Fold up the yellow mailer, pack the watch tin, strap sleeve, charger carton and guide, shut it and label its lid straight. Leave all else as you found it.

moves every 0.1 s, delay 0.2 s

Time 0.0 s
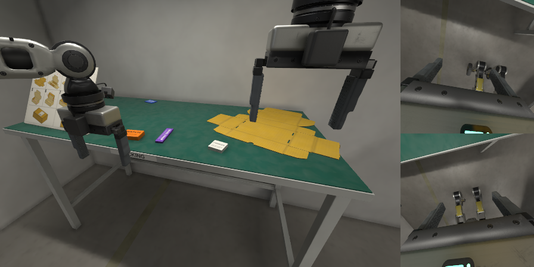C527 R538527311500600500597500475110e585485258 L443560331500600500597500476110e393502279 E514527

hold
R500497500 L500497500
R500491500e500491500 L500491500e500491500
R500483500e500482500 L500483500e500482500
R500477500e500478500 L500477500e500478500
R500474500e499478500 L500475500e501478499
R500477500e499479500 L500477500e501479500
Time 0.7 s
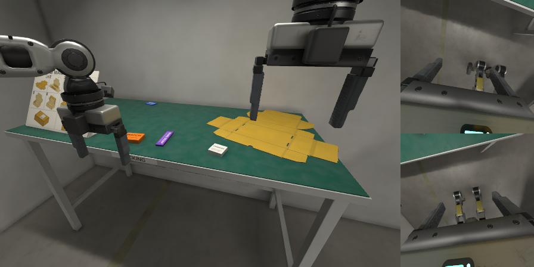C527 R538527311500600500597500475110e585485258 L443559331500600500597500476110e393502279 E514527

R500481500e500480500 L500480500e500480500
R500485500e501481500 L500484500e499481501
R500491500e502486501 L500491500e499487501
hold
hold
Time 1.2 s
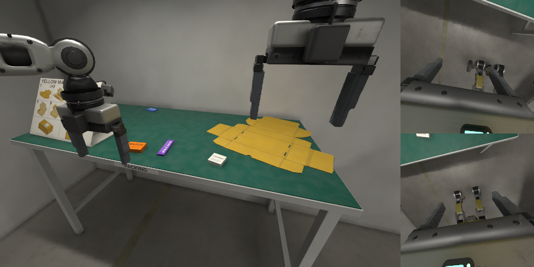C527 R538527311500600500597500475110e585485258 L443559331500600500597500476110e393503279 E514527

L500500500
hold
hold
B503500498
B512500494
B524500488
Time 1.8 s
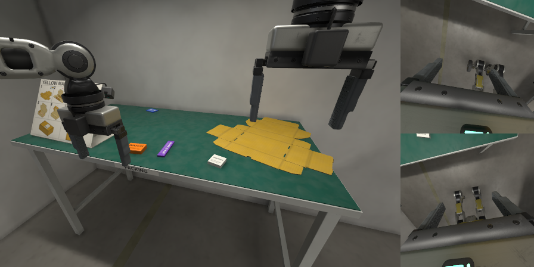C527 R538527311500600500597500475110e585485258 L443560331500600500597500476110e393502279 E514527

B536499482
B546499478
L501500501 B553499474
B559499471
B562498469
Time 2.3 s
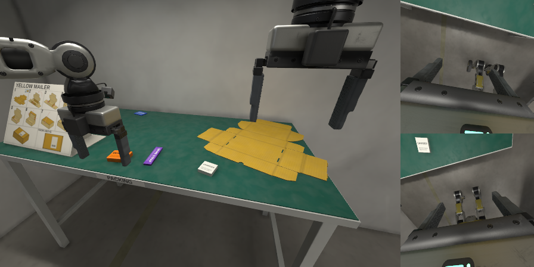C527 R538527311500600500597500475110e585485258 L443560331500600500597500476110e393502279 E514527

B563498468
B561498469
B557498471
B552499474
B544499478
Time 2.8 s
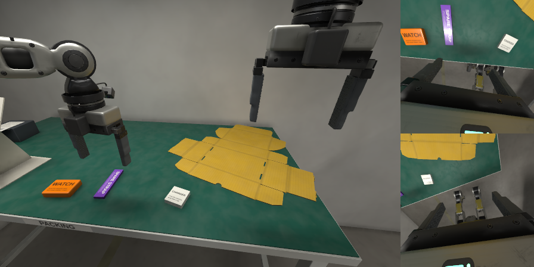C527 R538527311500600500597500475110e587485260 L443560331500600500597500476110e395502284 E514527

B534499483
B523500488
B511500494
hold
hold
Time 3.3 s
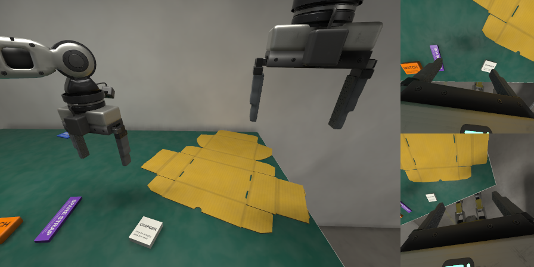C527 R538527311500600500597500475110e585485258 L443560331500600500597500476110e393502279 E514527

hold
hold
hold
hold
hold
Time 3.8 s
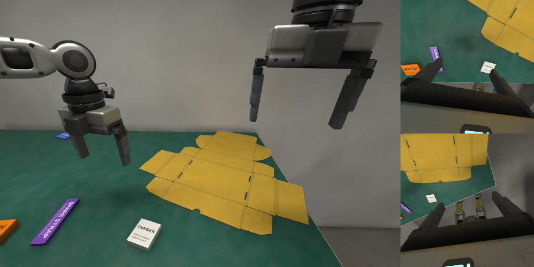C527 R538527311500600500597500475110e585485258 L443560331500600500597500476110e393502279 E514527

L499500500
L497500500500499500500
L494500499500498500500
L492500498501496500500e495501493
L490501498501495499500e494501491
L487501498500495499500e492503490
L485502497500494499500e491505489
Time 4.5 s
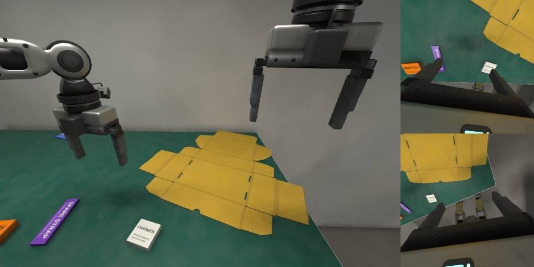C527 R538527311500600500597500475110e585485258 L442560330500600500598500478110e392503277 E514527

L485503495500493498500e490507487
L485504494500493498500e489509487
L484505494500493498500e488510486
L485507494500492497500e488512486
L487509492500492496500e488515486
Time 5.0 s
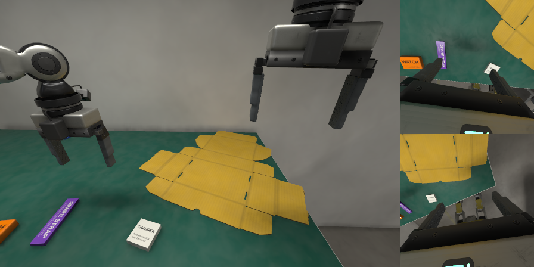C527 R538527311500600500597500475110e585485258 L433561328503600501600497491110e386506271 E514527

L489511491499493496500e489517488
L492513492498493495500e489519489
L497514492498494494500e490521491
L501515491498495494500e491522492
L505516492498496494500e493524496
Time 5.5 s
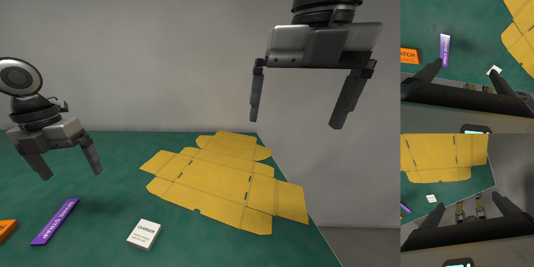C527 R538527311500600500597500475110e585485258 L426567324511599501599489505110e380516264 E514527

L509517493498497494500e495525500
L514516493497499494500e496526503
L519515494497501494500e498527508
L522514494497502495500e499525510
L525512494498503495500e502521513
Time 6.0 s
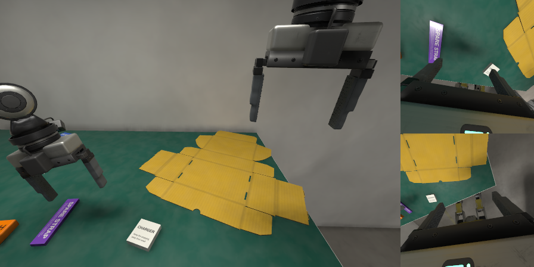C527 R538527311500600500597500475110e585485258 L430576320523597498597477513110e376529262 E514527

L527511494498505496500e504521515
Re501499500 L529509495499506497500e506517518
L529507495499506498500e507512521
L531504494500507499500e510511523
L529503493501508501500e510505523
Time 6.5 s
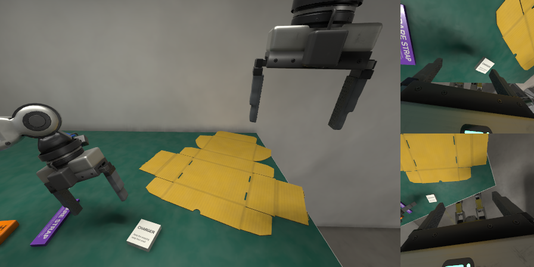C527 R538528311500600500597500475110e585485258 L444583316531595492595470507110e378541270 E514527

L525503493501508502500e511502522
L523501494501508503500e511499522
L520501494502508504500e512497521
L517500494503508505500e511494519
L515500494503507505500e512490518
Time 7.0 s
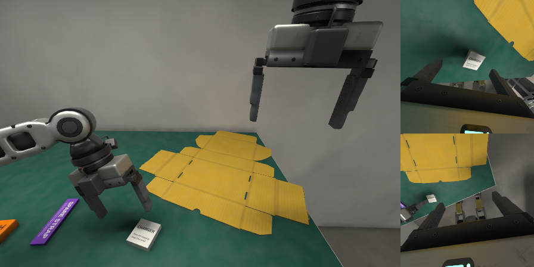C527 R538527311500600500597500475110e585485258 L458584313528595489596471494110e384544282 E514527

L512500496503506506500e511488517
Re500501500 L509500496503506506500e511487514
L506500496504505506500e510486511
L504499497504504506500e510486510
L503499498503504506500e508488509
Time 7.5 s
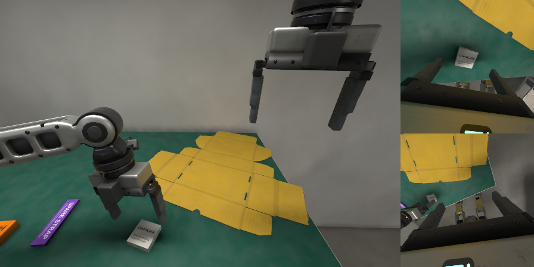C527 R538528311500600500597500475110e585485258 L467585310516598491596482479110e391539292 E514527

L501500499503504505500e509488507
L500500499503503504500
L500499500502502504500e504491504
L499499500502501504500
hold
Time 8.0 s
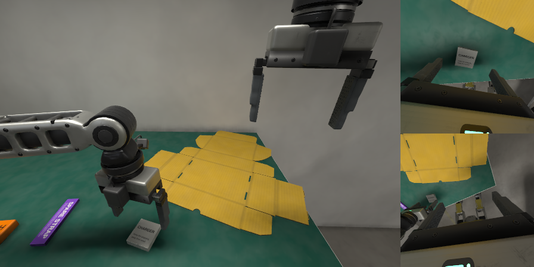C527 R538527311500600500597500475110e585485258 L468584309504600498595495470110e395532297 E514527

L500500500501501501500e503495501
hold
hold
hold
L500507500500500500497
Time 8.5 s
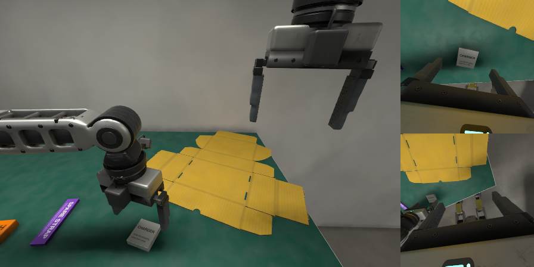C527 R538527311500600500597500475110e585485258 L468584309500600500595500469110e397529298 E514527

L500514500
L500517500500500500497
L500517500500500500497
L500517499500500500497
L501516500500500500497
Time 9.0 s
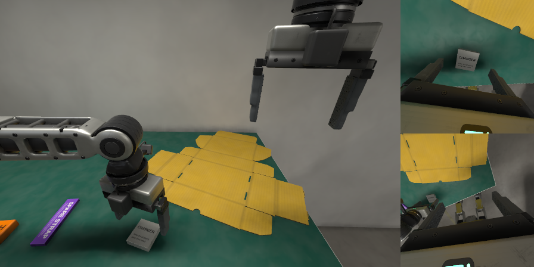C527 R538527311500600500597500475110e585485258 L468589309500600500595500469106e397531298 E514527

L500516500500500500497
L500515500500500500497
L500509500500500500497
L500503500500500500497
L500501500500500500497
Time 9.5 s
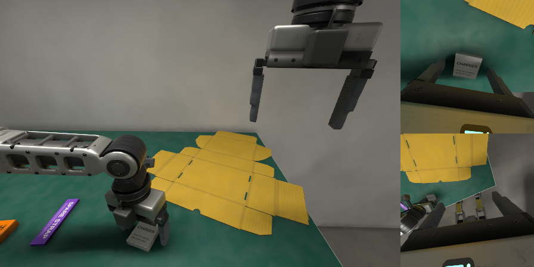C527 R538527311500600500597500475110e585485258 L468598309500600500595500469098e397535299 E514527

L500500500500500500497
L500500500500500500497
L500499500500500500497
L500500500500500500497
L500500500500500500497
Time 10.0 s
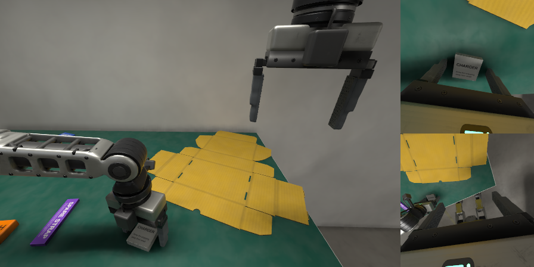C527 R538527311500600500597500475110e585485258 L468599309500600500595500469091e397535299 E514527

L500500500500500500497
L500500500500500500497
L500500500500500500497
L500500500500500500497
L500500500500500500497
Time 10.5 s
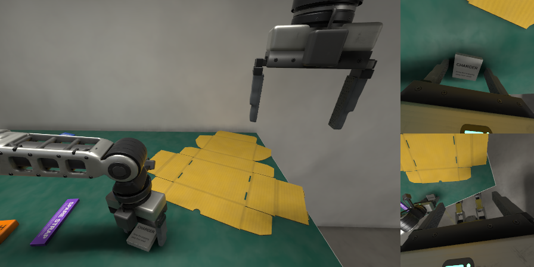C527 R538527311500600500597500475110e585485258 L468599309500600500595500469083e397535299 E514527

L500500500500500500497
L500500500500500500497
L500500500500500500497
L500500500500500500497
L500500500500500500497
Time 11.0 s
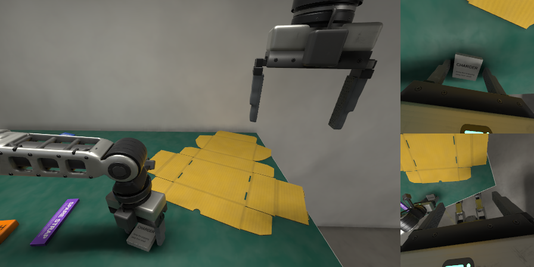C527 R538527311500600500597500475110e585485258 L468599309500600500595500469076e397535299 E514527

L500500500500500500497
L500500500500500500497
L500500500500500500497
L500500500500500500497
L500500500500500500497
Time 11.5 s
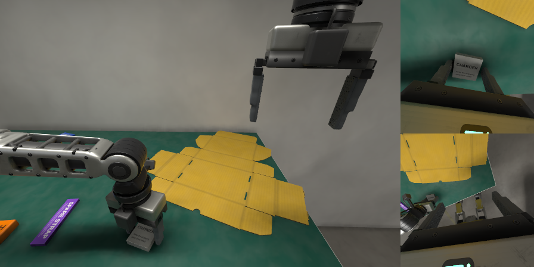C527 R538527311500600500597500475110e585485258 L468599309500600500595500469068e397535299 E514527

L500500500500500500497
L500500500500500500497
L500500500500500500497
L500500500500500500497
L500500500500500500497
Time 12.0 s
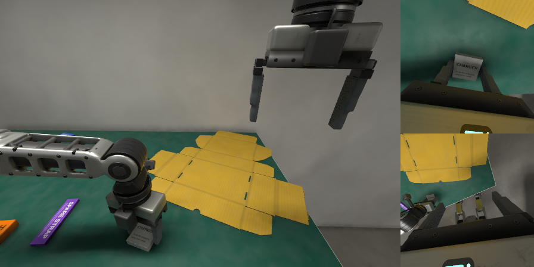C527 R538527311500600500597500475110e585485258 L468599309500600500595500469061e397535299 E514527

L500500500500500500497
L500500500500500500497
hold
L500500500500500500497
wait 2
R485505506499513514486 L493490506500500500497
R471508512497526527473 L484480515500499500500
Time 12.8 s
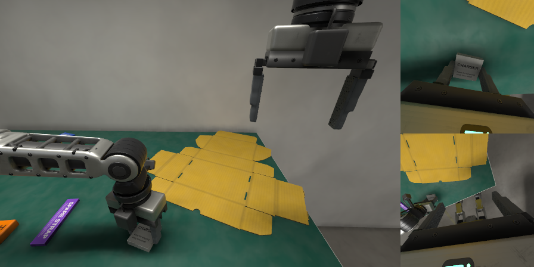C527 R538527311500600500597500475110e585485258 L468599309500600500595500469055e397535299 E514527

R468506514494531530500e516514504 L472480527500498500500
R469502514491532530487e515513502 L460485537500497500500
R471498514488531530500 L455489542500497500500
R475495515486530529488 L455493543500497500500
R479492517483530528500 L455496543501497500500e493499490
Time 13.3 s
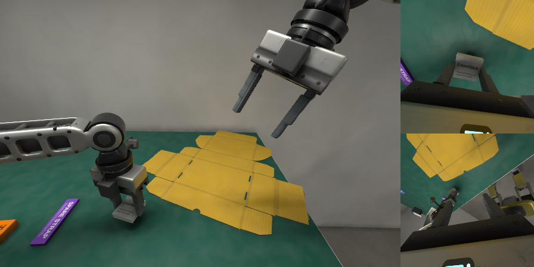C527 R524530318454589502564535431070e592491260 L454590323500600500596500472055e390534291 E514527

R482490519481529527488 L454499543501497501500
R487489520479528527500 L455501544501497501500
R491489522478528526489e511512500 L456505545500496501500
R494489523477527526500e509510499 L457510545500497501500
R498489524476526526488e508511501 L460515542501497500500
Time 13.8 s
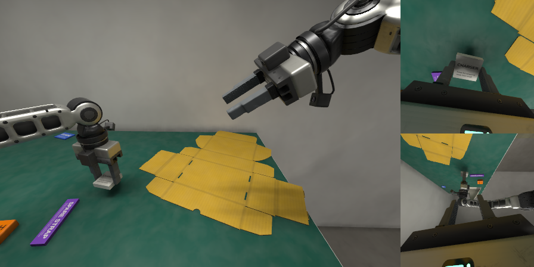C527 R514525328418556513498520402035e599499262 L429589346500600500597499478055e387534287 E514527

R502491526475525526500e508512501 L471516531
R505491527475524526489 L483515520501499501500
R509493528474523525500 L493513510
R512496528473522526488 L499510503
R515499528473522526500 L500505500
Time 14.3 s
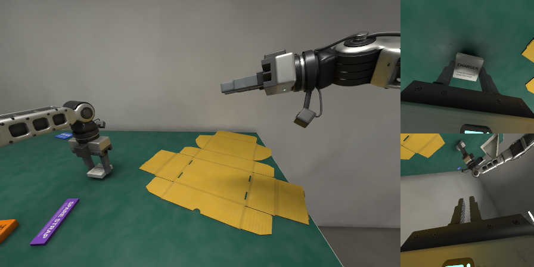C527 R514519342410524538456461419012e604505262 L412596363501600500598499482055e392536294 E514527

R519501529473522526500
R522506529473522526500
R524510528473522526500 L500500500500500500521
R526513526474522527500
R528517525474522527500 L500500500
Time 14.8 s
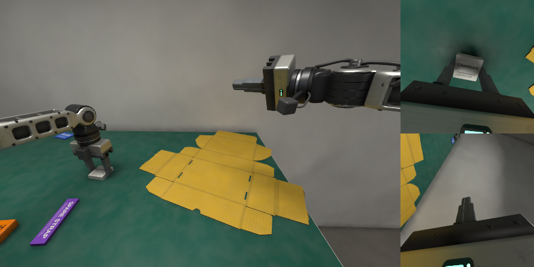C527 R523520357423509563463413467000e607511263 L412598363500600500598500482055e392537294 E514527

R530522523474523527500
R530525521475523527500
R531528518476524527500
R532531515476525526500
R531535511476525526500
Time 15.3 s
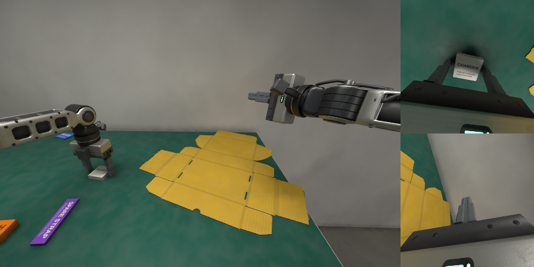C527 R540532371454515587519405526000e609520265 L412598363500600500598500482076e392537294 E514527

R531537508477526526500
R531540504478528525500
R529542500478529524500
R528543495478529524500
R527544491479531523500
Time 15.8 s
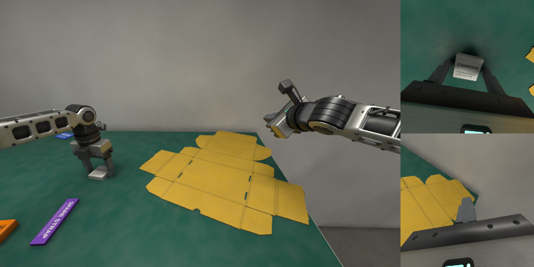C527 R556550375484537591571440537000e609531268 L412598363500600500598500482076e392537294 E514527

R525544485479533521500e494508506
R521543481480533519500e493507507
R517536481483530515500e494506505
R513531481485526512500
R511527481487523510500 L500501500
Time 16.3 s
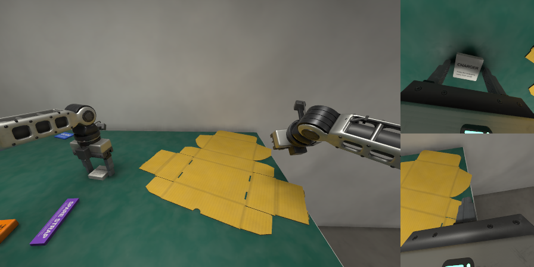C527 R571577368513573567599490492000e606538272 L412598364500600500598500482076e392537294 E514527

R509523483488521509500
R505513490493513505500
hold
R501500500500500500500
hold
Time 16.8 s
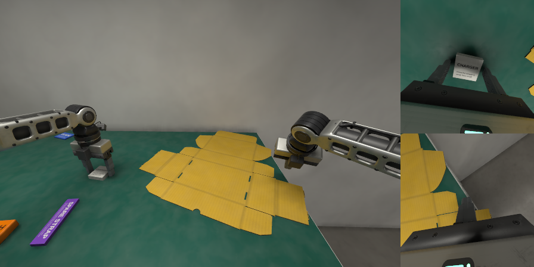C527 R576588360521586546591500459000e603541274 L412598364500600500598500482076e393537294 E514527

hold
R500500500
L503491502
L508474506502501500500
L521466515505502499497
L538472525509504497500e515488514
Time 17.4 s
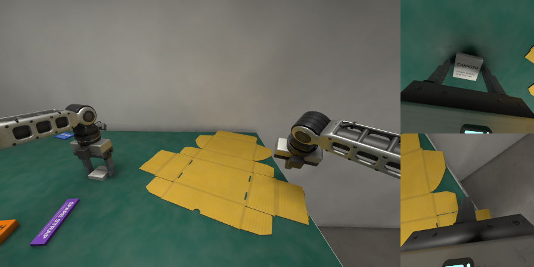C527 R576588360520586546591500459000e603541274 L413597364500600500598500482076e393536295 E514527

L549481533511505496497
L553487536513506496497
L554494537513506496497
L553497537513506496497
L554501537514506496497
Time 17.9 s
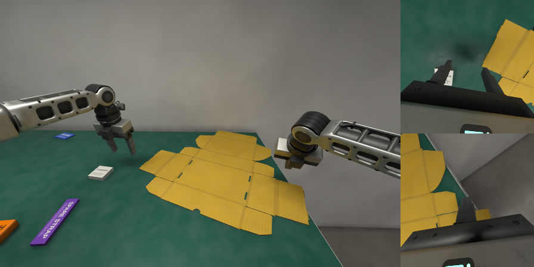C527 R576588360521586546591500459000e603541274 L434583378506598517596499474070e402532303 E514527

L553504538514506496497e533503517
L552509537513505496497
L550513535512505496497
L537513526509504497497
L516507512505502499497
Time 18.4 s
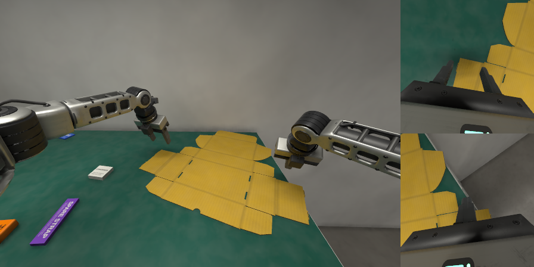C527 R576588360521586546591500460000e603541274 L464584399516591539593499463063e421534313 E514527

L502501503502500500497
L498500500500500500497
L499501500500500500497
L500501500500500499497
L500500500500500500497
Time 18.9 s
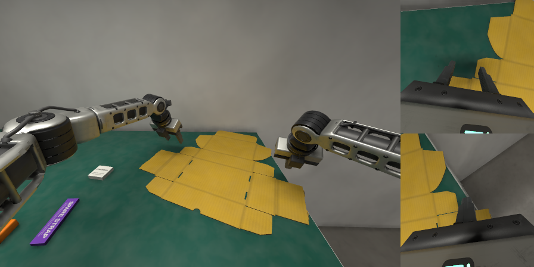C527 R576588360520586546591500460000e603541274 L473588405520587546591500459055e429537316 E514527

L499500500500500500497
L500500500500500500497
L500500500500500500497
L500500500500500500497
L500500500500500500497
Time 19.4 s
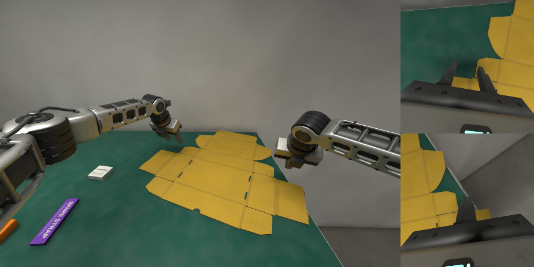C527 R576588360520586546591500460000e603541274 L473588405520587546591500460048e429537316 E514527

L500500500500500500497
L500500500500500500497
L500500500500500500497
L500500500500500500497
L500500500500500500497
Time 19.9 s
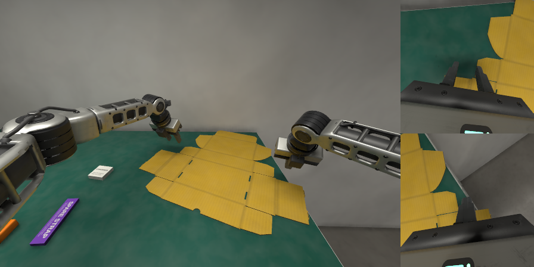C527 R576588360520586546591500460000e603541274 L473588405520587546591500460040e429537316 E514527

L500500500500500500497
L500500500500500500497
L500500500500500500497
L500500500500500500497
L500500500500500500497
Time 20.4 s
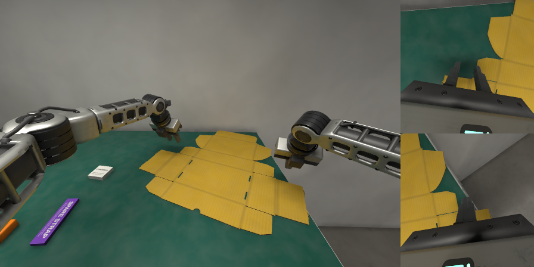C527 R576588360520586546591500460000e603541274 L473588405520587546591500460033e429537316 E514527

L500500500500500500497
L500500500500500500497
L500500500500500500497
L500500500500500500497
L500500500500500500497
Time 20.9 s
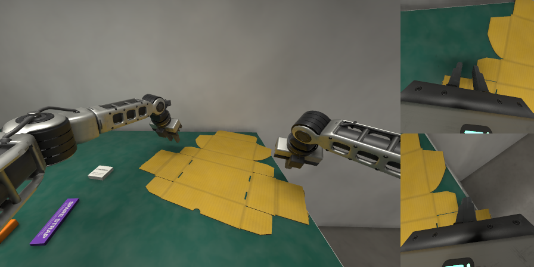C527 R576588360520586546591500460000e603541274 L473588405520587546591500460025e429537316 E514527

L500500500500500500497
L500500500500500500497
L500500500500500500497
L500500500500500500497
L500500500500500500497
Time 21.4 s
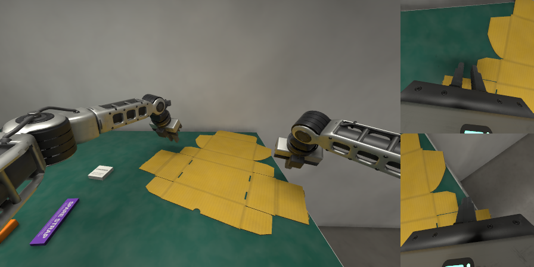C527 R576588360520586546591500460000e603541274 L473588405520587546591500460018e429537316 E514527

L500500500500500500497
L500500500500500500497
L500500500500500500497
hold
L500500500500500500497
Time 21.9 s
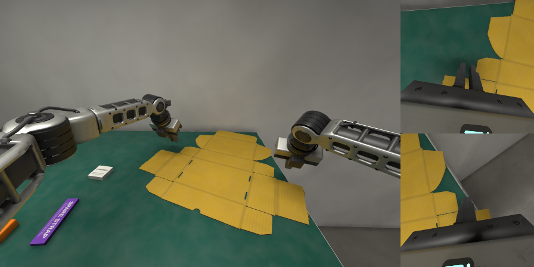C527 R576588360520586546591500460000e603541274 L473588405520587546591500460010e429537316 E514527

hold
hold
R499508499 L500508499
R499520499 L499520498
R499523499 L498523498
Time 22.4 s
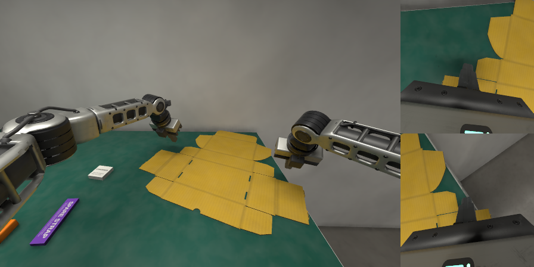C527 R576588360520586546591500460000e603541274 L473588405520587546591500460000e429537316 E514527

R499517498e500503500 L498517498
R499512498e500501500 L499512498
R499509498 L499510498
R498507495 L498507496
R496503491 L496503491
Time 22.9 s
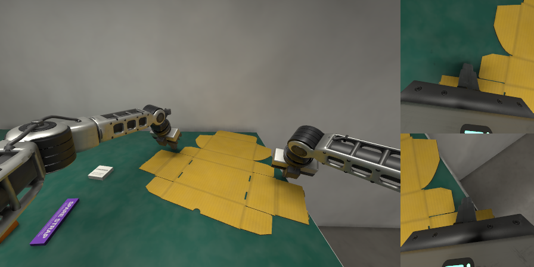C527 R575597359521586546591500460000e603544274 L473597404520587546591500459000e428542316 E514527

R495503488498498501500 L492503484499498501500
R494503489497496501500 L490503476498496501500
R495503490497495501500e502501499 L488503472497495501500e475491490
R495503491497494501500 L488504471496495501500
R495503492497494501500 L488504470496494501500
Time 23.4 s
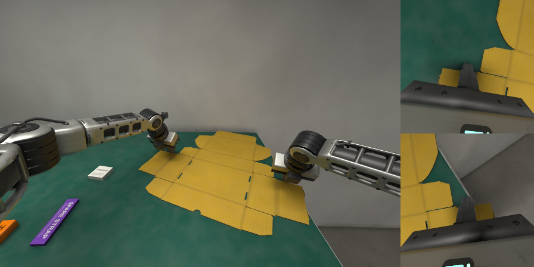C527 R574598356519586547593500462000e605545272 L470598398519586547593500462000e419541313 E514527

R495503491497494501500 L488504469497494501500
R495503491497494501500 L488504470497494501500
R495503491497494500500 L487504470496494502500
R494503491497494500500 L488504469496494502500
R494503490497494501500 L489505469496495501500
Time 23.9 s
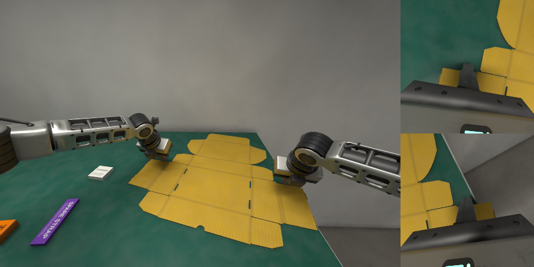C527 R572598352513588546596500472000e608545270 L464598383514588546596500473000e407538307 E514527

R494503489497495501500 L490505469496495501500e484496487
R494503489496495501500 L490505468496495501500
R493503489496494500500 L490505468496495501500
R493503489497495500500 L489505468496495501500
R493503488497495501500 L489505468496495501500
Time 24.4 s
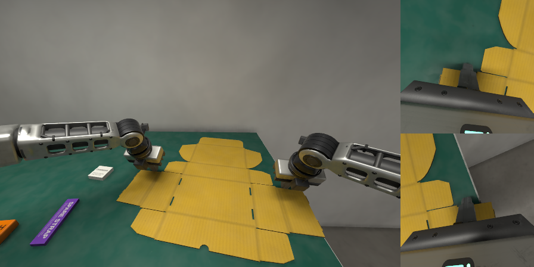C527 R569598348508590543598500482000e609545268 L459598368508590544598500482000e398536300 E514527

R493503488496495501500 L490505468495494501500
R493503485495495500500 L491504468495495501500
R492503480495496500500 L491505468495497501500
R492503478496497500500e505496495 L492504468495498501500
R493503478496498501500 L492504467494498501500e489498486
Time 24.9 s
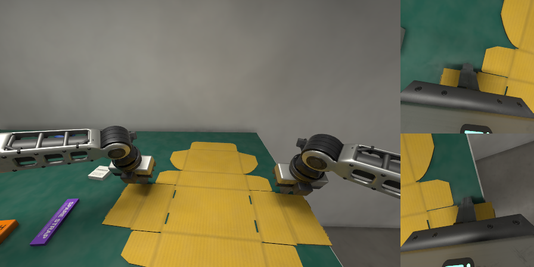C527 R566599342503592539600500491000e611545266 L454598352504592540600500492000e391537293 E514527

R493503477495498501500 L492504467494497501500
R493503477495498500500 L492504468495497501500
R495503478496498500500 L494504471495498501500
R497503481 L496503477
R498494489498499500500 L498494486
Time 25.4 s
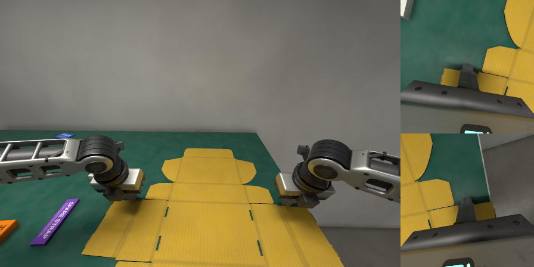C527 R562599331501594534600500496000e614543263 L450599335501594534600500496000e385537285 E514527

R499480497 L499480497
R500464503 L500465503
R500456500 L500456500
R500465497 L500465497
R500484498 L500485498
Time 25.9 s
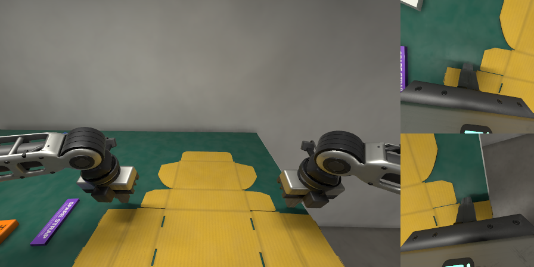C527 R561590327501595531600500497000e615540262 L449590330501595531600500497000e384536282 E514527

hold
hold
hold
B495500505
B485500517
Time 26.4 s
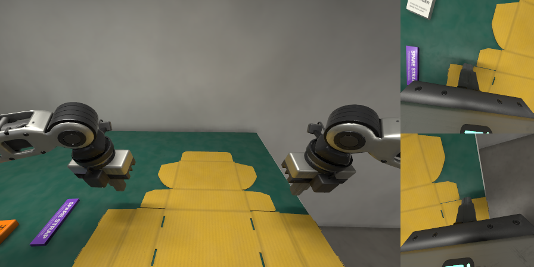C527 R561581326501595531600500497000e615536262 L449581329501595531600500497000e384534282 E514527

B472499532
R498499499 L498499498 B460498547
B450498558
L499499499 B444497565
B442496567
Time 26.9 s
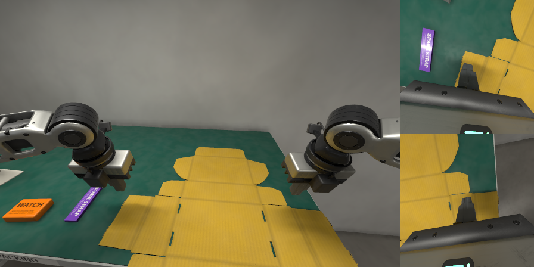C527 R561581326501595531600500497000e615536262 L449581329500595531600501497000e383534282 E514527

R500500500 B444496565
B450497559
B458498550
B469499537
R502501500 B483499521
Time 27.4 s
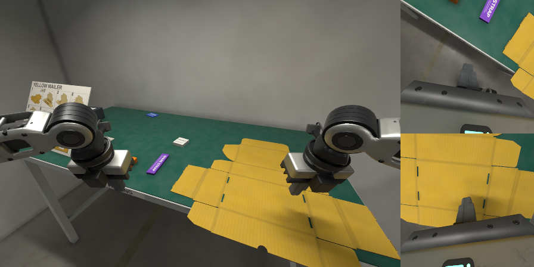C527 R561581326501595531600500497000e615536262 L449581329501595531600500497000e384534282 E514527

hold
R502501501 L502501502
hold
hold
hold
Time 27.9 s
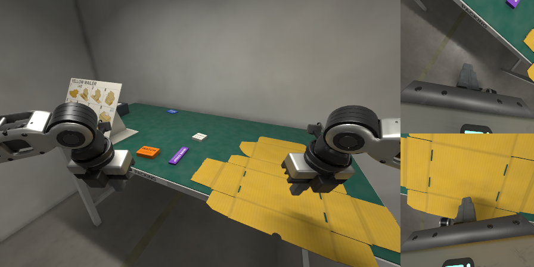C527 R561581326501595531600500497000e615536262 L449581329501595531600500497000e383534282 E514527

hold
E494502
E474511
E444523
E418533
E408537
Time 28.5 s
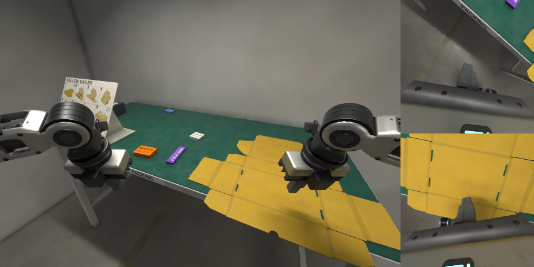C528 R560581327500595531600500499000e614536263 L448581329500595531600500499000e383534280 E513527

E421532
E450520
hold
hold
hold
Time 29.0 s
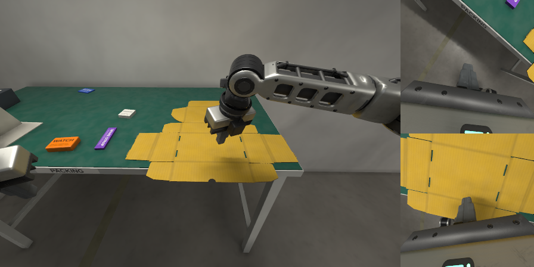C538 R513577343487595528591500541000e589532308 L411577298487595528591500541000e372530227 E489537

hold
hold
hold
R509502524492509503500 L476512509503505505500
R517504546484517506500 L453524518507511510500
R518504549482518506500 L445529521510514513500
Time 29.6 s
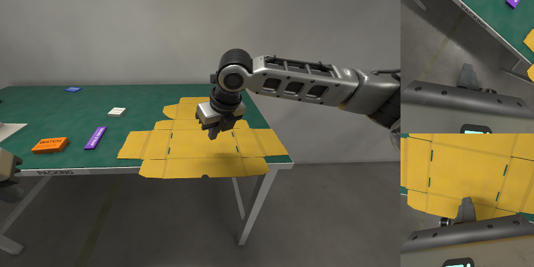C538 R510577345486595527591501542000e587532311 L407578296486595529591501542000e372530223 E487538

R516503542485516505500 L445528521512517516507
R514503538487515505500 L448530522512519518500
R512503534488513504500 L455533525512519519509
R507502521493507502500 L474534526513518519500
R502500507498502501500 L498533525513519518505
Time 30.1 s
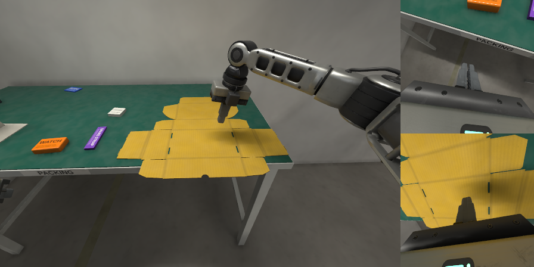C538 R519579369480598502598519508000e579535314 L378594308473581552596522516008e372536212 E487538

L528524517512520518500
L553513510512519517505
L565504504513519517500e501511523
L566499501513519517505
L565494500513519517500
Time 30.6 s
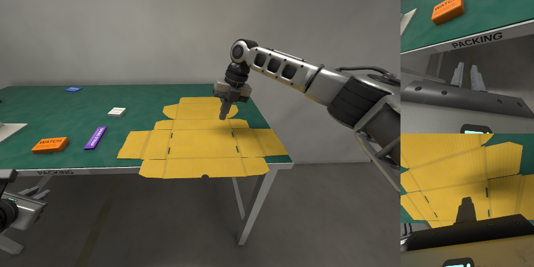C538 R520579373479598499598521504000e574535316 L386606317472559576586550493018e372541219 E487538

L565495497512519517505
L566493497513519518500e509521532
L566492497513519518500e513522536
L566492496512519518500e516523535
L566491495512519518500e518522533
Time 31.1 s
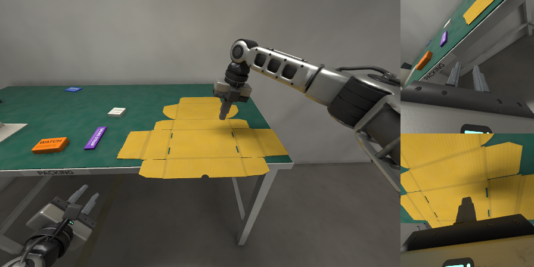C538 R520579373479598499598521504000e574535316 L426604316491528596556581482028e375551234 E487538

L566490496513519517500e521520534
L566491496513519517503e524517535
L565491497512519518500e526514534
L564490498511518517500e527510533
L558491500509514513500e529508531
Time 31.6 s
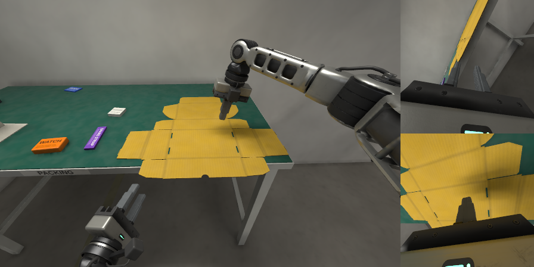C538 R520579373479598499598521504000e574535316 L463599314521506598520597490031e386562254 E487538

L549492503506510509500e528506527
L529495502503506505500e517503515
Le505499505
L500500500
hold
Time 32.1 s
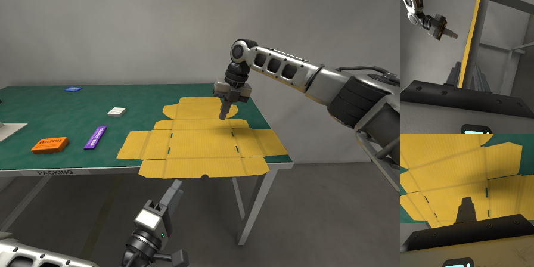C538 R520579373479598499598521504000e574535316 L488595314539500592500600500031e400566268 E487538

hold
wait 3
L505500512
L511500524
L513500527
L512500524
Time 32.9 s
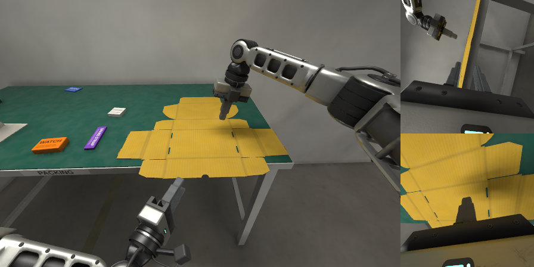C538 R520579373479598499598521504000e575535316 L489595318539500592500600500031e401566269 E487538

L509500520500501500500
L507500515e508496508
L504499508
hold
hold
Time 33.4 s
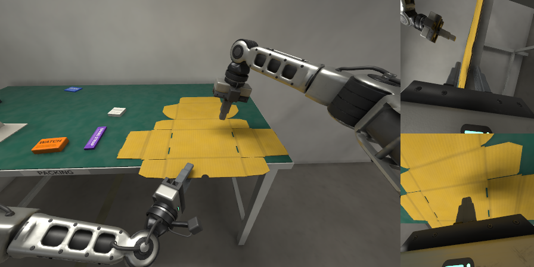C538 R520579373479598499598521504000e574535316 L494595329540500592500600500031e407565275 E487538

L499501500500500500469
hold
hold
hold
R500501499 L500500498
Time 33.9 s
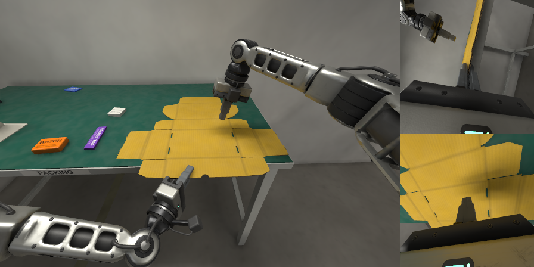C538 R520579373479598499598521504000e574535316 L494595329540500592500600500002e407565275 E487538

R501508499 L500500489
R501515499500501500500 L500500480
R501517498 L499500477
R501518497 L499500476e497504495
R501518498 L499499476e498504496
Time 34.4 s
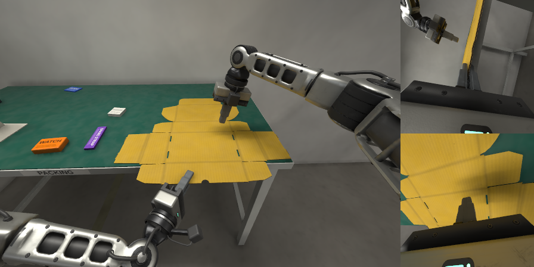C538 R521584372479598499598521503000e575537316 L494595323540500592500600500003e406566274 E487538

R501517498e503504499 L499499478
R500509499 L499500488
R499503500 L500500496
R500505500
R500509500
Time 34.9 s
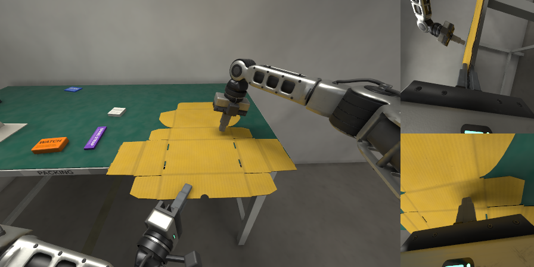C538 R521591371479598499598521503000e577539315 L493595313540500592500600500003e405569271 E487538

R500511500
R500511500
R500506500
R500506500
hold
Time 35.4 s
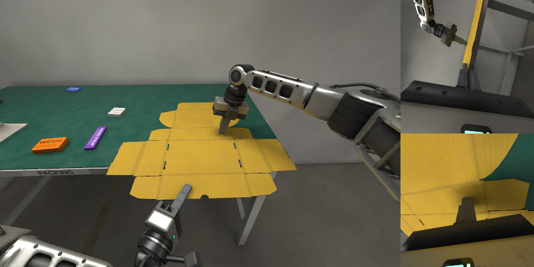C538 R521595372479598500598521503000e577541315 L493595313540500592500600500003e405569271 E487538

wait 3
L501500501
hold
hold
R506490500500500503516 L501497502489500500500
R514474500500500507540 L501494503479500499500
R523467502500503512500 L500493503476500499500e491473508
R529470502500505515532 L499493503475500499500
R534475503500506517500 L500494503474500499500
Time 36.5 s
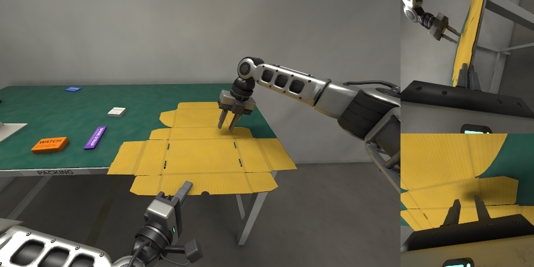C538 R525587372472596500596528502040e581540314 L494593314540518590501598480003e403565272 E487538

R536479504501507518514 L500495503474500499500
R534485504501507518500 L499495504474500499500e496462507
R530491502501505518500 L499496505473500499500
R524499502501503517500 L500496505473500499500
R520506501502502517500 L500497505474500500500
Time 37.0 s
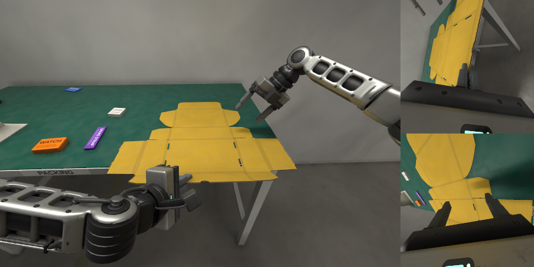C538 R543576373442582506581558492080e598541304 L494589316541556572502579439003e400547277 E487538

R517510501502502517500 L500498506474500500500
R516510501502502516500 L499498506474499500500
R510507501501501510500 L499499507474499500500
L499500507474499500500
L499501507474499500500
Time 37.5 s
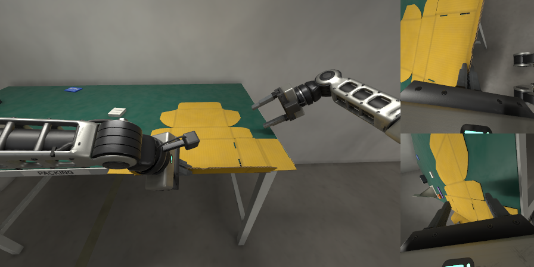C538 R554579374421560512559580492080e606548296 L493586320542582539502542409003e401530278 E487538

L499502506474499500500
L500504503474499500500
L500505499474499500500
L500506494474500500500
L500507490473500499500e521513511
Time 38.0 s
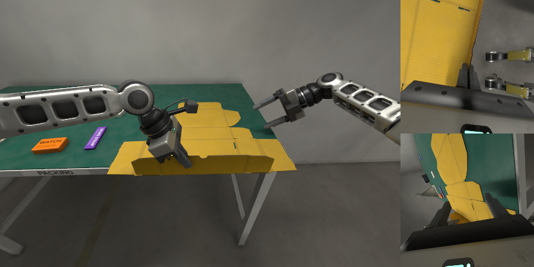C538 R554579374420559511558581492080e606549296 L493585324543590497503496400003e409531283 E487538

L500508489472500499500
L500508491473500499500
L501509491474500499500
L501509489474501500500
L500508489476501500500
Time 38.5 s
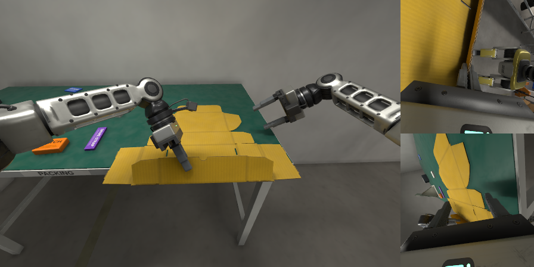C538 R554580374420559511558581492080e606549296 L493587321545580461503455411003e421538289 E487538

L499507491482500500500
L499504497499500501500
L499500503515501501500e481487497
Re501499499 L499498505523500502500
L499497506524500502500
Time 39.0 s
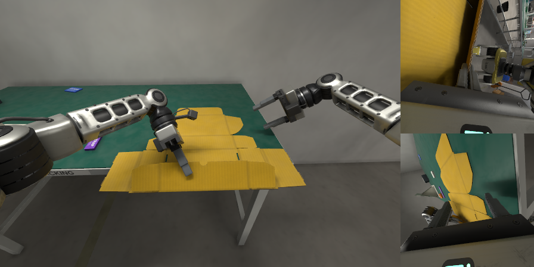C538 R554580374420559511558581492080e606549296 L494588319546567441502433425003e430545291 E487538

L498498506524500502500
L498499506525500502500
L498500507525499501500
L499501507525499501500e480486490
L499503504523500501500e484486491
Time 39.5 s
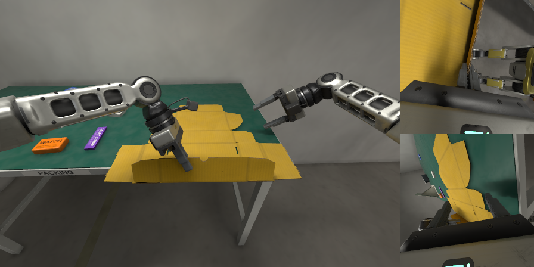C538 R554579374420559511558581492080e606548296 L494586321544586474502470405003e416535287 E487538

L499504501520500501500
L499506499518500501500
L499507497516500501500
L499508496515500501500
L499508496515500501500
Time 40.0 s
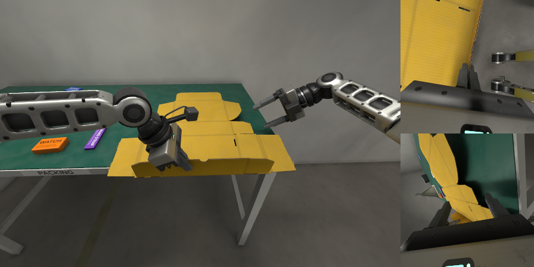C538 R554579374420559511558581492080e606548296 L494586322543589515503515401003e407528282 E487538

L499508495515500502500
L499508496514500501500
L499506497508500501500
hold
hold
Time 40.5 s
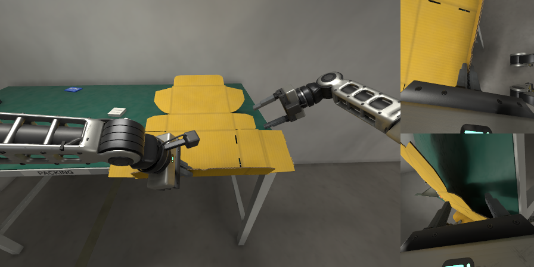C538 R554579374420559511558581492080e606548296 L494589320542581540503542409003e403528279 E487538

hold
hold
R486502500500500501500
R473504500 L499504501
R468505500
R470504501500500501500 L499503502
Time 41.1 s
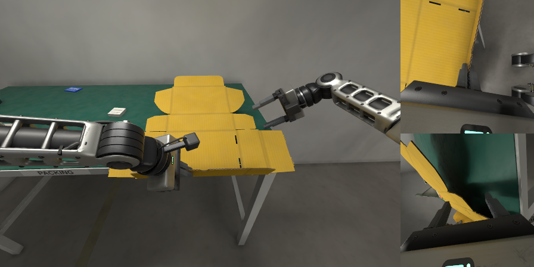C538 R552579374420558512558581492080e606549296 L494589320542581540503543410003e403528279 E487538

R475502501500499500500 L499502503495499501500
R481500500500498499500e494497506 L499501504491499500500
R488497499500498497500 L499499505487499500500
R493496500499497495500 L499498506483499500500
R492497500499496493500 L499497507481499500500
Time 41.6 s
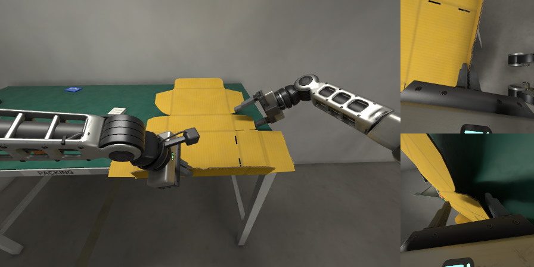C538 R537581374420559510558581493080e602550299 L494588320543584534503537407003e403527279 E487538

R490499499499496490500 L499498507482500500500
R489500498499496487500 L499498505485500500500e511502507
R488500499499496485500 L500498503489500500500
R488499499500496484500 L500500502494500500500
R488498499500496483500
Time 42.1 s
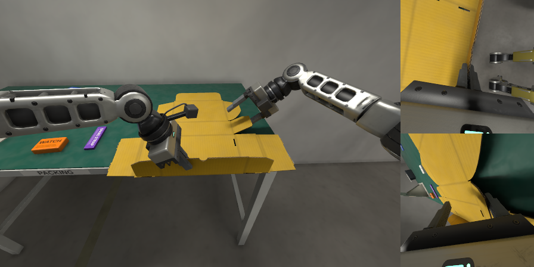C538 R532580373430571504571570496080e597546304 L493585323543590507504505400003e408527283 E487538

R487499498500497482500
R486501498500497481500
R485502498500497481500
R484503499500498482492
R482506499500499482500
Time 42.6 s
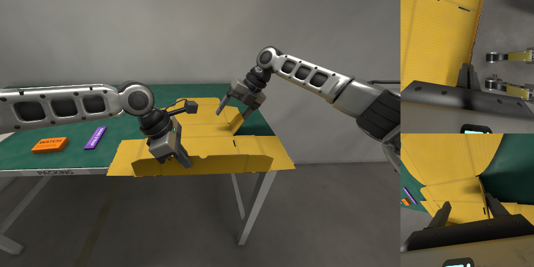C538 R525579372457590500590543502080e586539312 L493585324544590502504501400003e409528283 E487538

R480508499501499482491
R480513499501500484500
R483518499500500486487e467497505
R488521499500500491500
R494518499500500496500
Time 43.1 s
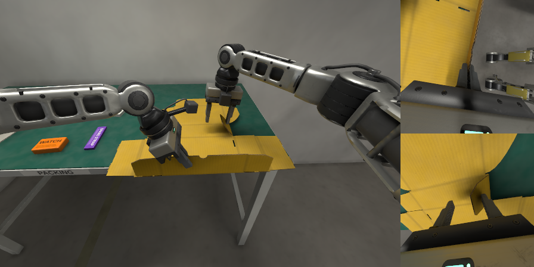C538 R515583372490600500599510504063e568534318 L494585324543590503504501400003e410528283 E487538

R506503499500500498500
R517486499
R522483501
R523489503499500501497
R523494506
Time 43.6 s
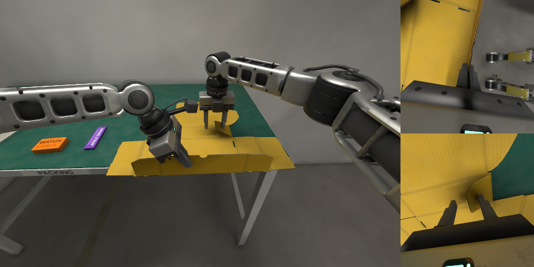C538 R516587371500600500600499504050e564534318 L494585324543590503504501400003e410528283 E487538

R523496507
R524497508
R522498508
R513499505
hold
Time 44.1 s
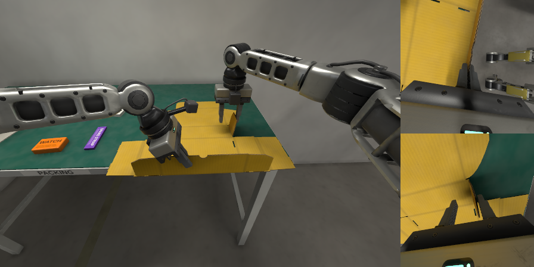C538 R529583374500600499600500504047e572532317 L493585324543590503504501400003e409528283 E487538

hold
hold
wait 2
R500501501
hold
hold
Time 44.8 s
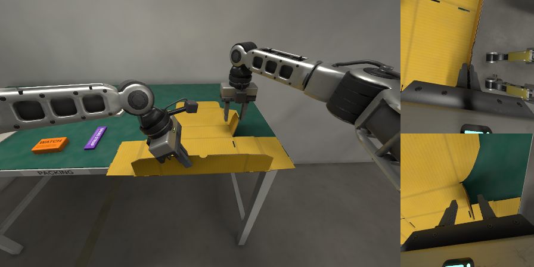C538 R532582375500600499600500504047e573532316 L493585324543590503504501400003e409528283 E487538

hold
R496502504498499500483
R493503506498498500468
R494502504
R498501501499500499500
hold
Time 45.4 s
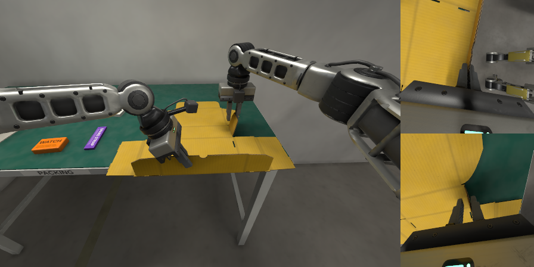C538 R531583377500600498600501505018e569533317 L493585324543590503504501400003e409528283 E487538

R500500501500500500500
hold
R500500500500500500485
hold
hold
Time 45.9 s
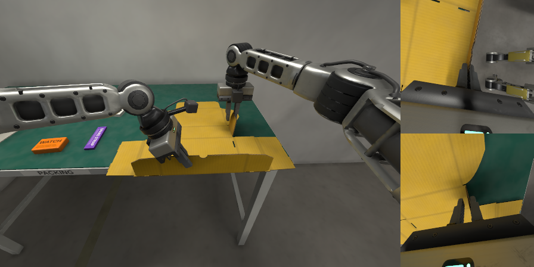C538 R530583377500600497600500505015e567533318 L493585324543590503504501400003e409528283 E487538

hold
R500497497503500500500
R500492489508500501500e529492493
R501490482511499501500e540492488
R500492477511499501500
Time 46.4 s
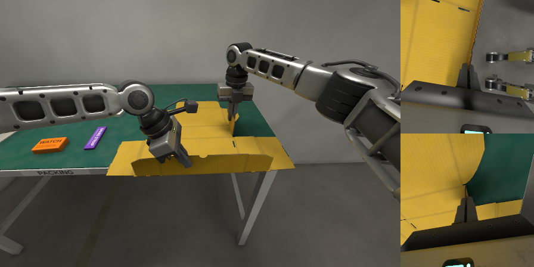C538 R530583377501600499600499505002e569532317 L493585324543590502504501400003e409528283 E487538

R499495476510499501500
R498498474509498502500
R498502472508497502500
R497506471507497502500
R497511472506497501500
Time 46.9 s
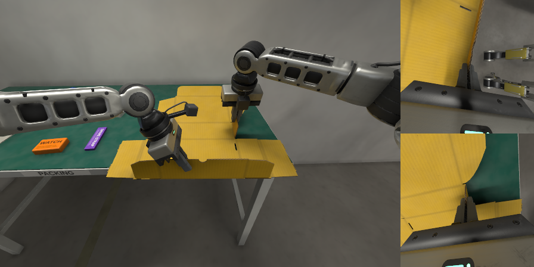C538 R532578368501597526600499502003e589530310 L493586322543590498502497400003e410529284 E487538

R497514473507496501500
R498516474508496501500
R498519476507497500500
R498521479506497500500
R498524481503497500500
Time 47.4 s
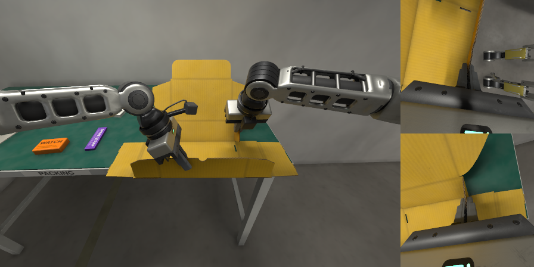C538 R532581356498588548600500503003e600533304 L493585322543590498502497400003e409528284 E487538

R498524487501497500500e502505498
R498520495501497500500
R498516500502497500500
R498516502501498500500
R498516501500499500500
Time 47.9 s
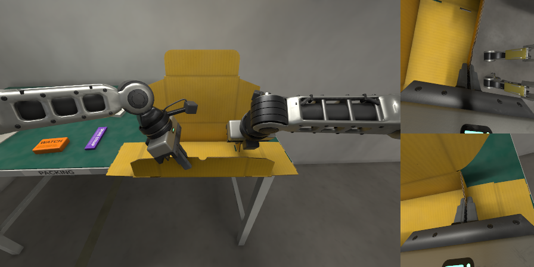C538 R532585350498579561600500504003e603535301 L493585323543590499502498400003e410528284 E487538

R498516502499498500500
R499516503498498500500
hold
hold
R500514501 L500505501508499501500
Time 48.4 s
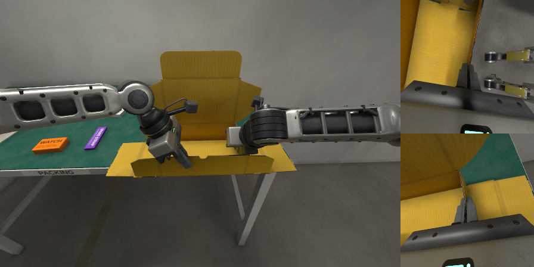C538 R531587350497574567600500505003e603537301 L493585323544590501504499400003e409528284 E487538

R500516501 L500504499516499502517
R500518501 L500502498516500501500
R500519501 L499498498513500501519
R500520501 L493490494510497503500
L486484491507495505500
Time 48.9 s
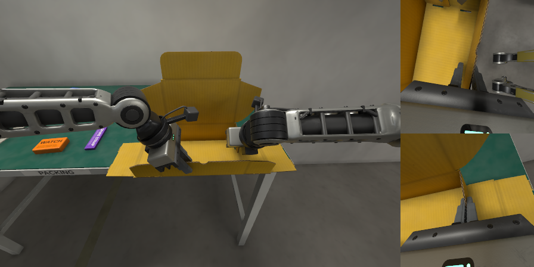C538 R531588350497575566600500505002e603538301 L493585322543589517504517402020e406525282 E487538

L477479488503492508500
L470478486500489509486e489473482
L463486488496488509500e488478481
L458496490493487510484
L459504493491486510500
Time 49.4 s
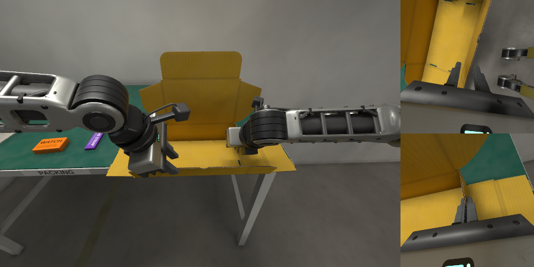C538 R531587350497575567600500505002e603538301 L484575316530590532513530405022e400514275 E487538

L463511495491486509495
L473519498493490505500
L484525500496494500500
L494530503497496497500e495514501
L500531506497496496500e499514505
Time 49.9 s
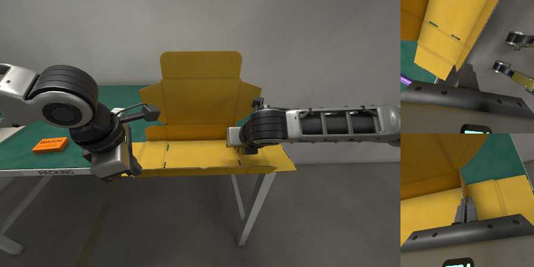C538 R531587350497575567600500504002e603538301 L464578311509597524531521407000e395512268 E487538

L500522511497492496500
L497511515497488497500
L496501519497485498500
L496495523497483498500
L500494524497482498500
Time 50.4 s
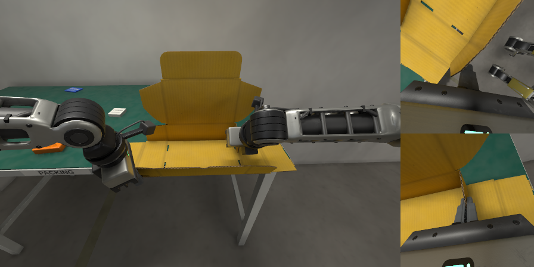C538 R531587350497575567600500504002e603538301 L461590315512597521545513412000e394518270 E487538

L504496524497481499500
L508496522497481499500
L511495519497482498500e519494513
L515496516497482498500
L518496514498482499500
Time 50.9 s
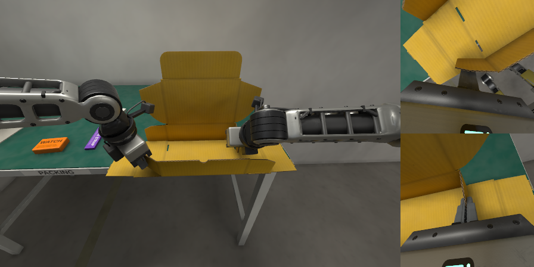C538 R531587350497575567600500504002e603538301 L462587326508598519573507432000e400518276 E487538

L520497510498482499500
L521498506498482499500
L522499502498482499500
L522500498498482499500
L521502494498481499500
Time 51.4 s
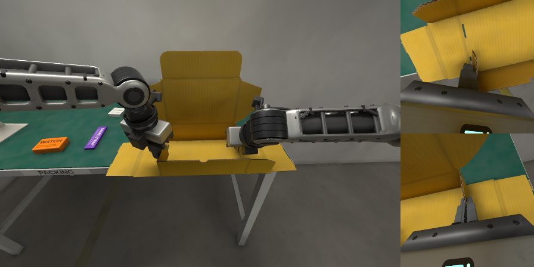C538 R531587350497575567600500504002e603538301 L471584332505598517591503458000e412515283 E487538

L520504492498481499500e516494505
L517506489498483499500e515494504
L514507489499485499500
L508505494499491499500
L502502499499497500500
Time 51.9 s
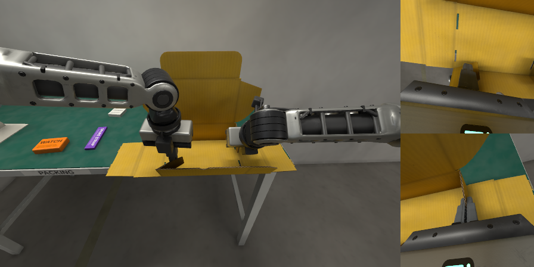C538 R531587350497575567600500504002e603538301 L483585327500599515600501496000e422513286 E487538

hold
L500502502
hold
hold
L500502503
L500503504
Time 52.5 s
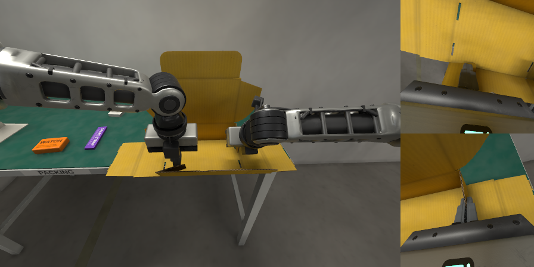C538 R531587350497575567600500504002e603538301 L485586325499599514600500504000e423513287 E487538

hold
hold
L499500502500500499500
L493487504501501494500
L486473506503502489500
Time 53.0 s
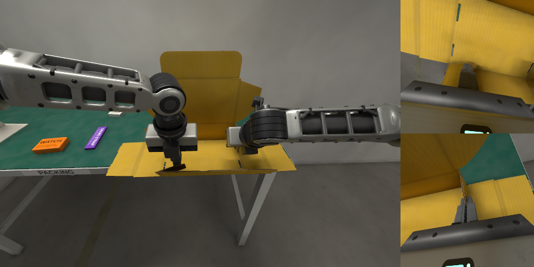C538 R531587350497575567600500504002e603538301 L485586326499599514600500504000e424513287 E487538

L481471510503503486500
L481475515503503485500
L480482523504503484500e468510483
L478488528505504484500
L476496529507505484500
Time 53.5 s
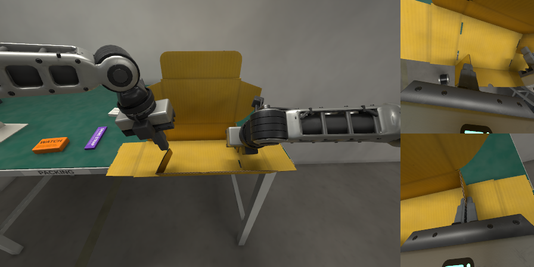C538 R531587350497575567600500505002e604538301 L477573330523595520597477499000e407513279 E487538

L475502528509505485500
L474508526510505486500
L473511524511505487500
L472513523512505487500
L474514523511505487500
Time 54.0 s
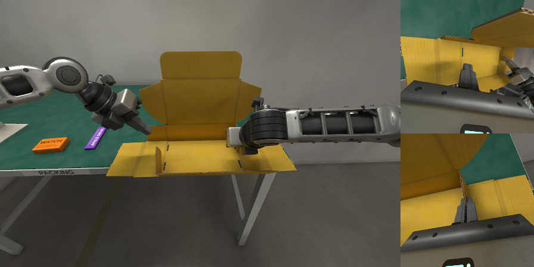C538 R531587350497575567600500505002e603538301 L463572345551580530586451484000e393526271 E487538

L478517527509505488500
L484519532507505489500e511527510
L493521535504505491500
L501522535502505493500
L513521526501503496500
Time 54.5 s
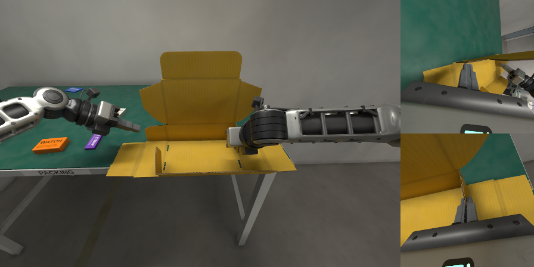C538 R531588350497575567600500504002e604538301 L451580359571560537570437467000e391544269 E487538

L522518514
L519512497499499501500
L512507481497499502500
L507503473494498504500e478487485
L508502470490496508500e481477489
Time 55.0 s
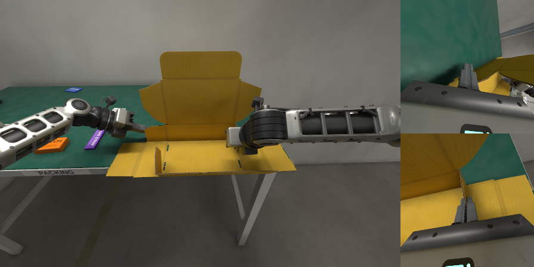C538 R531588350497575567600500504002e603538301 L458589365575556534566434465000e402552277 E487538

L513502473490495511500
L517502478492494514500
L519502484494493516500
L520502490497493517500
L521502496498494517500
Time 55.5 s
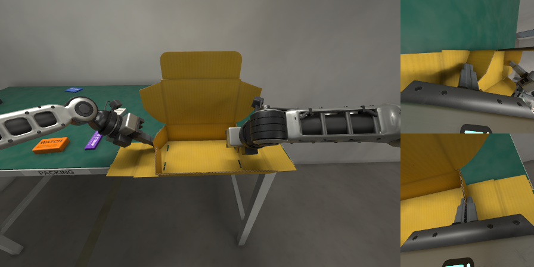C538 R531588350497575567600500504002e604538301 L465589350559574532581444480000e394540273 E487538

L523502499498494516500
L527503502499494516500
L530503506499494516500e544477523
L531504511499495514500e548483522
L519502514500495513500
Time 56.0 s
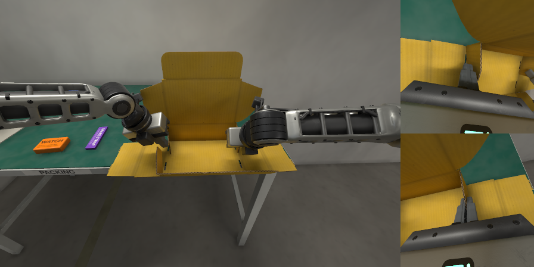C538 R532588350498575567600500504002e604538301 L473588348529588536596472492000e406523281 E487538

L514501514500496510500
L511500513500496507500
L506501508500498504500
L502502504
hold
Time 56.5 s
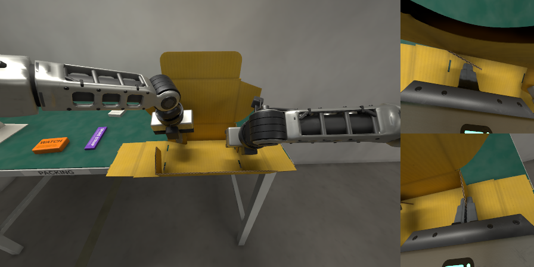C538 R531588350497575567600500504002e603538301 L484589354505592538600494501000e427518290 E487538

hold
L493488495500506503500
L486474488500513506500
L484471486500515507500
L485476486500516507510
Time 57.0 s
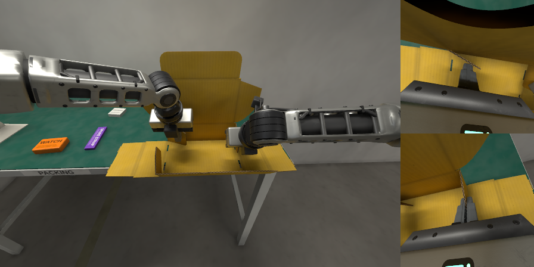C538 R531588350497575567600500504002e603538301 L483586353504593538600497498000e427516289 E487538

L486480486501516508507
L486484486501516509509e487483487
L487488487501516510500
L487490488501515510509
L486493488501515509500
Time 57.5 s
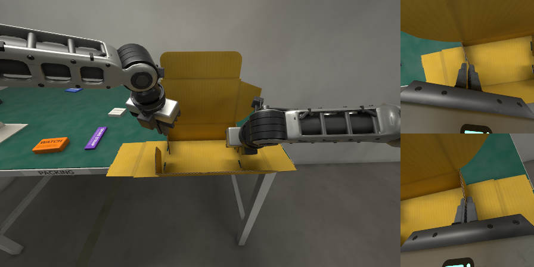C538 R531588350497575567600500504002e603538301 L474572343501592539593514465008e417507282 E487538

L486496488502516508507
L485501489503516508500
L485504490503516508508
L485506490503517508500
L484507490503517508507e482499485
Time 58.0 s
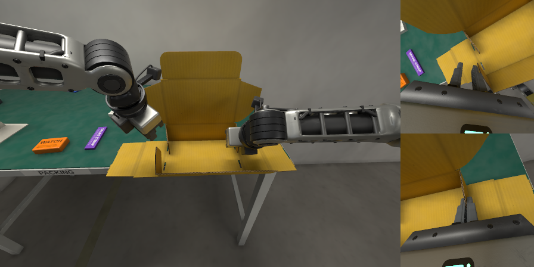C538 R531588350497575567600500504002e603538301 L466569336499590544574531440030e408503275 E487538

L484507490503516508500e483499485
L485506490503516508507e483501485
L485507490503516507500e482503484
L484507490503516507508
L484506490503516508500
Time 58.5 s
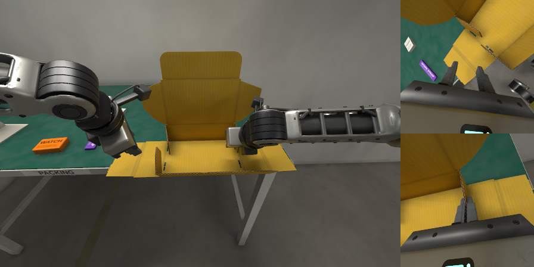C538 R531588350497574567600500504002e603538301 L458571329500586550549544424043e398503267 E487538

L485507490503516508507
L485507489503517508500
L485507489503517507508
L485509489503516507500
L485512489504516507509
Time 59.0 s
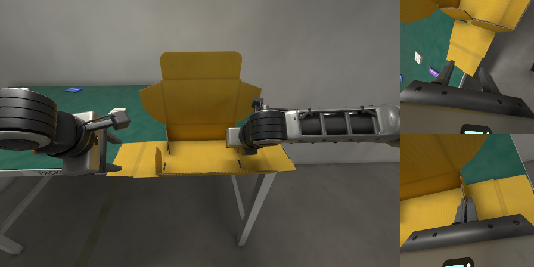C538 R531588350497574567600500504002e603538301 L448575322505583556512555417067e388506257 E487538

L486517488505515506500e481523475
L488523487506514504511e479536473
L489530486508512500500e479546466
L490536485510511497512e482547459
L491540485511511497500e488541459
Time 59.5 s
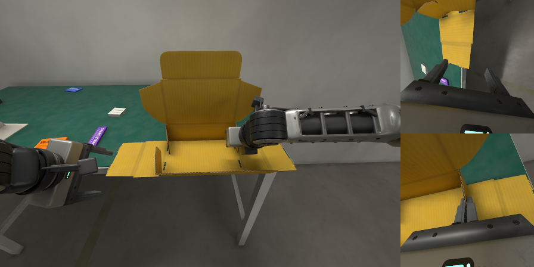C538 R531587350497574567600500504002e603538301 L441583314515577562483563425086e377518243 E487538

L492541487512509497500
L496541494510504497500
L501540502508500497500
L504532511506498498500
L505523518504497499500
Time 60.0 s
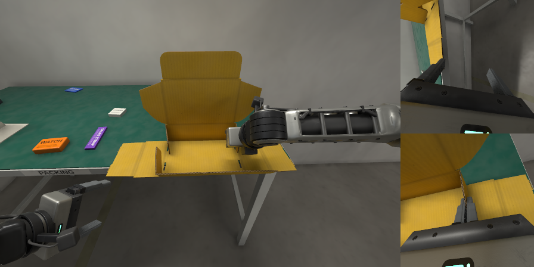C538 R531588350497574567600500504002e603538301 L437605307528562573478578442098e372538225 E487538

L504512523503497499500
L503503525501497500500
L502489518498497499500
L502476507495498496500
L503470501493498494500
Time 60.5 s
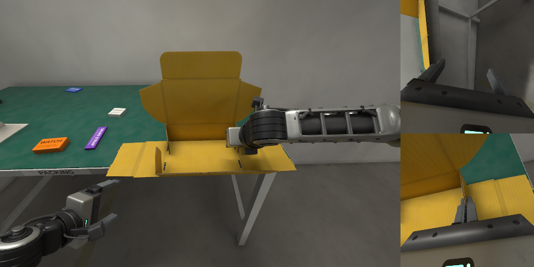C538 R531588350497574567600500504002e603538301 L439612317525557578483582446098e374547236 E487538

L506469500493497493500
L509470501491496493503e499477504
Re498504501 L512471501489496492503e502475508
L516472502489495492500e504477513
L519474503490494493500
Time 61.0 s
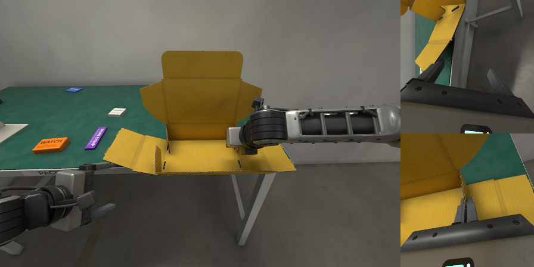C538 R531588350497574567600501504002e603538301 L443596317529564571496575434101e373537236 E487538

R500515501 L522476505491493495500
R500511501495498499500 L524479506493493497500
R500508501494498499500 L527482507494492501500
R500505501 L528485506495492505500
L527489506496491507500
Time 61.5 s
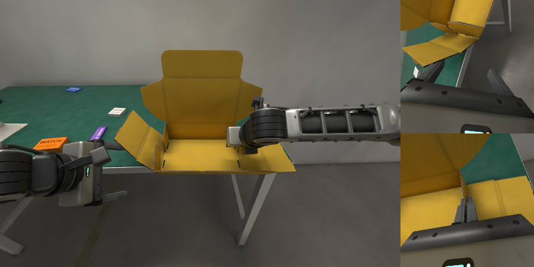C538 R531587350497576565600500504002e603537301 L454582318527572564512563423101e377526246 E487538

L526493505497491509500e538477545
L524497505497492511500
L523499505497493511500
L522499504498493510500
L521500503498493510500
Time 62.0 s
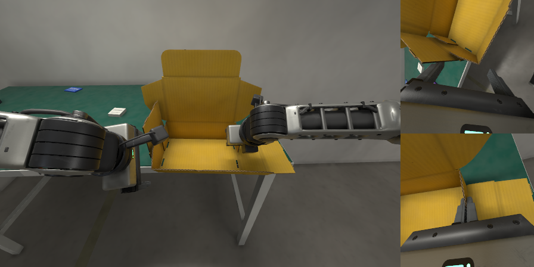C538 R531587350497577564600500505002e603537301 L468577320504579562515561422101e395515270 E487538

L515500502499496507500
hold
hold
hold
R499508500 L500500511503503500489
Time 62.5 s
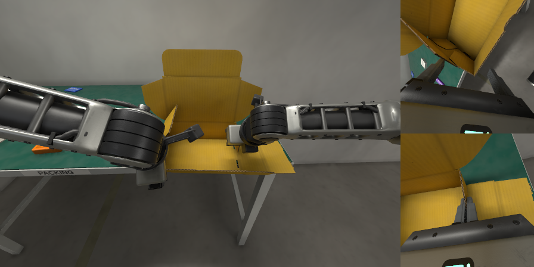C538 R531587350497577564600500505002e603537300 L475576321488579560515561422101e413510281 E487538

R499510500499499500500 L499500520506505501478
R499512500499499500500 L501501523507507501500
R500512500499499500500 L503503523506509501493
L508504519501510500500
L512507514494510499495
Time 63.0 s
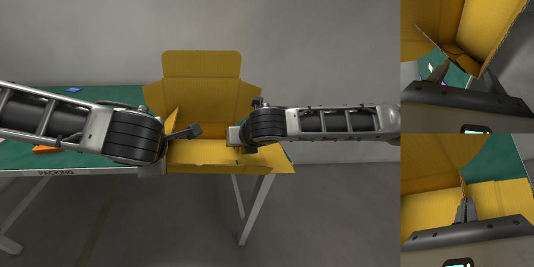C538 R531588350497576565600500504002e603537301 L475576327491574566510567426079e412511281 E487538

R499512501 L515509509488509499500e506501503
L514510505484506500496e510500505
L512510503482504500500e510503506
L510512503481502499500e511506507
L506512503480501499500
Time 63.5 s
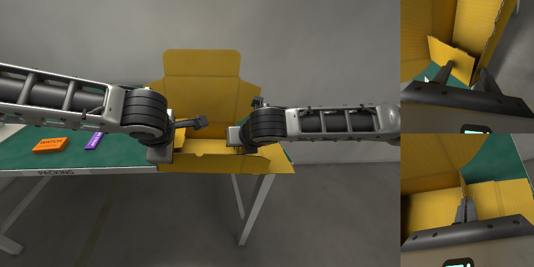C538 R531588350497576565600500504002e603537301 L481578333500584554499554416064e414512283 E487538

L502514503480501500495
L499518502481501500500
L498521502484502500518
L493520499490511502500
L488515496496520503512
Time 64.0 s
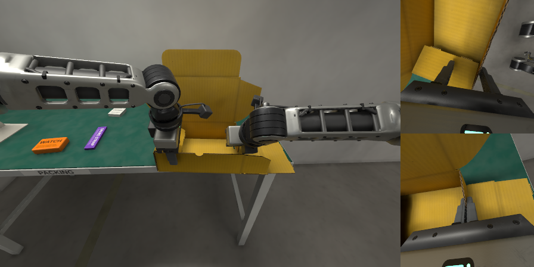C538 R531587350497576565600500504002e603537301 L483584333500598522498522402061e420516287 E487538

L485511496499523504500
L485508498500524504506e487501495
L486505501501524504500e489499495
L487504504502524505505e491500496
L488503504501523505500e493501497
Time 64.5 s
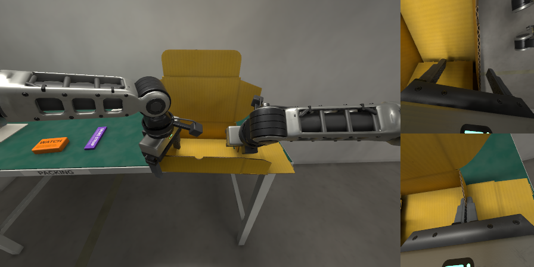C538 R531588350497576565600500504002e603537301 L477589331501599517459516410094e417521286 E487538

L489503504501523504496e492500496
L492503509503523505500e496501498
L495502514504523506494
L497501518505523507500
L497501519506523507494
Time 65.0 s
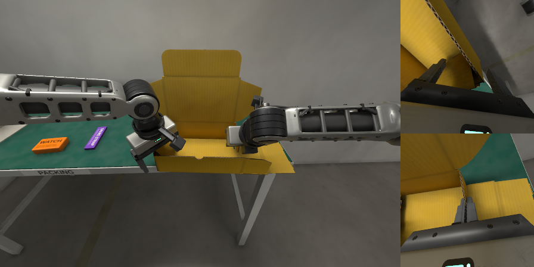C538 R531587350497576565600500504002e603537301 L472590334500598522422514439090e413521284 E487538

L498501519506522506500
L499501519506522506486
L501501519506521506500
L503501519506519506472e508499504
L508502520506516506500
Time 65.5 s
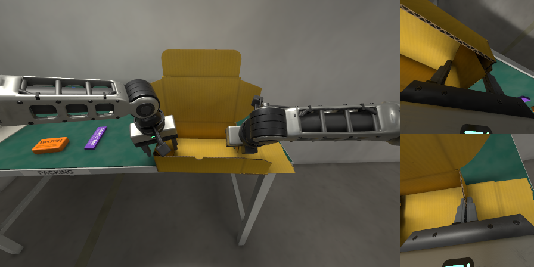C538 R531587350497576565600500504002e603537301 L471590344501595532402508479070e414522285 E487538

L508501520506511505478
L504502512504506503500
L500502506502502501490
L498503504501500501490
L497503503501499501490
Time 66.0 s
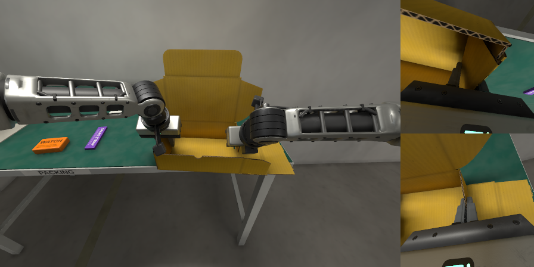C538 R532588350498576565600500503002e603537301 L474590351501592540400500503024e417523287 E487538

L497503503500499501490
L498503502500499501490
L499503502501498501491
L500503502501498501492
L501503502500498501493
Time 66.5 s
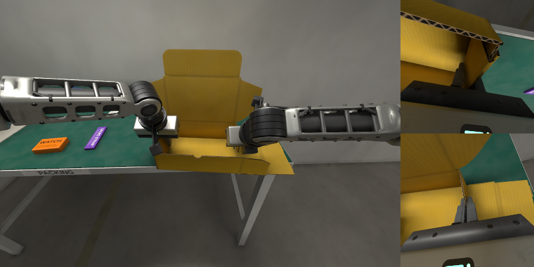C538 R532588350498576565600500504002e603537301 L472590352502592540400501504014e416523287 E487538

L501503502500498501494
L502503502501498501494
L502502502501498501495
hold
hold
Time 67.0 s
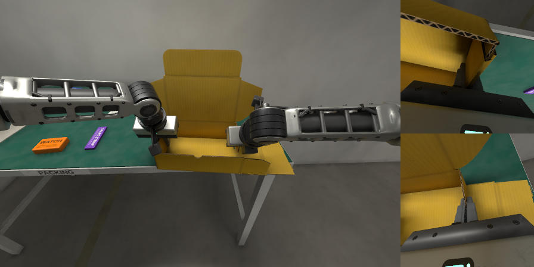C538 R532588350498576565600500504002e603537301 L472590352502592540400500504010e416523286 E487538

hold
L503502502501498500507
hold
L502502502501498501500
L501503503503498504500
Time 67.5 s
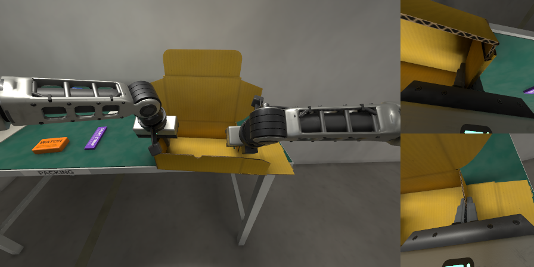C538 R532587350498576565600500504002e603537301 L472590352502592540400500504010e416523286 E487538

L500504504505498507500
L499506505506498508507
L499507505506498509500
L499511504504498507507
L500514503
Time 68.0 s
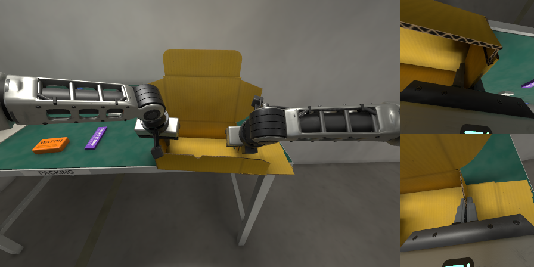C538 R532588350498576565600500504002e603537301 L471590353495589545400493504013e417522287 E487538

L500518503502498503507
L500521503
hold
hold
hold
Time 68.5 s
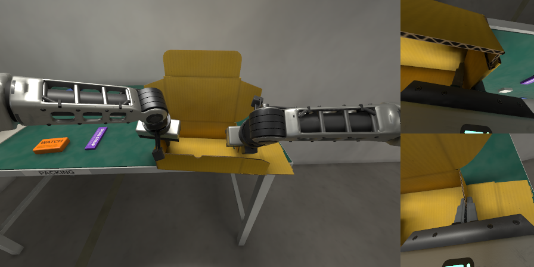C538 R532588351498576565600500504002e603538302 L471591353493588547401489504015e419522288 E487538

hold
L501523503
L501526503
L501528503
L501530503
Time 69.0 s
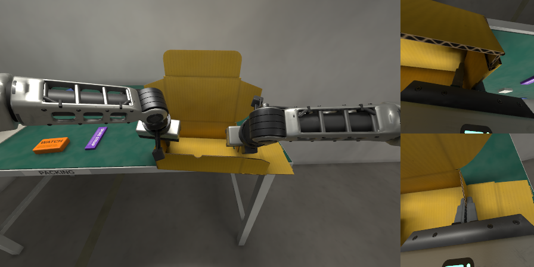C538 R532588351498576565600500504002e603538302 L471591353493588547401489504015e419522288 E487538

hold
L500528504503498503510
L500528504504498503507
hold
L500525505505498503500
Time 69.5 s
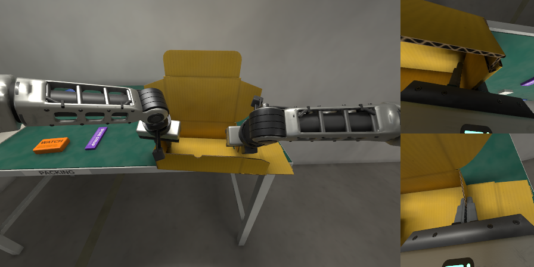C538 R532588351498576565600500504002e603538302 L471592353492589545401489505025e419523288 E487538

hold
hold
hold
hold
R498508500 L501519507504498497500
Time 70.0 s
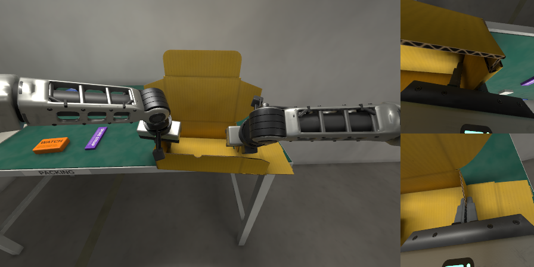C538 R532588351498576565600500504002e603538302 L471592353491590544401487505023e420523289 E487538

R498505500498498500514 L502514508502499493503
R498502500 L501508511501499493500
R500498502498499500509 L499504512500500493487
R500493501495501500500 L498505510502500495500
R500487499492503500500 L499505504503500498493
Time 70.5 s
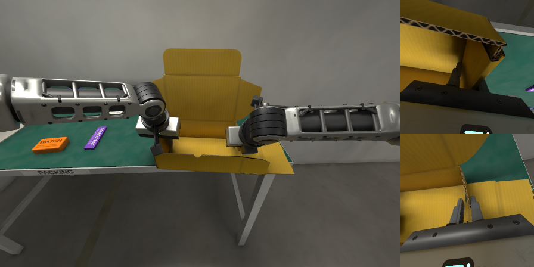C538 R531587350497577564600500505025e603537301 L472591353500592539400497507022e418524287 E487538

R499482497488504500500 L499504502503499500493
R499479495484505500500 L500505501502499500495
R499477493482505500500 L500505498502497500495e500495499
R500478490482504500487 L499505494502496500495e499495499
R505482480482501500500 L500505491502495500500
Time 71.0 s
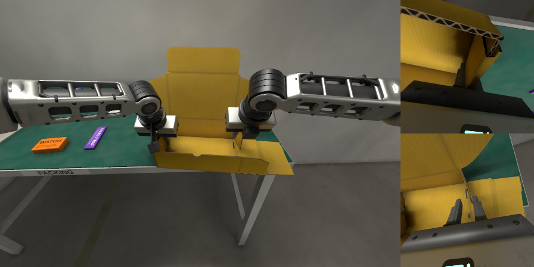C538 R531578348500589546600501498025e601532302 L471592354503592539400500507009e417525287 E487538

R510487469483497500488 L500505491502495500500
R514493460484495500500e514495488 L500505491501495500500
R516498454484495500500e517497485 L500506492501496500500
R516504454485497500500 L500508494501497500500
R514510460487499499500 L500511497
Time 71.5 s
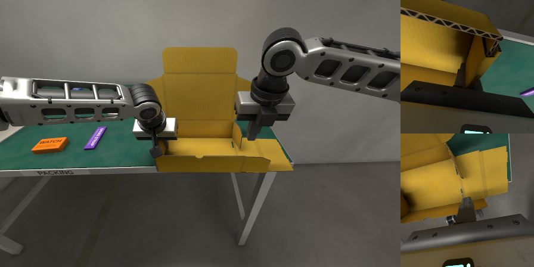C538 R536570332500599516600500501000e602527301 L471592350500592540400500499009e416522286 E487538

R510520474492500499500
R506529489
R504534498 L501511497
R504534503
R505525511
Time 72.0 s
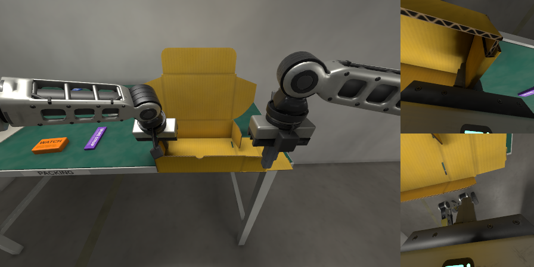C538 R541580317500600500600500503000e609531294 L471592350499592539400500498009e416522286 E487538

R505515519
R502506526
R496500531e488496511
R488498530
R481497527
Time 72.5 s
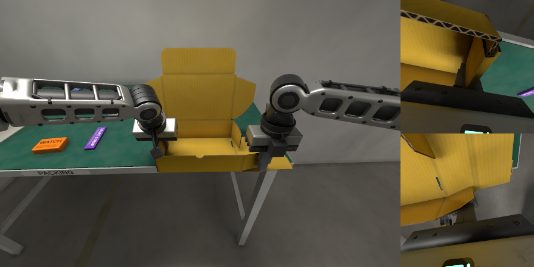C538 R543589326500600500600500503000e609535295 L471592350499592539400500497009e416522286 E487538

R475498520
R470499513
R468500504
R468501495
R471502486
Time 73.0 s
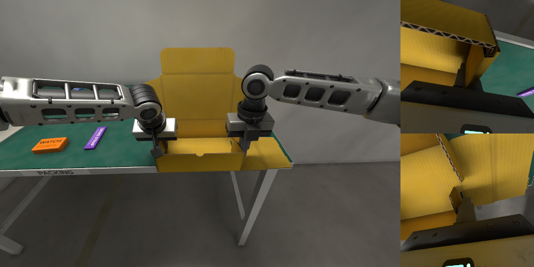C538 R531588337500600500600500503000e597534305 L470592350499592539400500497009e416522286 E487538

R476502481
R486501487
hold
R500501500
hold
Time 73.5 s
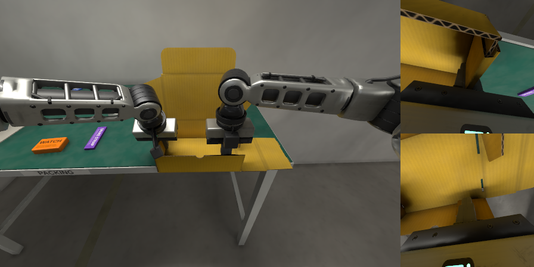C538 R519588331500600501600500503000e588534311 L471592350499592539400500498009e416522286 E487538

hold
hold
hold
R501501500
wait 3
R505488507 L501507497
R510475514500501500500e505488497 L501503496
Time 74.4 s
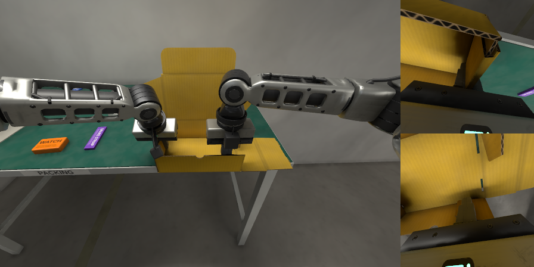C538 R519589330500600501600500503000e588534311 L471592350499592539400500498009e416522286 E487538

R511473513500503501500e506486496 L501503492
R509477508500506502500 L501504489501499500500
R507482503501512504500 L501507492
R505487500501516505500 L500510496
R504489498501517506500 L500511497
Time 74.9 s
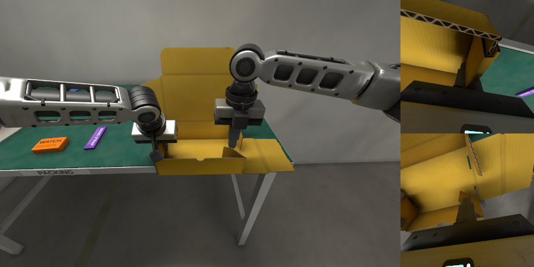C538 R524577335498600501600502495000e591529309 L471591347499591540400500498009e415522285 E487538

R505490497501517506500
R508492496501518506500
R512495495501517506513
R517498493502513507500
R522501491503508508534
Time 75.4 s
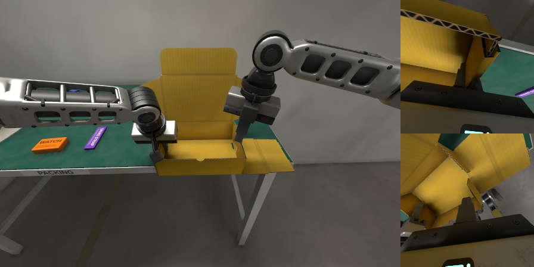C538 R527571334487599506592514463000e599529304 L471592347499592540400500498009e415522285 E487538

R528504489504503509500
R533507488505500509523
R537510486505499510500
R539512485505498510523
R538513485505499510500
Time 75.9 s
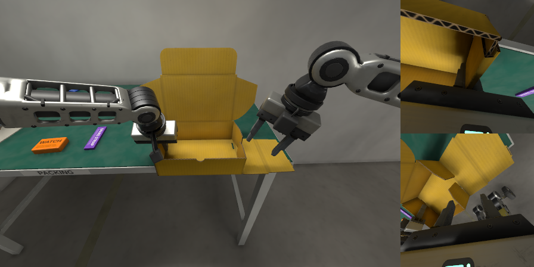C538 R542573328472595515584532456059e616533285 L471591347499592540400500498009e414522285 E487538

R534515486505500510507
R530518488506502511500e510501439
R526520489507504512500e504502441 Le498505500
R522522490508506513500e500502447
R518524491509507514500e496502453
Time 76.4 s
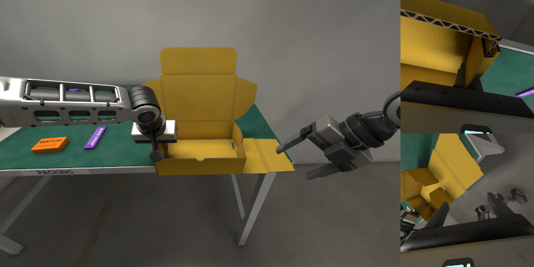C538 R561581319453584526574554460090e629534250 L471591347499592540400500498009e414521285 E487538

R516526492509508514500e494506460 Le498505500
R514526493509509513500e492512465
R512528494509509513500e491521470 Le501501501
R509530497509508512500e489532477
R501534503507507509500
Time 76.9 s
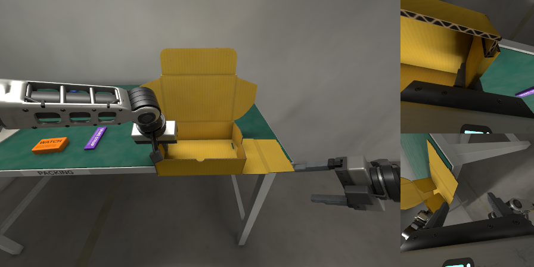C538 R570594315440566545553575462090e626538225 L471592347499592540400500498009e414523285 E487538

R493536508504505505500
R491528512502503502500
R491517515501502501500
R491508517e510493530 L500511498
R492502517e513480536
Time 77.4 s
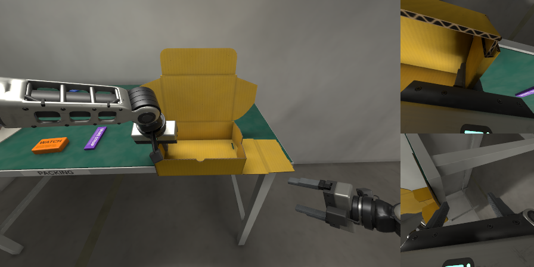C538 R569612318437550560536587466090e623554222 L471592347499592540400500498009e414522285 E487538

R495502510e508484525
Re502495509
R500500500
hold
R500498500
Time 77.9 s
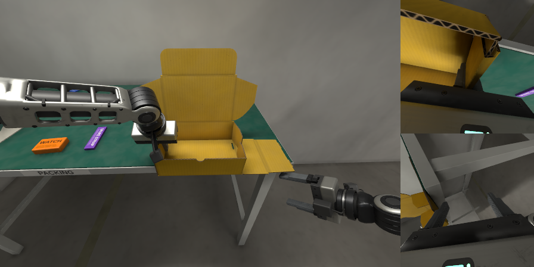C538 R567613324437550560536587466090e627549234 L471592347499592540400500498009e415522285 E487538

R502486501499499499500
R502473501498497498500
R499469502498496498500
R497468503497495498500
R494468504496494496500
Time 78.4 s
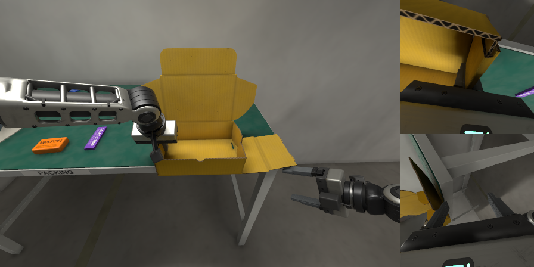C538 R567605324437552557539585466090e628543235 L471592347499592540400500497009e415522285 E487538

R492469505496492494500
R489470506496490494500
R486471506496488493500
R484473507495486492500
R483475508494486491500
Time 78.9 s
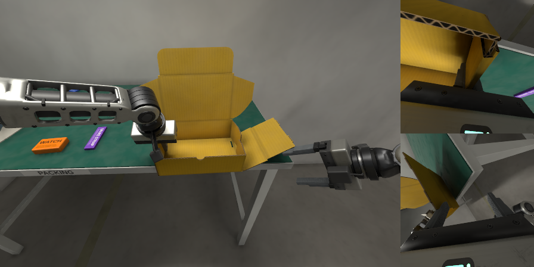C538 R564589325435561545550579466089e629532239 L471592347499592539400500496009e415522285 E487538

R481478509495486490500
R480480510496486489500
R480483511496486489500
R480486511496487489500
R480488511497487488500
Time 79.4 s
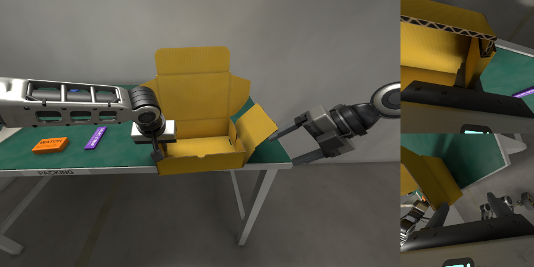C538 R554576329441578520575562477089e628533256 L470592347497592539400500493009e415522286 E487538

R480489512497487488500
R480492512497488488500
R479492511498489488500e475495542 Le498504500
R478495511501491487500
R476498510504494486500
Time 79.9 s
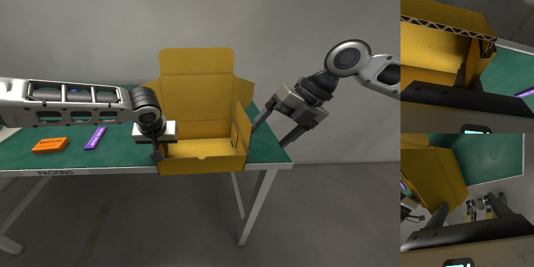C538 R545570333456590504590544493090e619536282 L471592347499592540400500496009e415522285 E487538

R477503509506497485500
R478507509508500484500
R480513509510502484500
R483519510511503485500
R489524511511502490500
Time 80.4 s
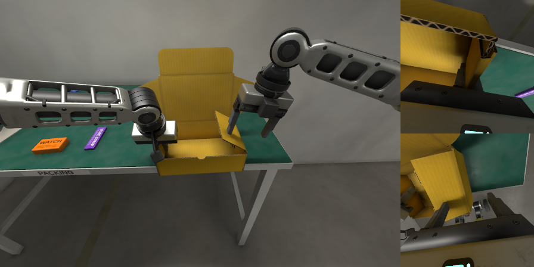C538 R532571339486599510599514504090e603532300 L471592347499592540400500496009e415522285 E487538

R495526512512501495500
R501526513513501499500
R504525514513500500490e509508494
R505521512511500500500
R503515510508501500483
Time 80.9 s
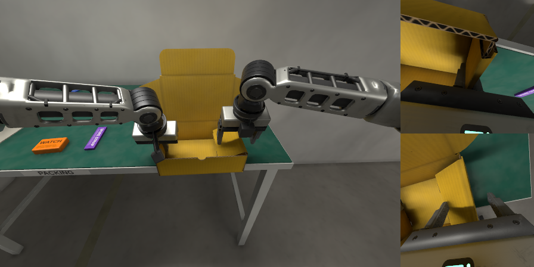C538 R528583345499595532600500503089e597535306 L471592347498592540400500496009e415522286 E487538

R500511507505501500500
R497507505504500500483
R494506504
R495505503502500500477
R499504502
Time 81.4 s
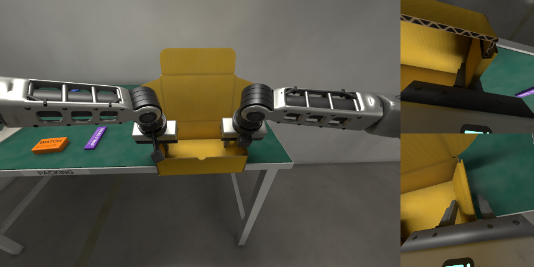C538 R528589349498590544600501503046e598538304 L471592347498592540400500497009e415522286 E487538

R501503501501499500490
R504503501500500500490
R504504500499500499490
R503504500499500499491
R501504500499501499493
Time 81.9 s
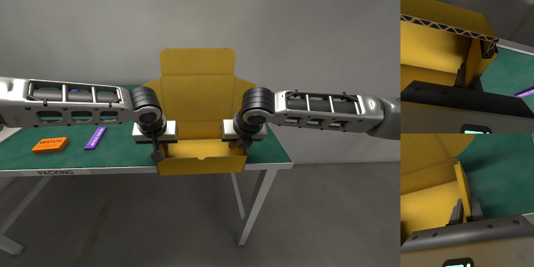C538 R529590350498589546600501503016e599539304 L471592347498592540400500496009e415522286 E487538

R500504500499501499495
R499504500499500499495
R499504500499501500495
R499504500499501500500
R499504500499501500507
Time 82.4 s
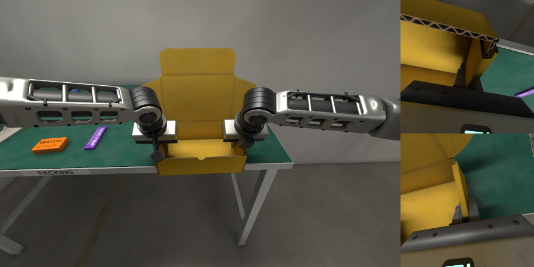C538 R530590350498589546600500504009e600539303 L471592347498592540400500496009e415522286 E487538

hold
R499504500500501499500
R500505502502501497500
R502506503504501494500
R503508504505501491500
R504509504505501490507
R503512504504502492500
R503515503502502495507
R503519502
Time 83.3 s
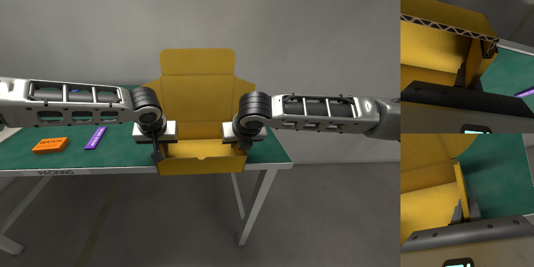C538 R530590350504586551600493504013e598539305 L471592347498592540400500496009e415522286 E487538

R503520502499502496507
R502520501
hold
R502518502
hold
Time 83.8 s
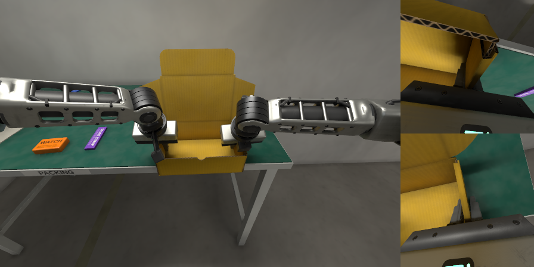C538 R530591351506585552600491504014e597540306 L471592348498592540400500496009e415522286 E487538

hold
hold
hold
hold
R502520502
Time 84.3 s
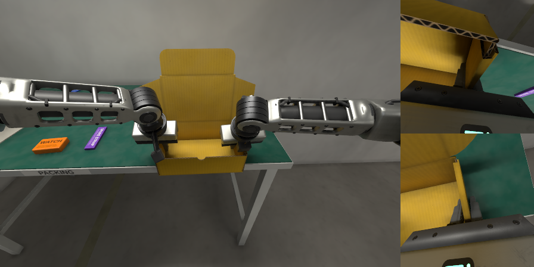C538 R530592351506585552600491504014e597540306 L471592348498592540400500496009e415522286 E487538

R502523502
R502525502
R502528502
R502528503502501496500
R503527503502501495510
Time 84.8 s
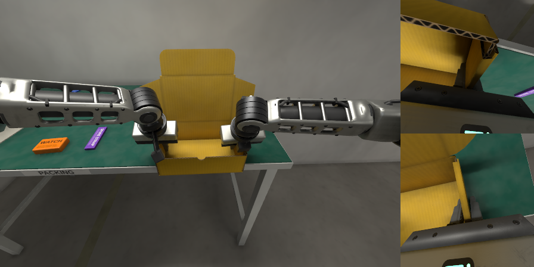C538 R530592351506586551600491504015e597540306 L471592348498592540400500496009e415522286 E487538

R503527503503501495507
R503526504
R502525504
hold
hold
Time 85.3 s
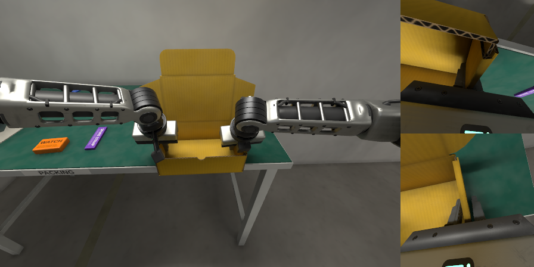C538 R531593351507586550599490504022e596540306 L471592348498592540400500496009e415522287 E487538

hold
hold
hold
hold
hold
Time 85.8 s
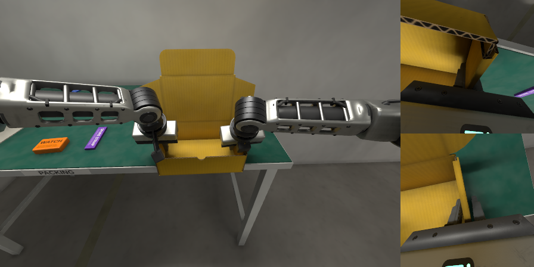C538 R531593351507586550599489504022e596540306 L471592348498592540400500496009e415522287 E487538

hold
R502524504503502497503
R500518504501501501500e499504500 L500509498
R498510505500500505500e504500497 L500507498
R498502507499500506500 L500505498
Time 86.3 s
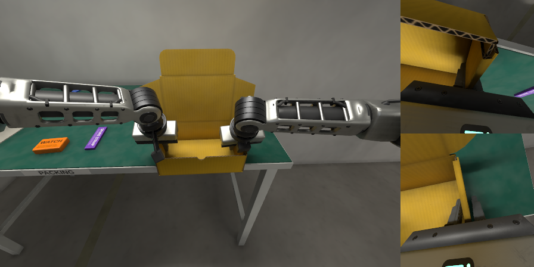C538 R531593351507586550599489505025e596540307 L471592348498592540400500496009e415522287 E487538

R497496509499500507500 L499503499
R492497513500500505500 L493503507
R487497516501501501500 L486503516
R484500518 L482503522
R484500519 L483503523
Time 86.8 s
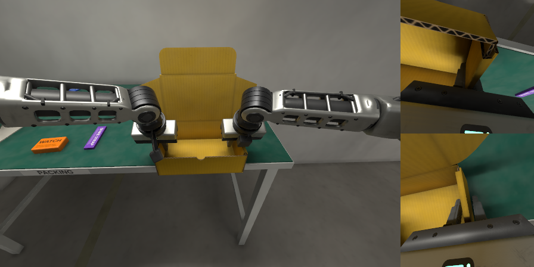C538 R528591353497589545600500506025e598539305 L470591348499592540400500497009e414522285 E487538

R485500518 L484502522
R485501518500501501500 L484502522
R484501518 L484502522
R484500518 L484502522
R485501518e480497509 L484502523e506503503
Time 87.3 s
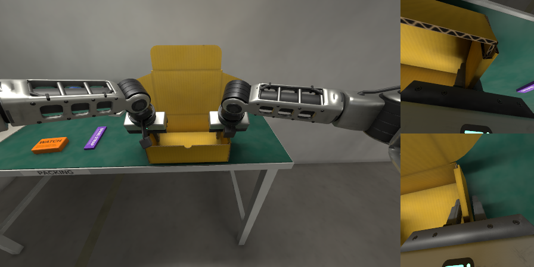C538 R520591363498589545600500504025e588539311 L461592359499592540400500498009e414525286 E487538

R485501518500501500500 L484502523e507506504
R485500519 L484502522e507509504
R486501517500501500503 L484502521502499500510e508507504
R491501510 L491501514501500500505
L497501505501500500509
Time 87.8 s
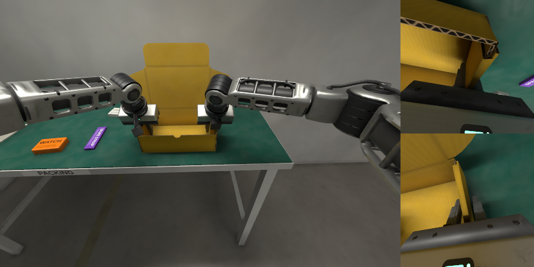C538 R511591373498589545600500503025e576539315 L452592371499592540400500497009e418529288 E487538

L500500501
L500499500
hold
hold
hold
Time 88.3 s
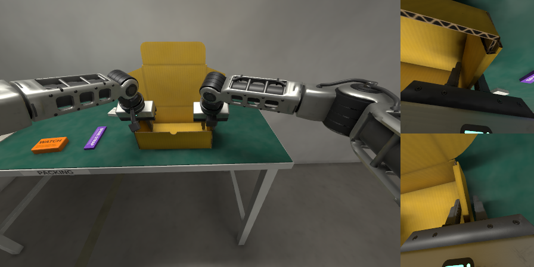C538 R509591375499589545600500502028e573539316 L450591375499592540400500498028e419529288 E487538

hold
hold
hold
hold
hold
hold
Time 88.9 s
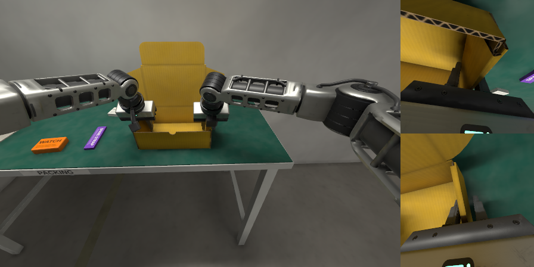C538 R509591375499589545600500502028e573539316 L450591374499591541400500497028e419529288 E487538

L500499499
hold
hold
hold
hold
R496500502 L496500501500500500494
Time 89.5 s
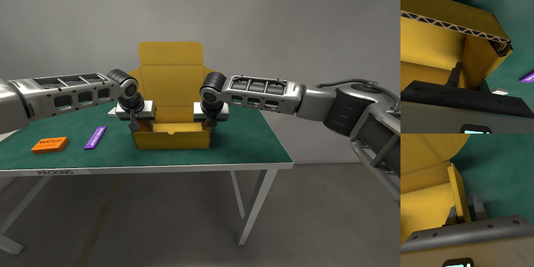C538 R509591375499589545600500502028e573539316 L450590374499591541400500497028e419529288 E487538

R493500503500499500500 L493499502500500500483
R495500502 L494500502
hold
L501500500500500500497
R499501500
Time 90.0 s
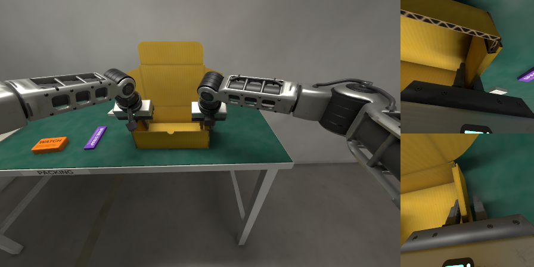C538 R507591376498589545600500503028e571539317 L448590375499591541400500497012e418529288 E487538

hold
R500500500
L500500500500500500495
L500500500500500500495
hold
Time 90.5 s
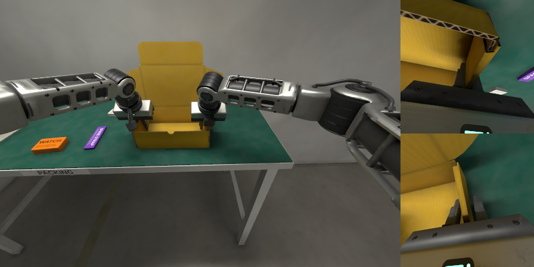C538 R507591376498589545600500503028e571539317 L448590375499591541400500497009e419529288 E487538

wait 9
L500500500500500500507
hold
L498501501502500503500
L496502503504500507500
L495503505505500509500
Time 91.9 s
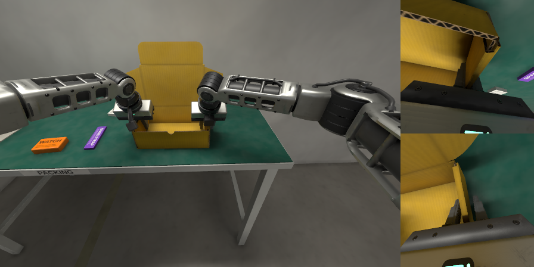C538 R507591376498589545600500503028e571539317 L448590375499591541400500497009e419529288 E487538

R500500500 L494504506506500510507
L494507505
L495511504503499505507
L495514504503498505500
L495517504
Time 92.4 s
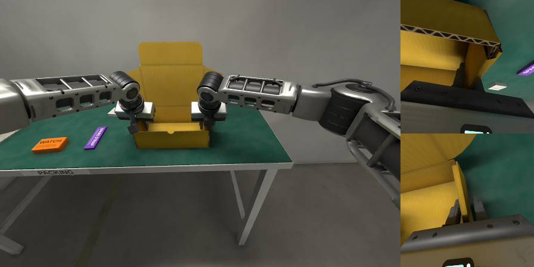C538 R507591376498589545600500503028e571539317 L447590376492589545400492499012e419529288 E487538

L495518504502498503507
hold
hold
L495520503
L495523503
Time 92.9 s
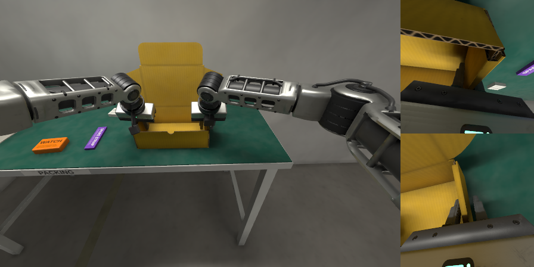C538 R507591377498589545600501503028e571539317 L447591377491589545400491498014e420529289 E487538

L495526503
L495529503502499504500
L495529504
L495528504503499504510
L495528504503499505508
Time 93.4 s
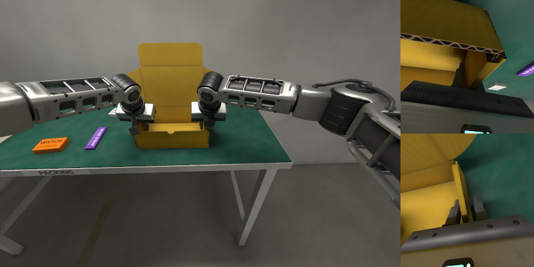C538 R507590377498589546600501503028e571539318 L447591377491589546400491498014e420530290 E487538

L495527504
hold
hold
hold
L497525506
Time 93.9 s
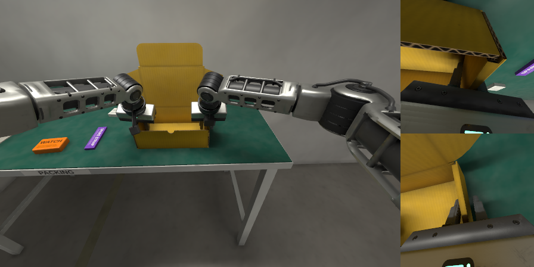C538 R507591377498589545600501503028e571539318 L447592376489590543401488499022e421530290 E487538

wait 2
R498503503 L498518505505499498503
R498503504 L500510504502499494506
R498502504 L500502504501499492500
R498500503500501500500 L500495505502499492500
L500495504502499495500
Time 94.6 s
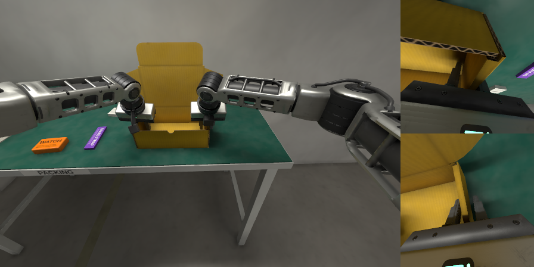C538 R507591377498589545600500503028e571539317 L447592375493591540400493499028e421530289 E487538

hold
hold
hold
L499500500
hold
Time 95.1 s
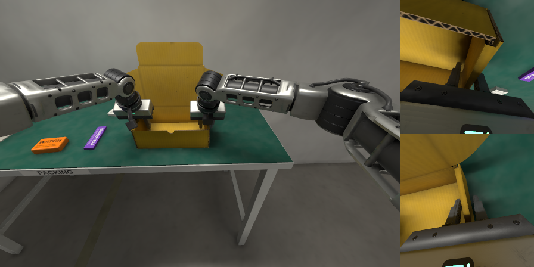C538 R506591377499589545600500502028e570539317 L448590376499591540400500497028e419531288 E487538

hold
hold
R500485493495500500500 L501485493496500500500
R500469485489500499500 L501470485491500500500e501481498
R499462483487500499500 L500463482490500500500e503477499
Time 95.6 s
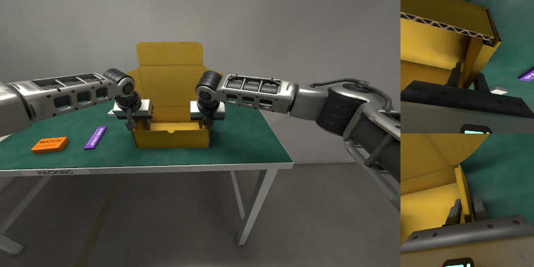C538 R506591377499589545600500502028e570539317 L447590376499591541400500497028e419530288 E487538

R499465484488500500500 L500466483490498499493e504480498
R500475488491500500500 L496472488492486496500
R500485493494500500500 L492478491494472493488
R499494497 L488485494495462491500
R500499499 L486489496496455490500
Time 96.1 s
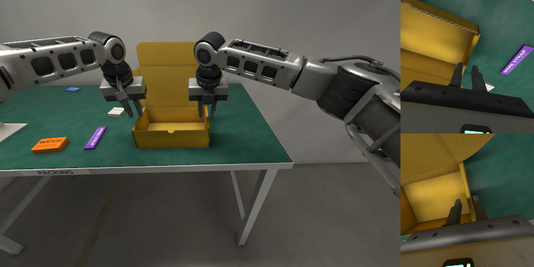C538 R506574369499596526600500502028e568531317 L447573368499597525401502488021e420520287 E487538

L486491495497452491500e499493498
L485493493497452491500e496491497
L484494492497452492500
L485496491496451492505
L486496489496451493500
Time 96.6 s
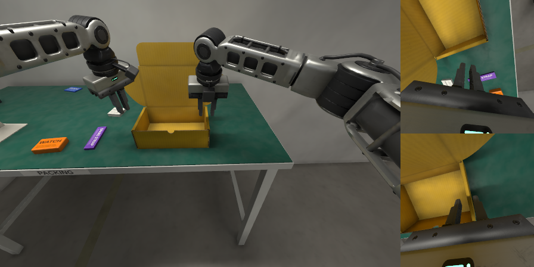C538 R506572368499597524600500502028e567530317 L438566364499599517452514413012e419517286 E487538

L485496488496451494504e491494493
L485496486497451495500e489492493
L486497485497451495503e487494492
L486497484496453496500e488494491
L487496483496454497503e488494491
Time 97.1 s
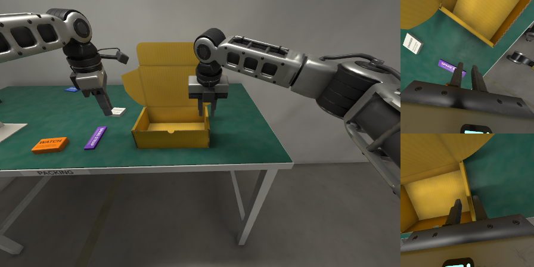C538 R506572368499597524600500502028e567530317 L430564357499600509544509410024e414514283 E487538

L488496483497456498500e487493489
L488497482497458498503e486493488
L488497482497459498500e486494488
L489497483497462499500e488495489
L493498490498476499500e494496493
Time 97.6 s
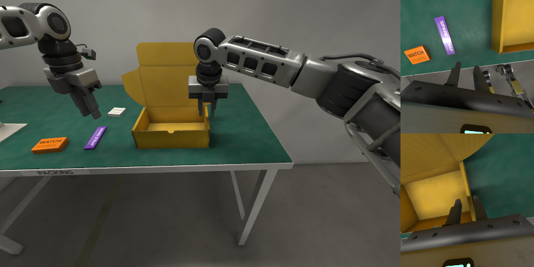C538 R506572368499597524600500502028e567530317 L423562348499600502596501474030e407511277 E487538

L498499497e498498498
L500500500500499500500
hold
hold
hold
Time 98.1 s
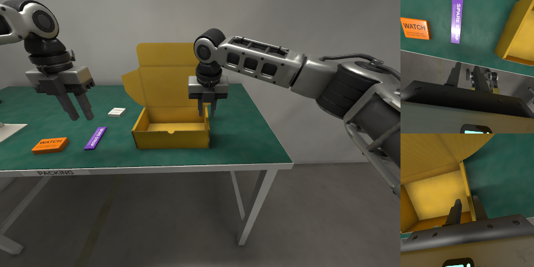C538 R506572368499597524600500502028e567530317 L421561344500600500600500503030e403509274 E487538

R500496500 L500497500
R500491500e500490500 L500491500e501492501
R499484500e500483500 L501484500e501484501
R500479500e499480500 L500479500e501480501
R500477500e499479500 L500477500e501480500
R500479500e499480500 L500479500e501481500
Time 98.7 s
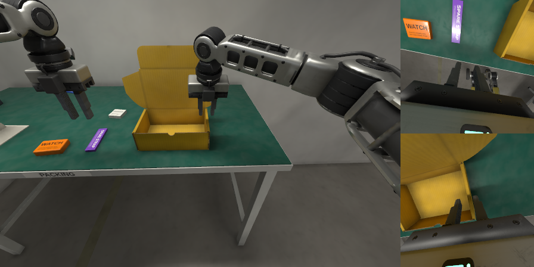C538 R506571368499597524600500502028e567529317 L421560344500600500600500502030e403509274 E487538

R500482500e500483500 L500482500e500483500
R500484500e500484500 L500484500e499484501
R500483500e500482500 L500483500e500482500
R500482500e500482500 L499482500e500482500
R500482500e500483500 L500482500e500482500
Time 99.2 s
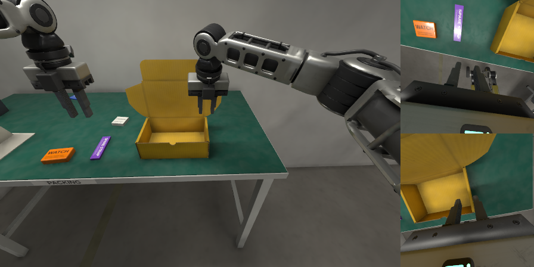C538 R506570368499597524600500502028e567529317 L421559344500600500600500502030e404508274 E487538

R500483500e500483500 L500483500e500482500
R500484500e500483500 L500484500e500483501
R500483500e500482500 L500483500e500483501
R500482500e500482500 L500482500e500482500
R500482501e500482500 L500482500e500482500
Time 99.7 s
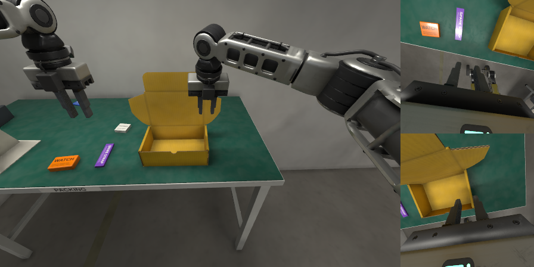C538 R506570368499597524600500502028e567529317 L421559344500600500600500502030e404508274 E487538

R500482500e500482500 L500482500e500482500
R500483500e500482500 L500483500e500482501
R500482500e500482500 L500482500e500482501
R500484500e500483500 L500485500e499483500
R500489500e501486500 L500490500e499485500
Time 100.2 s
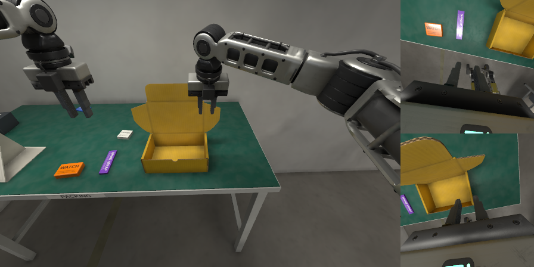C538 R506570368499597524600500502028e567529317 L421559344500600500600500502030e404508274 E487538

hold
hold
L500500500
hold
hold
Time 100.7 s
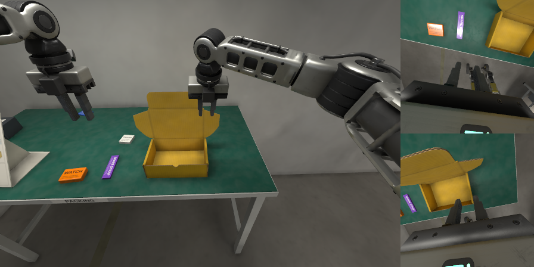C538 R506572368499597524600501502028e567530317 L421561344500600500600500502030e403509274 E487538

R518486496501505499540
R536474493501510498540
R542473493501511499540
R538480493501511499540
R535484494501510498540
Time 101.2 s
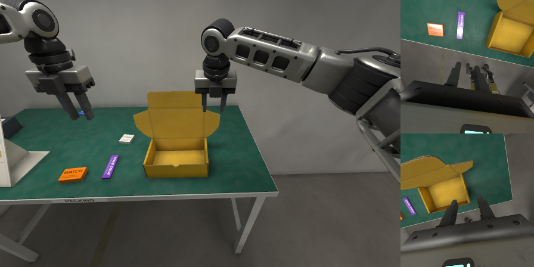C538 R512568367501597525600499497045e573527316 L421561344500600500600500502030e404509274 E487538

R532486495500508498513
R520491497500505499500
hold
hold
R499501500500500500500
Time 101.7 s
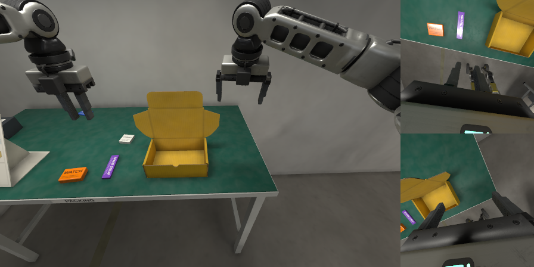C538 R531558364508596526598497479110e584525311 L421561344500600500600500502030e403509274 E487538

hold
hold
B501500508
B501500523
L498500500 B500500538
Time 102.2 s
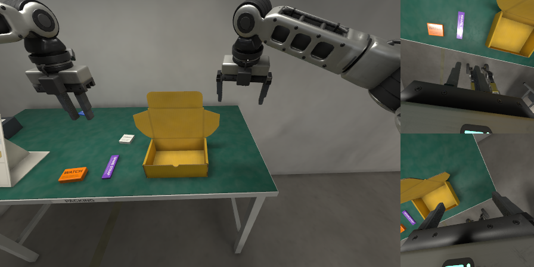C538 R531558364508596526598497478110e585525311 L421561344500600500600500502030e403509274 E487538

R498499500 L497500499 B500500551
R498499500 B500500560
B500500566
L500500500 B500500568
B500500567
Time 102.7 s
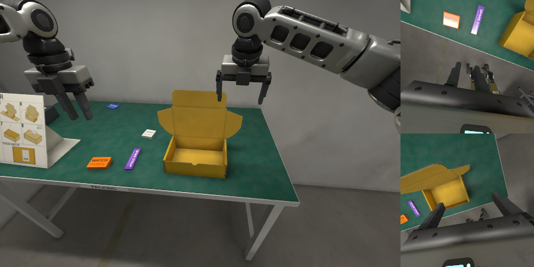C538 R531558364508596526598497478110e582525314 L420561344500600500600500503030e402509271 E487538

B500500561
B500500551
B500500538
B500500523
R502500500 L502500500 B500500509
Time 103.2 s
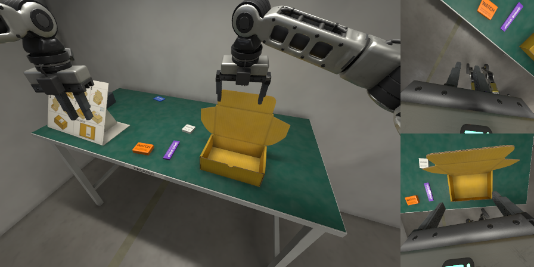C538 R531558364509596526598497478110e584525312 L421561344500600500600500502030e403509274 E487538

L502500501 B504500505
B511500509
B519500517
R499501501 B527501524
R499501500 B534501531
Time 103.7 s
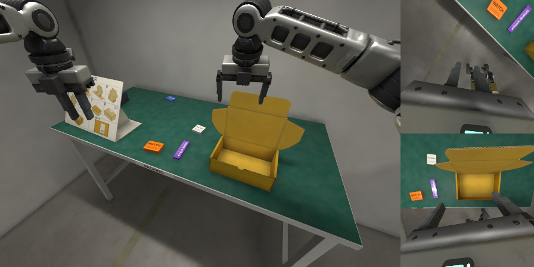C538 R531557364508596526598498478110e584525312 L421561344500600501600500502030e403509274 E487538

Re501496499 L499500500 B540501537
R498500501 B546502542
L499501500 B551502547
B556503552
B560503556
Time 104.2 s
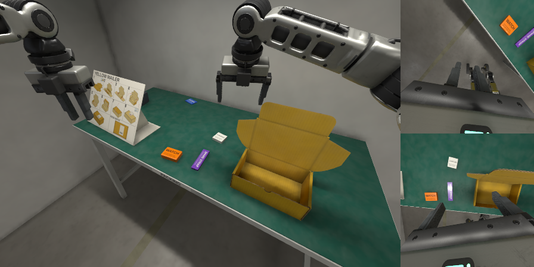C538 R531558364508596526598497478110e584524311 L421561344500600501600500502030e403509274 E487538

L499500500 B563504559
B566504561
L499500500 B568504563
B569504564
B570504564
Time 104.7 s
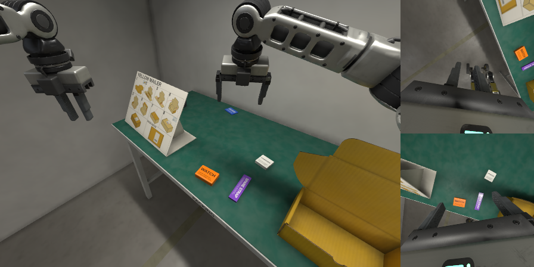C538 R531558364508596526598497478110e584524311 L420561344500600500600500502030e403509274 E487538

R499500500 B570504564
B568504563
B565504561
B563503558
B559503555
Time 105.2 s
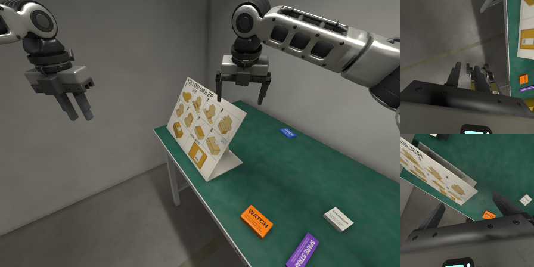C538 R531558364508596526598497478110e584524311 L420561344500600500600500502030e403509273 E487538

B555503551
B550502546
B544502541
B538501535
R501499499 L501499499 B532501529
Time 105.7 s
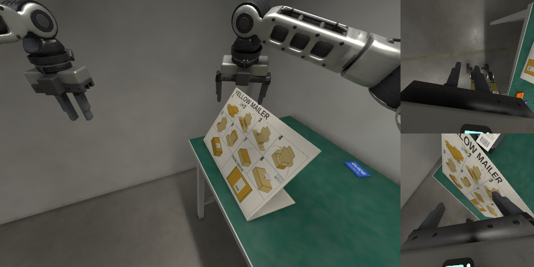C538 R531558364508596526598497478110e585524311 L421561344500600500600500502030e403509273 E487538

B525500523
L501499500 B518500517
R502499498 L501499500 B510500510
hold
hold
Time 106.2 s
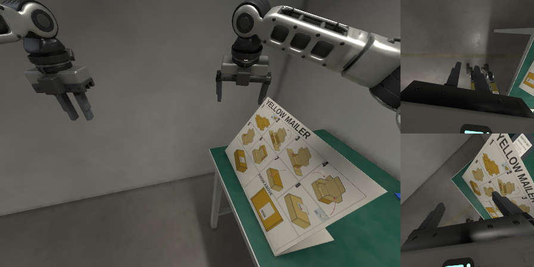C538 R531558364508596526598497478110e585524311 L421561344500600500600500502030e403509273 E487538

hold
hold
hold
hold
R500500500
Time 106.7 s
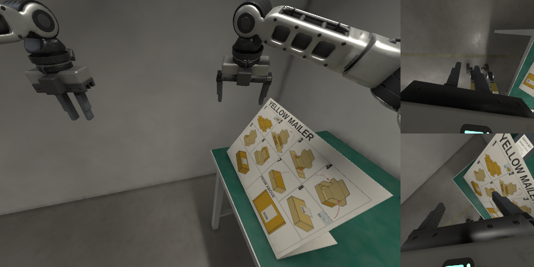C538 R532558364508596526598497478110e585524311 L421561344500600500600500502030e403509274 E487538

hold
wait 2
R524497487500504500500
R548495475501509499500
R560497474502513498500
R562501479502515498500
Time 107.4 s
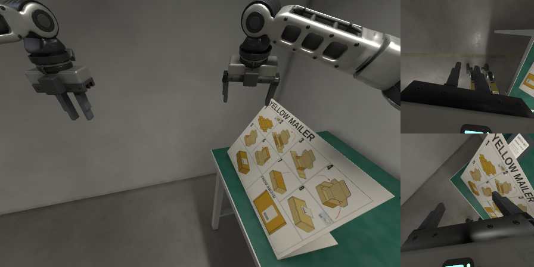C538 R539557360510596526597497474110e589524309 L421561344500600500600500502030e404509274 E487538

R563505487501515498500
R563509493501515498500
R563512498501516498500e526507471
R562515502501516498500e522504472
R561518504502516498500e518507475
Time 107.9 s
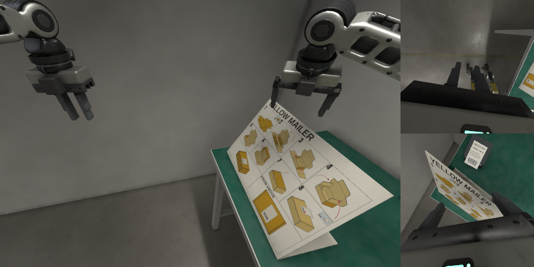C538 R573560352520595525585496448110e610528293 L421561344500600500600500502030e403509274 E487538

R560521503502515498500
R559524501501515498500
R558525500502515498500
R557527497502515497500
R555529493502516497500
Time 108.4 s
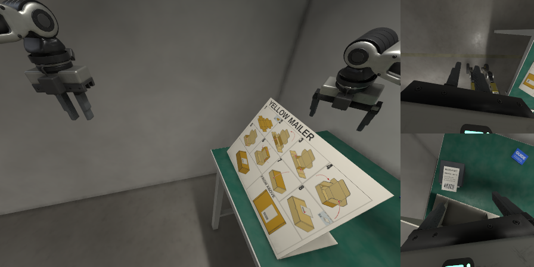C538 R606571353530593520566495425110e620532279 L421561344500600500600500502030e403509274 E487538

R554530490502516498500
R554531487502515498500
R552531483502515498500
R551531480502515498500
R550532478502515498500
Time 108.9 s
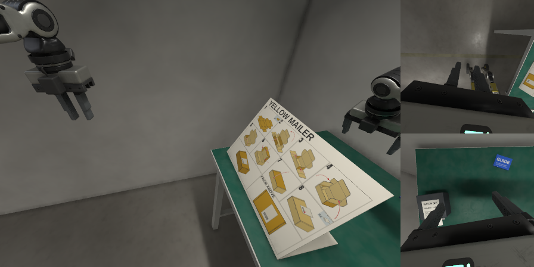C538 R637588348539591513541495409110e624535270 L421561344500600500600500502030e403509274 E487538

R549532477502515498500
R547532474502515498500
R546532473502515498500
R545533472502514498500
R541534472501513499500
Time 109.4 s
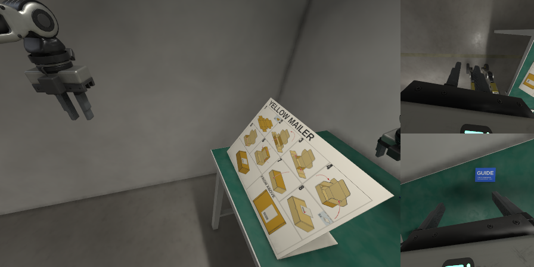C538 R662604336544590505515498401110e626536265 L421561344500600500600500502030e403509274 E487538

R533533476501510499500
R523530483501506499500
R512525491
R503519497
R499511500
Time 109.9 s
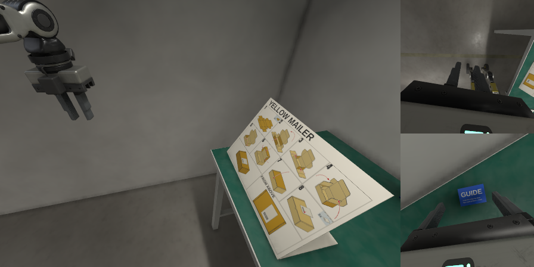C538 R683622322546589497494500400110e624540269 L421561344500600500600500502030e403509274 E487538

hold
hold
hold
hold
R505507495
R509514490500500500497
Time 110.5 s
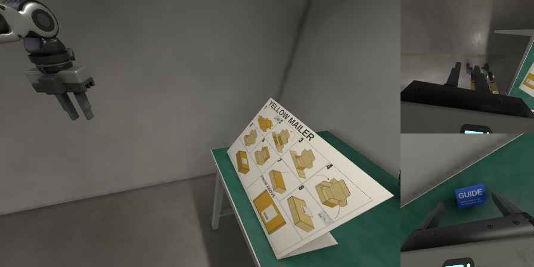C538 R683627322547588497494500400110e623542271 L421561344500600500600500502030e403509274 E487538

R507516493
R502513498500500500497
hold
R500502500500500500497
hold
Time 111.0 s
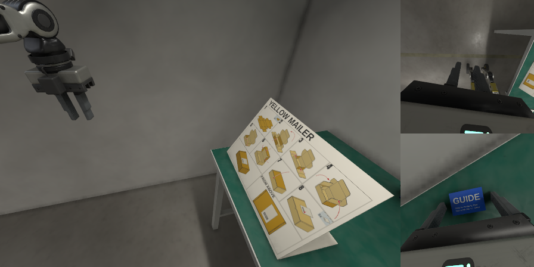C538 R686634319547588497494500400104e622546274 L421561344500600500600500502030e403509274 E487538

R500500500500500500497
hold
R500499500500500500497
hold
R500500500500500500497
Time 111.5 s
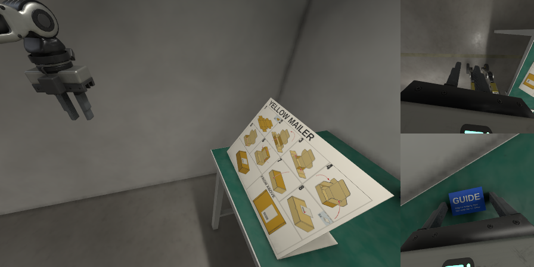C538 R686634319547588497494500400098e622546274 L421561344500600500600500502030e403509274 E487538

hold
R500500500500500500497
hold
R500500500500500500497
hold
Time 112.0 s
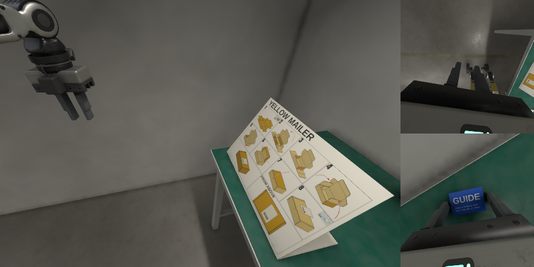C538 R686634319547588497494500400089e622546274 L421561344500600500600500502030e403509274 E487538

R500500500500500500497
hold
R500500500500500500497
hold
R500500500500500500497
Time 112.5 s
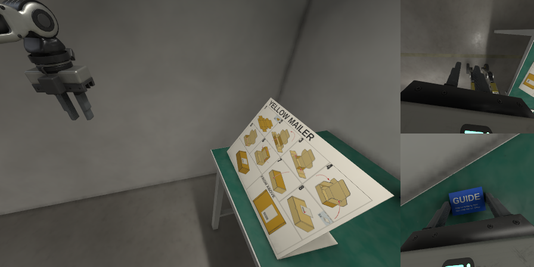C538 R686634319547588497494500400080e622546274 L421561344500600500600500502030e403509274 E487538

hold
R500500500500500500497
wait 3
R499483500
R496464499500498500500
R490451499500494500500
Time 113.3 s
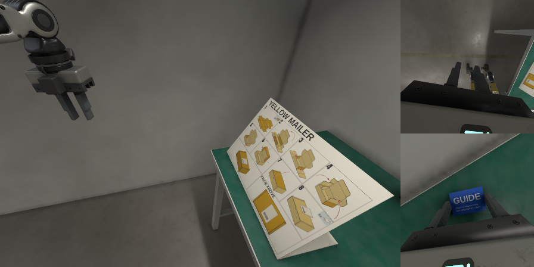C538 R686633319546589497494500400077e622546274 L421561344500600500600500502030e403509274 E487538

R483445500500491500500
R475445501500489500500
R467449503500487500500
R459454505500486500500
R453459508500486500500e501495476
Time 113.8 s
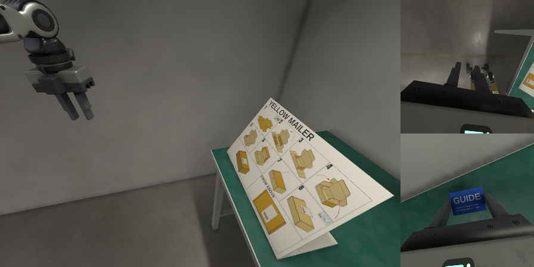C538 R676605319547588504509500400077e628533255 L421561344500600500600500502030e403509274 E487538

R449464511500486500500
R447467513499485501500
R446470514499485501500
R444473516499486501500
R442475518499486501500
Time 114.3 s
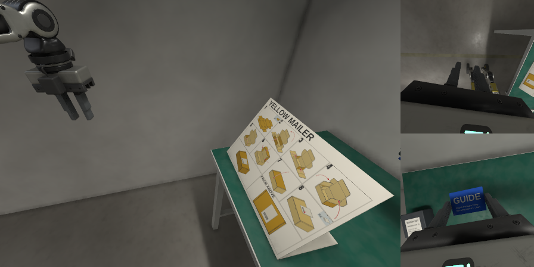C538 R650583324544588517535500406077e629529243 L421561344500600500600500502030e403509274 E487538

R442476518500485500500
R443478518500485500500
R442480519500486501500
R441482519500486501500
R441483519500486500500
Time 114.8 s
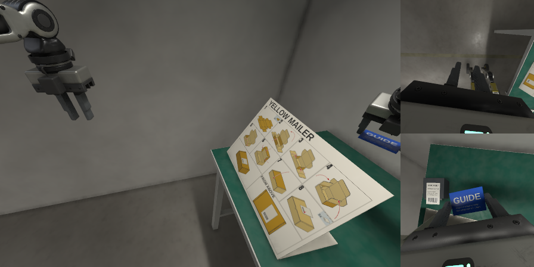C538 R618569334538588528560500420077e628531252 L421561344500600500600500502030e403509274 E487538

R441485519500486500500
R440488518500486500500
R439491518500486500500e478503546 Le500500500
R439494517500486500500
R438498515500486500500
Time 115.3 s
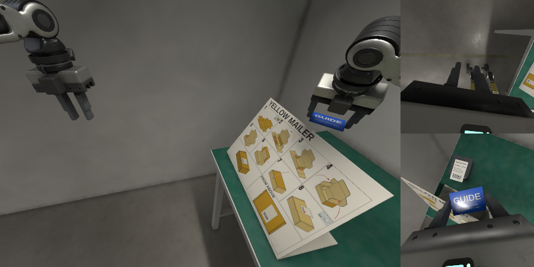C538 R585561344529588537579500439077e622536276 L421561344500600500600500502030e403509274 E487538

R438502513500485501500
R438507511500485501500
R438512508500486500500e466503531
R439517505500486500500
R441522502500486500500
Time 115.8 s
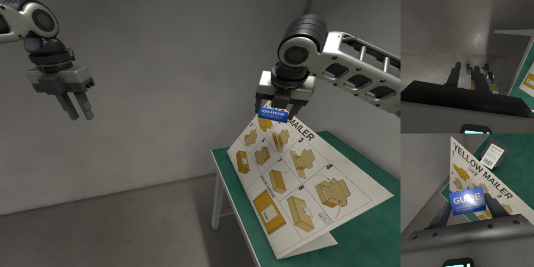C538 R550562351518588543593500463077e605538299 L421561344500600500600500502030e403509274 E487538

R444529498500485500500
R447534494500485501500
R452539490500486501500
R457542487500487500500e478518507
R465540486500489500500e483517504
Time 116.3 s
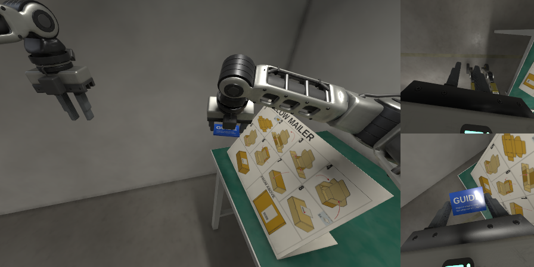C538 R519578351505588546599500489077e586544311 L421561344500600500600500502030e403509274 E487538

R473535486500491501500e486517501
R479531486500494501500e489516500
R484527488500496500500
R491516493
R497505497
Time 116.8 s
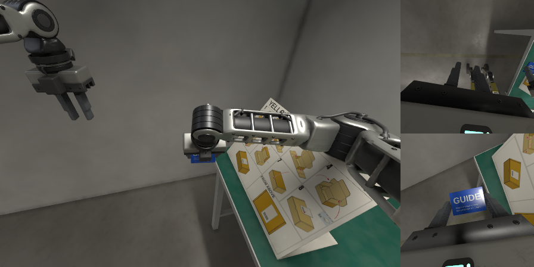C538 R502598343497588547600500506077e576553313 L421561344500600500600500502030e403509274 E487538

hold
hold
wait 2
Re502492502
Re502482504
Re501473506
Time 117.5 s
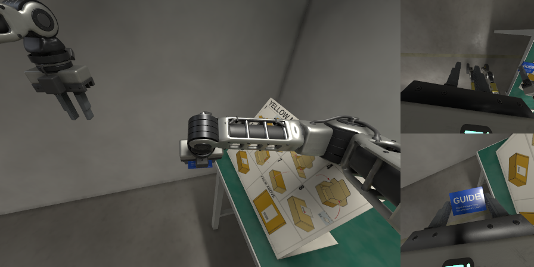C538 R501600342497588546600500507077e574555313 L421561344500600500600500502030e403509274 E487538

Re499470506
Re499473504
Re497472504
Re495470503 Le500502500
Re495476502
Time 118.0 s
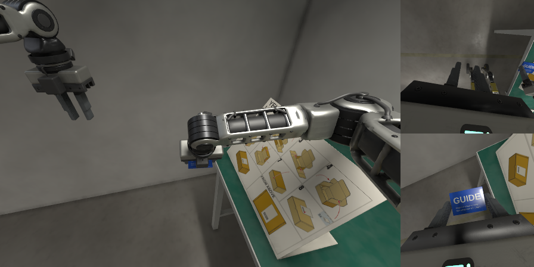C538 R501600342497588547600500507077e574542316 L421561344500600500600500502030e403508274 E487538

Le499498500
Re500497500
hold
hold
R500500500
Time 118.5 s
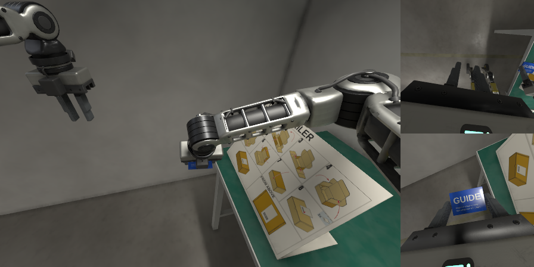C538 R501601342497589546600500507077e572533316 L421561344500600500600500502030e403509274 E487538

B499500499
B493500494
B484500487
B475500479
R502499498 B467501472
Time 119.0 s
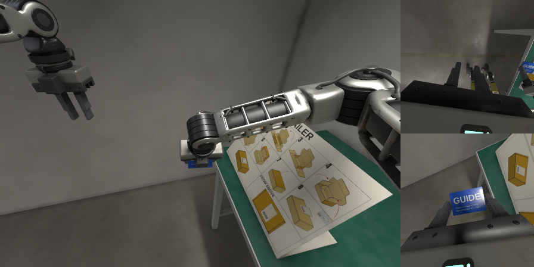C538 R501600342497589546600500507077e572532316 L421561344500600500600500502030e404509273 E487538

L501499500 B459502465
B452502459
L501499499 B446502453
B441503449
B437503446
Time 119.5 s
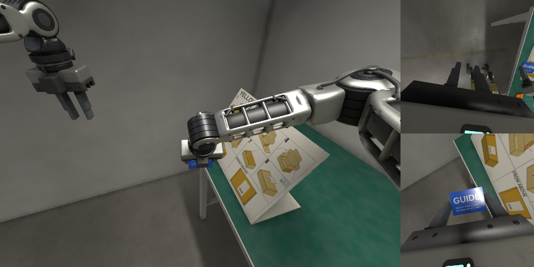C538 R501600342497589546600500507077e572532316 L421561344500600500600500502030e404509274 E487538

B435503444
B433504442
L500500500 B432504441
B433504442
L500500500 B435503444
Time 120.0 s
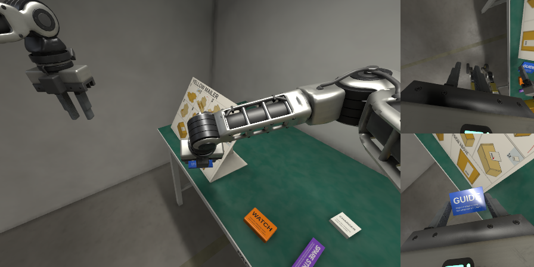C538 R501600342497589546600500507077e572532316 L421561344500600500600500502030e403509274 E487538

R500500501 B439503447
B443503451
B448502455
R499500500 B454502461
B462501467
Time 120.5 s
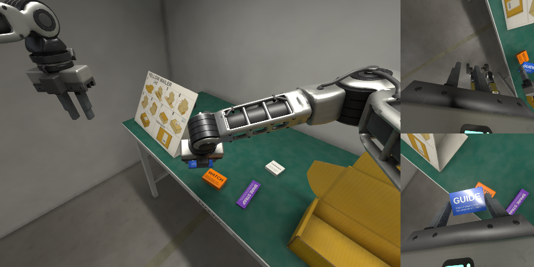C538 R501600342497588547600500507077e572533316 L421561344500600500600500502030e403509274 E487538

L498501500 B470501474
R499501501 B478500481
B487500488
R499501501500500500500 B495500495
R499501501 L499501501 B500500494
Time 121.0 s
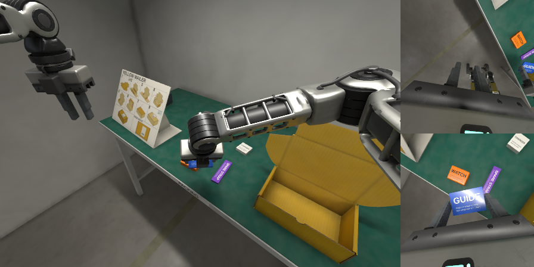C538 R501600342497588547600500507077e573533315 L421561344500600500600500502030e404509274 E487538

B501500485
B500500474
L502499500 B499500464
L502500501 B499500455
R501500500 B500500447
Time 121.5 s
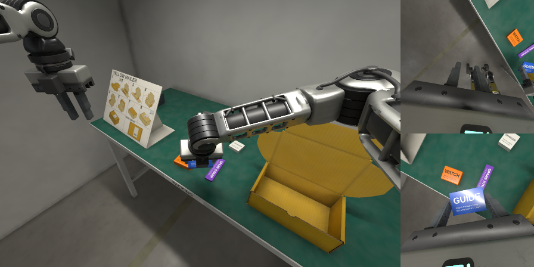C538 R501600342497588547600500507077e574533315 L421561344500600500600500502030e404509275 E487538

B500500440
B500500434
B500500429
L501499500 B500500425
R501500500 B500500423
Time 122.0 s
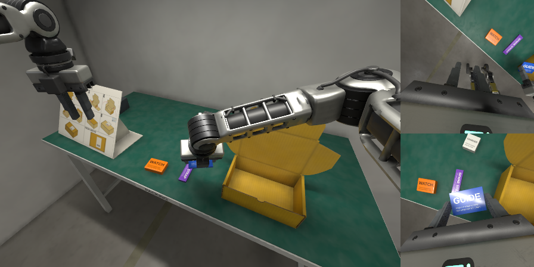C538 R501600342497588547600500507077e572533316 L421561344500600500600500502030e404509274 E487538

B500500422
B500500423
B500500425
B500500428
B500500432
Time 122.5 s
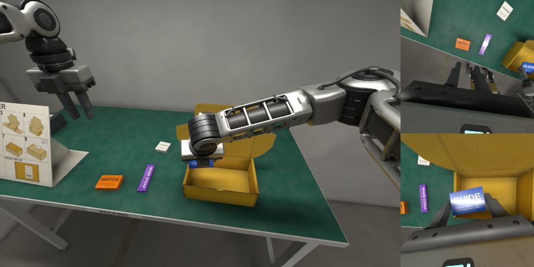C538 R501600342497588547600500507077e573533316 L421561344500600500600500502030e404509274 E487538

B500500438
R499500500 B500500446
L499500499 B500500454
B500500462
B500500472
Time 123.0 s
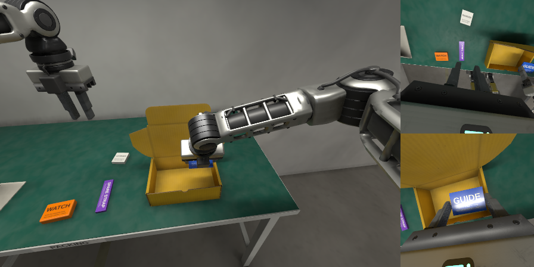C538 R501600342496588547600500507077e572533316 L421561344500600500600500502030e404509274 E487538

R499500500 L499500500 B500500482
B500500492
L498501499
hold
L500500500
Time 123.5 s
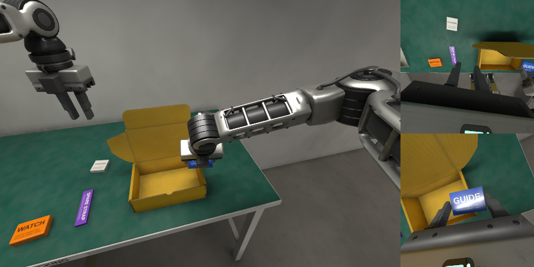C538 R501600342497588547600500507077e572533316 L421561344500600500600500502030e403509274 E487538

hold
hold
hold
L484508485500487500500
L468518472500473500511
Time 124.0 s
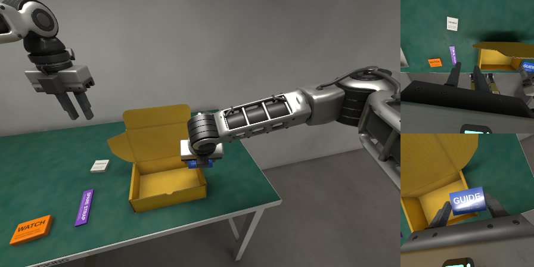C538 R501600342497588547600500507077e572533316 L421561344500600500600500502030e403509274 E487538

L464523469500469500500
L469525472500469500514e474505472
L474527475500469500500e478507475
L475529476500469500515e481509477
L475531477500469500500e483510478
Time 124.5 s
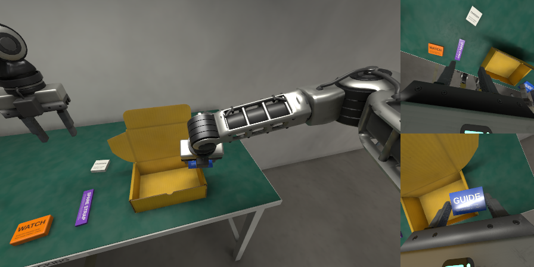C538 R501600342497588547600500507077e572533316 L407570332500600500589500545054e390511262 E487538

L476532478500469500515
L478533478500469499500e484519479
L478534478500469499508e486519480
L478534479500469500500e489517482
L479534479499469500500e490520483
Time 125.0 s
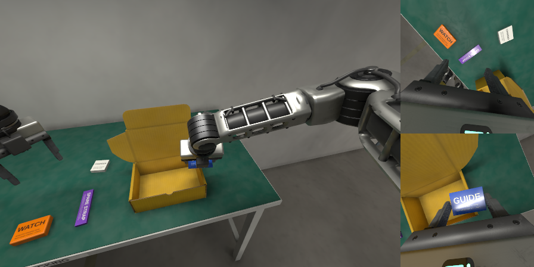C538 R501600342497588547600500507077e572533316 L393588319500600500548500587084e380519249 E487538

L479535479499469500500e491521483
L478536480500469500500e493517484
L478540479500470500500
L479541480500472500503
L487536487500483501500
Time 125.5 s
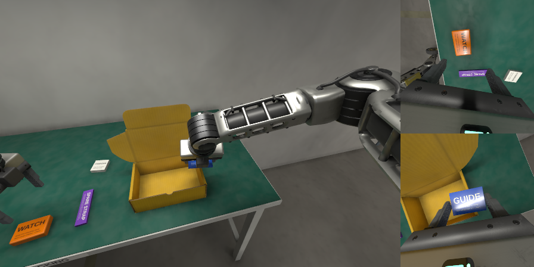C538 R501600342497588547600500507077e572533316 L381607307500600500490500600092e375529239 E487538

L496528496
L500515500
hold
hold
hold
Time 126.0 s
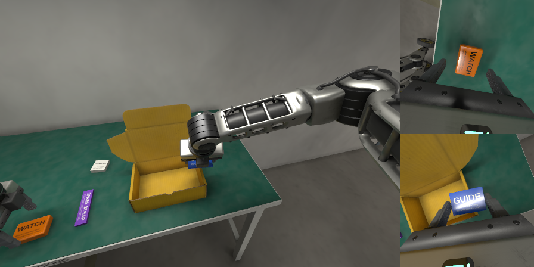C538 R501600342497588547600500507077e572533316 L376624301500600499464500593095e374535238 E487538

hold
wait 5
L500506500500500500496
L500513501
L500516501500500500496
L500516501
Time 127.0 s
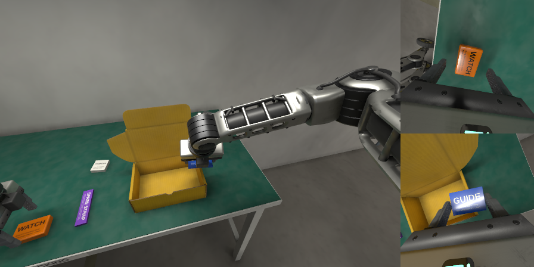C538 R501600342497588547600500507077e572533316 L376625302500600500465500594091e374535239 E487538

L500515501500500500496
L500514501
L499508501500500500496
L500502501
L501500500501500500497
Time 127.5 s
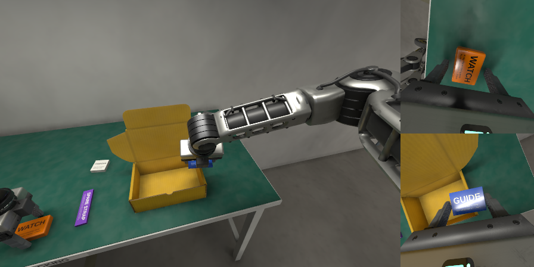C538 R501600342497588547600500507077e572533316 L375634302500600499465500594083e375539242 E487538

hold
L499500500500500500496
hold
L500500500500500500496
hold
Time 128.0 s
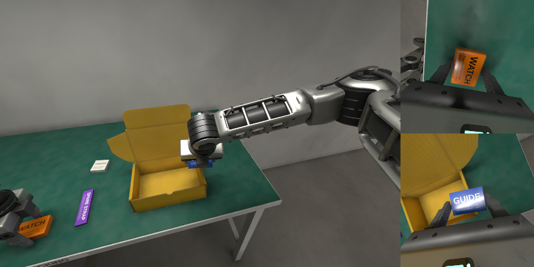C538 R501600342497588547600500507077e572533316 L375634302500600500465500594072e375539242 E487538

L500500499500500500496
hold
L500500500500500500496
hold
L500500500500500500496
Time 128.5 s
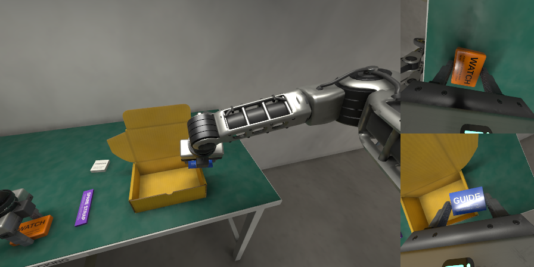C538 R501600342497588547600500507077e572533316 L375634302500600500465500594064e375539242 E487538

hold
L500500500500500500496
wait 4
R524489495 L509488504
R549478492 L520477508500501500500
R556470497 L537473513
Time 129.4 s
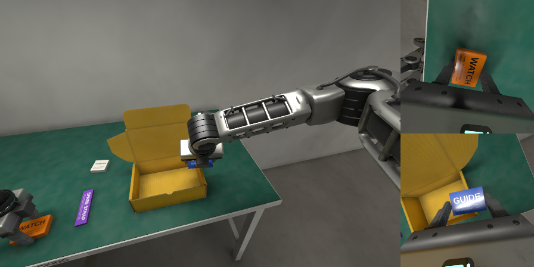C538 R501600342497588547600500507077e572533316 L375634302500600500465500594058e375539242 E487538

R551468505e550485471 L549475517500501500500
R543471508e540488472 L554477519499502500500
R536476507e531493475 L556477519500502500500
R532479506e526496477 L556477518500502500500
R528482504 L556478517500502499500
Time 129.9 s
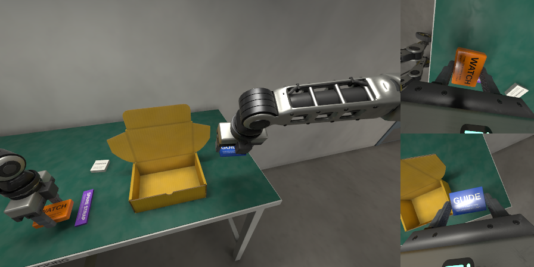C538 R525587342496588547600500507077e599526303 L393623309500600500466500594058e378534248 E487538

R517489502 L557480518500502499500
L557482518500502500500e526491535
R500500501 L557484519500503500500e530491535
L557486520e533496534
L558489521500502499500e537498533
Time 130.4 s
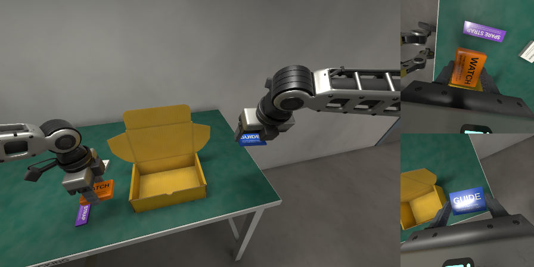C538 R539578344496588547600500508077e609525294 L428610320499600500470500596058e388529266 E487538

L558493521500502499500e542498532
L558497522500502500500
L557499522501502500500
L549502519501502500500
L540504517
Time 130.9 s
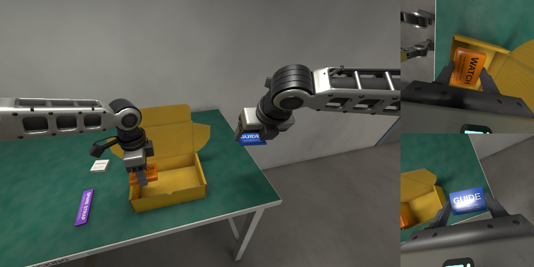C538 R539578344497588547600500507077e608525294 L460605331500600499474501597058e411528284 E487538

L534505515
L529505513501501499500
L517503507e519504505
Le507497502
L499500500500500500500
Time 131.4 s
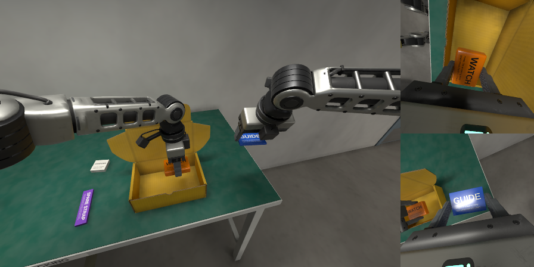C538 R539578344497588547600500507077e608525294 L483607340500600500476500597058e432534292 E487538

hold
L500500500
hold
hold
L499516501
L499532501
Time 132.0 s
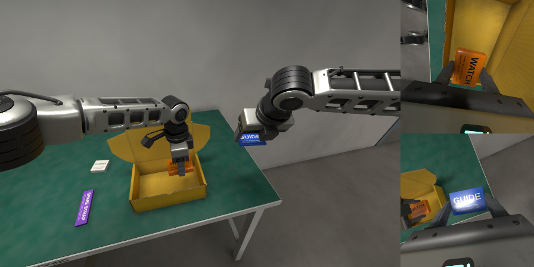C538 R539578344497588547600500507077e608525294 L484608341500600500477500597058e434533292 E487538

L499539500
L500538500
L500535500
L500530500
L500522500
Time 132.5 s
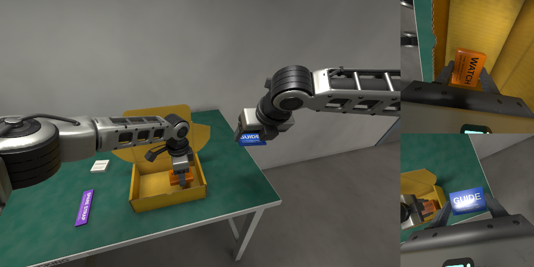C538 R539578344497588547600500507077e608525294 L484623341500600500477500597058e437543292 E487538

L500514500
L500506500
L500502500
hold
L500501500500500500516
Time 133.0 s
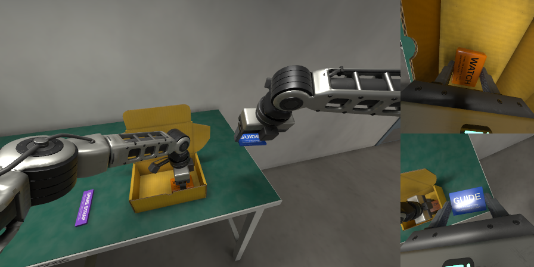C538 R539578344497588547600500507077e608525294 L484634341500600500477500597058e440550292 E487538

hold
hold
L500500500
L500500500
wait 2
L500479500e495483503
L500457500e489469504
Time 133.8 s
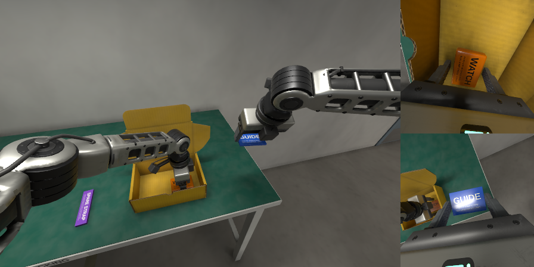C538 R539578344497588547600500507077e608525294 L484634341500600500477500597074e440551291 E487538

L499449500e488467503
L497453498500502500500
L479465489500511500500
L459478479499520500500
L448488476499527500500e447484482
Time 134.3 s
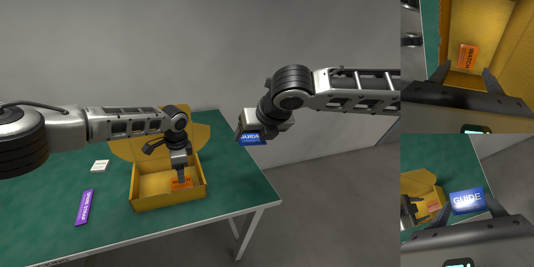C538 R539578344497588547600500507077e608525294 L482612340500600501480499598074e434537292 E487538

L445494478500530500497
L444499481500531500500
L443502483499531500500
L442505486499531501500e462499471
L443508488500531501500e467500471
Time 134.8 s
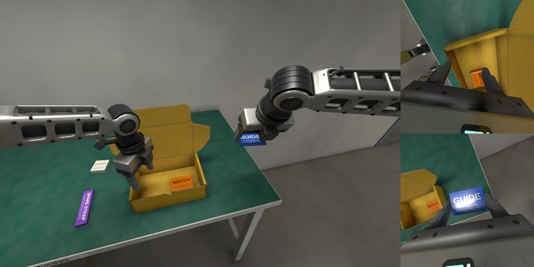C538 R539578344497588547600500507077e608525294 L453608329500600501533499594071e406530282 E487538

L444511490500531500500e471505472
L443514491499531500497e475507473
L443519492499531501500e480509476
L446522493500529501500e484510479
L456523495500523500500
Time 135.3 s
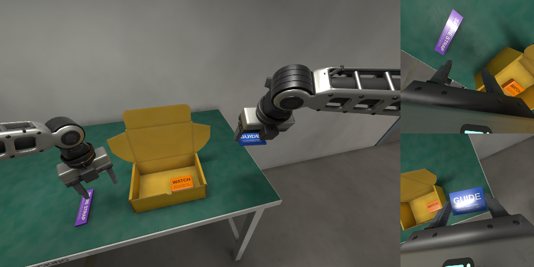C538 R539578344497588547600500507077e609525294 L421613323500600500580500560068e388532266 E487538

L468524497500517500500
L483522499500509501500
L495518500
L500511500
hold
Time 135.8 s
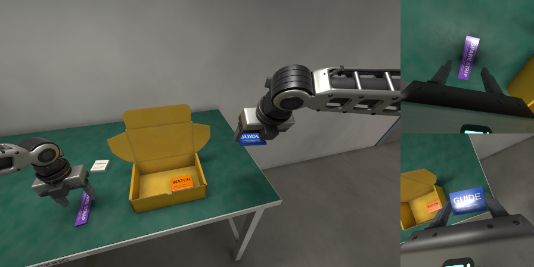C538 R539578344497588547600500507077e609525294 L403626320500600500595500531068e383538259 E487538

hold
hold
L501506500500500500497
L501514499
L500517498500500500497
L500515498
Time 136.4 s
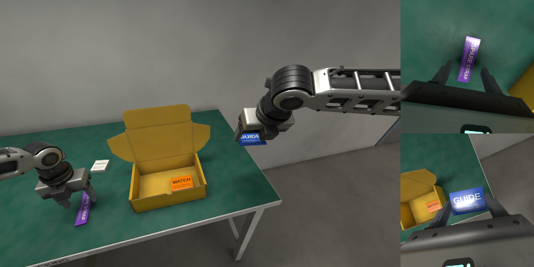C538 R539578344497588547600500507077e608525294 L404629320500600500595500531065e384540260 E487538

L500509498500500500497
hold
L500500500501500500497
hold
L500499500500499500497
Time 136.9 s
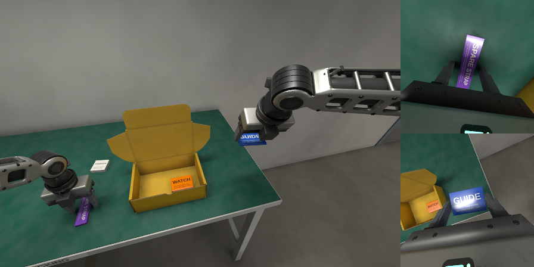C538 R539578344497588547600500507077e608525294 L404635319500600500595500531059e385543261 E487538

hold
L500500501500500500497
hold
L500500500500500500497
hold
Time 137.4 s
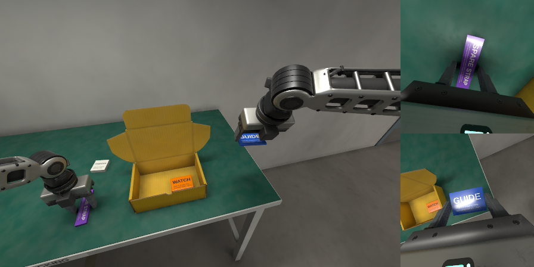C538 R539578344497588547600500507077e608525294 L404635320500600500595500532050e385543260 E487538

L500500500500500500497
hold
L500500500500500500497
hold
L500500500500500500497
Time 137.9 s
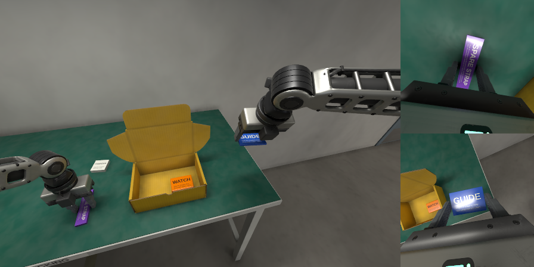C538 R539578344497588547600500507077e608525294 L404635320500600500595500532044e385543260 E487538

hold
L500500500500500500497
hold
L500500500500500500497
hold
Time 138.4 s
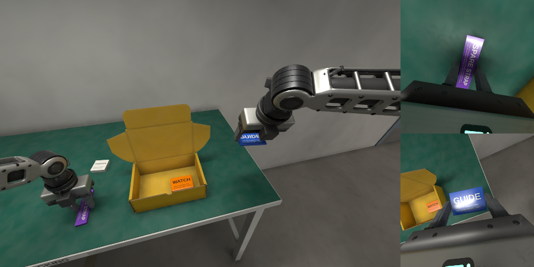C538 R539578344497588547600500507077e608525294 L404635320500600500595500532035e385543260 E487538

L500500500500500500497
hold
hold
L500500500500500500497
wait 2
L508486501
L518472504500501500500e501484504
L531465508500502500500e506481511
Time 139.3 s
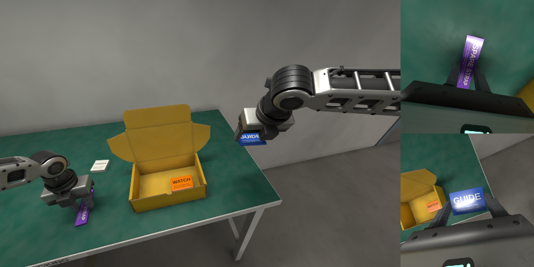C538 R539578344497588547600500507077e608525294 L404634319500600500595500532031e385543260 E487538

L544464510499502500500
L550466513500502500500
L552469515500503500500
L554473516e528488529
L555478518500502499500e532488529
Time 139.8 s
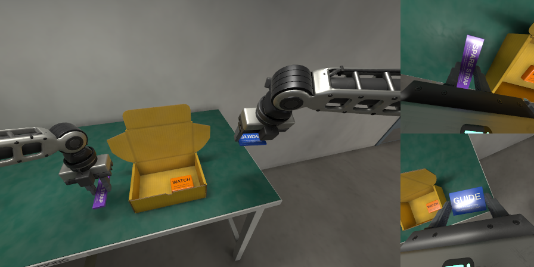C538 R539578344497588547600500507077e608525294 L423617324499600500596500529031e389535267 E487538

L553485519500503499500
L550492519
L545499518500502500500
L538503516
L522503510
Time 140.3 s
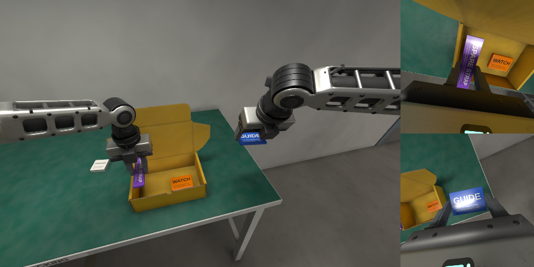C538 R539577344497588547600500507077e608525294 L455606335500600500597500524031e407530282 E487538

L507501503
hold
hold
hold
hold
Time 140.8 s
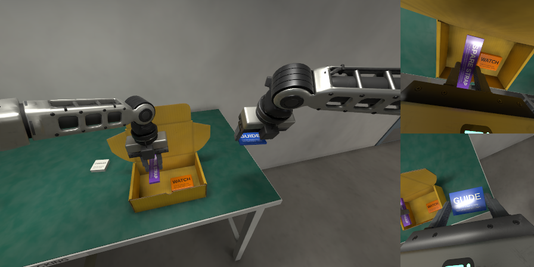C538 R539577344497588547600500507077e609525294 L463607339500600500597500523031e416532287 E487538

hold
L499516500
L499533501e505516502
L500540500e509519504
L500539500
L500536500
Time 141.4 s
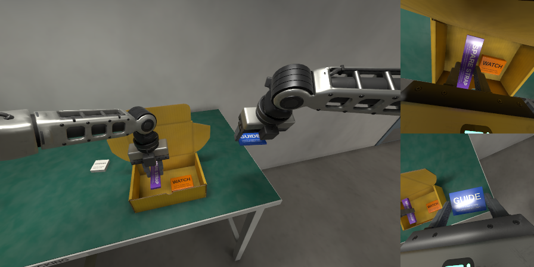C538 R539578344497588547600500507077e609526294 L462617339500600500597500523031e417537287 E487538

L500531500
L500523500
L500515500
L500507500
hold
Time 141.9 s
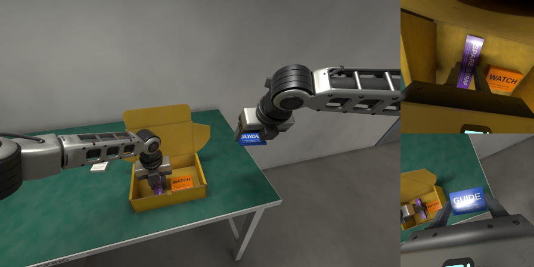C538 R539578344497588547600500507077e608525294 L462633339500600500597500523031e421547288 E487538

hold
L500501500500501500517
hold
hold
hold
hold
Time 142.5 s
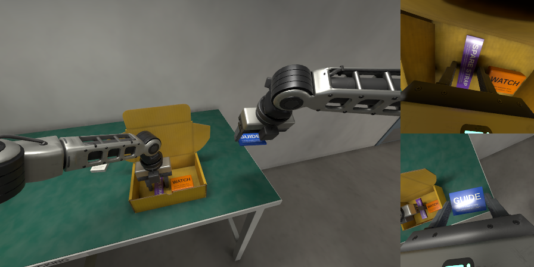C538 R539578344497588547600500507077e608525294 L462634339500600500597500522048e422548288 E487538

hold
L500479500
L500458500e490472500
L500449500e489469499
L497452499e488471497
L478462495503500500500
L458473491506501501508
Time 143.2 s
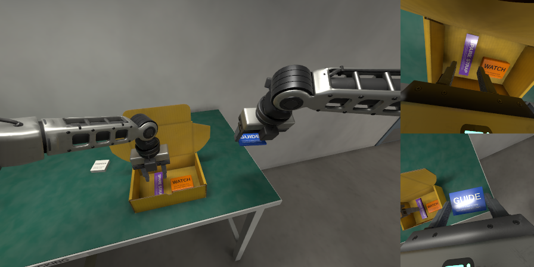C538 R539578344497588547600500507077e608525294 L462620339500600501597500522048e418539288 E487538

L445485488508503501500
L440493488509503501514e453491464
L439498491510503502500e458492461
L439501497510503502513
L439503506510503502500
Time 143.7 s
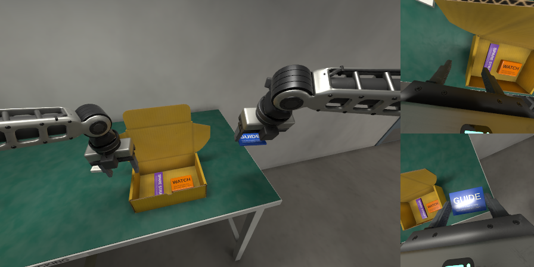C538 R539578344497588547600500507077e609526294 L436606334498599515598499519070e397530274 E487538

L440506516510503502509
L447510528510503502500
L455512540510503502500e503512505
L467516549510503502500e514515519
L479521552510503502500e522522529
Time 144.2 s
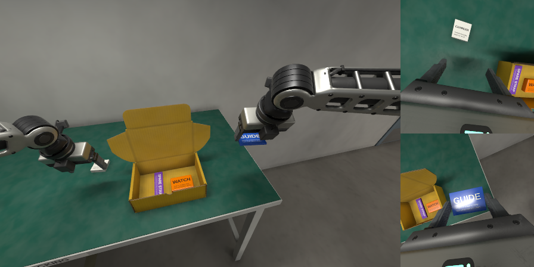C538 R539578344497588547600500507077e609525294 L404609342497594534599499512092e384533259 E487538

L489523543508502502500
L496523530505501501500
L500521515503501500500
L502518506
L502510502
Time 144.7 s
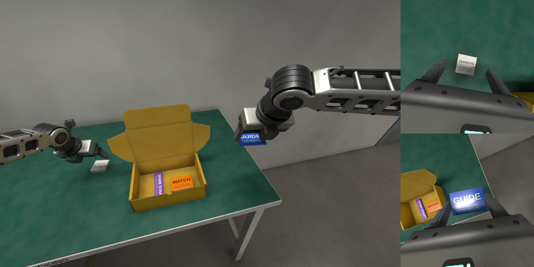C538 R539578344497588547600500507077e608525294 L395621364496589546600500508092e393544271 E487538

L502503500
L501500500
hold
L501502500500500500497
L500508499
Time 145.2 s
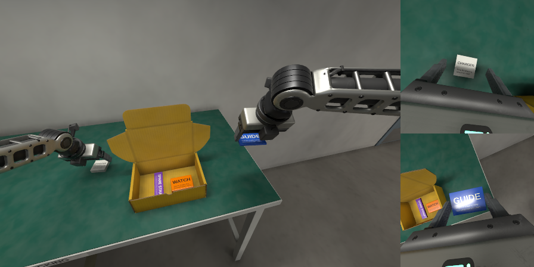C538 R539578344497588547600500507077e608525294 L395625364496588547600500508092e396548272 E487538

L500515499500499500497
L500519499500499500497
L500518499500499500497
L500511498500499500497
L500503499500500500497
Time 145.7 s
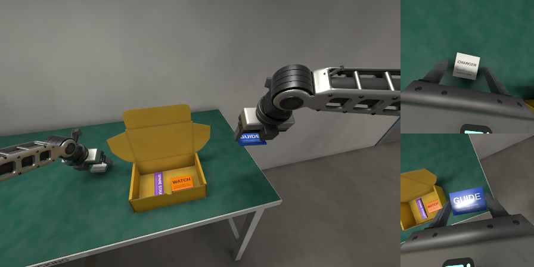C538 R539578344497588547600500507077e608525294 L396631364496588547600500509085e397551273 E487538

L500501500500500500497
L500500500500500500497
L500500500500500500497
L499500500500500500497
L500500500500500500497
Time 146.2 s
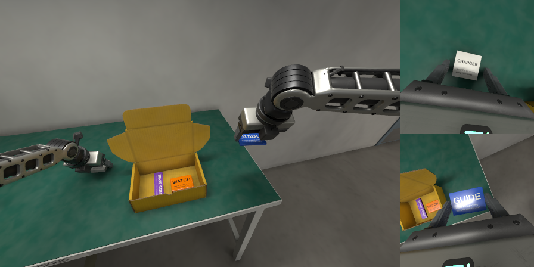C538 R539578344497588547600500507077e608525294 L396633364496588547600500509077e398553273 E487538

L500500500500500500497
L500500500500500500497
L500500500500500500497
L500500500500500500497
L500500500500500500497
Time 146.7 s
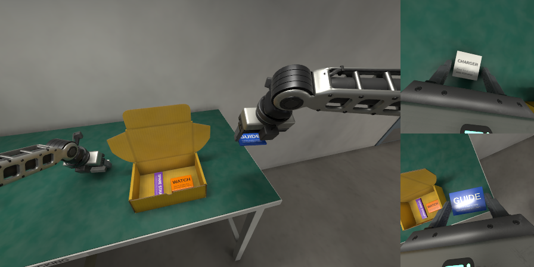C538 R539578344497588547600500507077e608525294 L395633364496588547600500509071e398553273 E487538

L500500500500500500497
L500500500500500500497
L500500500500500500497
L500500500500500500497
L500500500500500500497
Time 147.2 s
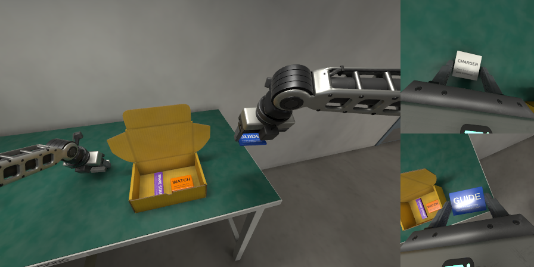C538 R539578344497588547600500507077e608525294 L395633364496588547600500509062e398553273 E487538

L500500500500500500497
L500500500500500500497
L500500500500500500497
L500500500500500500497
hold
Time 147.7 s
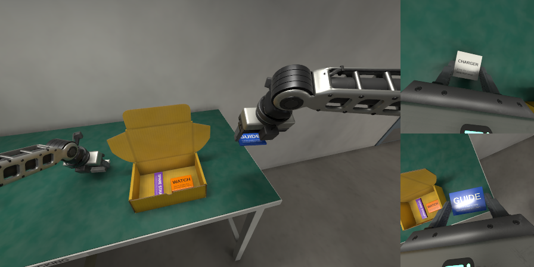C538 R539578344497588547600500507077e608525294 L395633364496588547600500509056e398553273 E487538

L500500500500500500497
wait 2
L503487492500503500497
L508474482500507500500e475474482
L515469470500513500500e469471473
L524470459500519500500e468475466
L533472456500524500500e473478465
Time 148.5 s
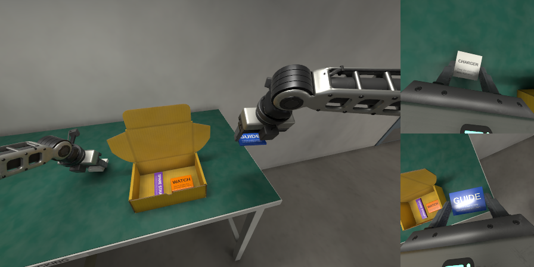C538 R539578344497588547600500507077e608525294 L398626358499588547600500502055e393547269 E487538

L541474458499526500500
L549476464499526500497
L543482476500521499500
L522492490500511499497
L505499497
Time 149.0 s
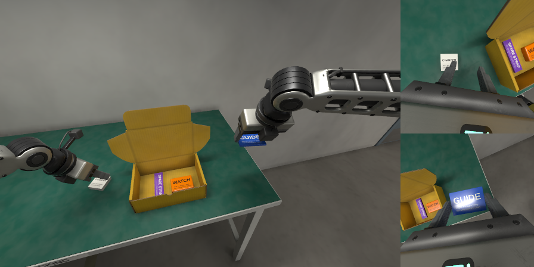C538 R539579344497588547600500507077e608526295 L419612337519588543591501458049e380537253 E487538

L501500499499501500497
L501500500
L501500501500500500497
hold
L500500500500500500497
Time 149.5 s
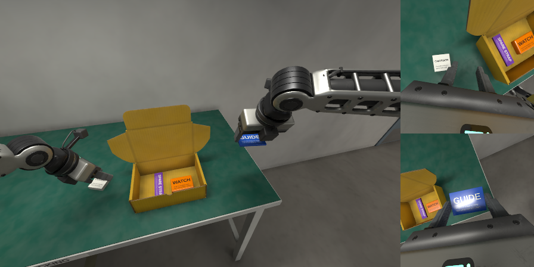C538 R539578344497588547600500507077e608526294 L422611335522588541588500453043e380537252 E487538

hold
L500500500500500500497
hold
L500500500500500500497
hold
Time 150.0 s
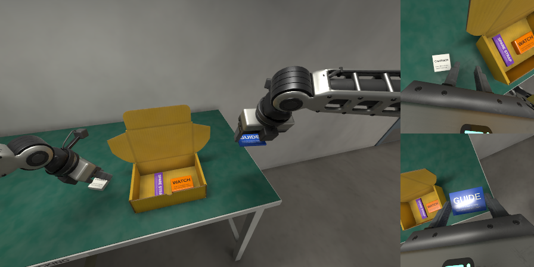C538 R539578344497588547600500507077e608526294 L422611335522588541588500453034e380537253 E487538

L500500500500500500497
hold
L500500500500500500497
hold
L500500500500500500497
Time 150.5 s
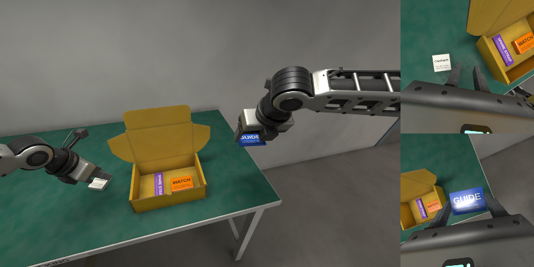C538 R539578344497588547600500507077e608526294 L422611335522588541588500453025e380537253 E487538

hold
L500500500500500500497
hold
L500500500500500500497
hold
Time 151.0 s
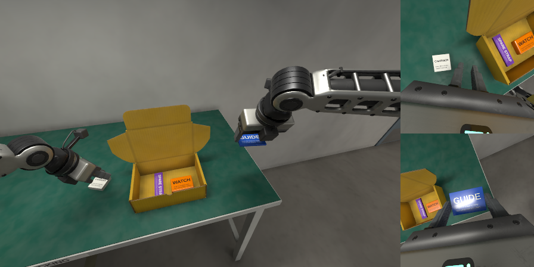C538 R539578344497588547600500507077e608526294 L422611335522588541588500453019e380537253 E487538

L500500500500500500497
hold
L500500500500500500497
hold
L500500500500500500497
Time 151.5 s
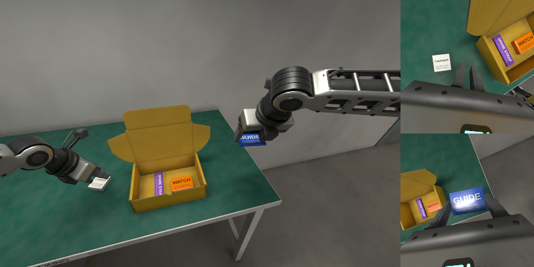C538 R539578344497588547600500507077e608526294 L422611335522588541588500453013e380537253 E487538

hold
L497500501499499500540
L480505508493490502540
L461511517487481505540
L459520520485478505540
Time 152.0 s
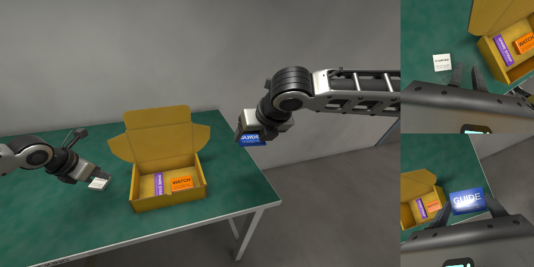C538 R539578344497588547600500507077e608526295 L420612336520589540590499456037e380537253 E487538

L467527518487480504540
L481528511492488503515
L494524503
L499514500
hold
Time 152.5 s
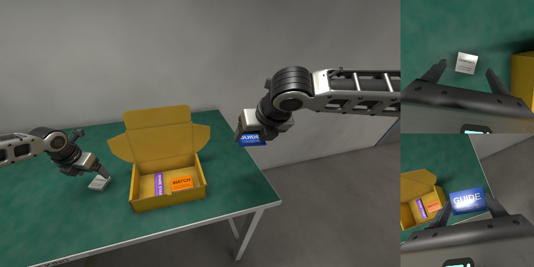C538 R539579344497588547600500507077e608526294 L404624344504597524599500485092e388541266 E487538

hold
hold
L500508499500500500497e502502503
L500517499e504504503
L500520500500500500497
L500518500
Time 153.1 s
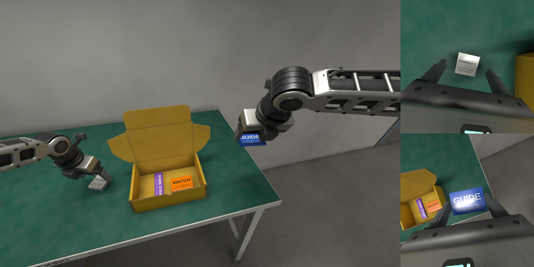C538 R539578344497588547600500507077e608526295 L404627344503597524599500485089e390543267 E487538

L500510499500501500497
L500503499
L500500500500500500497
hold
L500500500500500500497
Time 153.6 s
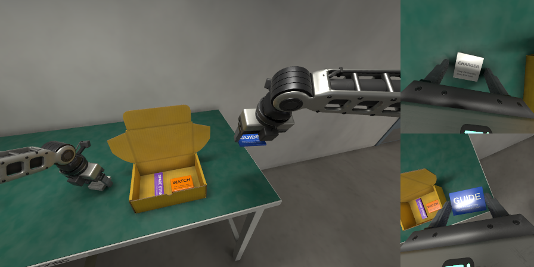C538 R539579344497588547600500507077e608526294 L404635344504597524599500485083e391547268 E487538

hold
L500500500500500500497
hold
L500500500500500500497
hold
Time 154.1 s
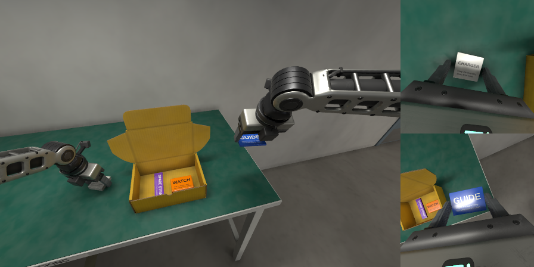C538 R539579344497588547600500507077e608526294 L404635344504597524599500485074e391547268 E487538

L500500500500500500497
hold
L500500500500500500497
hold
L500499500500500500497
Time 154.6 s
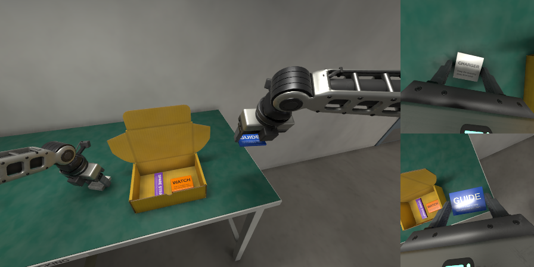C538 R539579344497588547600500507077e608526294 L404635344504597524599500485068e391547268 E487538

hold
L500500500500500500497
hold
L500500500500500500497
hold
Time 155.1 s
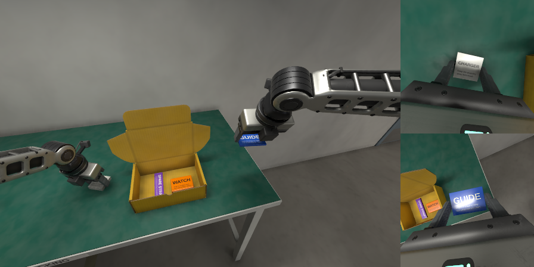C538 R539579344497588547600500507077e608526294 L404635344504597524599500485059e391547268 E487538

L500500500500500500497
hold
L500500500500500500497
hold
L500500500500500500497
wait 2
L506486496500503500500
L514471490500507500500
L525463482500513500500
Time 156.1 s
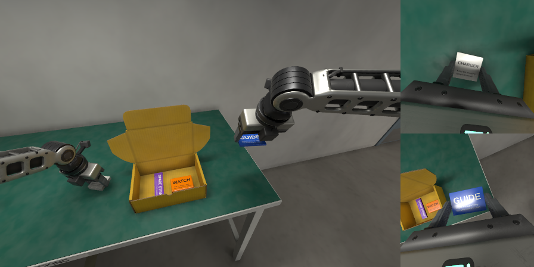C538 R539579344497588547600500507077e608526294 L404635344504597524599500485055e391547268 E487538

L536462476500519500500
L545463477500523500500e492478492
L551467481500525500500e500481500
L556472487499525500500e507485509
L559477493499525500500e515490519
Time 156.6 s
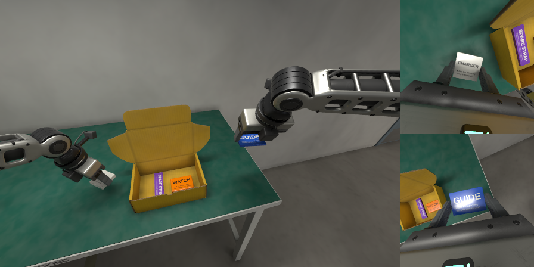C538 R539579344497588547600500507077e609526295 L420616334510597522591501458055e385536262 E487538

L561483500499525499500e523494527
L561489505500525499500
L561495511500524500500
L560499514500523500500
L552504515500520500500e542507529
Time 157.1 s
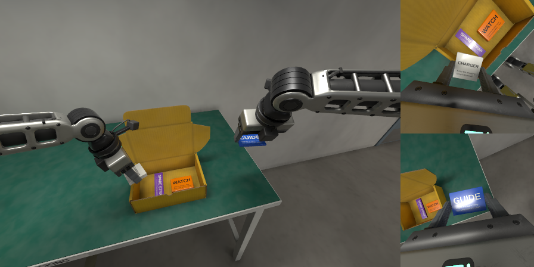C538 R539579344497588547600500507077e608526295 L452604332519597515560500420055e395531273 E487538

L542507515500517500500e538509523
L535508515500513499500e535511518
L530509512500510499500
L517507507501506500500
hold
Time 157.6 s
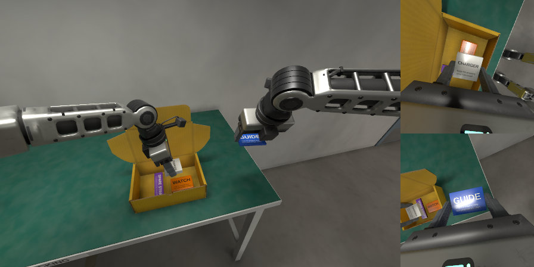C538 R539578344497588547600500507077e608525294 L479606340523597506528499404055e417536287 E487538

hold
hold
hold
hold
hold
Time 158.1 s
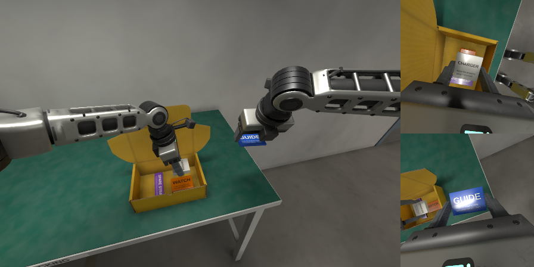C538 R539578344497588547600500507077e608526294 L484608341523597506523500403055e421538289 E487538

L500516500
L500532501
L500539500
L500537500
L501526500e507513500
L500514500e504505500
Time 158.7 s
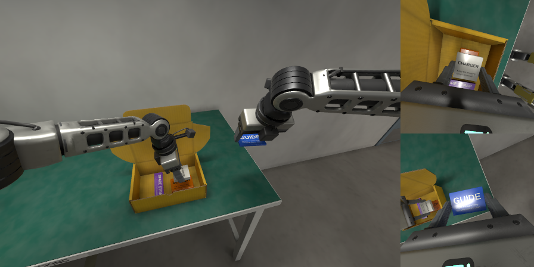C538 R539578344497588547600500507077e608526294 L484619341523597505523500403055e423544289 E487538

L500508500
L500507500
L500504500
hold
hold
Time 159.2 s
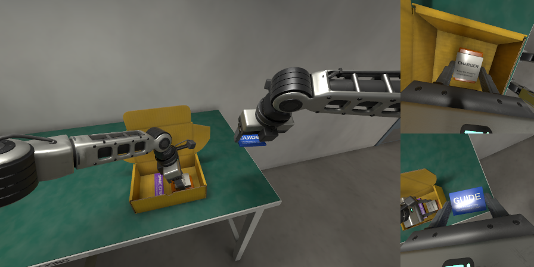C538 R539579344497588547600500507077e608526294 L484629342523597506523500403055e425550289 E487538

L500502500500500500517
hold
hold
hold
hold
hold
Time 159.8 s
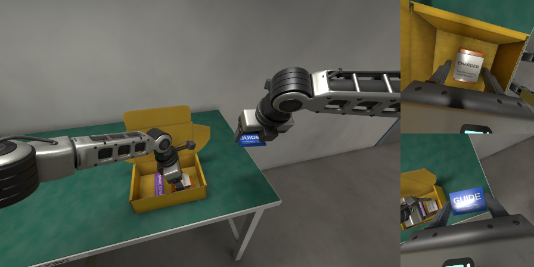C538 R539579344497588547600500507077e608526294 L484629342523597506523500403072e425550289 E487538

R473504499500498500500 L500478500
R447509498500496500500 L498458499
R438517498500496500500 L489455496500500499500e480472497
R441524497500496500500e448504533 L478462491501501497497e468476491
R444528496500495500500e448508527 L464472485502501495500e454484479
R445530497500495501500e449513522 L452480479502501494497e444491469
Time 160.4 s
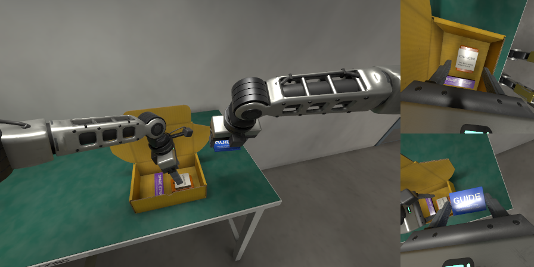C538 R517584343495589546599500512077e594525306 L481613340524597506523501403072e420541288 E487538

R449533497500496501500e451518517 L447483476502501493500e444494461
R454534497501496500500e455520512 L448480476503501493497e449494457
R461533498501496500500e460520507 L451473481503501493500e458494455
R468529499500497501500e469517503 L452467487503501493497e466494456
R482518499500498501500e483511501 L451465494503502493500e474496461
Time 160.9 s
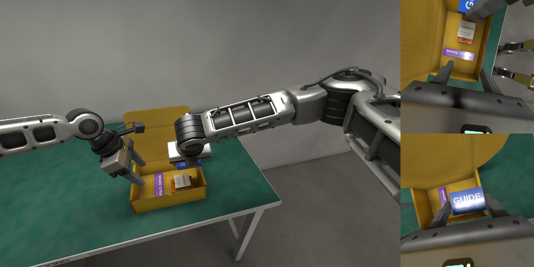C538 R489602341491588546598499521077e566533318 L454601328536593511522504402063e392536270 E487538

R495505500500499500500e495505500 L451468498503502493497e482498469
R501500501e501501500 L457476500502501494500e488498477
L465484500501500496497
L469488501501500497500
L473491501501501498497
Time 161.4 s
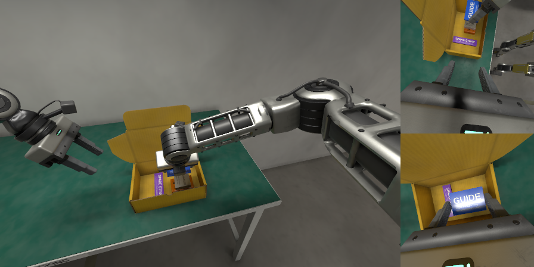C538 R482608341489588546597500523077e557538319 L430585326547587515520506402057e379533250 E487538

L484495501501500499500
L495499500500500499497
L500500500500500500500
hold
hold
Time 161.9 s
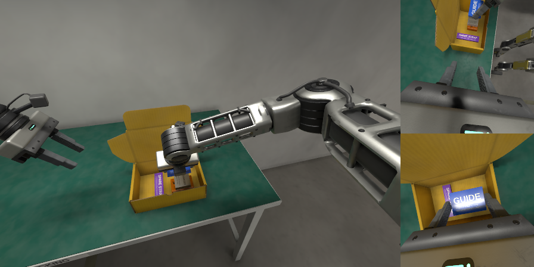C538 R482608341489588546597500523077e557538319 L419581326551585516520507402048e377534246 E487538

hold
hold
R499516500
R499532500
R499534499
R500528499e495515498
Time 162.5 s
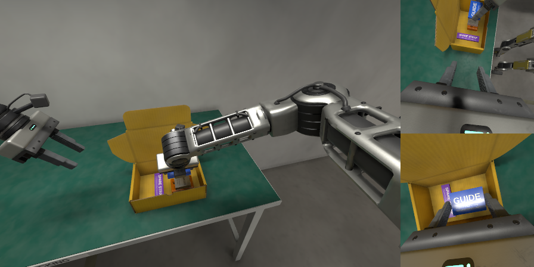C538 R482611341489588546597500523077e556540319 L419581326550585516520507402048e377534247 E487538

R500521500e495508499
R500514500e498507499
R500506500e501506499
Re501501500
hold
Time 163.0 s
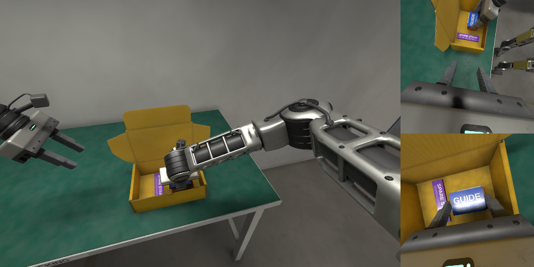C538 R482625341489588546597500523077e554547318 L419581326550585516520507402048e377534246 E487538

R500502500
hold
R500502500500500500517
hold
hold
hold
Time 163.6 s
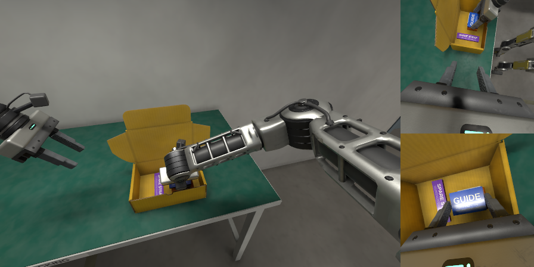C538 R482625341489588546597500523077e554547318 L419581326550585516520507402048e377533247 E487538

hold
hold
R500478500 L499490524497500499500
R501458500500498500500 L500483548494499498500e527492551
R505456503499492499500 L505492551494499499500e535492556
R509463504498485498500e521473501 L507506544495499499500
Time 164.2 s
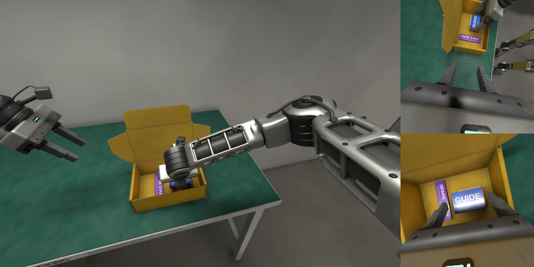C538 R482619341489588546597500523094e555546318 L419578334551585514520504402048e379533251 E487538

R511464505498480498497 L505509533496499499500
R514462507497475497500 L503505517
R517463508497471496497
R518463509497469496500
R519466510497469496497
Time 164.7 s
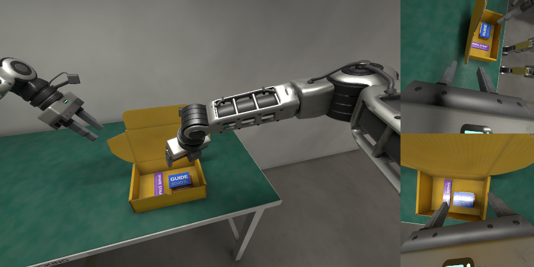C538 R488597344478591536583498556088e568531317 L421579350553585508521496402048e396532274 E487538

R519468513497469496500
R519471516497468496497
R519475521497468496500e504496498
R518482526497469496497e492497503
R516489530497469496500
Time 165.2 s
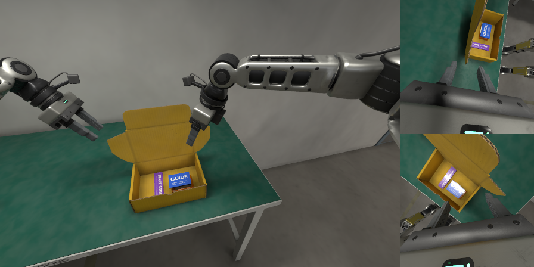C538 R499579351469594514536498593082e581525313 L421579350553585509521497402048e396532274 E487538

R515499532498470496497
R512508532498473496500
R509514530498477496497
R505510519500486498500
R502504507501495499497
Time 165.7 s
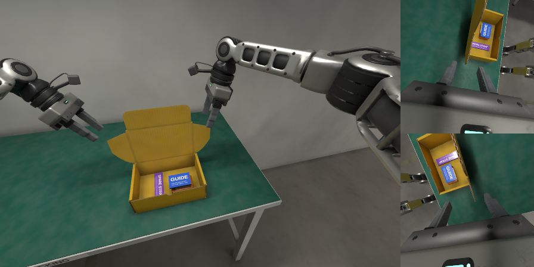C538 R507577366473596494487502599076e570527316 L421579350552585509522497402048e396532274 E487538

hold
R501501500500500500497
hold
R500500501500500500497
hold
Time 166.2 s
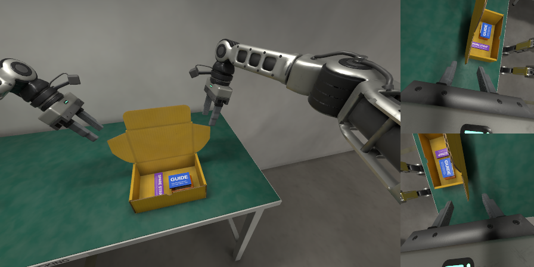C538 R508579371476596490474504596067e563529318 L421579350553585509521497402048e396532274 E487538

R500500500501500500497
hold
R500500500500500500497
hold
R500500500500500500497
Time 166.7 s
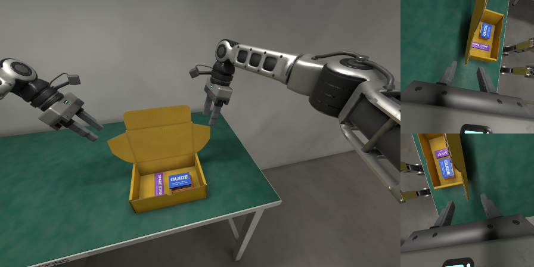C538 R508579371476597491474503596058e563529318 L421579350553585509521497402048e396532274 E487538

hold
R500500500500500500497
hold
R500500500500500500497
hold
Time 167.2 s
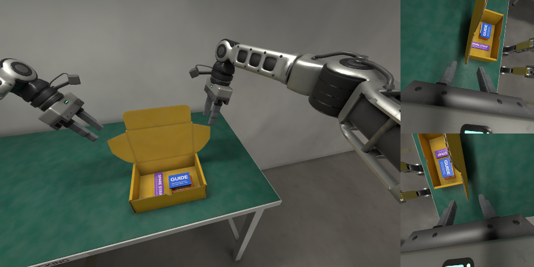C538 R508579371476596490474503596052e563529318 L421579350553585509521497402048e396532274 E487538

R499506499500501500497 L504505500
R496518498 L510516501
R494527497 L515524502500499500500
R493530497 L517526503
R494524497e498508500 L514521502501499500500e501507502
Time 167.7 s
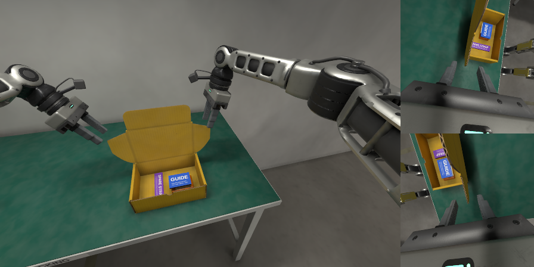C538 R507585371476597491475503597046e563531318 L424584351552585509522496402048e396534274 E487538

R497512498 L508510500e499505499
L501502499
R500499500
R500500500500500500460 L499500501500500500460
R500500500500500500460 L500500501500500500460
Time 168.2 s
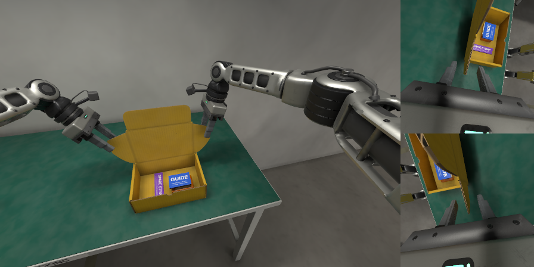C538 R505593370476596491475503597046e563534318 L429591351552585510523497403048e396538274 E487538

R500500500500500500465 L501499500500500500469
hold
R500500498501503500500 L500500498500496501500
R501500494502511500500 L502500494501489501500
R501500491502517500500 L503500491502484501500
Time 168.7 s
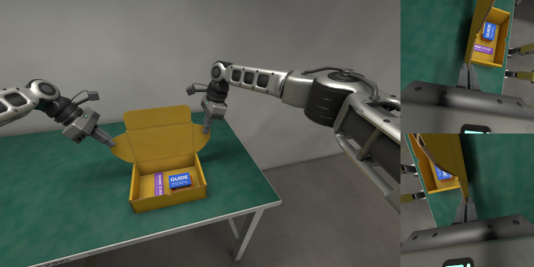C538 R505593370475596491475503597002e563534318 L429591351552585510524497403002e396538274 E487538

R501500491502518500500 L504500490502482501500
R501500491502518501500 L505500490502482500500
R500500490502519501500 L505500491502482500500
R500500491502519501500 L506500491502482500500e489490483
R499501491502518501500 L506501492502482500500e492488487
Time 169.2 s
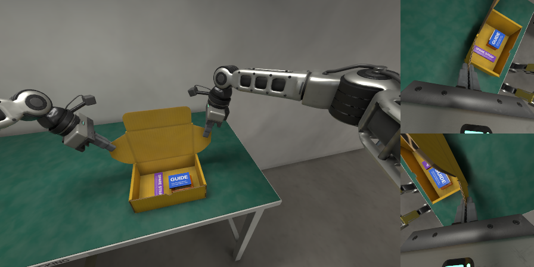C538 R506593365474596504507498600002e573533316 L431591347545584530553502415002e386536263 E487538

R498501491502519501500 L507501492502482500500
R498501491502519501500 L507501492502482499500
R498501491502518502500 L507501493502482499500
R497501491502518502500e504494498 L508501494502482499500
R496502492502519502500e501493499 L508502494502482499500
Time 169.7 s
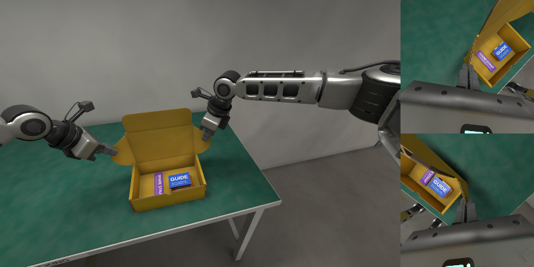C538 R505593360475595518541494591002e580530314 L434592342531582548579506439002e381531255 E487538

R496502492502518502500e499495500 L507503494502482499500
R496502492501518502500e496496501 L508503494502482499500
R495502493501518503500 L508502495502482498500
R495502493502518503500 L509502497502483498500
R495502494502518503500 L509502498503483498500
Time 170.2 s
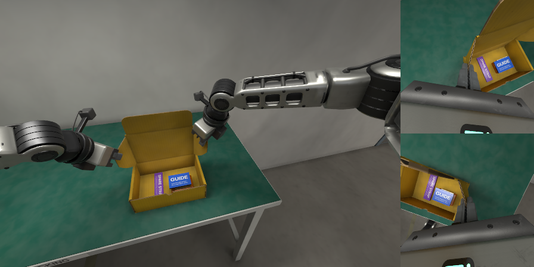C538 R503594356479593530571494571002e580527313 L438592338514578561595507470002e381530255 E487538

R494502494501518503500 L509502497503482498500
R494502494501518503500 L509502498502482497500
R494502494501518504500 L509503499502483497500
R494502495501518504500 L509503499503483497500e514505519
R494503494503516504500e495503502 L508504498504484498500e514507517
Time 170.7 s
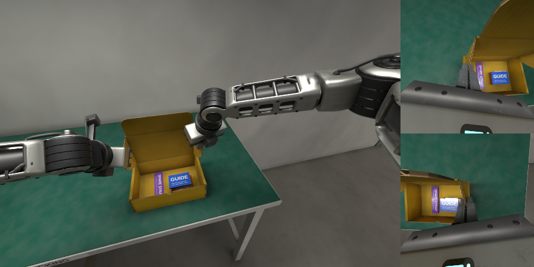C538 R500595352486591539591496542002e577527315 L443593337495574567600503504002e385535262 E487538

R496505493506513504500e492501502 L507506496507487499500e513513513
R498507492510509504500 L505508493510491500500e508514508
R500510490513504504500 L504512490514496502500
R502513488516500504500 L503514488516499504500
R503514488517500504500 L503515488517500504500
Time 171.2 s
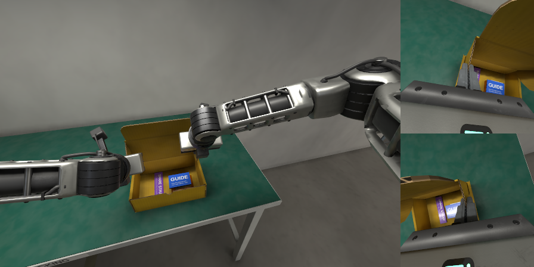C538 R498597349489585552598501519002e573529316 L446595335480566573596499528002e392540270 E487538

R502514490516500504500 L503515489516500504500
R502513493514500504500 L502514492514500504500
R501512494512500503500 L502513494512501503500
R501511495511500503500e492516500 L501512495511500503500e509516502
R501509495509500502500 L501510495509500502500
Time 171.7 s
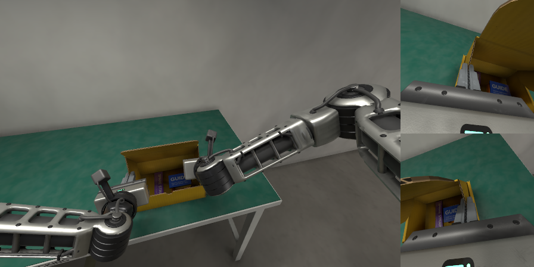C538 R499604343483561578598503519002e573540316 L448603329475535590596497527002e395554270 E487538

L501505497504500501500
hold
R500500500499500500500
L500501500
hold
R500501500500499499520
R501501500500498498500
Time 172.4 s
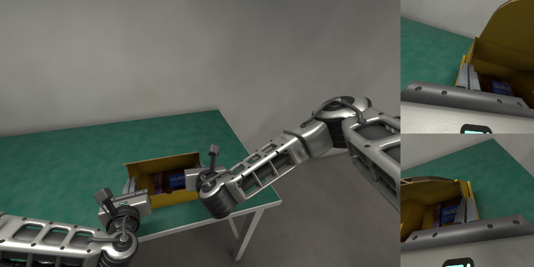C538 R500607342482551584598504519002e570545316 L448607328475524594596496527002e398560271 E487538

R503496493500498498500
R507486480
R512480475498498499494e512486499
R517481483493494497500
R519485493489491495492
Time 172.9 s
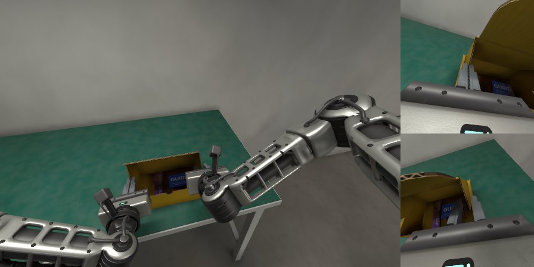C538 R501604338481552583598501522022e572544316 L448607328475524594596496527002e398560271 E487538

R519486499487490494500
R515485501488489493500
R509485502491489490500
R505485504492489487505
R503485505493490486500e498469495
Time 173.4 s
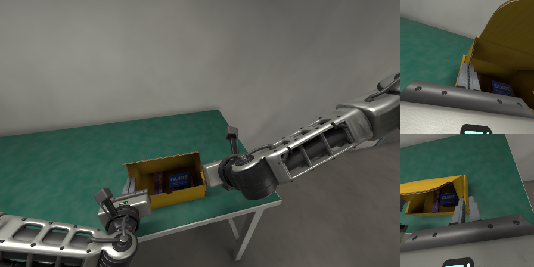C538 R510595333474568568593498538010e590529310 L448607328475524594596496527002e398560271 E487538

R502485505493490486500
R501486505493490486500
R500486504492490486504
R499486504492490486500
R497486504493488487508
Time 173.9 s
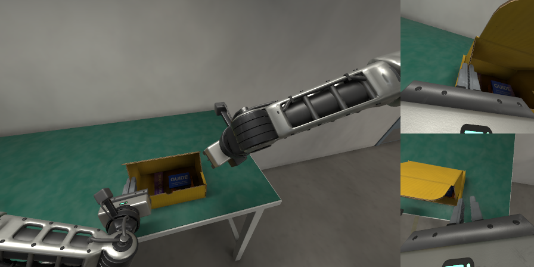C538 R512587335481582553580482557015e589514306 L448607328475524594596496527002e398560271 E487538

R494487504494486489500
R491488504495485491509
R488489505495484492500
R486489505496484492510
R485490504496484493500
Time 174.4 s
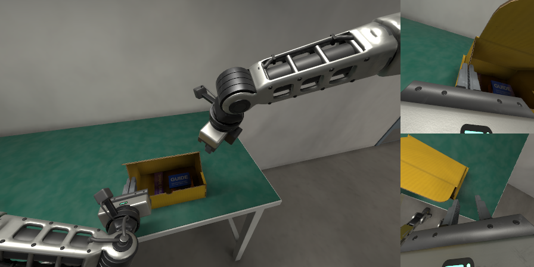C538 R510580337489591540562475574036e583506306 L448607328475524594596496527002e398560271 E487538

R484490504495483493509e482495504
R483492504495483493500
R481493503496483493508
R480496501496483493500
R478499499496483494505
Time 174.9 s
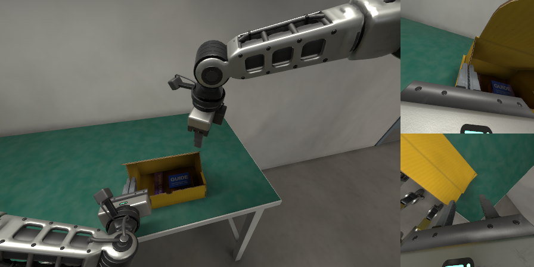C538 R501573340492596527528476593055e573503309 L448607328475524594596496527002e398560271 E487538

R476502498496483495500
R474504497497483496506
R473506496497482496500e473505504
R477509496496485497500
R485515496496491497500
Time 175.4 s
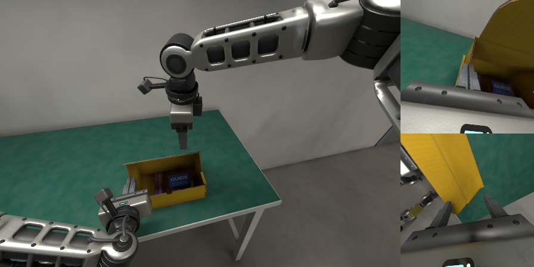C538 R488573339496598518494482598074e559506313 L448607328475524594596496527002e398560271 E487538

R494520495496495498500
R499522494495498499500
R501524493493500499500
R502527495492501498500
R501528499493500498500e493516504
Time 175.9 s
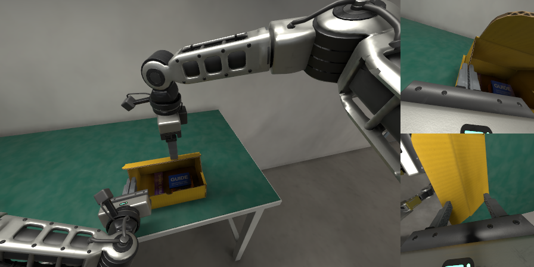C538 R481581336498600508477491597074e550512315 L448607328475523594596496527002e398560271 E487538

R500526503494500499500
R500520505497501499500
R500511504
hold
R500502502
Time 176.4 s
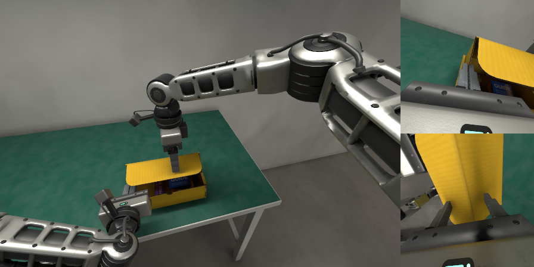C538 R481594335501600494476506597075e547521317 L448607328475523594596496527002e399560271 E487538

hold
L500500500499501500520
L499500500499503502500
L501499493499503502500
L504495479e493511488
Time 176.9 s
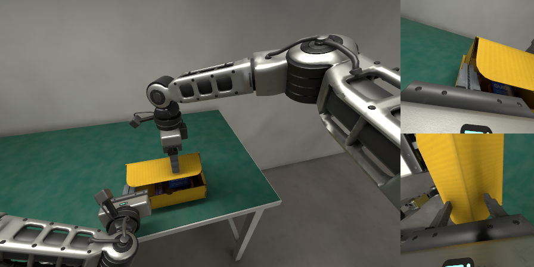C538 R481594335502600494477506597075e547521317 L448607328475524594596497527006e398560271 E487538

L508494471498502500500e491516483
L509496476497505500500e492509486
L510500486496509500492e490500489
L510505496495514500500e488490492
L511508502493516500496
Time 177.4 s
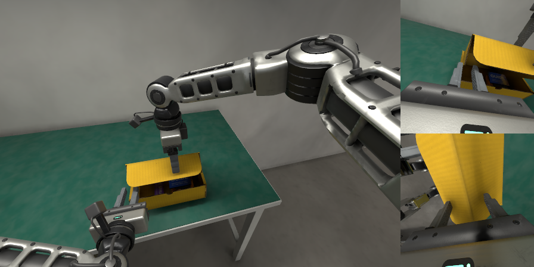C538 R481594335502600494477506597075e547521317 L451605317481526595598499520022e395563265 E487538

L511508505492517500500
L509509505493516500497
L506511507495512500500
L503513509496508500495
L500514509
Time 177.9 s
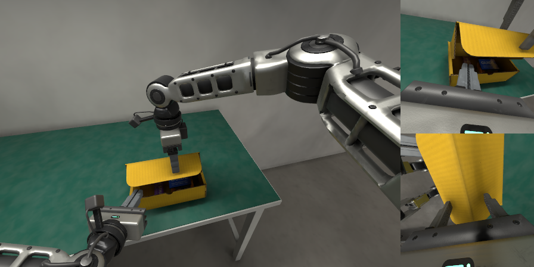C538 R481594335502600494477506597075e547521317 L457608318508538592600500491003e388555261 E487538

L499513508
L500512505
R500504504501501501492 L500508502
R499511506 L499505500
R499515507505501501485
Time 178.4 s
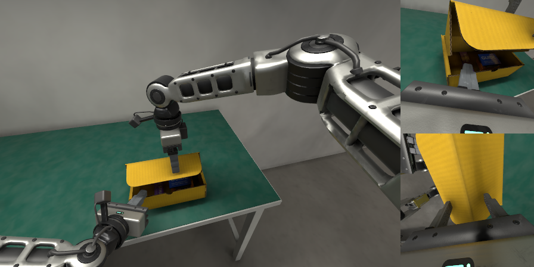C538 R481594335502600494477506597075e547521317 L457615322514540590599500484000e388556261 E487538

R499513506512501503500
R499510505517501504490e507487498
R499508506519500504489
R500508505519500504493
R501510503519501505495
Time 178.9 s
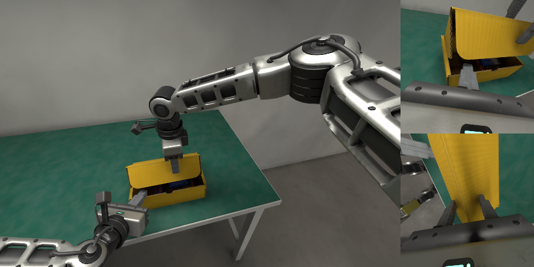C538 R481599337498600509478491597050e548520317 L457615322515540591599500484000e388556261 E487538

R502512500519501504500
R502515497517500504500
R502515496514500503504
R502514496510500502500
R501511497506500502497e493504500
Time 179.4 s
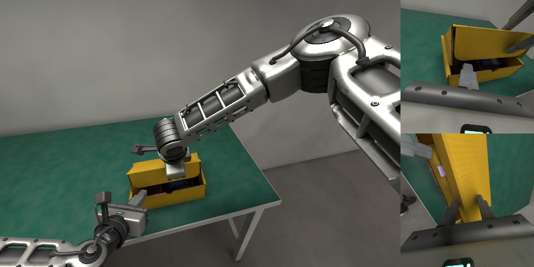C538 R481604337491591540479459589044e547516316 L457615322515540591599499484000e388556261 E487538

hold
hold
hold
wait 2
R501505499497500499508 L501502494
R501508497495500499514 L501499488
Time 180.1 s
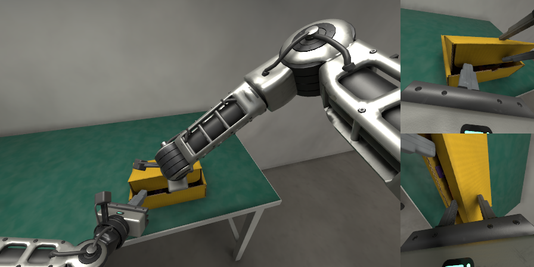C538 R481608335488585552481447582047e544517316 L457615322515540591599499484000e388556261 E487538

R502507495491500498500 L498496486
R502502494488500497506 L493495486e491499486
R502502493487501497500 L491493488e490498484
R502502492486501497500 L488493490499500501500e488494483
R502504490484500496500 L474493493493500502500e480484470
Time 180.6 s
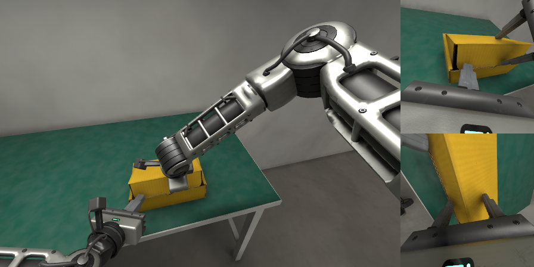C538 R482610332490591541479458588068e545518316 L456614316514541590599500485000e386557257 E487538

R502506490482500496500 L460492497487500502500
R503510489482500496500 L459492500486501502500
R503512490484500496500 L465493503486503503510
R502512491488500497500 L475494508486505504500e493475485
R501511493491500498503 L484496511487508504518e497481495
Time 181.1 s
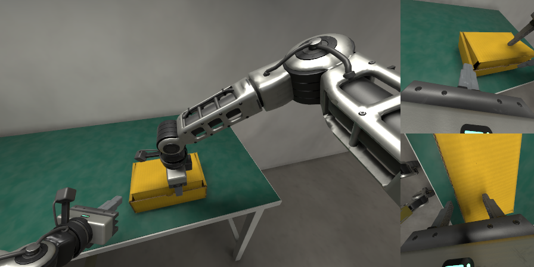C538 R483613328497599514478486597068e547522317 L441610313513555583599500484000e376546241 E487538

R501509496 L490496513487509504500e500483505
R501506500e499502500 L491496514487509504508e503481511
R501505500 L492497514488509504500e505478516
L491497513488509504508e508480519
R501497500 L491496514487509504500e507483517
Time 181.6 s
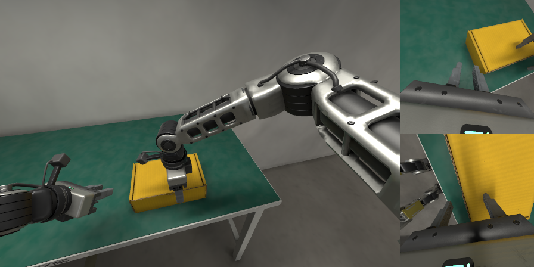C538 R484617326500600500478500597071e546528318 L432607319518573566596502471026e374534239 E487538

R501489500 L492497513488509503500e508489517
R500482501 L496498507493506502500
R500482500
R499489499 L500500499
R499496500
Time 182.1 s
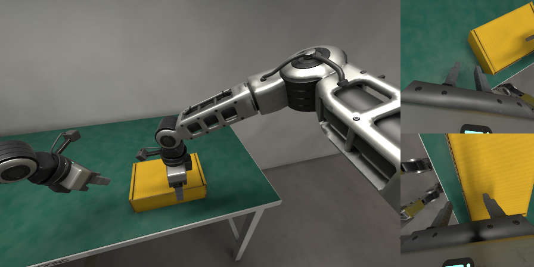C538 R484613326500600500478500597071e547525317 L427604326522586545589500455034e378525248 E487538

hold
hold
hold
hold
R512486519505496510487
R524471538510493521476
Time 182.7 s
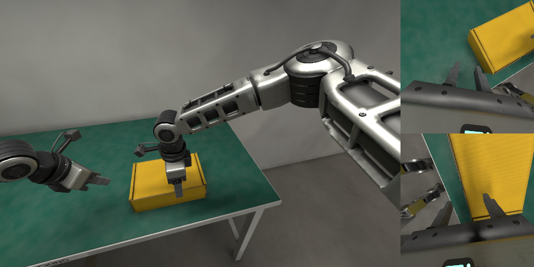C538 R483610326500600500478500597071e548523317 L427604326522587545589500455034e378525248 E487538

R530463544512493525500
R529463542514495525489e573497482
R529462542517497523500
R531461541518498522490
R533460540520500522500
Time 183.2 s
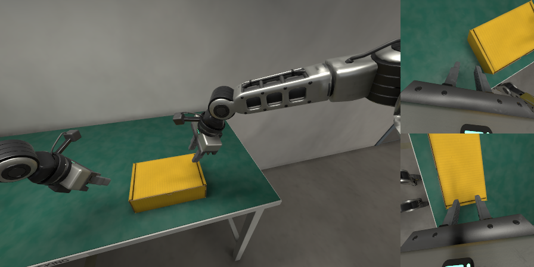C538 R497593346461590519474469592036e579521313 L427605326522587545589500455034e378526248 E487538

R535460538522501520500
R536458536524502517500
R538457535526503515500e529509472
R540457534528504513500
R541456533529504510500
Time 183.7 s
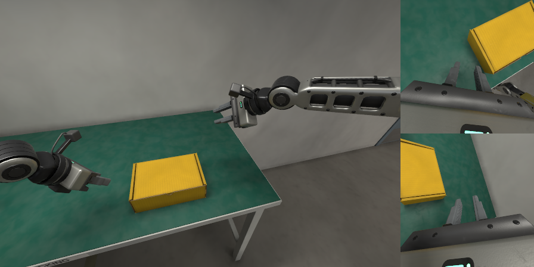C538 R516570367434555551493428569026e607527297 L427605326522587545589500455034e378525248 E487538

R543456530530505507500
R544458527530507504500
R541462522528507501500
R536467519524506500500e505515492 Le500500501
R530474516520506499500e503512496
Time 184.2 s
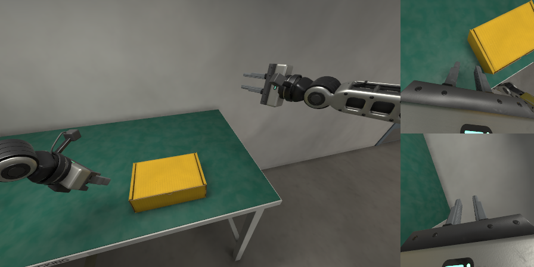C538 R539546383435509576509402519026e617531284 L427604326522587545589500455034e378525248 E487538

R524482512515505498500
R513488507509503499500 L500500500
hold
hold
hold
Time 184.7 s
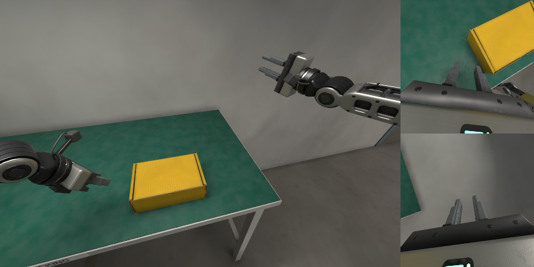C538 R552536389441488580507401490026e618536282 L427605326522587545589500455034e378526248 E487538

hold
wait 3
B500500502
B500500507
B500500514
B500500521
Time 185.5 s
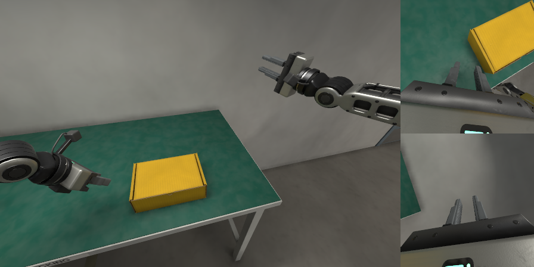C538 R551536389441488580507401490026e618536282 L427605326522587545589500455034e378526248 E487538

R499500500 B500500529
L499500499 B500500536
R499500500 B500500543
B500500549
R499500500 B500500554
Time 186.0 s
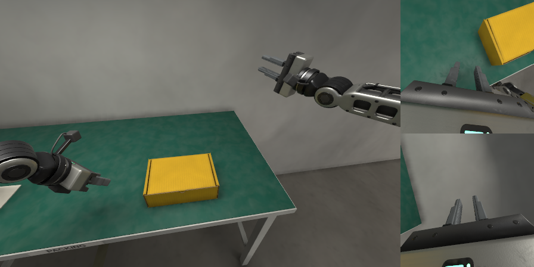C538 R551536389441488580508401490026e619536280 L427605326522587545589500455034e378526250 E487538

B500500559
B500500564
R499500500 B500500569
L499500500 B500500573
B500500576
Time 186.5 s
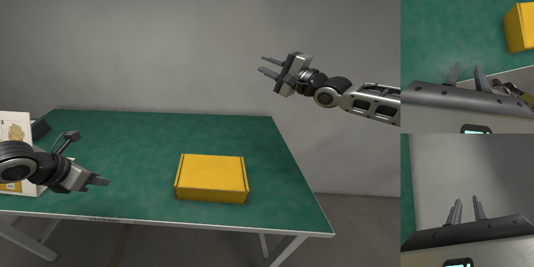C538 R551536389441488580508401490026e618536283 L427605326522587545589500455034e378526247 E487538

B500500578
B500500580
B500500581
B500500581
B500500581
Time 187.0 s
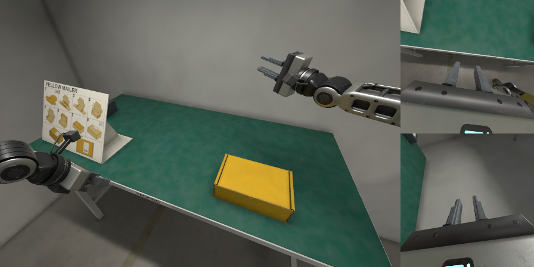C538 R551536389441488580507401490026e618536283 L427605326522587545589500455034e378526247 E487538

B500500581
B500500579
B500500576
B500500574
B500500570
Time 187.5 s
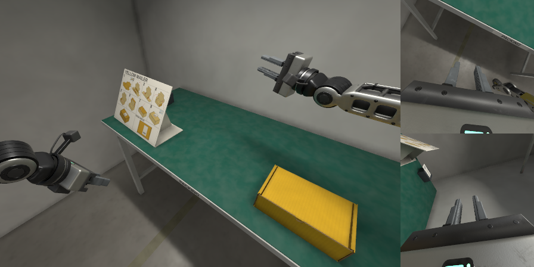C538 R551536389441488580507401490026e620536279 L427605326522586545589500455034e379526251 E487538

B500500566
B500500561
B500500556
B500500551
R501500499 L501500500 B500500545
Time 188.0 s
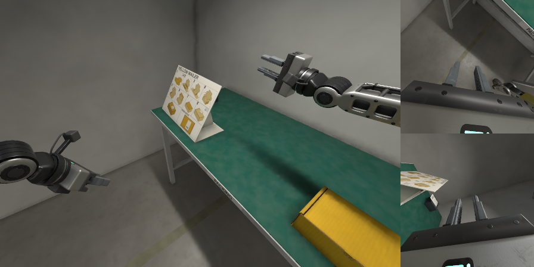C538 R551536389441488580507401490026e620536280 L427605326522586545589500455034e379526250 E487538

B500500538
B500500531
R501500500 B500500524
B500500516
R502500500 L501500501 B500500509
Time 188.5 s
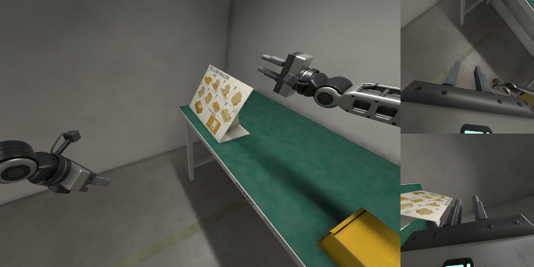C538 R551536389441488580507401490026e619536281 L427605326522586545589500455034e378526249 E487538

B501500503
B506500499
B514500496
B523500494
B531500493
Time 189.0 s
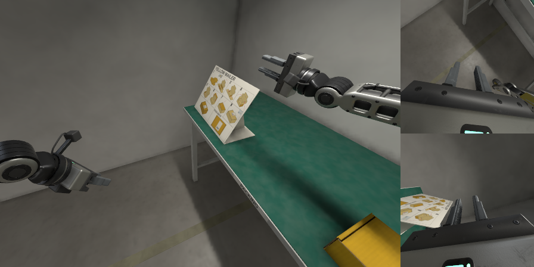C538 R551536389441488580507401490026e618536283 L427605326522586545589500455034e378526248 E487538

B539500491
B546499489
B551499488
B556499487
B560500486
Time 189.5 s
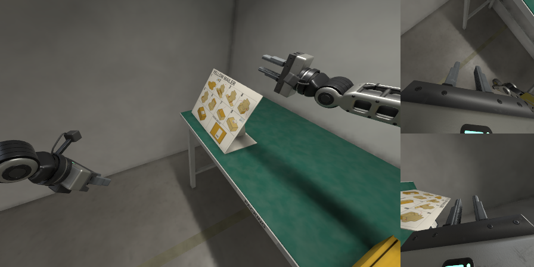C538 R551536389441488580507401490026e619536280 L427605326522586545589500455034e379526245 E487538

B564499485
B567499484
B568499484
B568499484
B568499484
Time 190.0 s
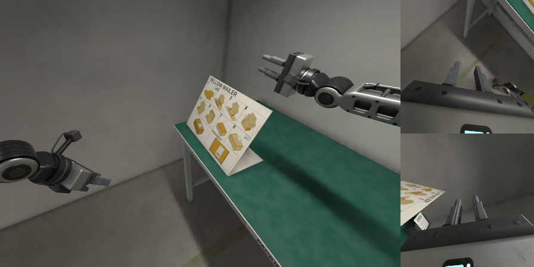C538 R551536389441488580507401490026e618536282 L427605326522587545589500455034e378526248 E487538

B566499484
B563499485
B560499486
B555499487
B549500488
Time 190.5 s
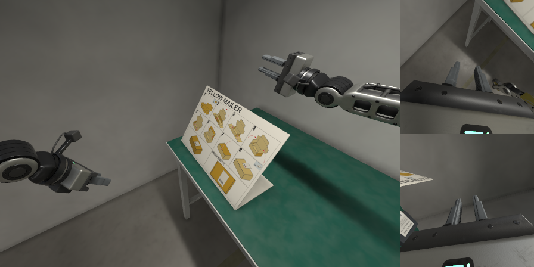C538 R551536389441488580507401490026e619536279 L427605326522587545589500455034e379526244 E487538

B543500490
B537500491
B530500493
B521500495
B513500497
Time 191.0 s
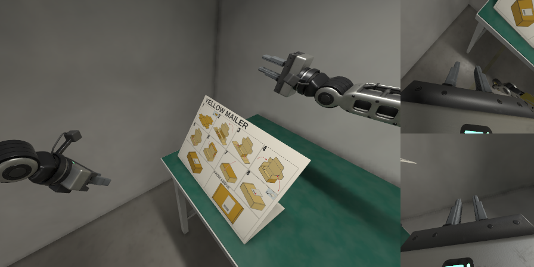C538 R551536389441488580507401490026e619536281 L427605326522587545589500455034e378526246 E487538

hold
hold
hold
hold
hold
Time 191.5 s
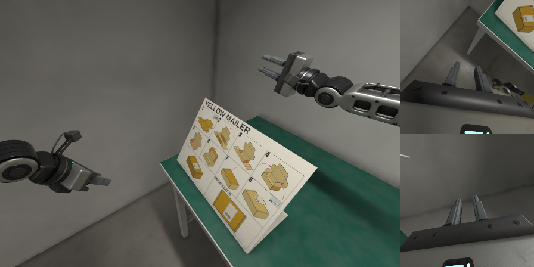C538 R551536389441488580507401490026e618536282 L427605326522587545589500455034e378526248 E487538

R501525499497500497500
R503550497493500495500
R504560497492499495500
R503559497493499494500
R502558497492500494500
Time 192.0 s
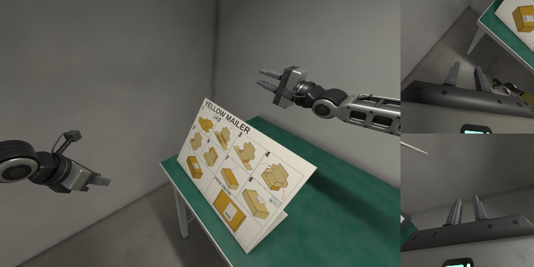C538 R552547388441494580504400495026e619537282 L427605326522587545589500455034e378526248 E487538

R502557496492500494500e495505508
R503553496493499495500e495504507
R502548496494499496500
R501543494496500497500
R500536494
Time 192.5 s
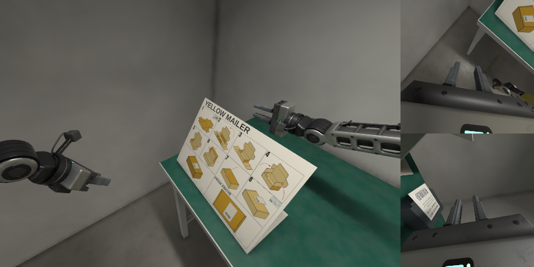C538 R554581386440513579492401510026e616541285 L427605326522587545589500455034e378526248 E487538

R499532494
R499529494
R500517496
R500505498
hold
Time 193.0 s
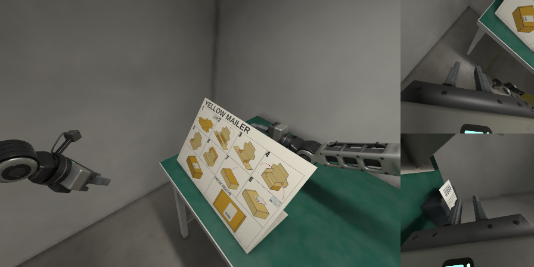C538 R553600383440516579491401513026e613548288 L427605326522587545589500455034e378526248 E487538

hold
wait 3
R496514495
R492528491501499501500e492512506
R490532491502499501500e488515509
R490529496502500501500
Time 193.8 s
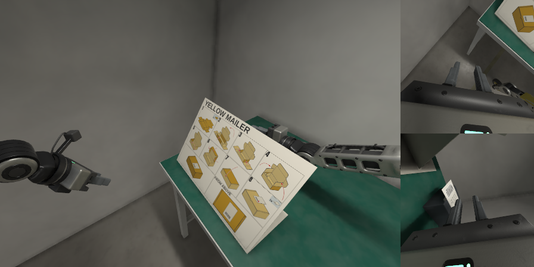C538 R553602382440516579491401513026e613550288 L427605326522587545589500455034e378526248 E487538

R490524503501500501500
R490516510502500501500
R490509513502500501500
R490503513502500502500
R490501513
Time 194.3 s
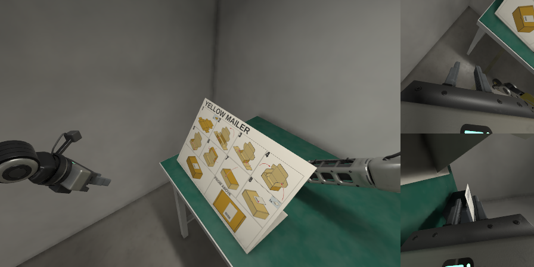C538 R547616382439511579493401509026e605559293 L427605326522587545589500455034e378526248 E487538

R490501512501500501500
R494500508
hold
hold
R500500500500500500474
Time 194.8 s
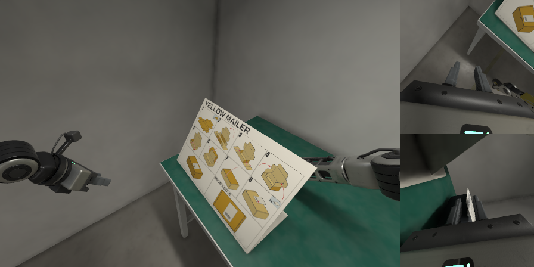C538 R542618388439508579495400506026e598563298 L427605326522587545589500455034e378526248 E487538

hold
hold
hold
hold
hold
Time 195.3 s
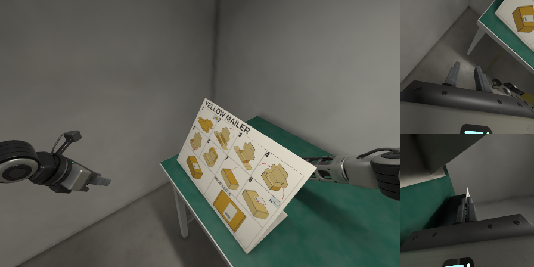C538 R542617388439508579495400506000e598563298 L427605326522587545589500455034e378526248 E487538

R497493496500500500500
R493483493
R491473490
R493466493e517482493
R497460496e517479493
R501454498e518478490
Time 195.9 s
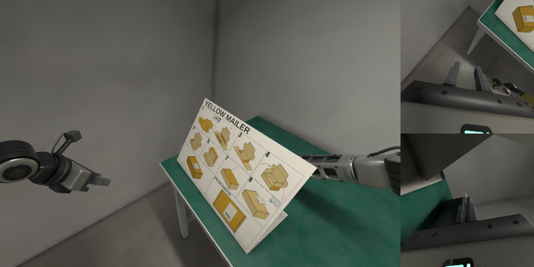C538 R540610386439507579495400506000e602560295 L427605326522587545589500455034e378526248 E487538

R505449500501500501500e518478487
R506448501502500502500e515480488
R508448502502500502500
R509447503503500502500
R510446503503500502500
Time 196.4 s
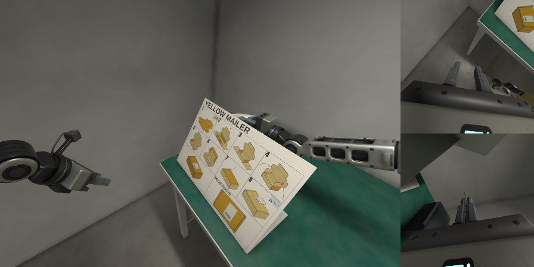C538 R540587385439506579496400505000e612548290 L427605326522587545589500455034e378526248 E487538

R510446503503500502500
R510447502503500502500
R510447502503500502500
R510447503503499503500
R509451503503500503500
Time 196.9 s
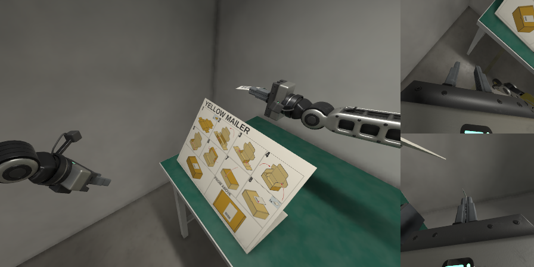C538 R546555386439499579500400499000e618540283 L427605326522587545589500455034e378526248 E487538

R507470502
R502491500
hold
hold
R500500500
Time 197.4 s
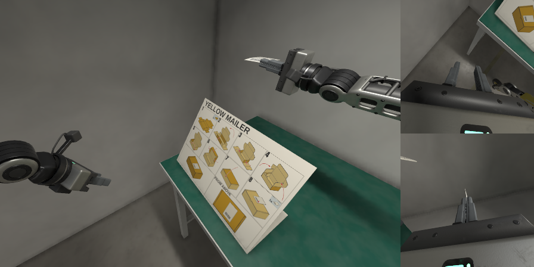C538 R550535387439495579503400496000e619534281 L427605326522587545589500455034e378526248 E487538

hold
hold
B497500501
B491500502
R500499499 B483500505
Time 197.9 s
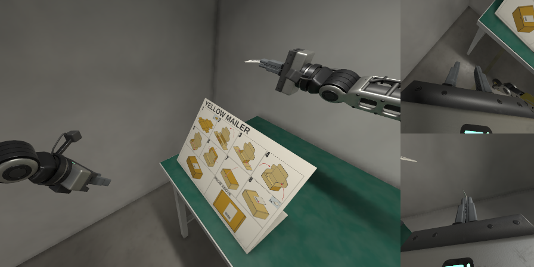C538 R550535387439494579503400496000e619534281 L427605326522587545589500455034e378526248 E487538

B474500508
B465500510
B458499512
B451499514
B445499516
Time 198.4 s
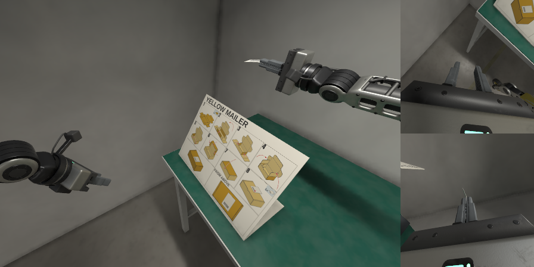C538 R550535387439495579503400496000e619534281 L427605326522587545589500455034e378526248 E487538

B441499518
B437499519
B434499519
B433499519
R500500500 B432499520
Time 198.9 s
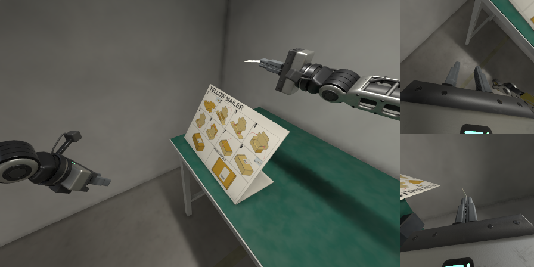C538 R550535387439494579503400496000e619534281 L427605326522587545589500455034e378526248 E487538

B433499520
R499500500 B435499519
R500500500 B439499518
B443499517
B449499515
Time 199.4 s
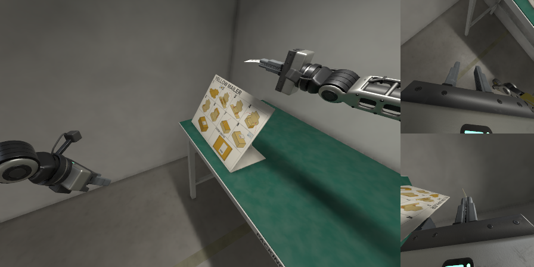C538 R550535387439494579503400496000e619534279 L427605326522586545589500455034e379526244 E487538

B455499513
B462499511
B470500509
B478500507
B487500504
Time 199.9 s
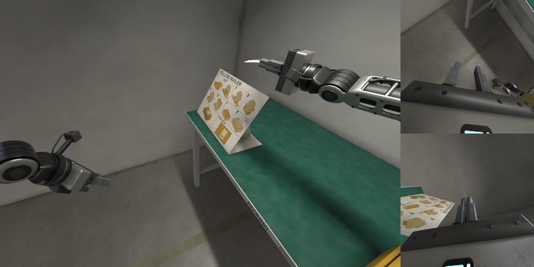C538 R550535387439494579503400496000e619534281 L427605326522586545589500455034e378526248 E487538

hold
B500500495
R500501501 B500500488
B500500481
B500500473
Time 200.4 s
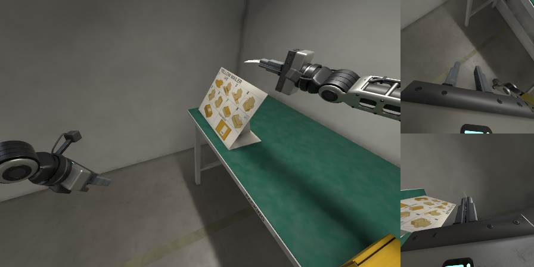C538 R550535387439495579503400496000e619534281 L427605326522587545589500455034e378526248 E487538

R501500500 L501500501 B500500466
B499500459
B499500452
B500500446
R501500500 B500500441
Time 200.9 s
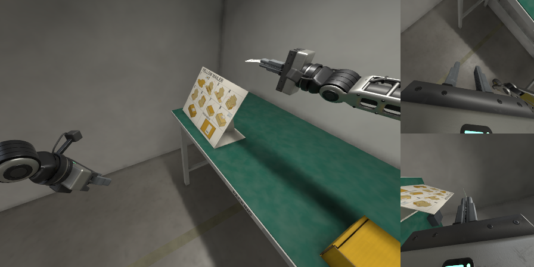C538 R550535387439495579503400496000e619534281 L427605326522587545589500455034e378526248 E487538

B500500436
L501500500 B500500431
B500500428
B500500425
R500500500 B500500422
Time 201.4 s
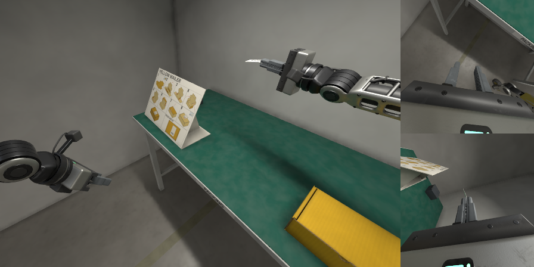C538 R550535387439494579503400496000e619534281 L427605326522587545589500455034e378526248 E487538

B500500420
B500500419
B500500419
R500500500 B500500419
B500500420
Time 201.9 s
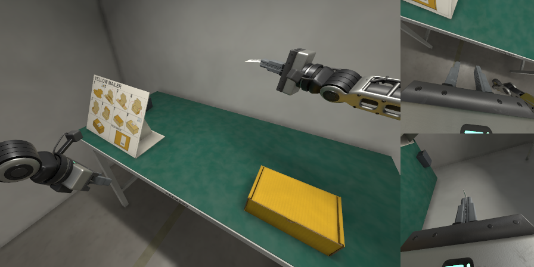C538 R551535387439494579503400496000e621534277 L427605327522587545589500455034e379526252 E487538

B500500422
B500500425
B500500428
B500500432
B500500437
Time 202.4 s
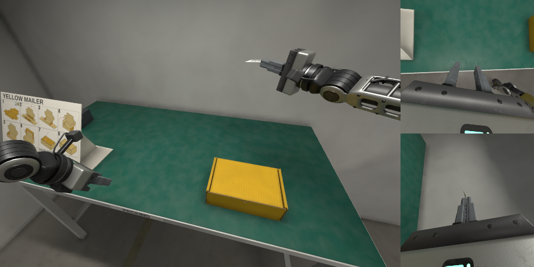C538 R551535387439494579503400496000e619534281 L427605326522587545589500455034e378526248 E487538

B500500442
R499500500 B500500447
B500500454
B500500461
L499500499 B500500467
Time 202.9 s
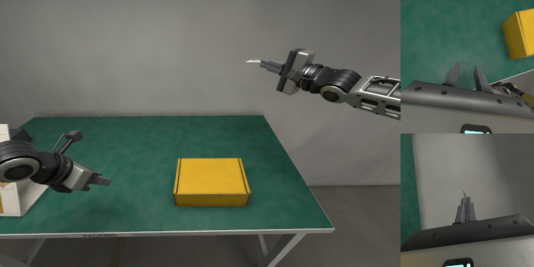C538 R550535387439494579503400496000e619534281 L427605326522587545589500455034e378526248 E487538

R499500500 B500500474
B500500482
R499500501 L499500500 B500500489
R498500501
hold
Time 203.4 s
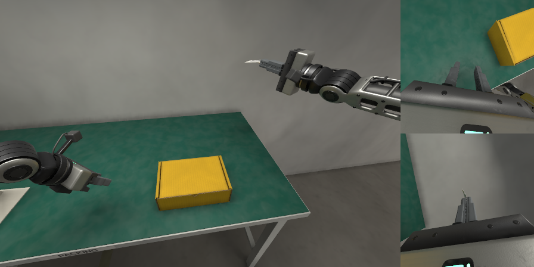C538 R550535387439494579503400496000e619534281 L427605326522587545589500455034e378526248 E487538

R500500500
hold
hold
hold
R489517486499494499500 L520499511497508503500e510504522
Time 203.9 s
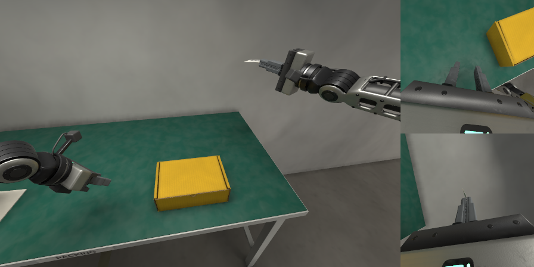C538 R550535387439494579503400496000e619534281 L427605326522587545589500455034e378526248 E487538

R477534472498488499500 L539498521494515505500
R474540469498485499500 L545498524493517505500
R474541468498484498500 L541497522493515505500
R473539467498483498500 L535498518494513505500
R473539467498482499500 L531498516495512504500
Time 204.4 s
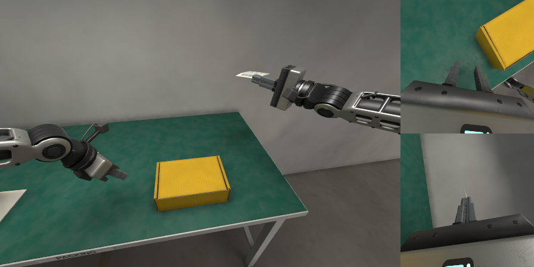C538 R542547378428497569502400498000e620535280 L440605334524591534580502440034e386527262 E487538

R473539468498482499500 L529498516496511503500e529500526
R473539468498482498500 L527498515496510503500
R473539468498483498500e489504517 L516498509498507502500
R473540468498483498500
R473538468498483498500 L499500500500500500500
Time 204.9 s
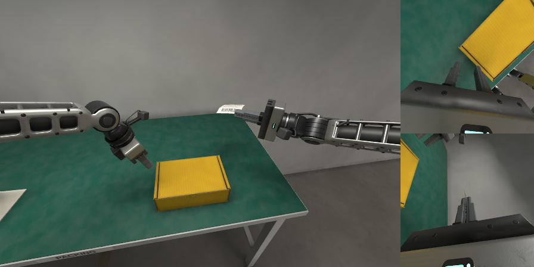C538 R527569359409502542499400502000e617538284 L458603343523595519564500423034e403527279 E487538

R474539468497483498500
R475537470498484498500
R476535471498485498500
R478533473498487498500 L500500500
R481529477499490499500e480512515
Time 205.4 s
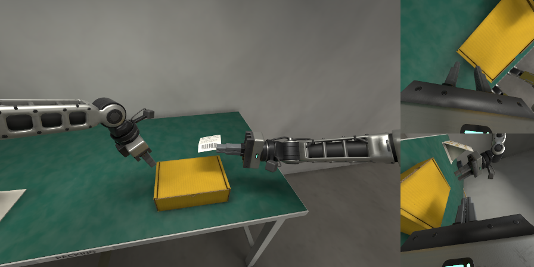C538 R512590342401506511495400506000e608544295 L459603343523596518562500422034e404527280 E487538

R489517486499494500500
hold
R500500500500500499500
hold
hold
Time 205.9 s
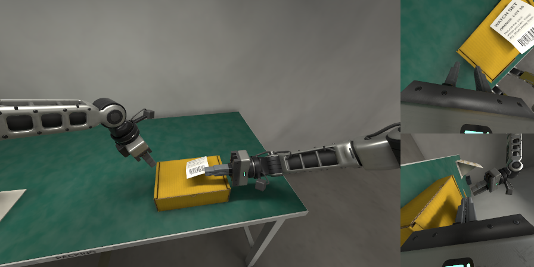C538 R505602332400507495493401507000e600549301 L459603343523596518562500422034e404527280 E487538

hold
hold
R499502499 L513500503
R499506498 L527501506
R500507499 L532501506
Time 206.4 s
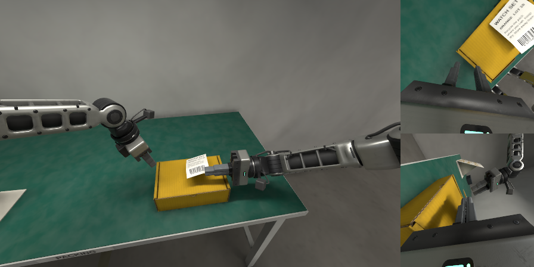C538 R505602332400508495492401507000e600549302 L459603343523596518562500422034e404527280 E487538

R500507499 L531501506
R500508499 L532502506e526501513
R500510499 L534503506e528500512
R501511499 L534504506
R502511499 L532506505
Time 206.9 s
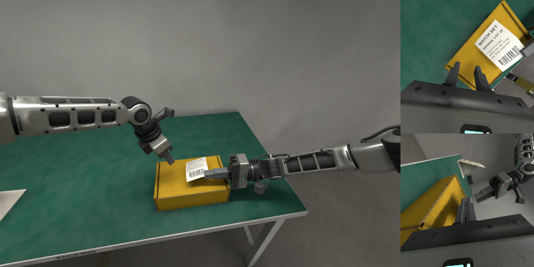C538 R504606331400508495492401507000e599551302 L476604347523596518562500422034e416529287 E487538

R501510499 L528507504
R501509498 L525509503
R501508499 L521511503
R501507499 L517512502
L509513501
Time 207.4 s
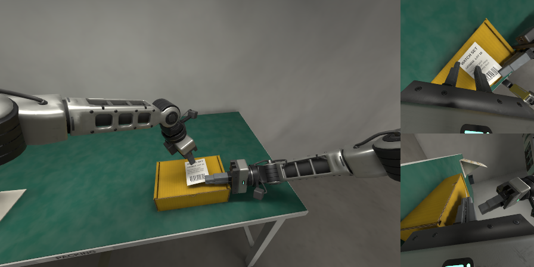C538 R505612331400508495492401507000e597554302 L492607349523596518562500422034e431532292 E487538

L502514500
R500500500 L499514500
L500514500e505505501
L500508500e502502500
R500499500500500501510 L500505500e501501500
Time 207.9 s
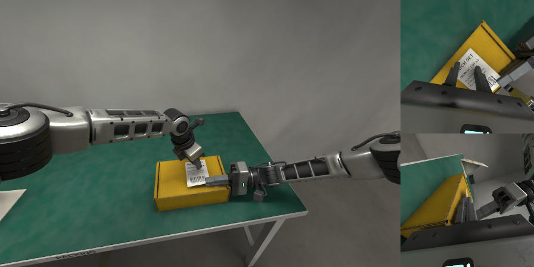C538 R505613330400508495492401507000e597556302 L497615350523596518562500422034e436538293 E487538

R500497500500500501508 Le501502500
R500498501500500500505
R500497500500500500500
R502496500
R511497500
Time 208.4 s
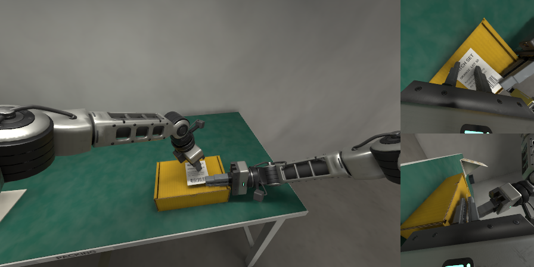C538 R505613331400508495492401507008e597555302 L497616350523596518562500422034e436538293 E487538

R520499501
R523499502
R525498503 L500502499
R534496504500500500503 L501494495
R543493506500500500508 L502487489
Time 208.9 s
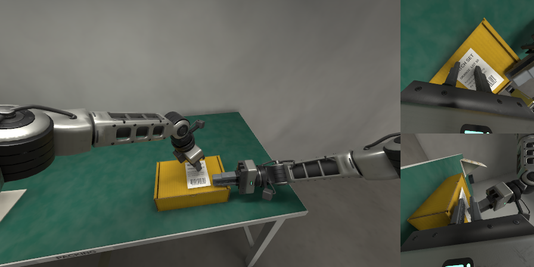C538 R511612331400508495492401507013e601553300 L497616350523596518562500422034e436538293 E487538

R544488506 L503489483
R540484506500500500510 L502500479
R536482506 L502510485
R535480506500500501509 L501512492
R534479505 L501501491
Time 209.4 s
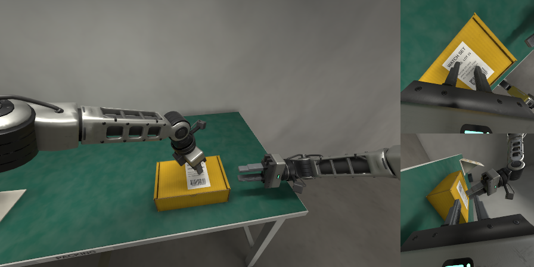C538 R534606334400508496492401507031e610548292 L498613343523596518562500422034e432534292 E487538

R531480504500499500500 L502488487e497484499
R518488502 L503490484
R506496501 L503501483
L501511488
L500513495
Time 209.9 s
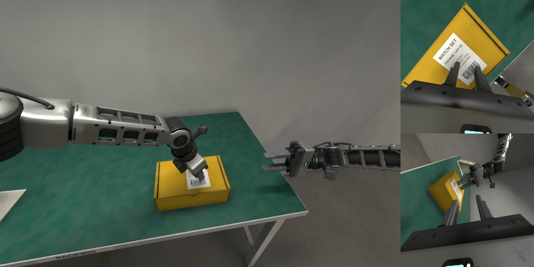C538 R550596336400508495492401507040e615543286 L499613336523596518562500422034e431530292 E487538

L500509498
L500500499
L500485499
L497470500
L488467497
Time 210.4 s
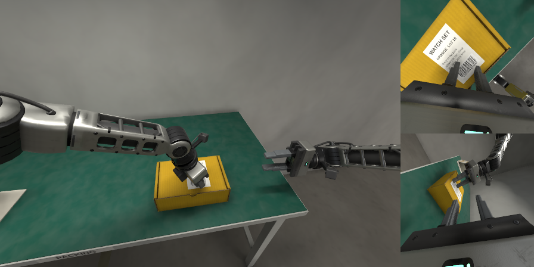C538 R551596336400508495492401507040e615543286 L499617333523596518562500422034e431531292 E487538

L478473494e477478490
L470478491
L465482489
L463484489
L463484489
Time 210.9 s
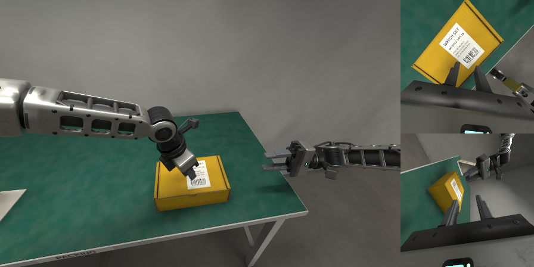C538 R551596336400508495492401507040e615543286 L490602330523596518562500422034e420521287 E487538

L463484489e469488477
L463483489
L463483489
L465485489
L478492493
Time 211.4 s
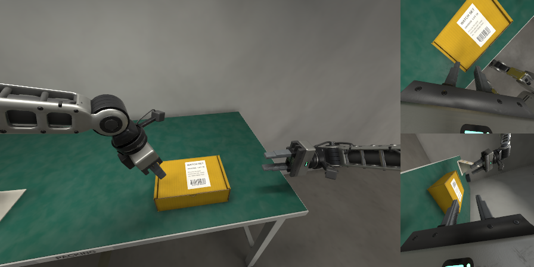C538 R550596336400508495492401507040e615543286 L470592324523595518562500422034e401515275 E487538

hold
hold
L501500501
hold
hold
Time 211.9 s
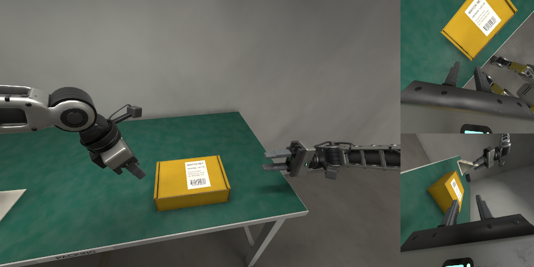C538 R550596336400508495492401507040e615543286 L460588321523596518562500422034e393514267 E487538

hold
hold
hold
hold
hold
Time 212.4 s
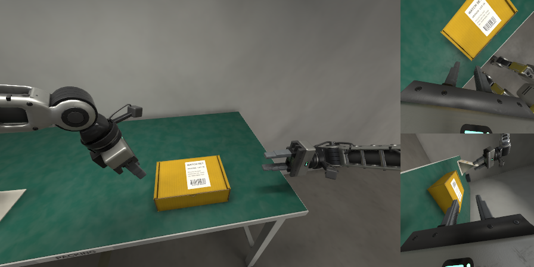C538 R550596336400508495492401507040e615543286 L460588321523596518562500422034e394514268 E487538

hold
hold
hold
hold
hold
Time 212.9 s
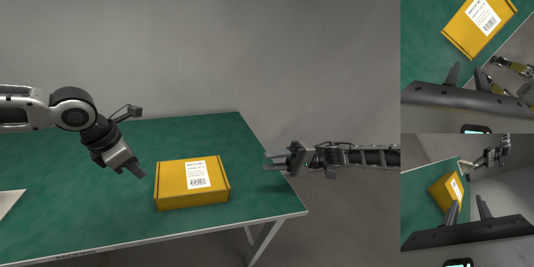C538 R551596336400508495492401507040e615543286 L460588321523596518562500422034e394514268 E487538

done
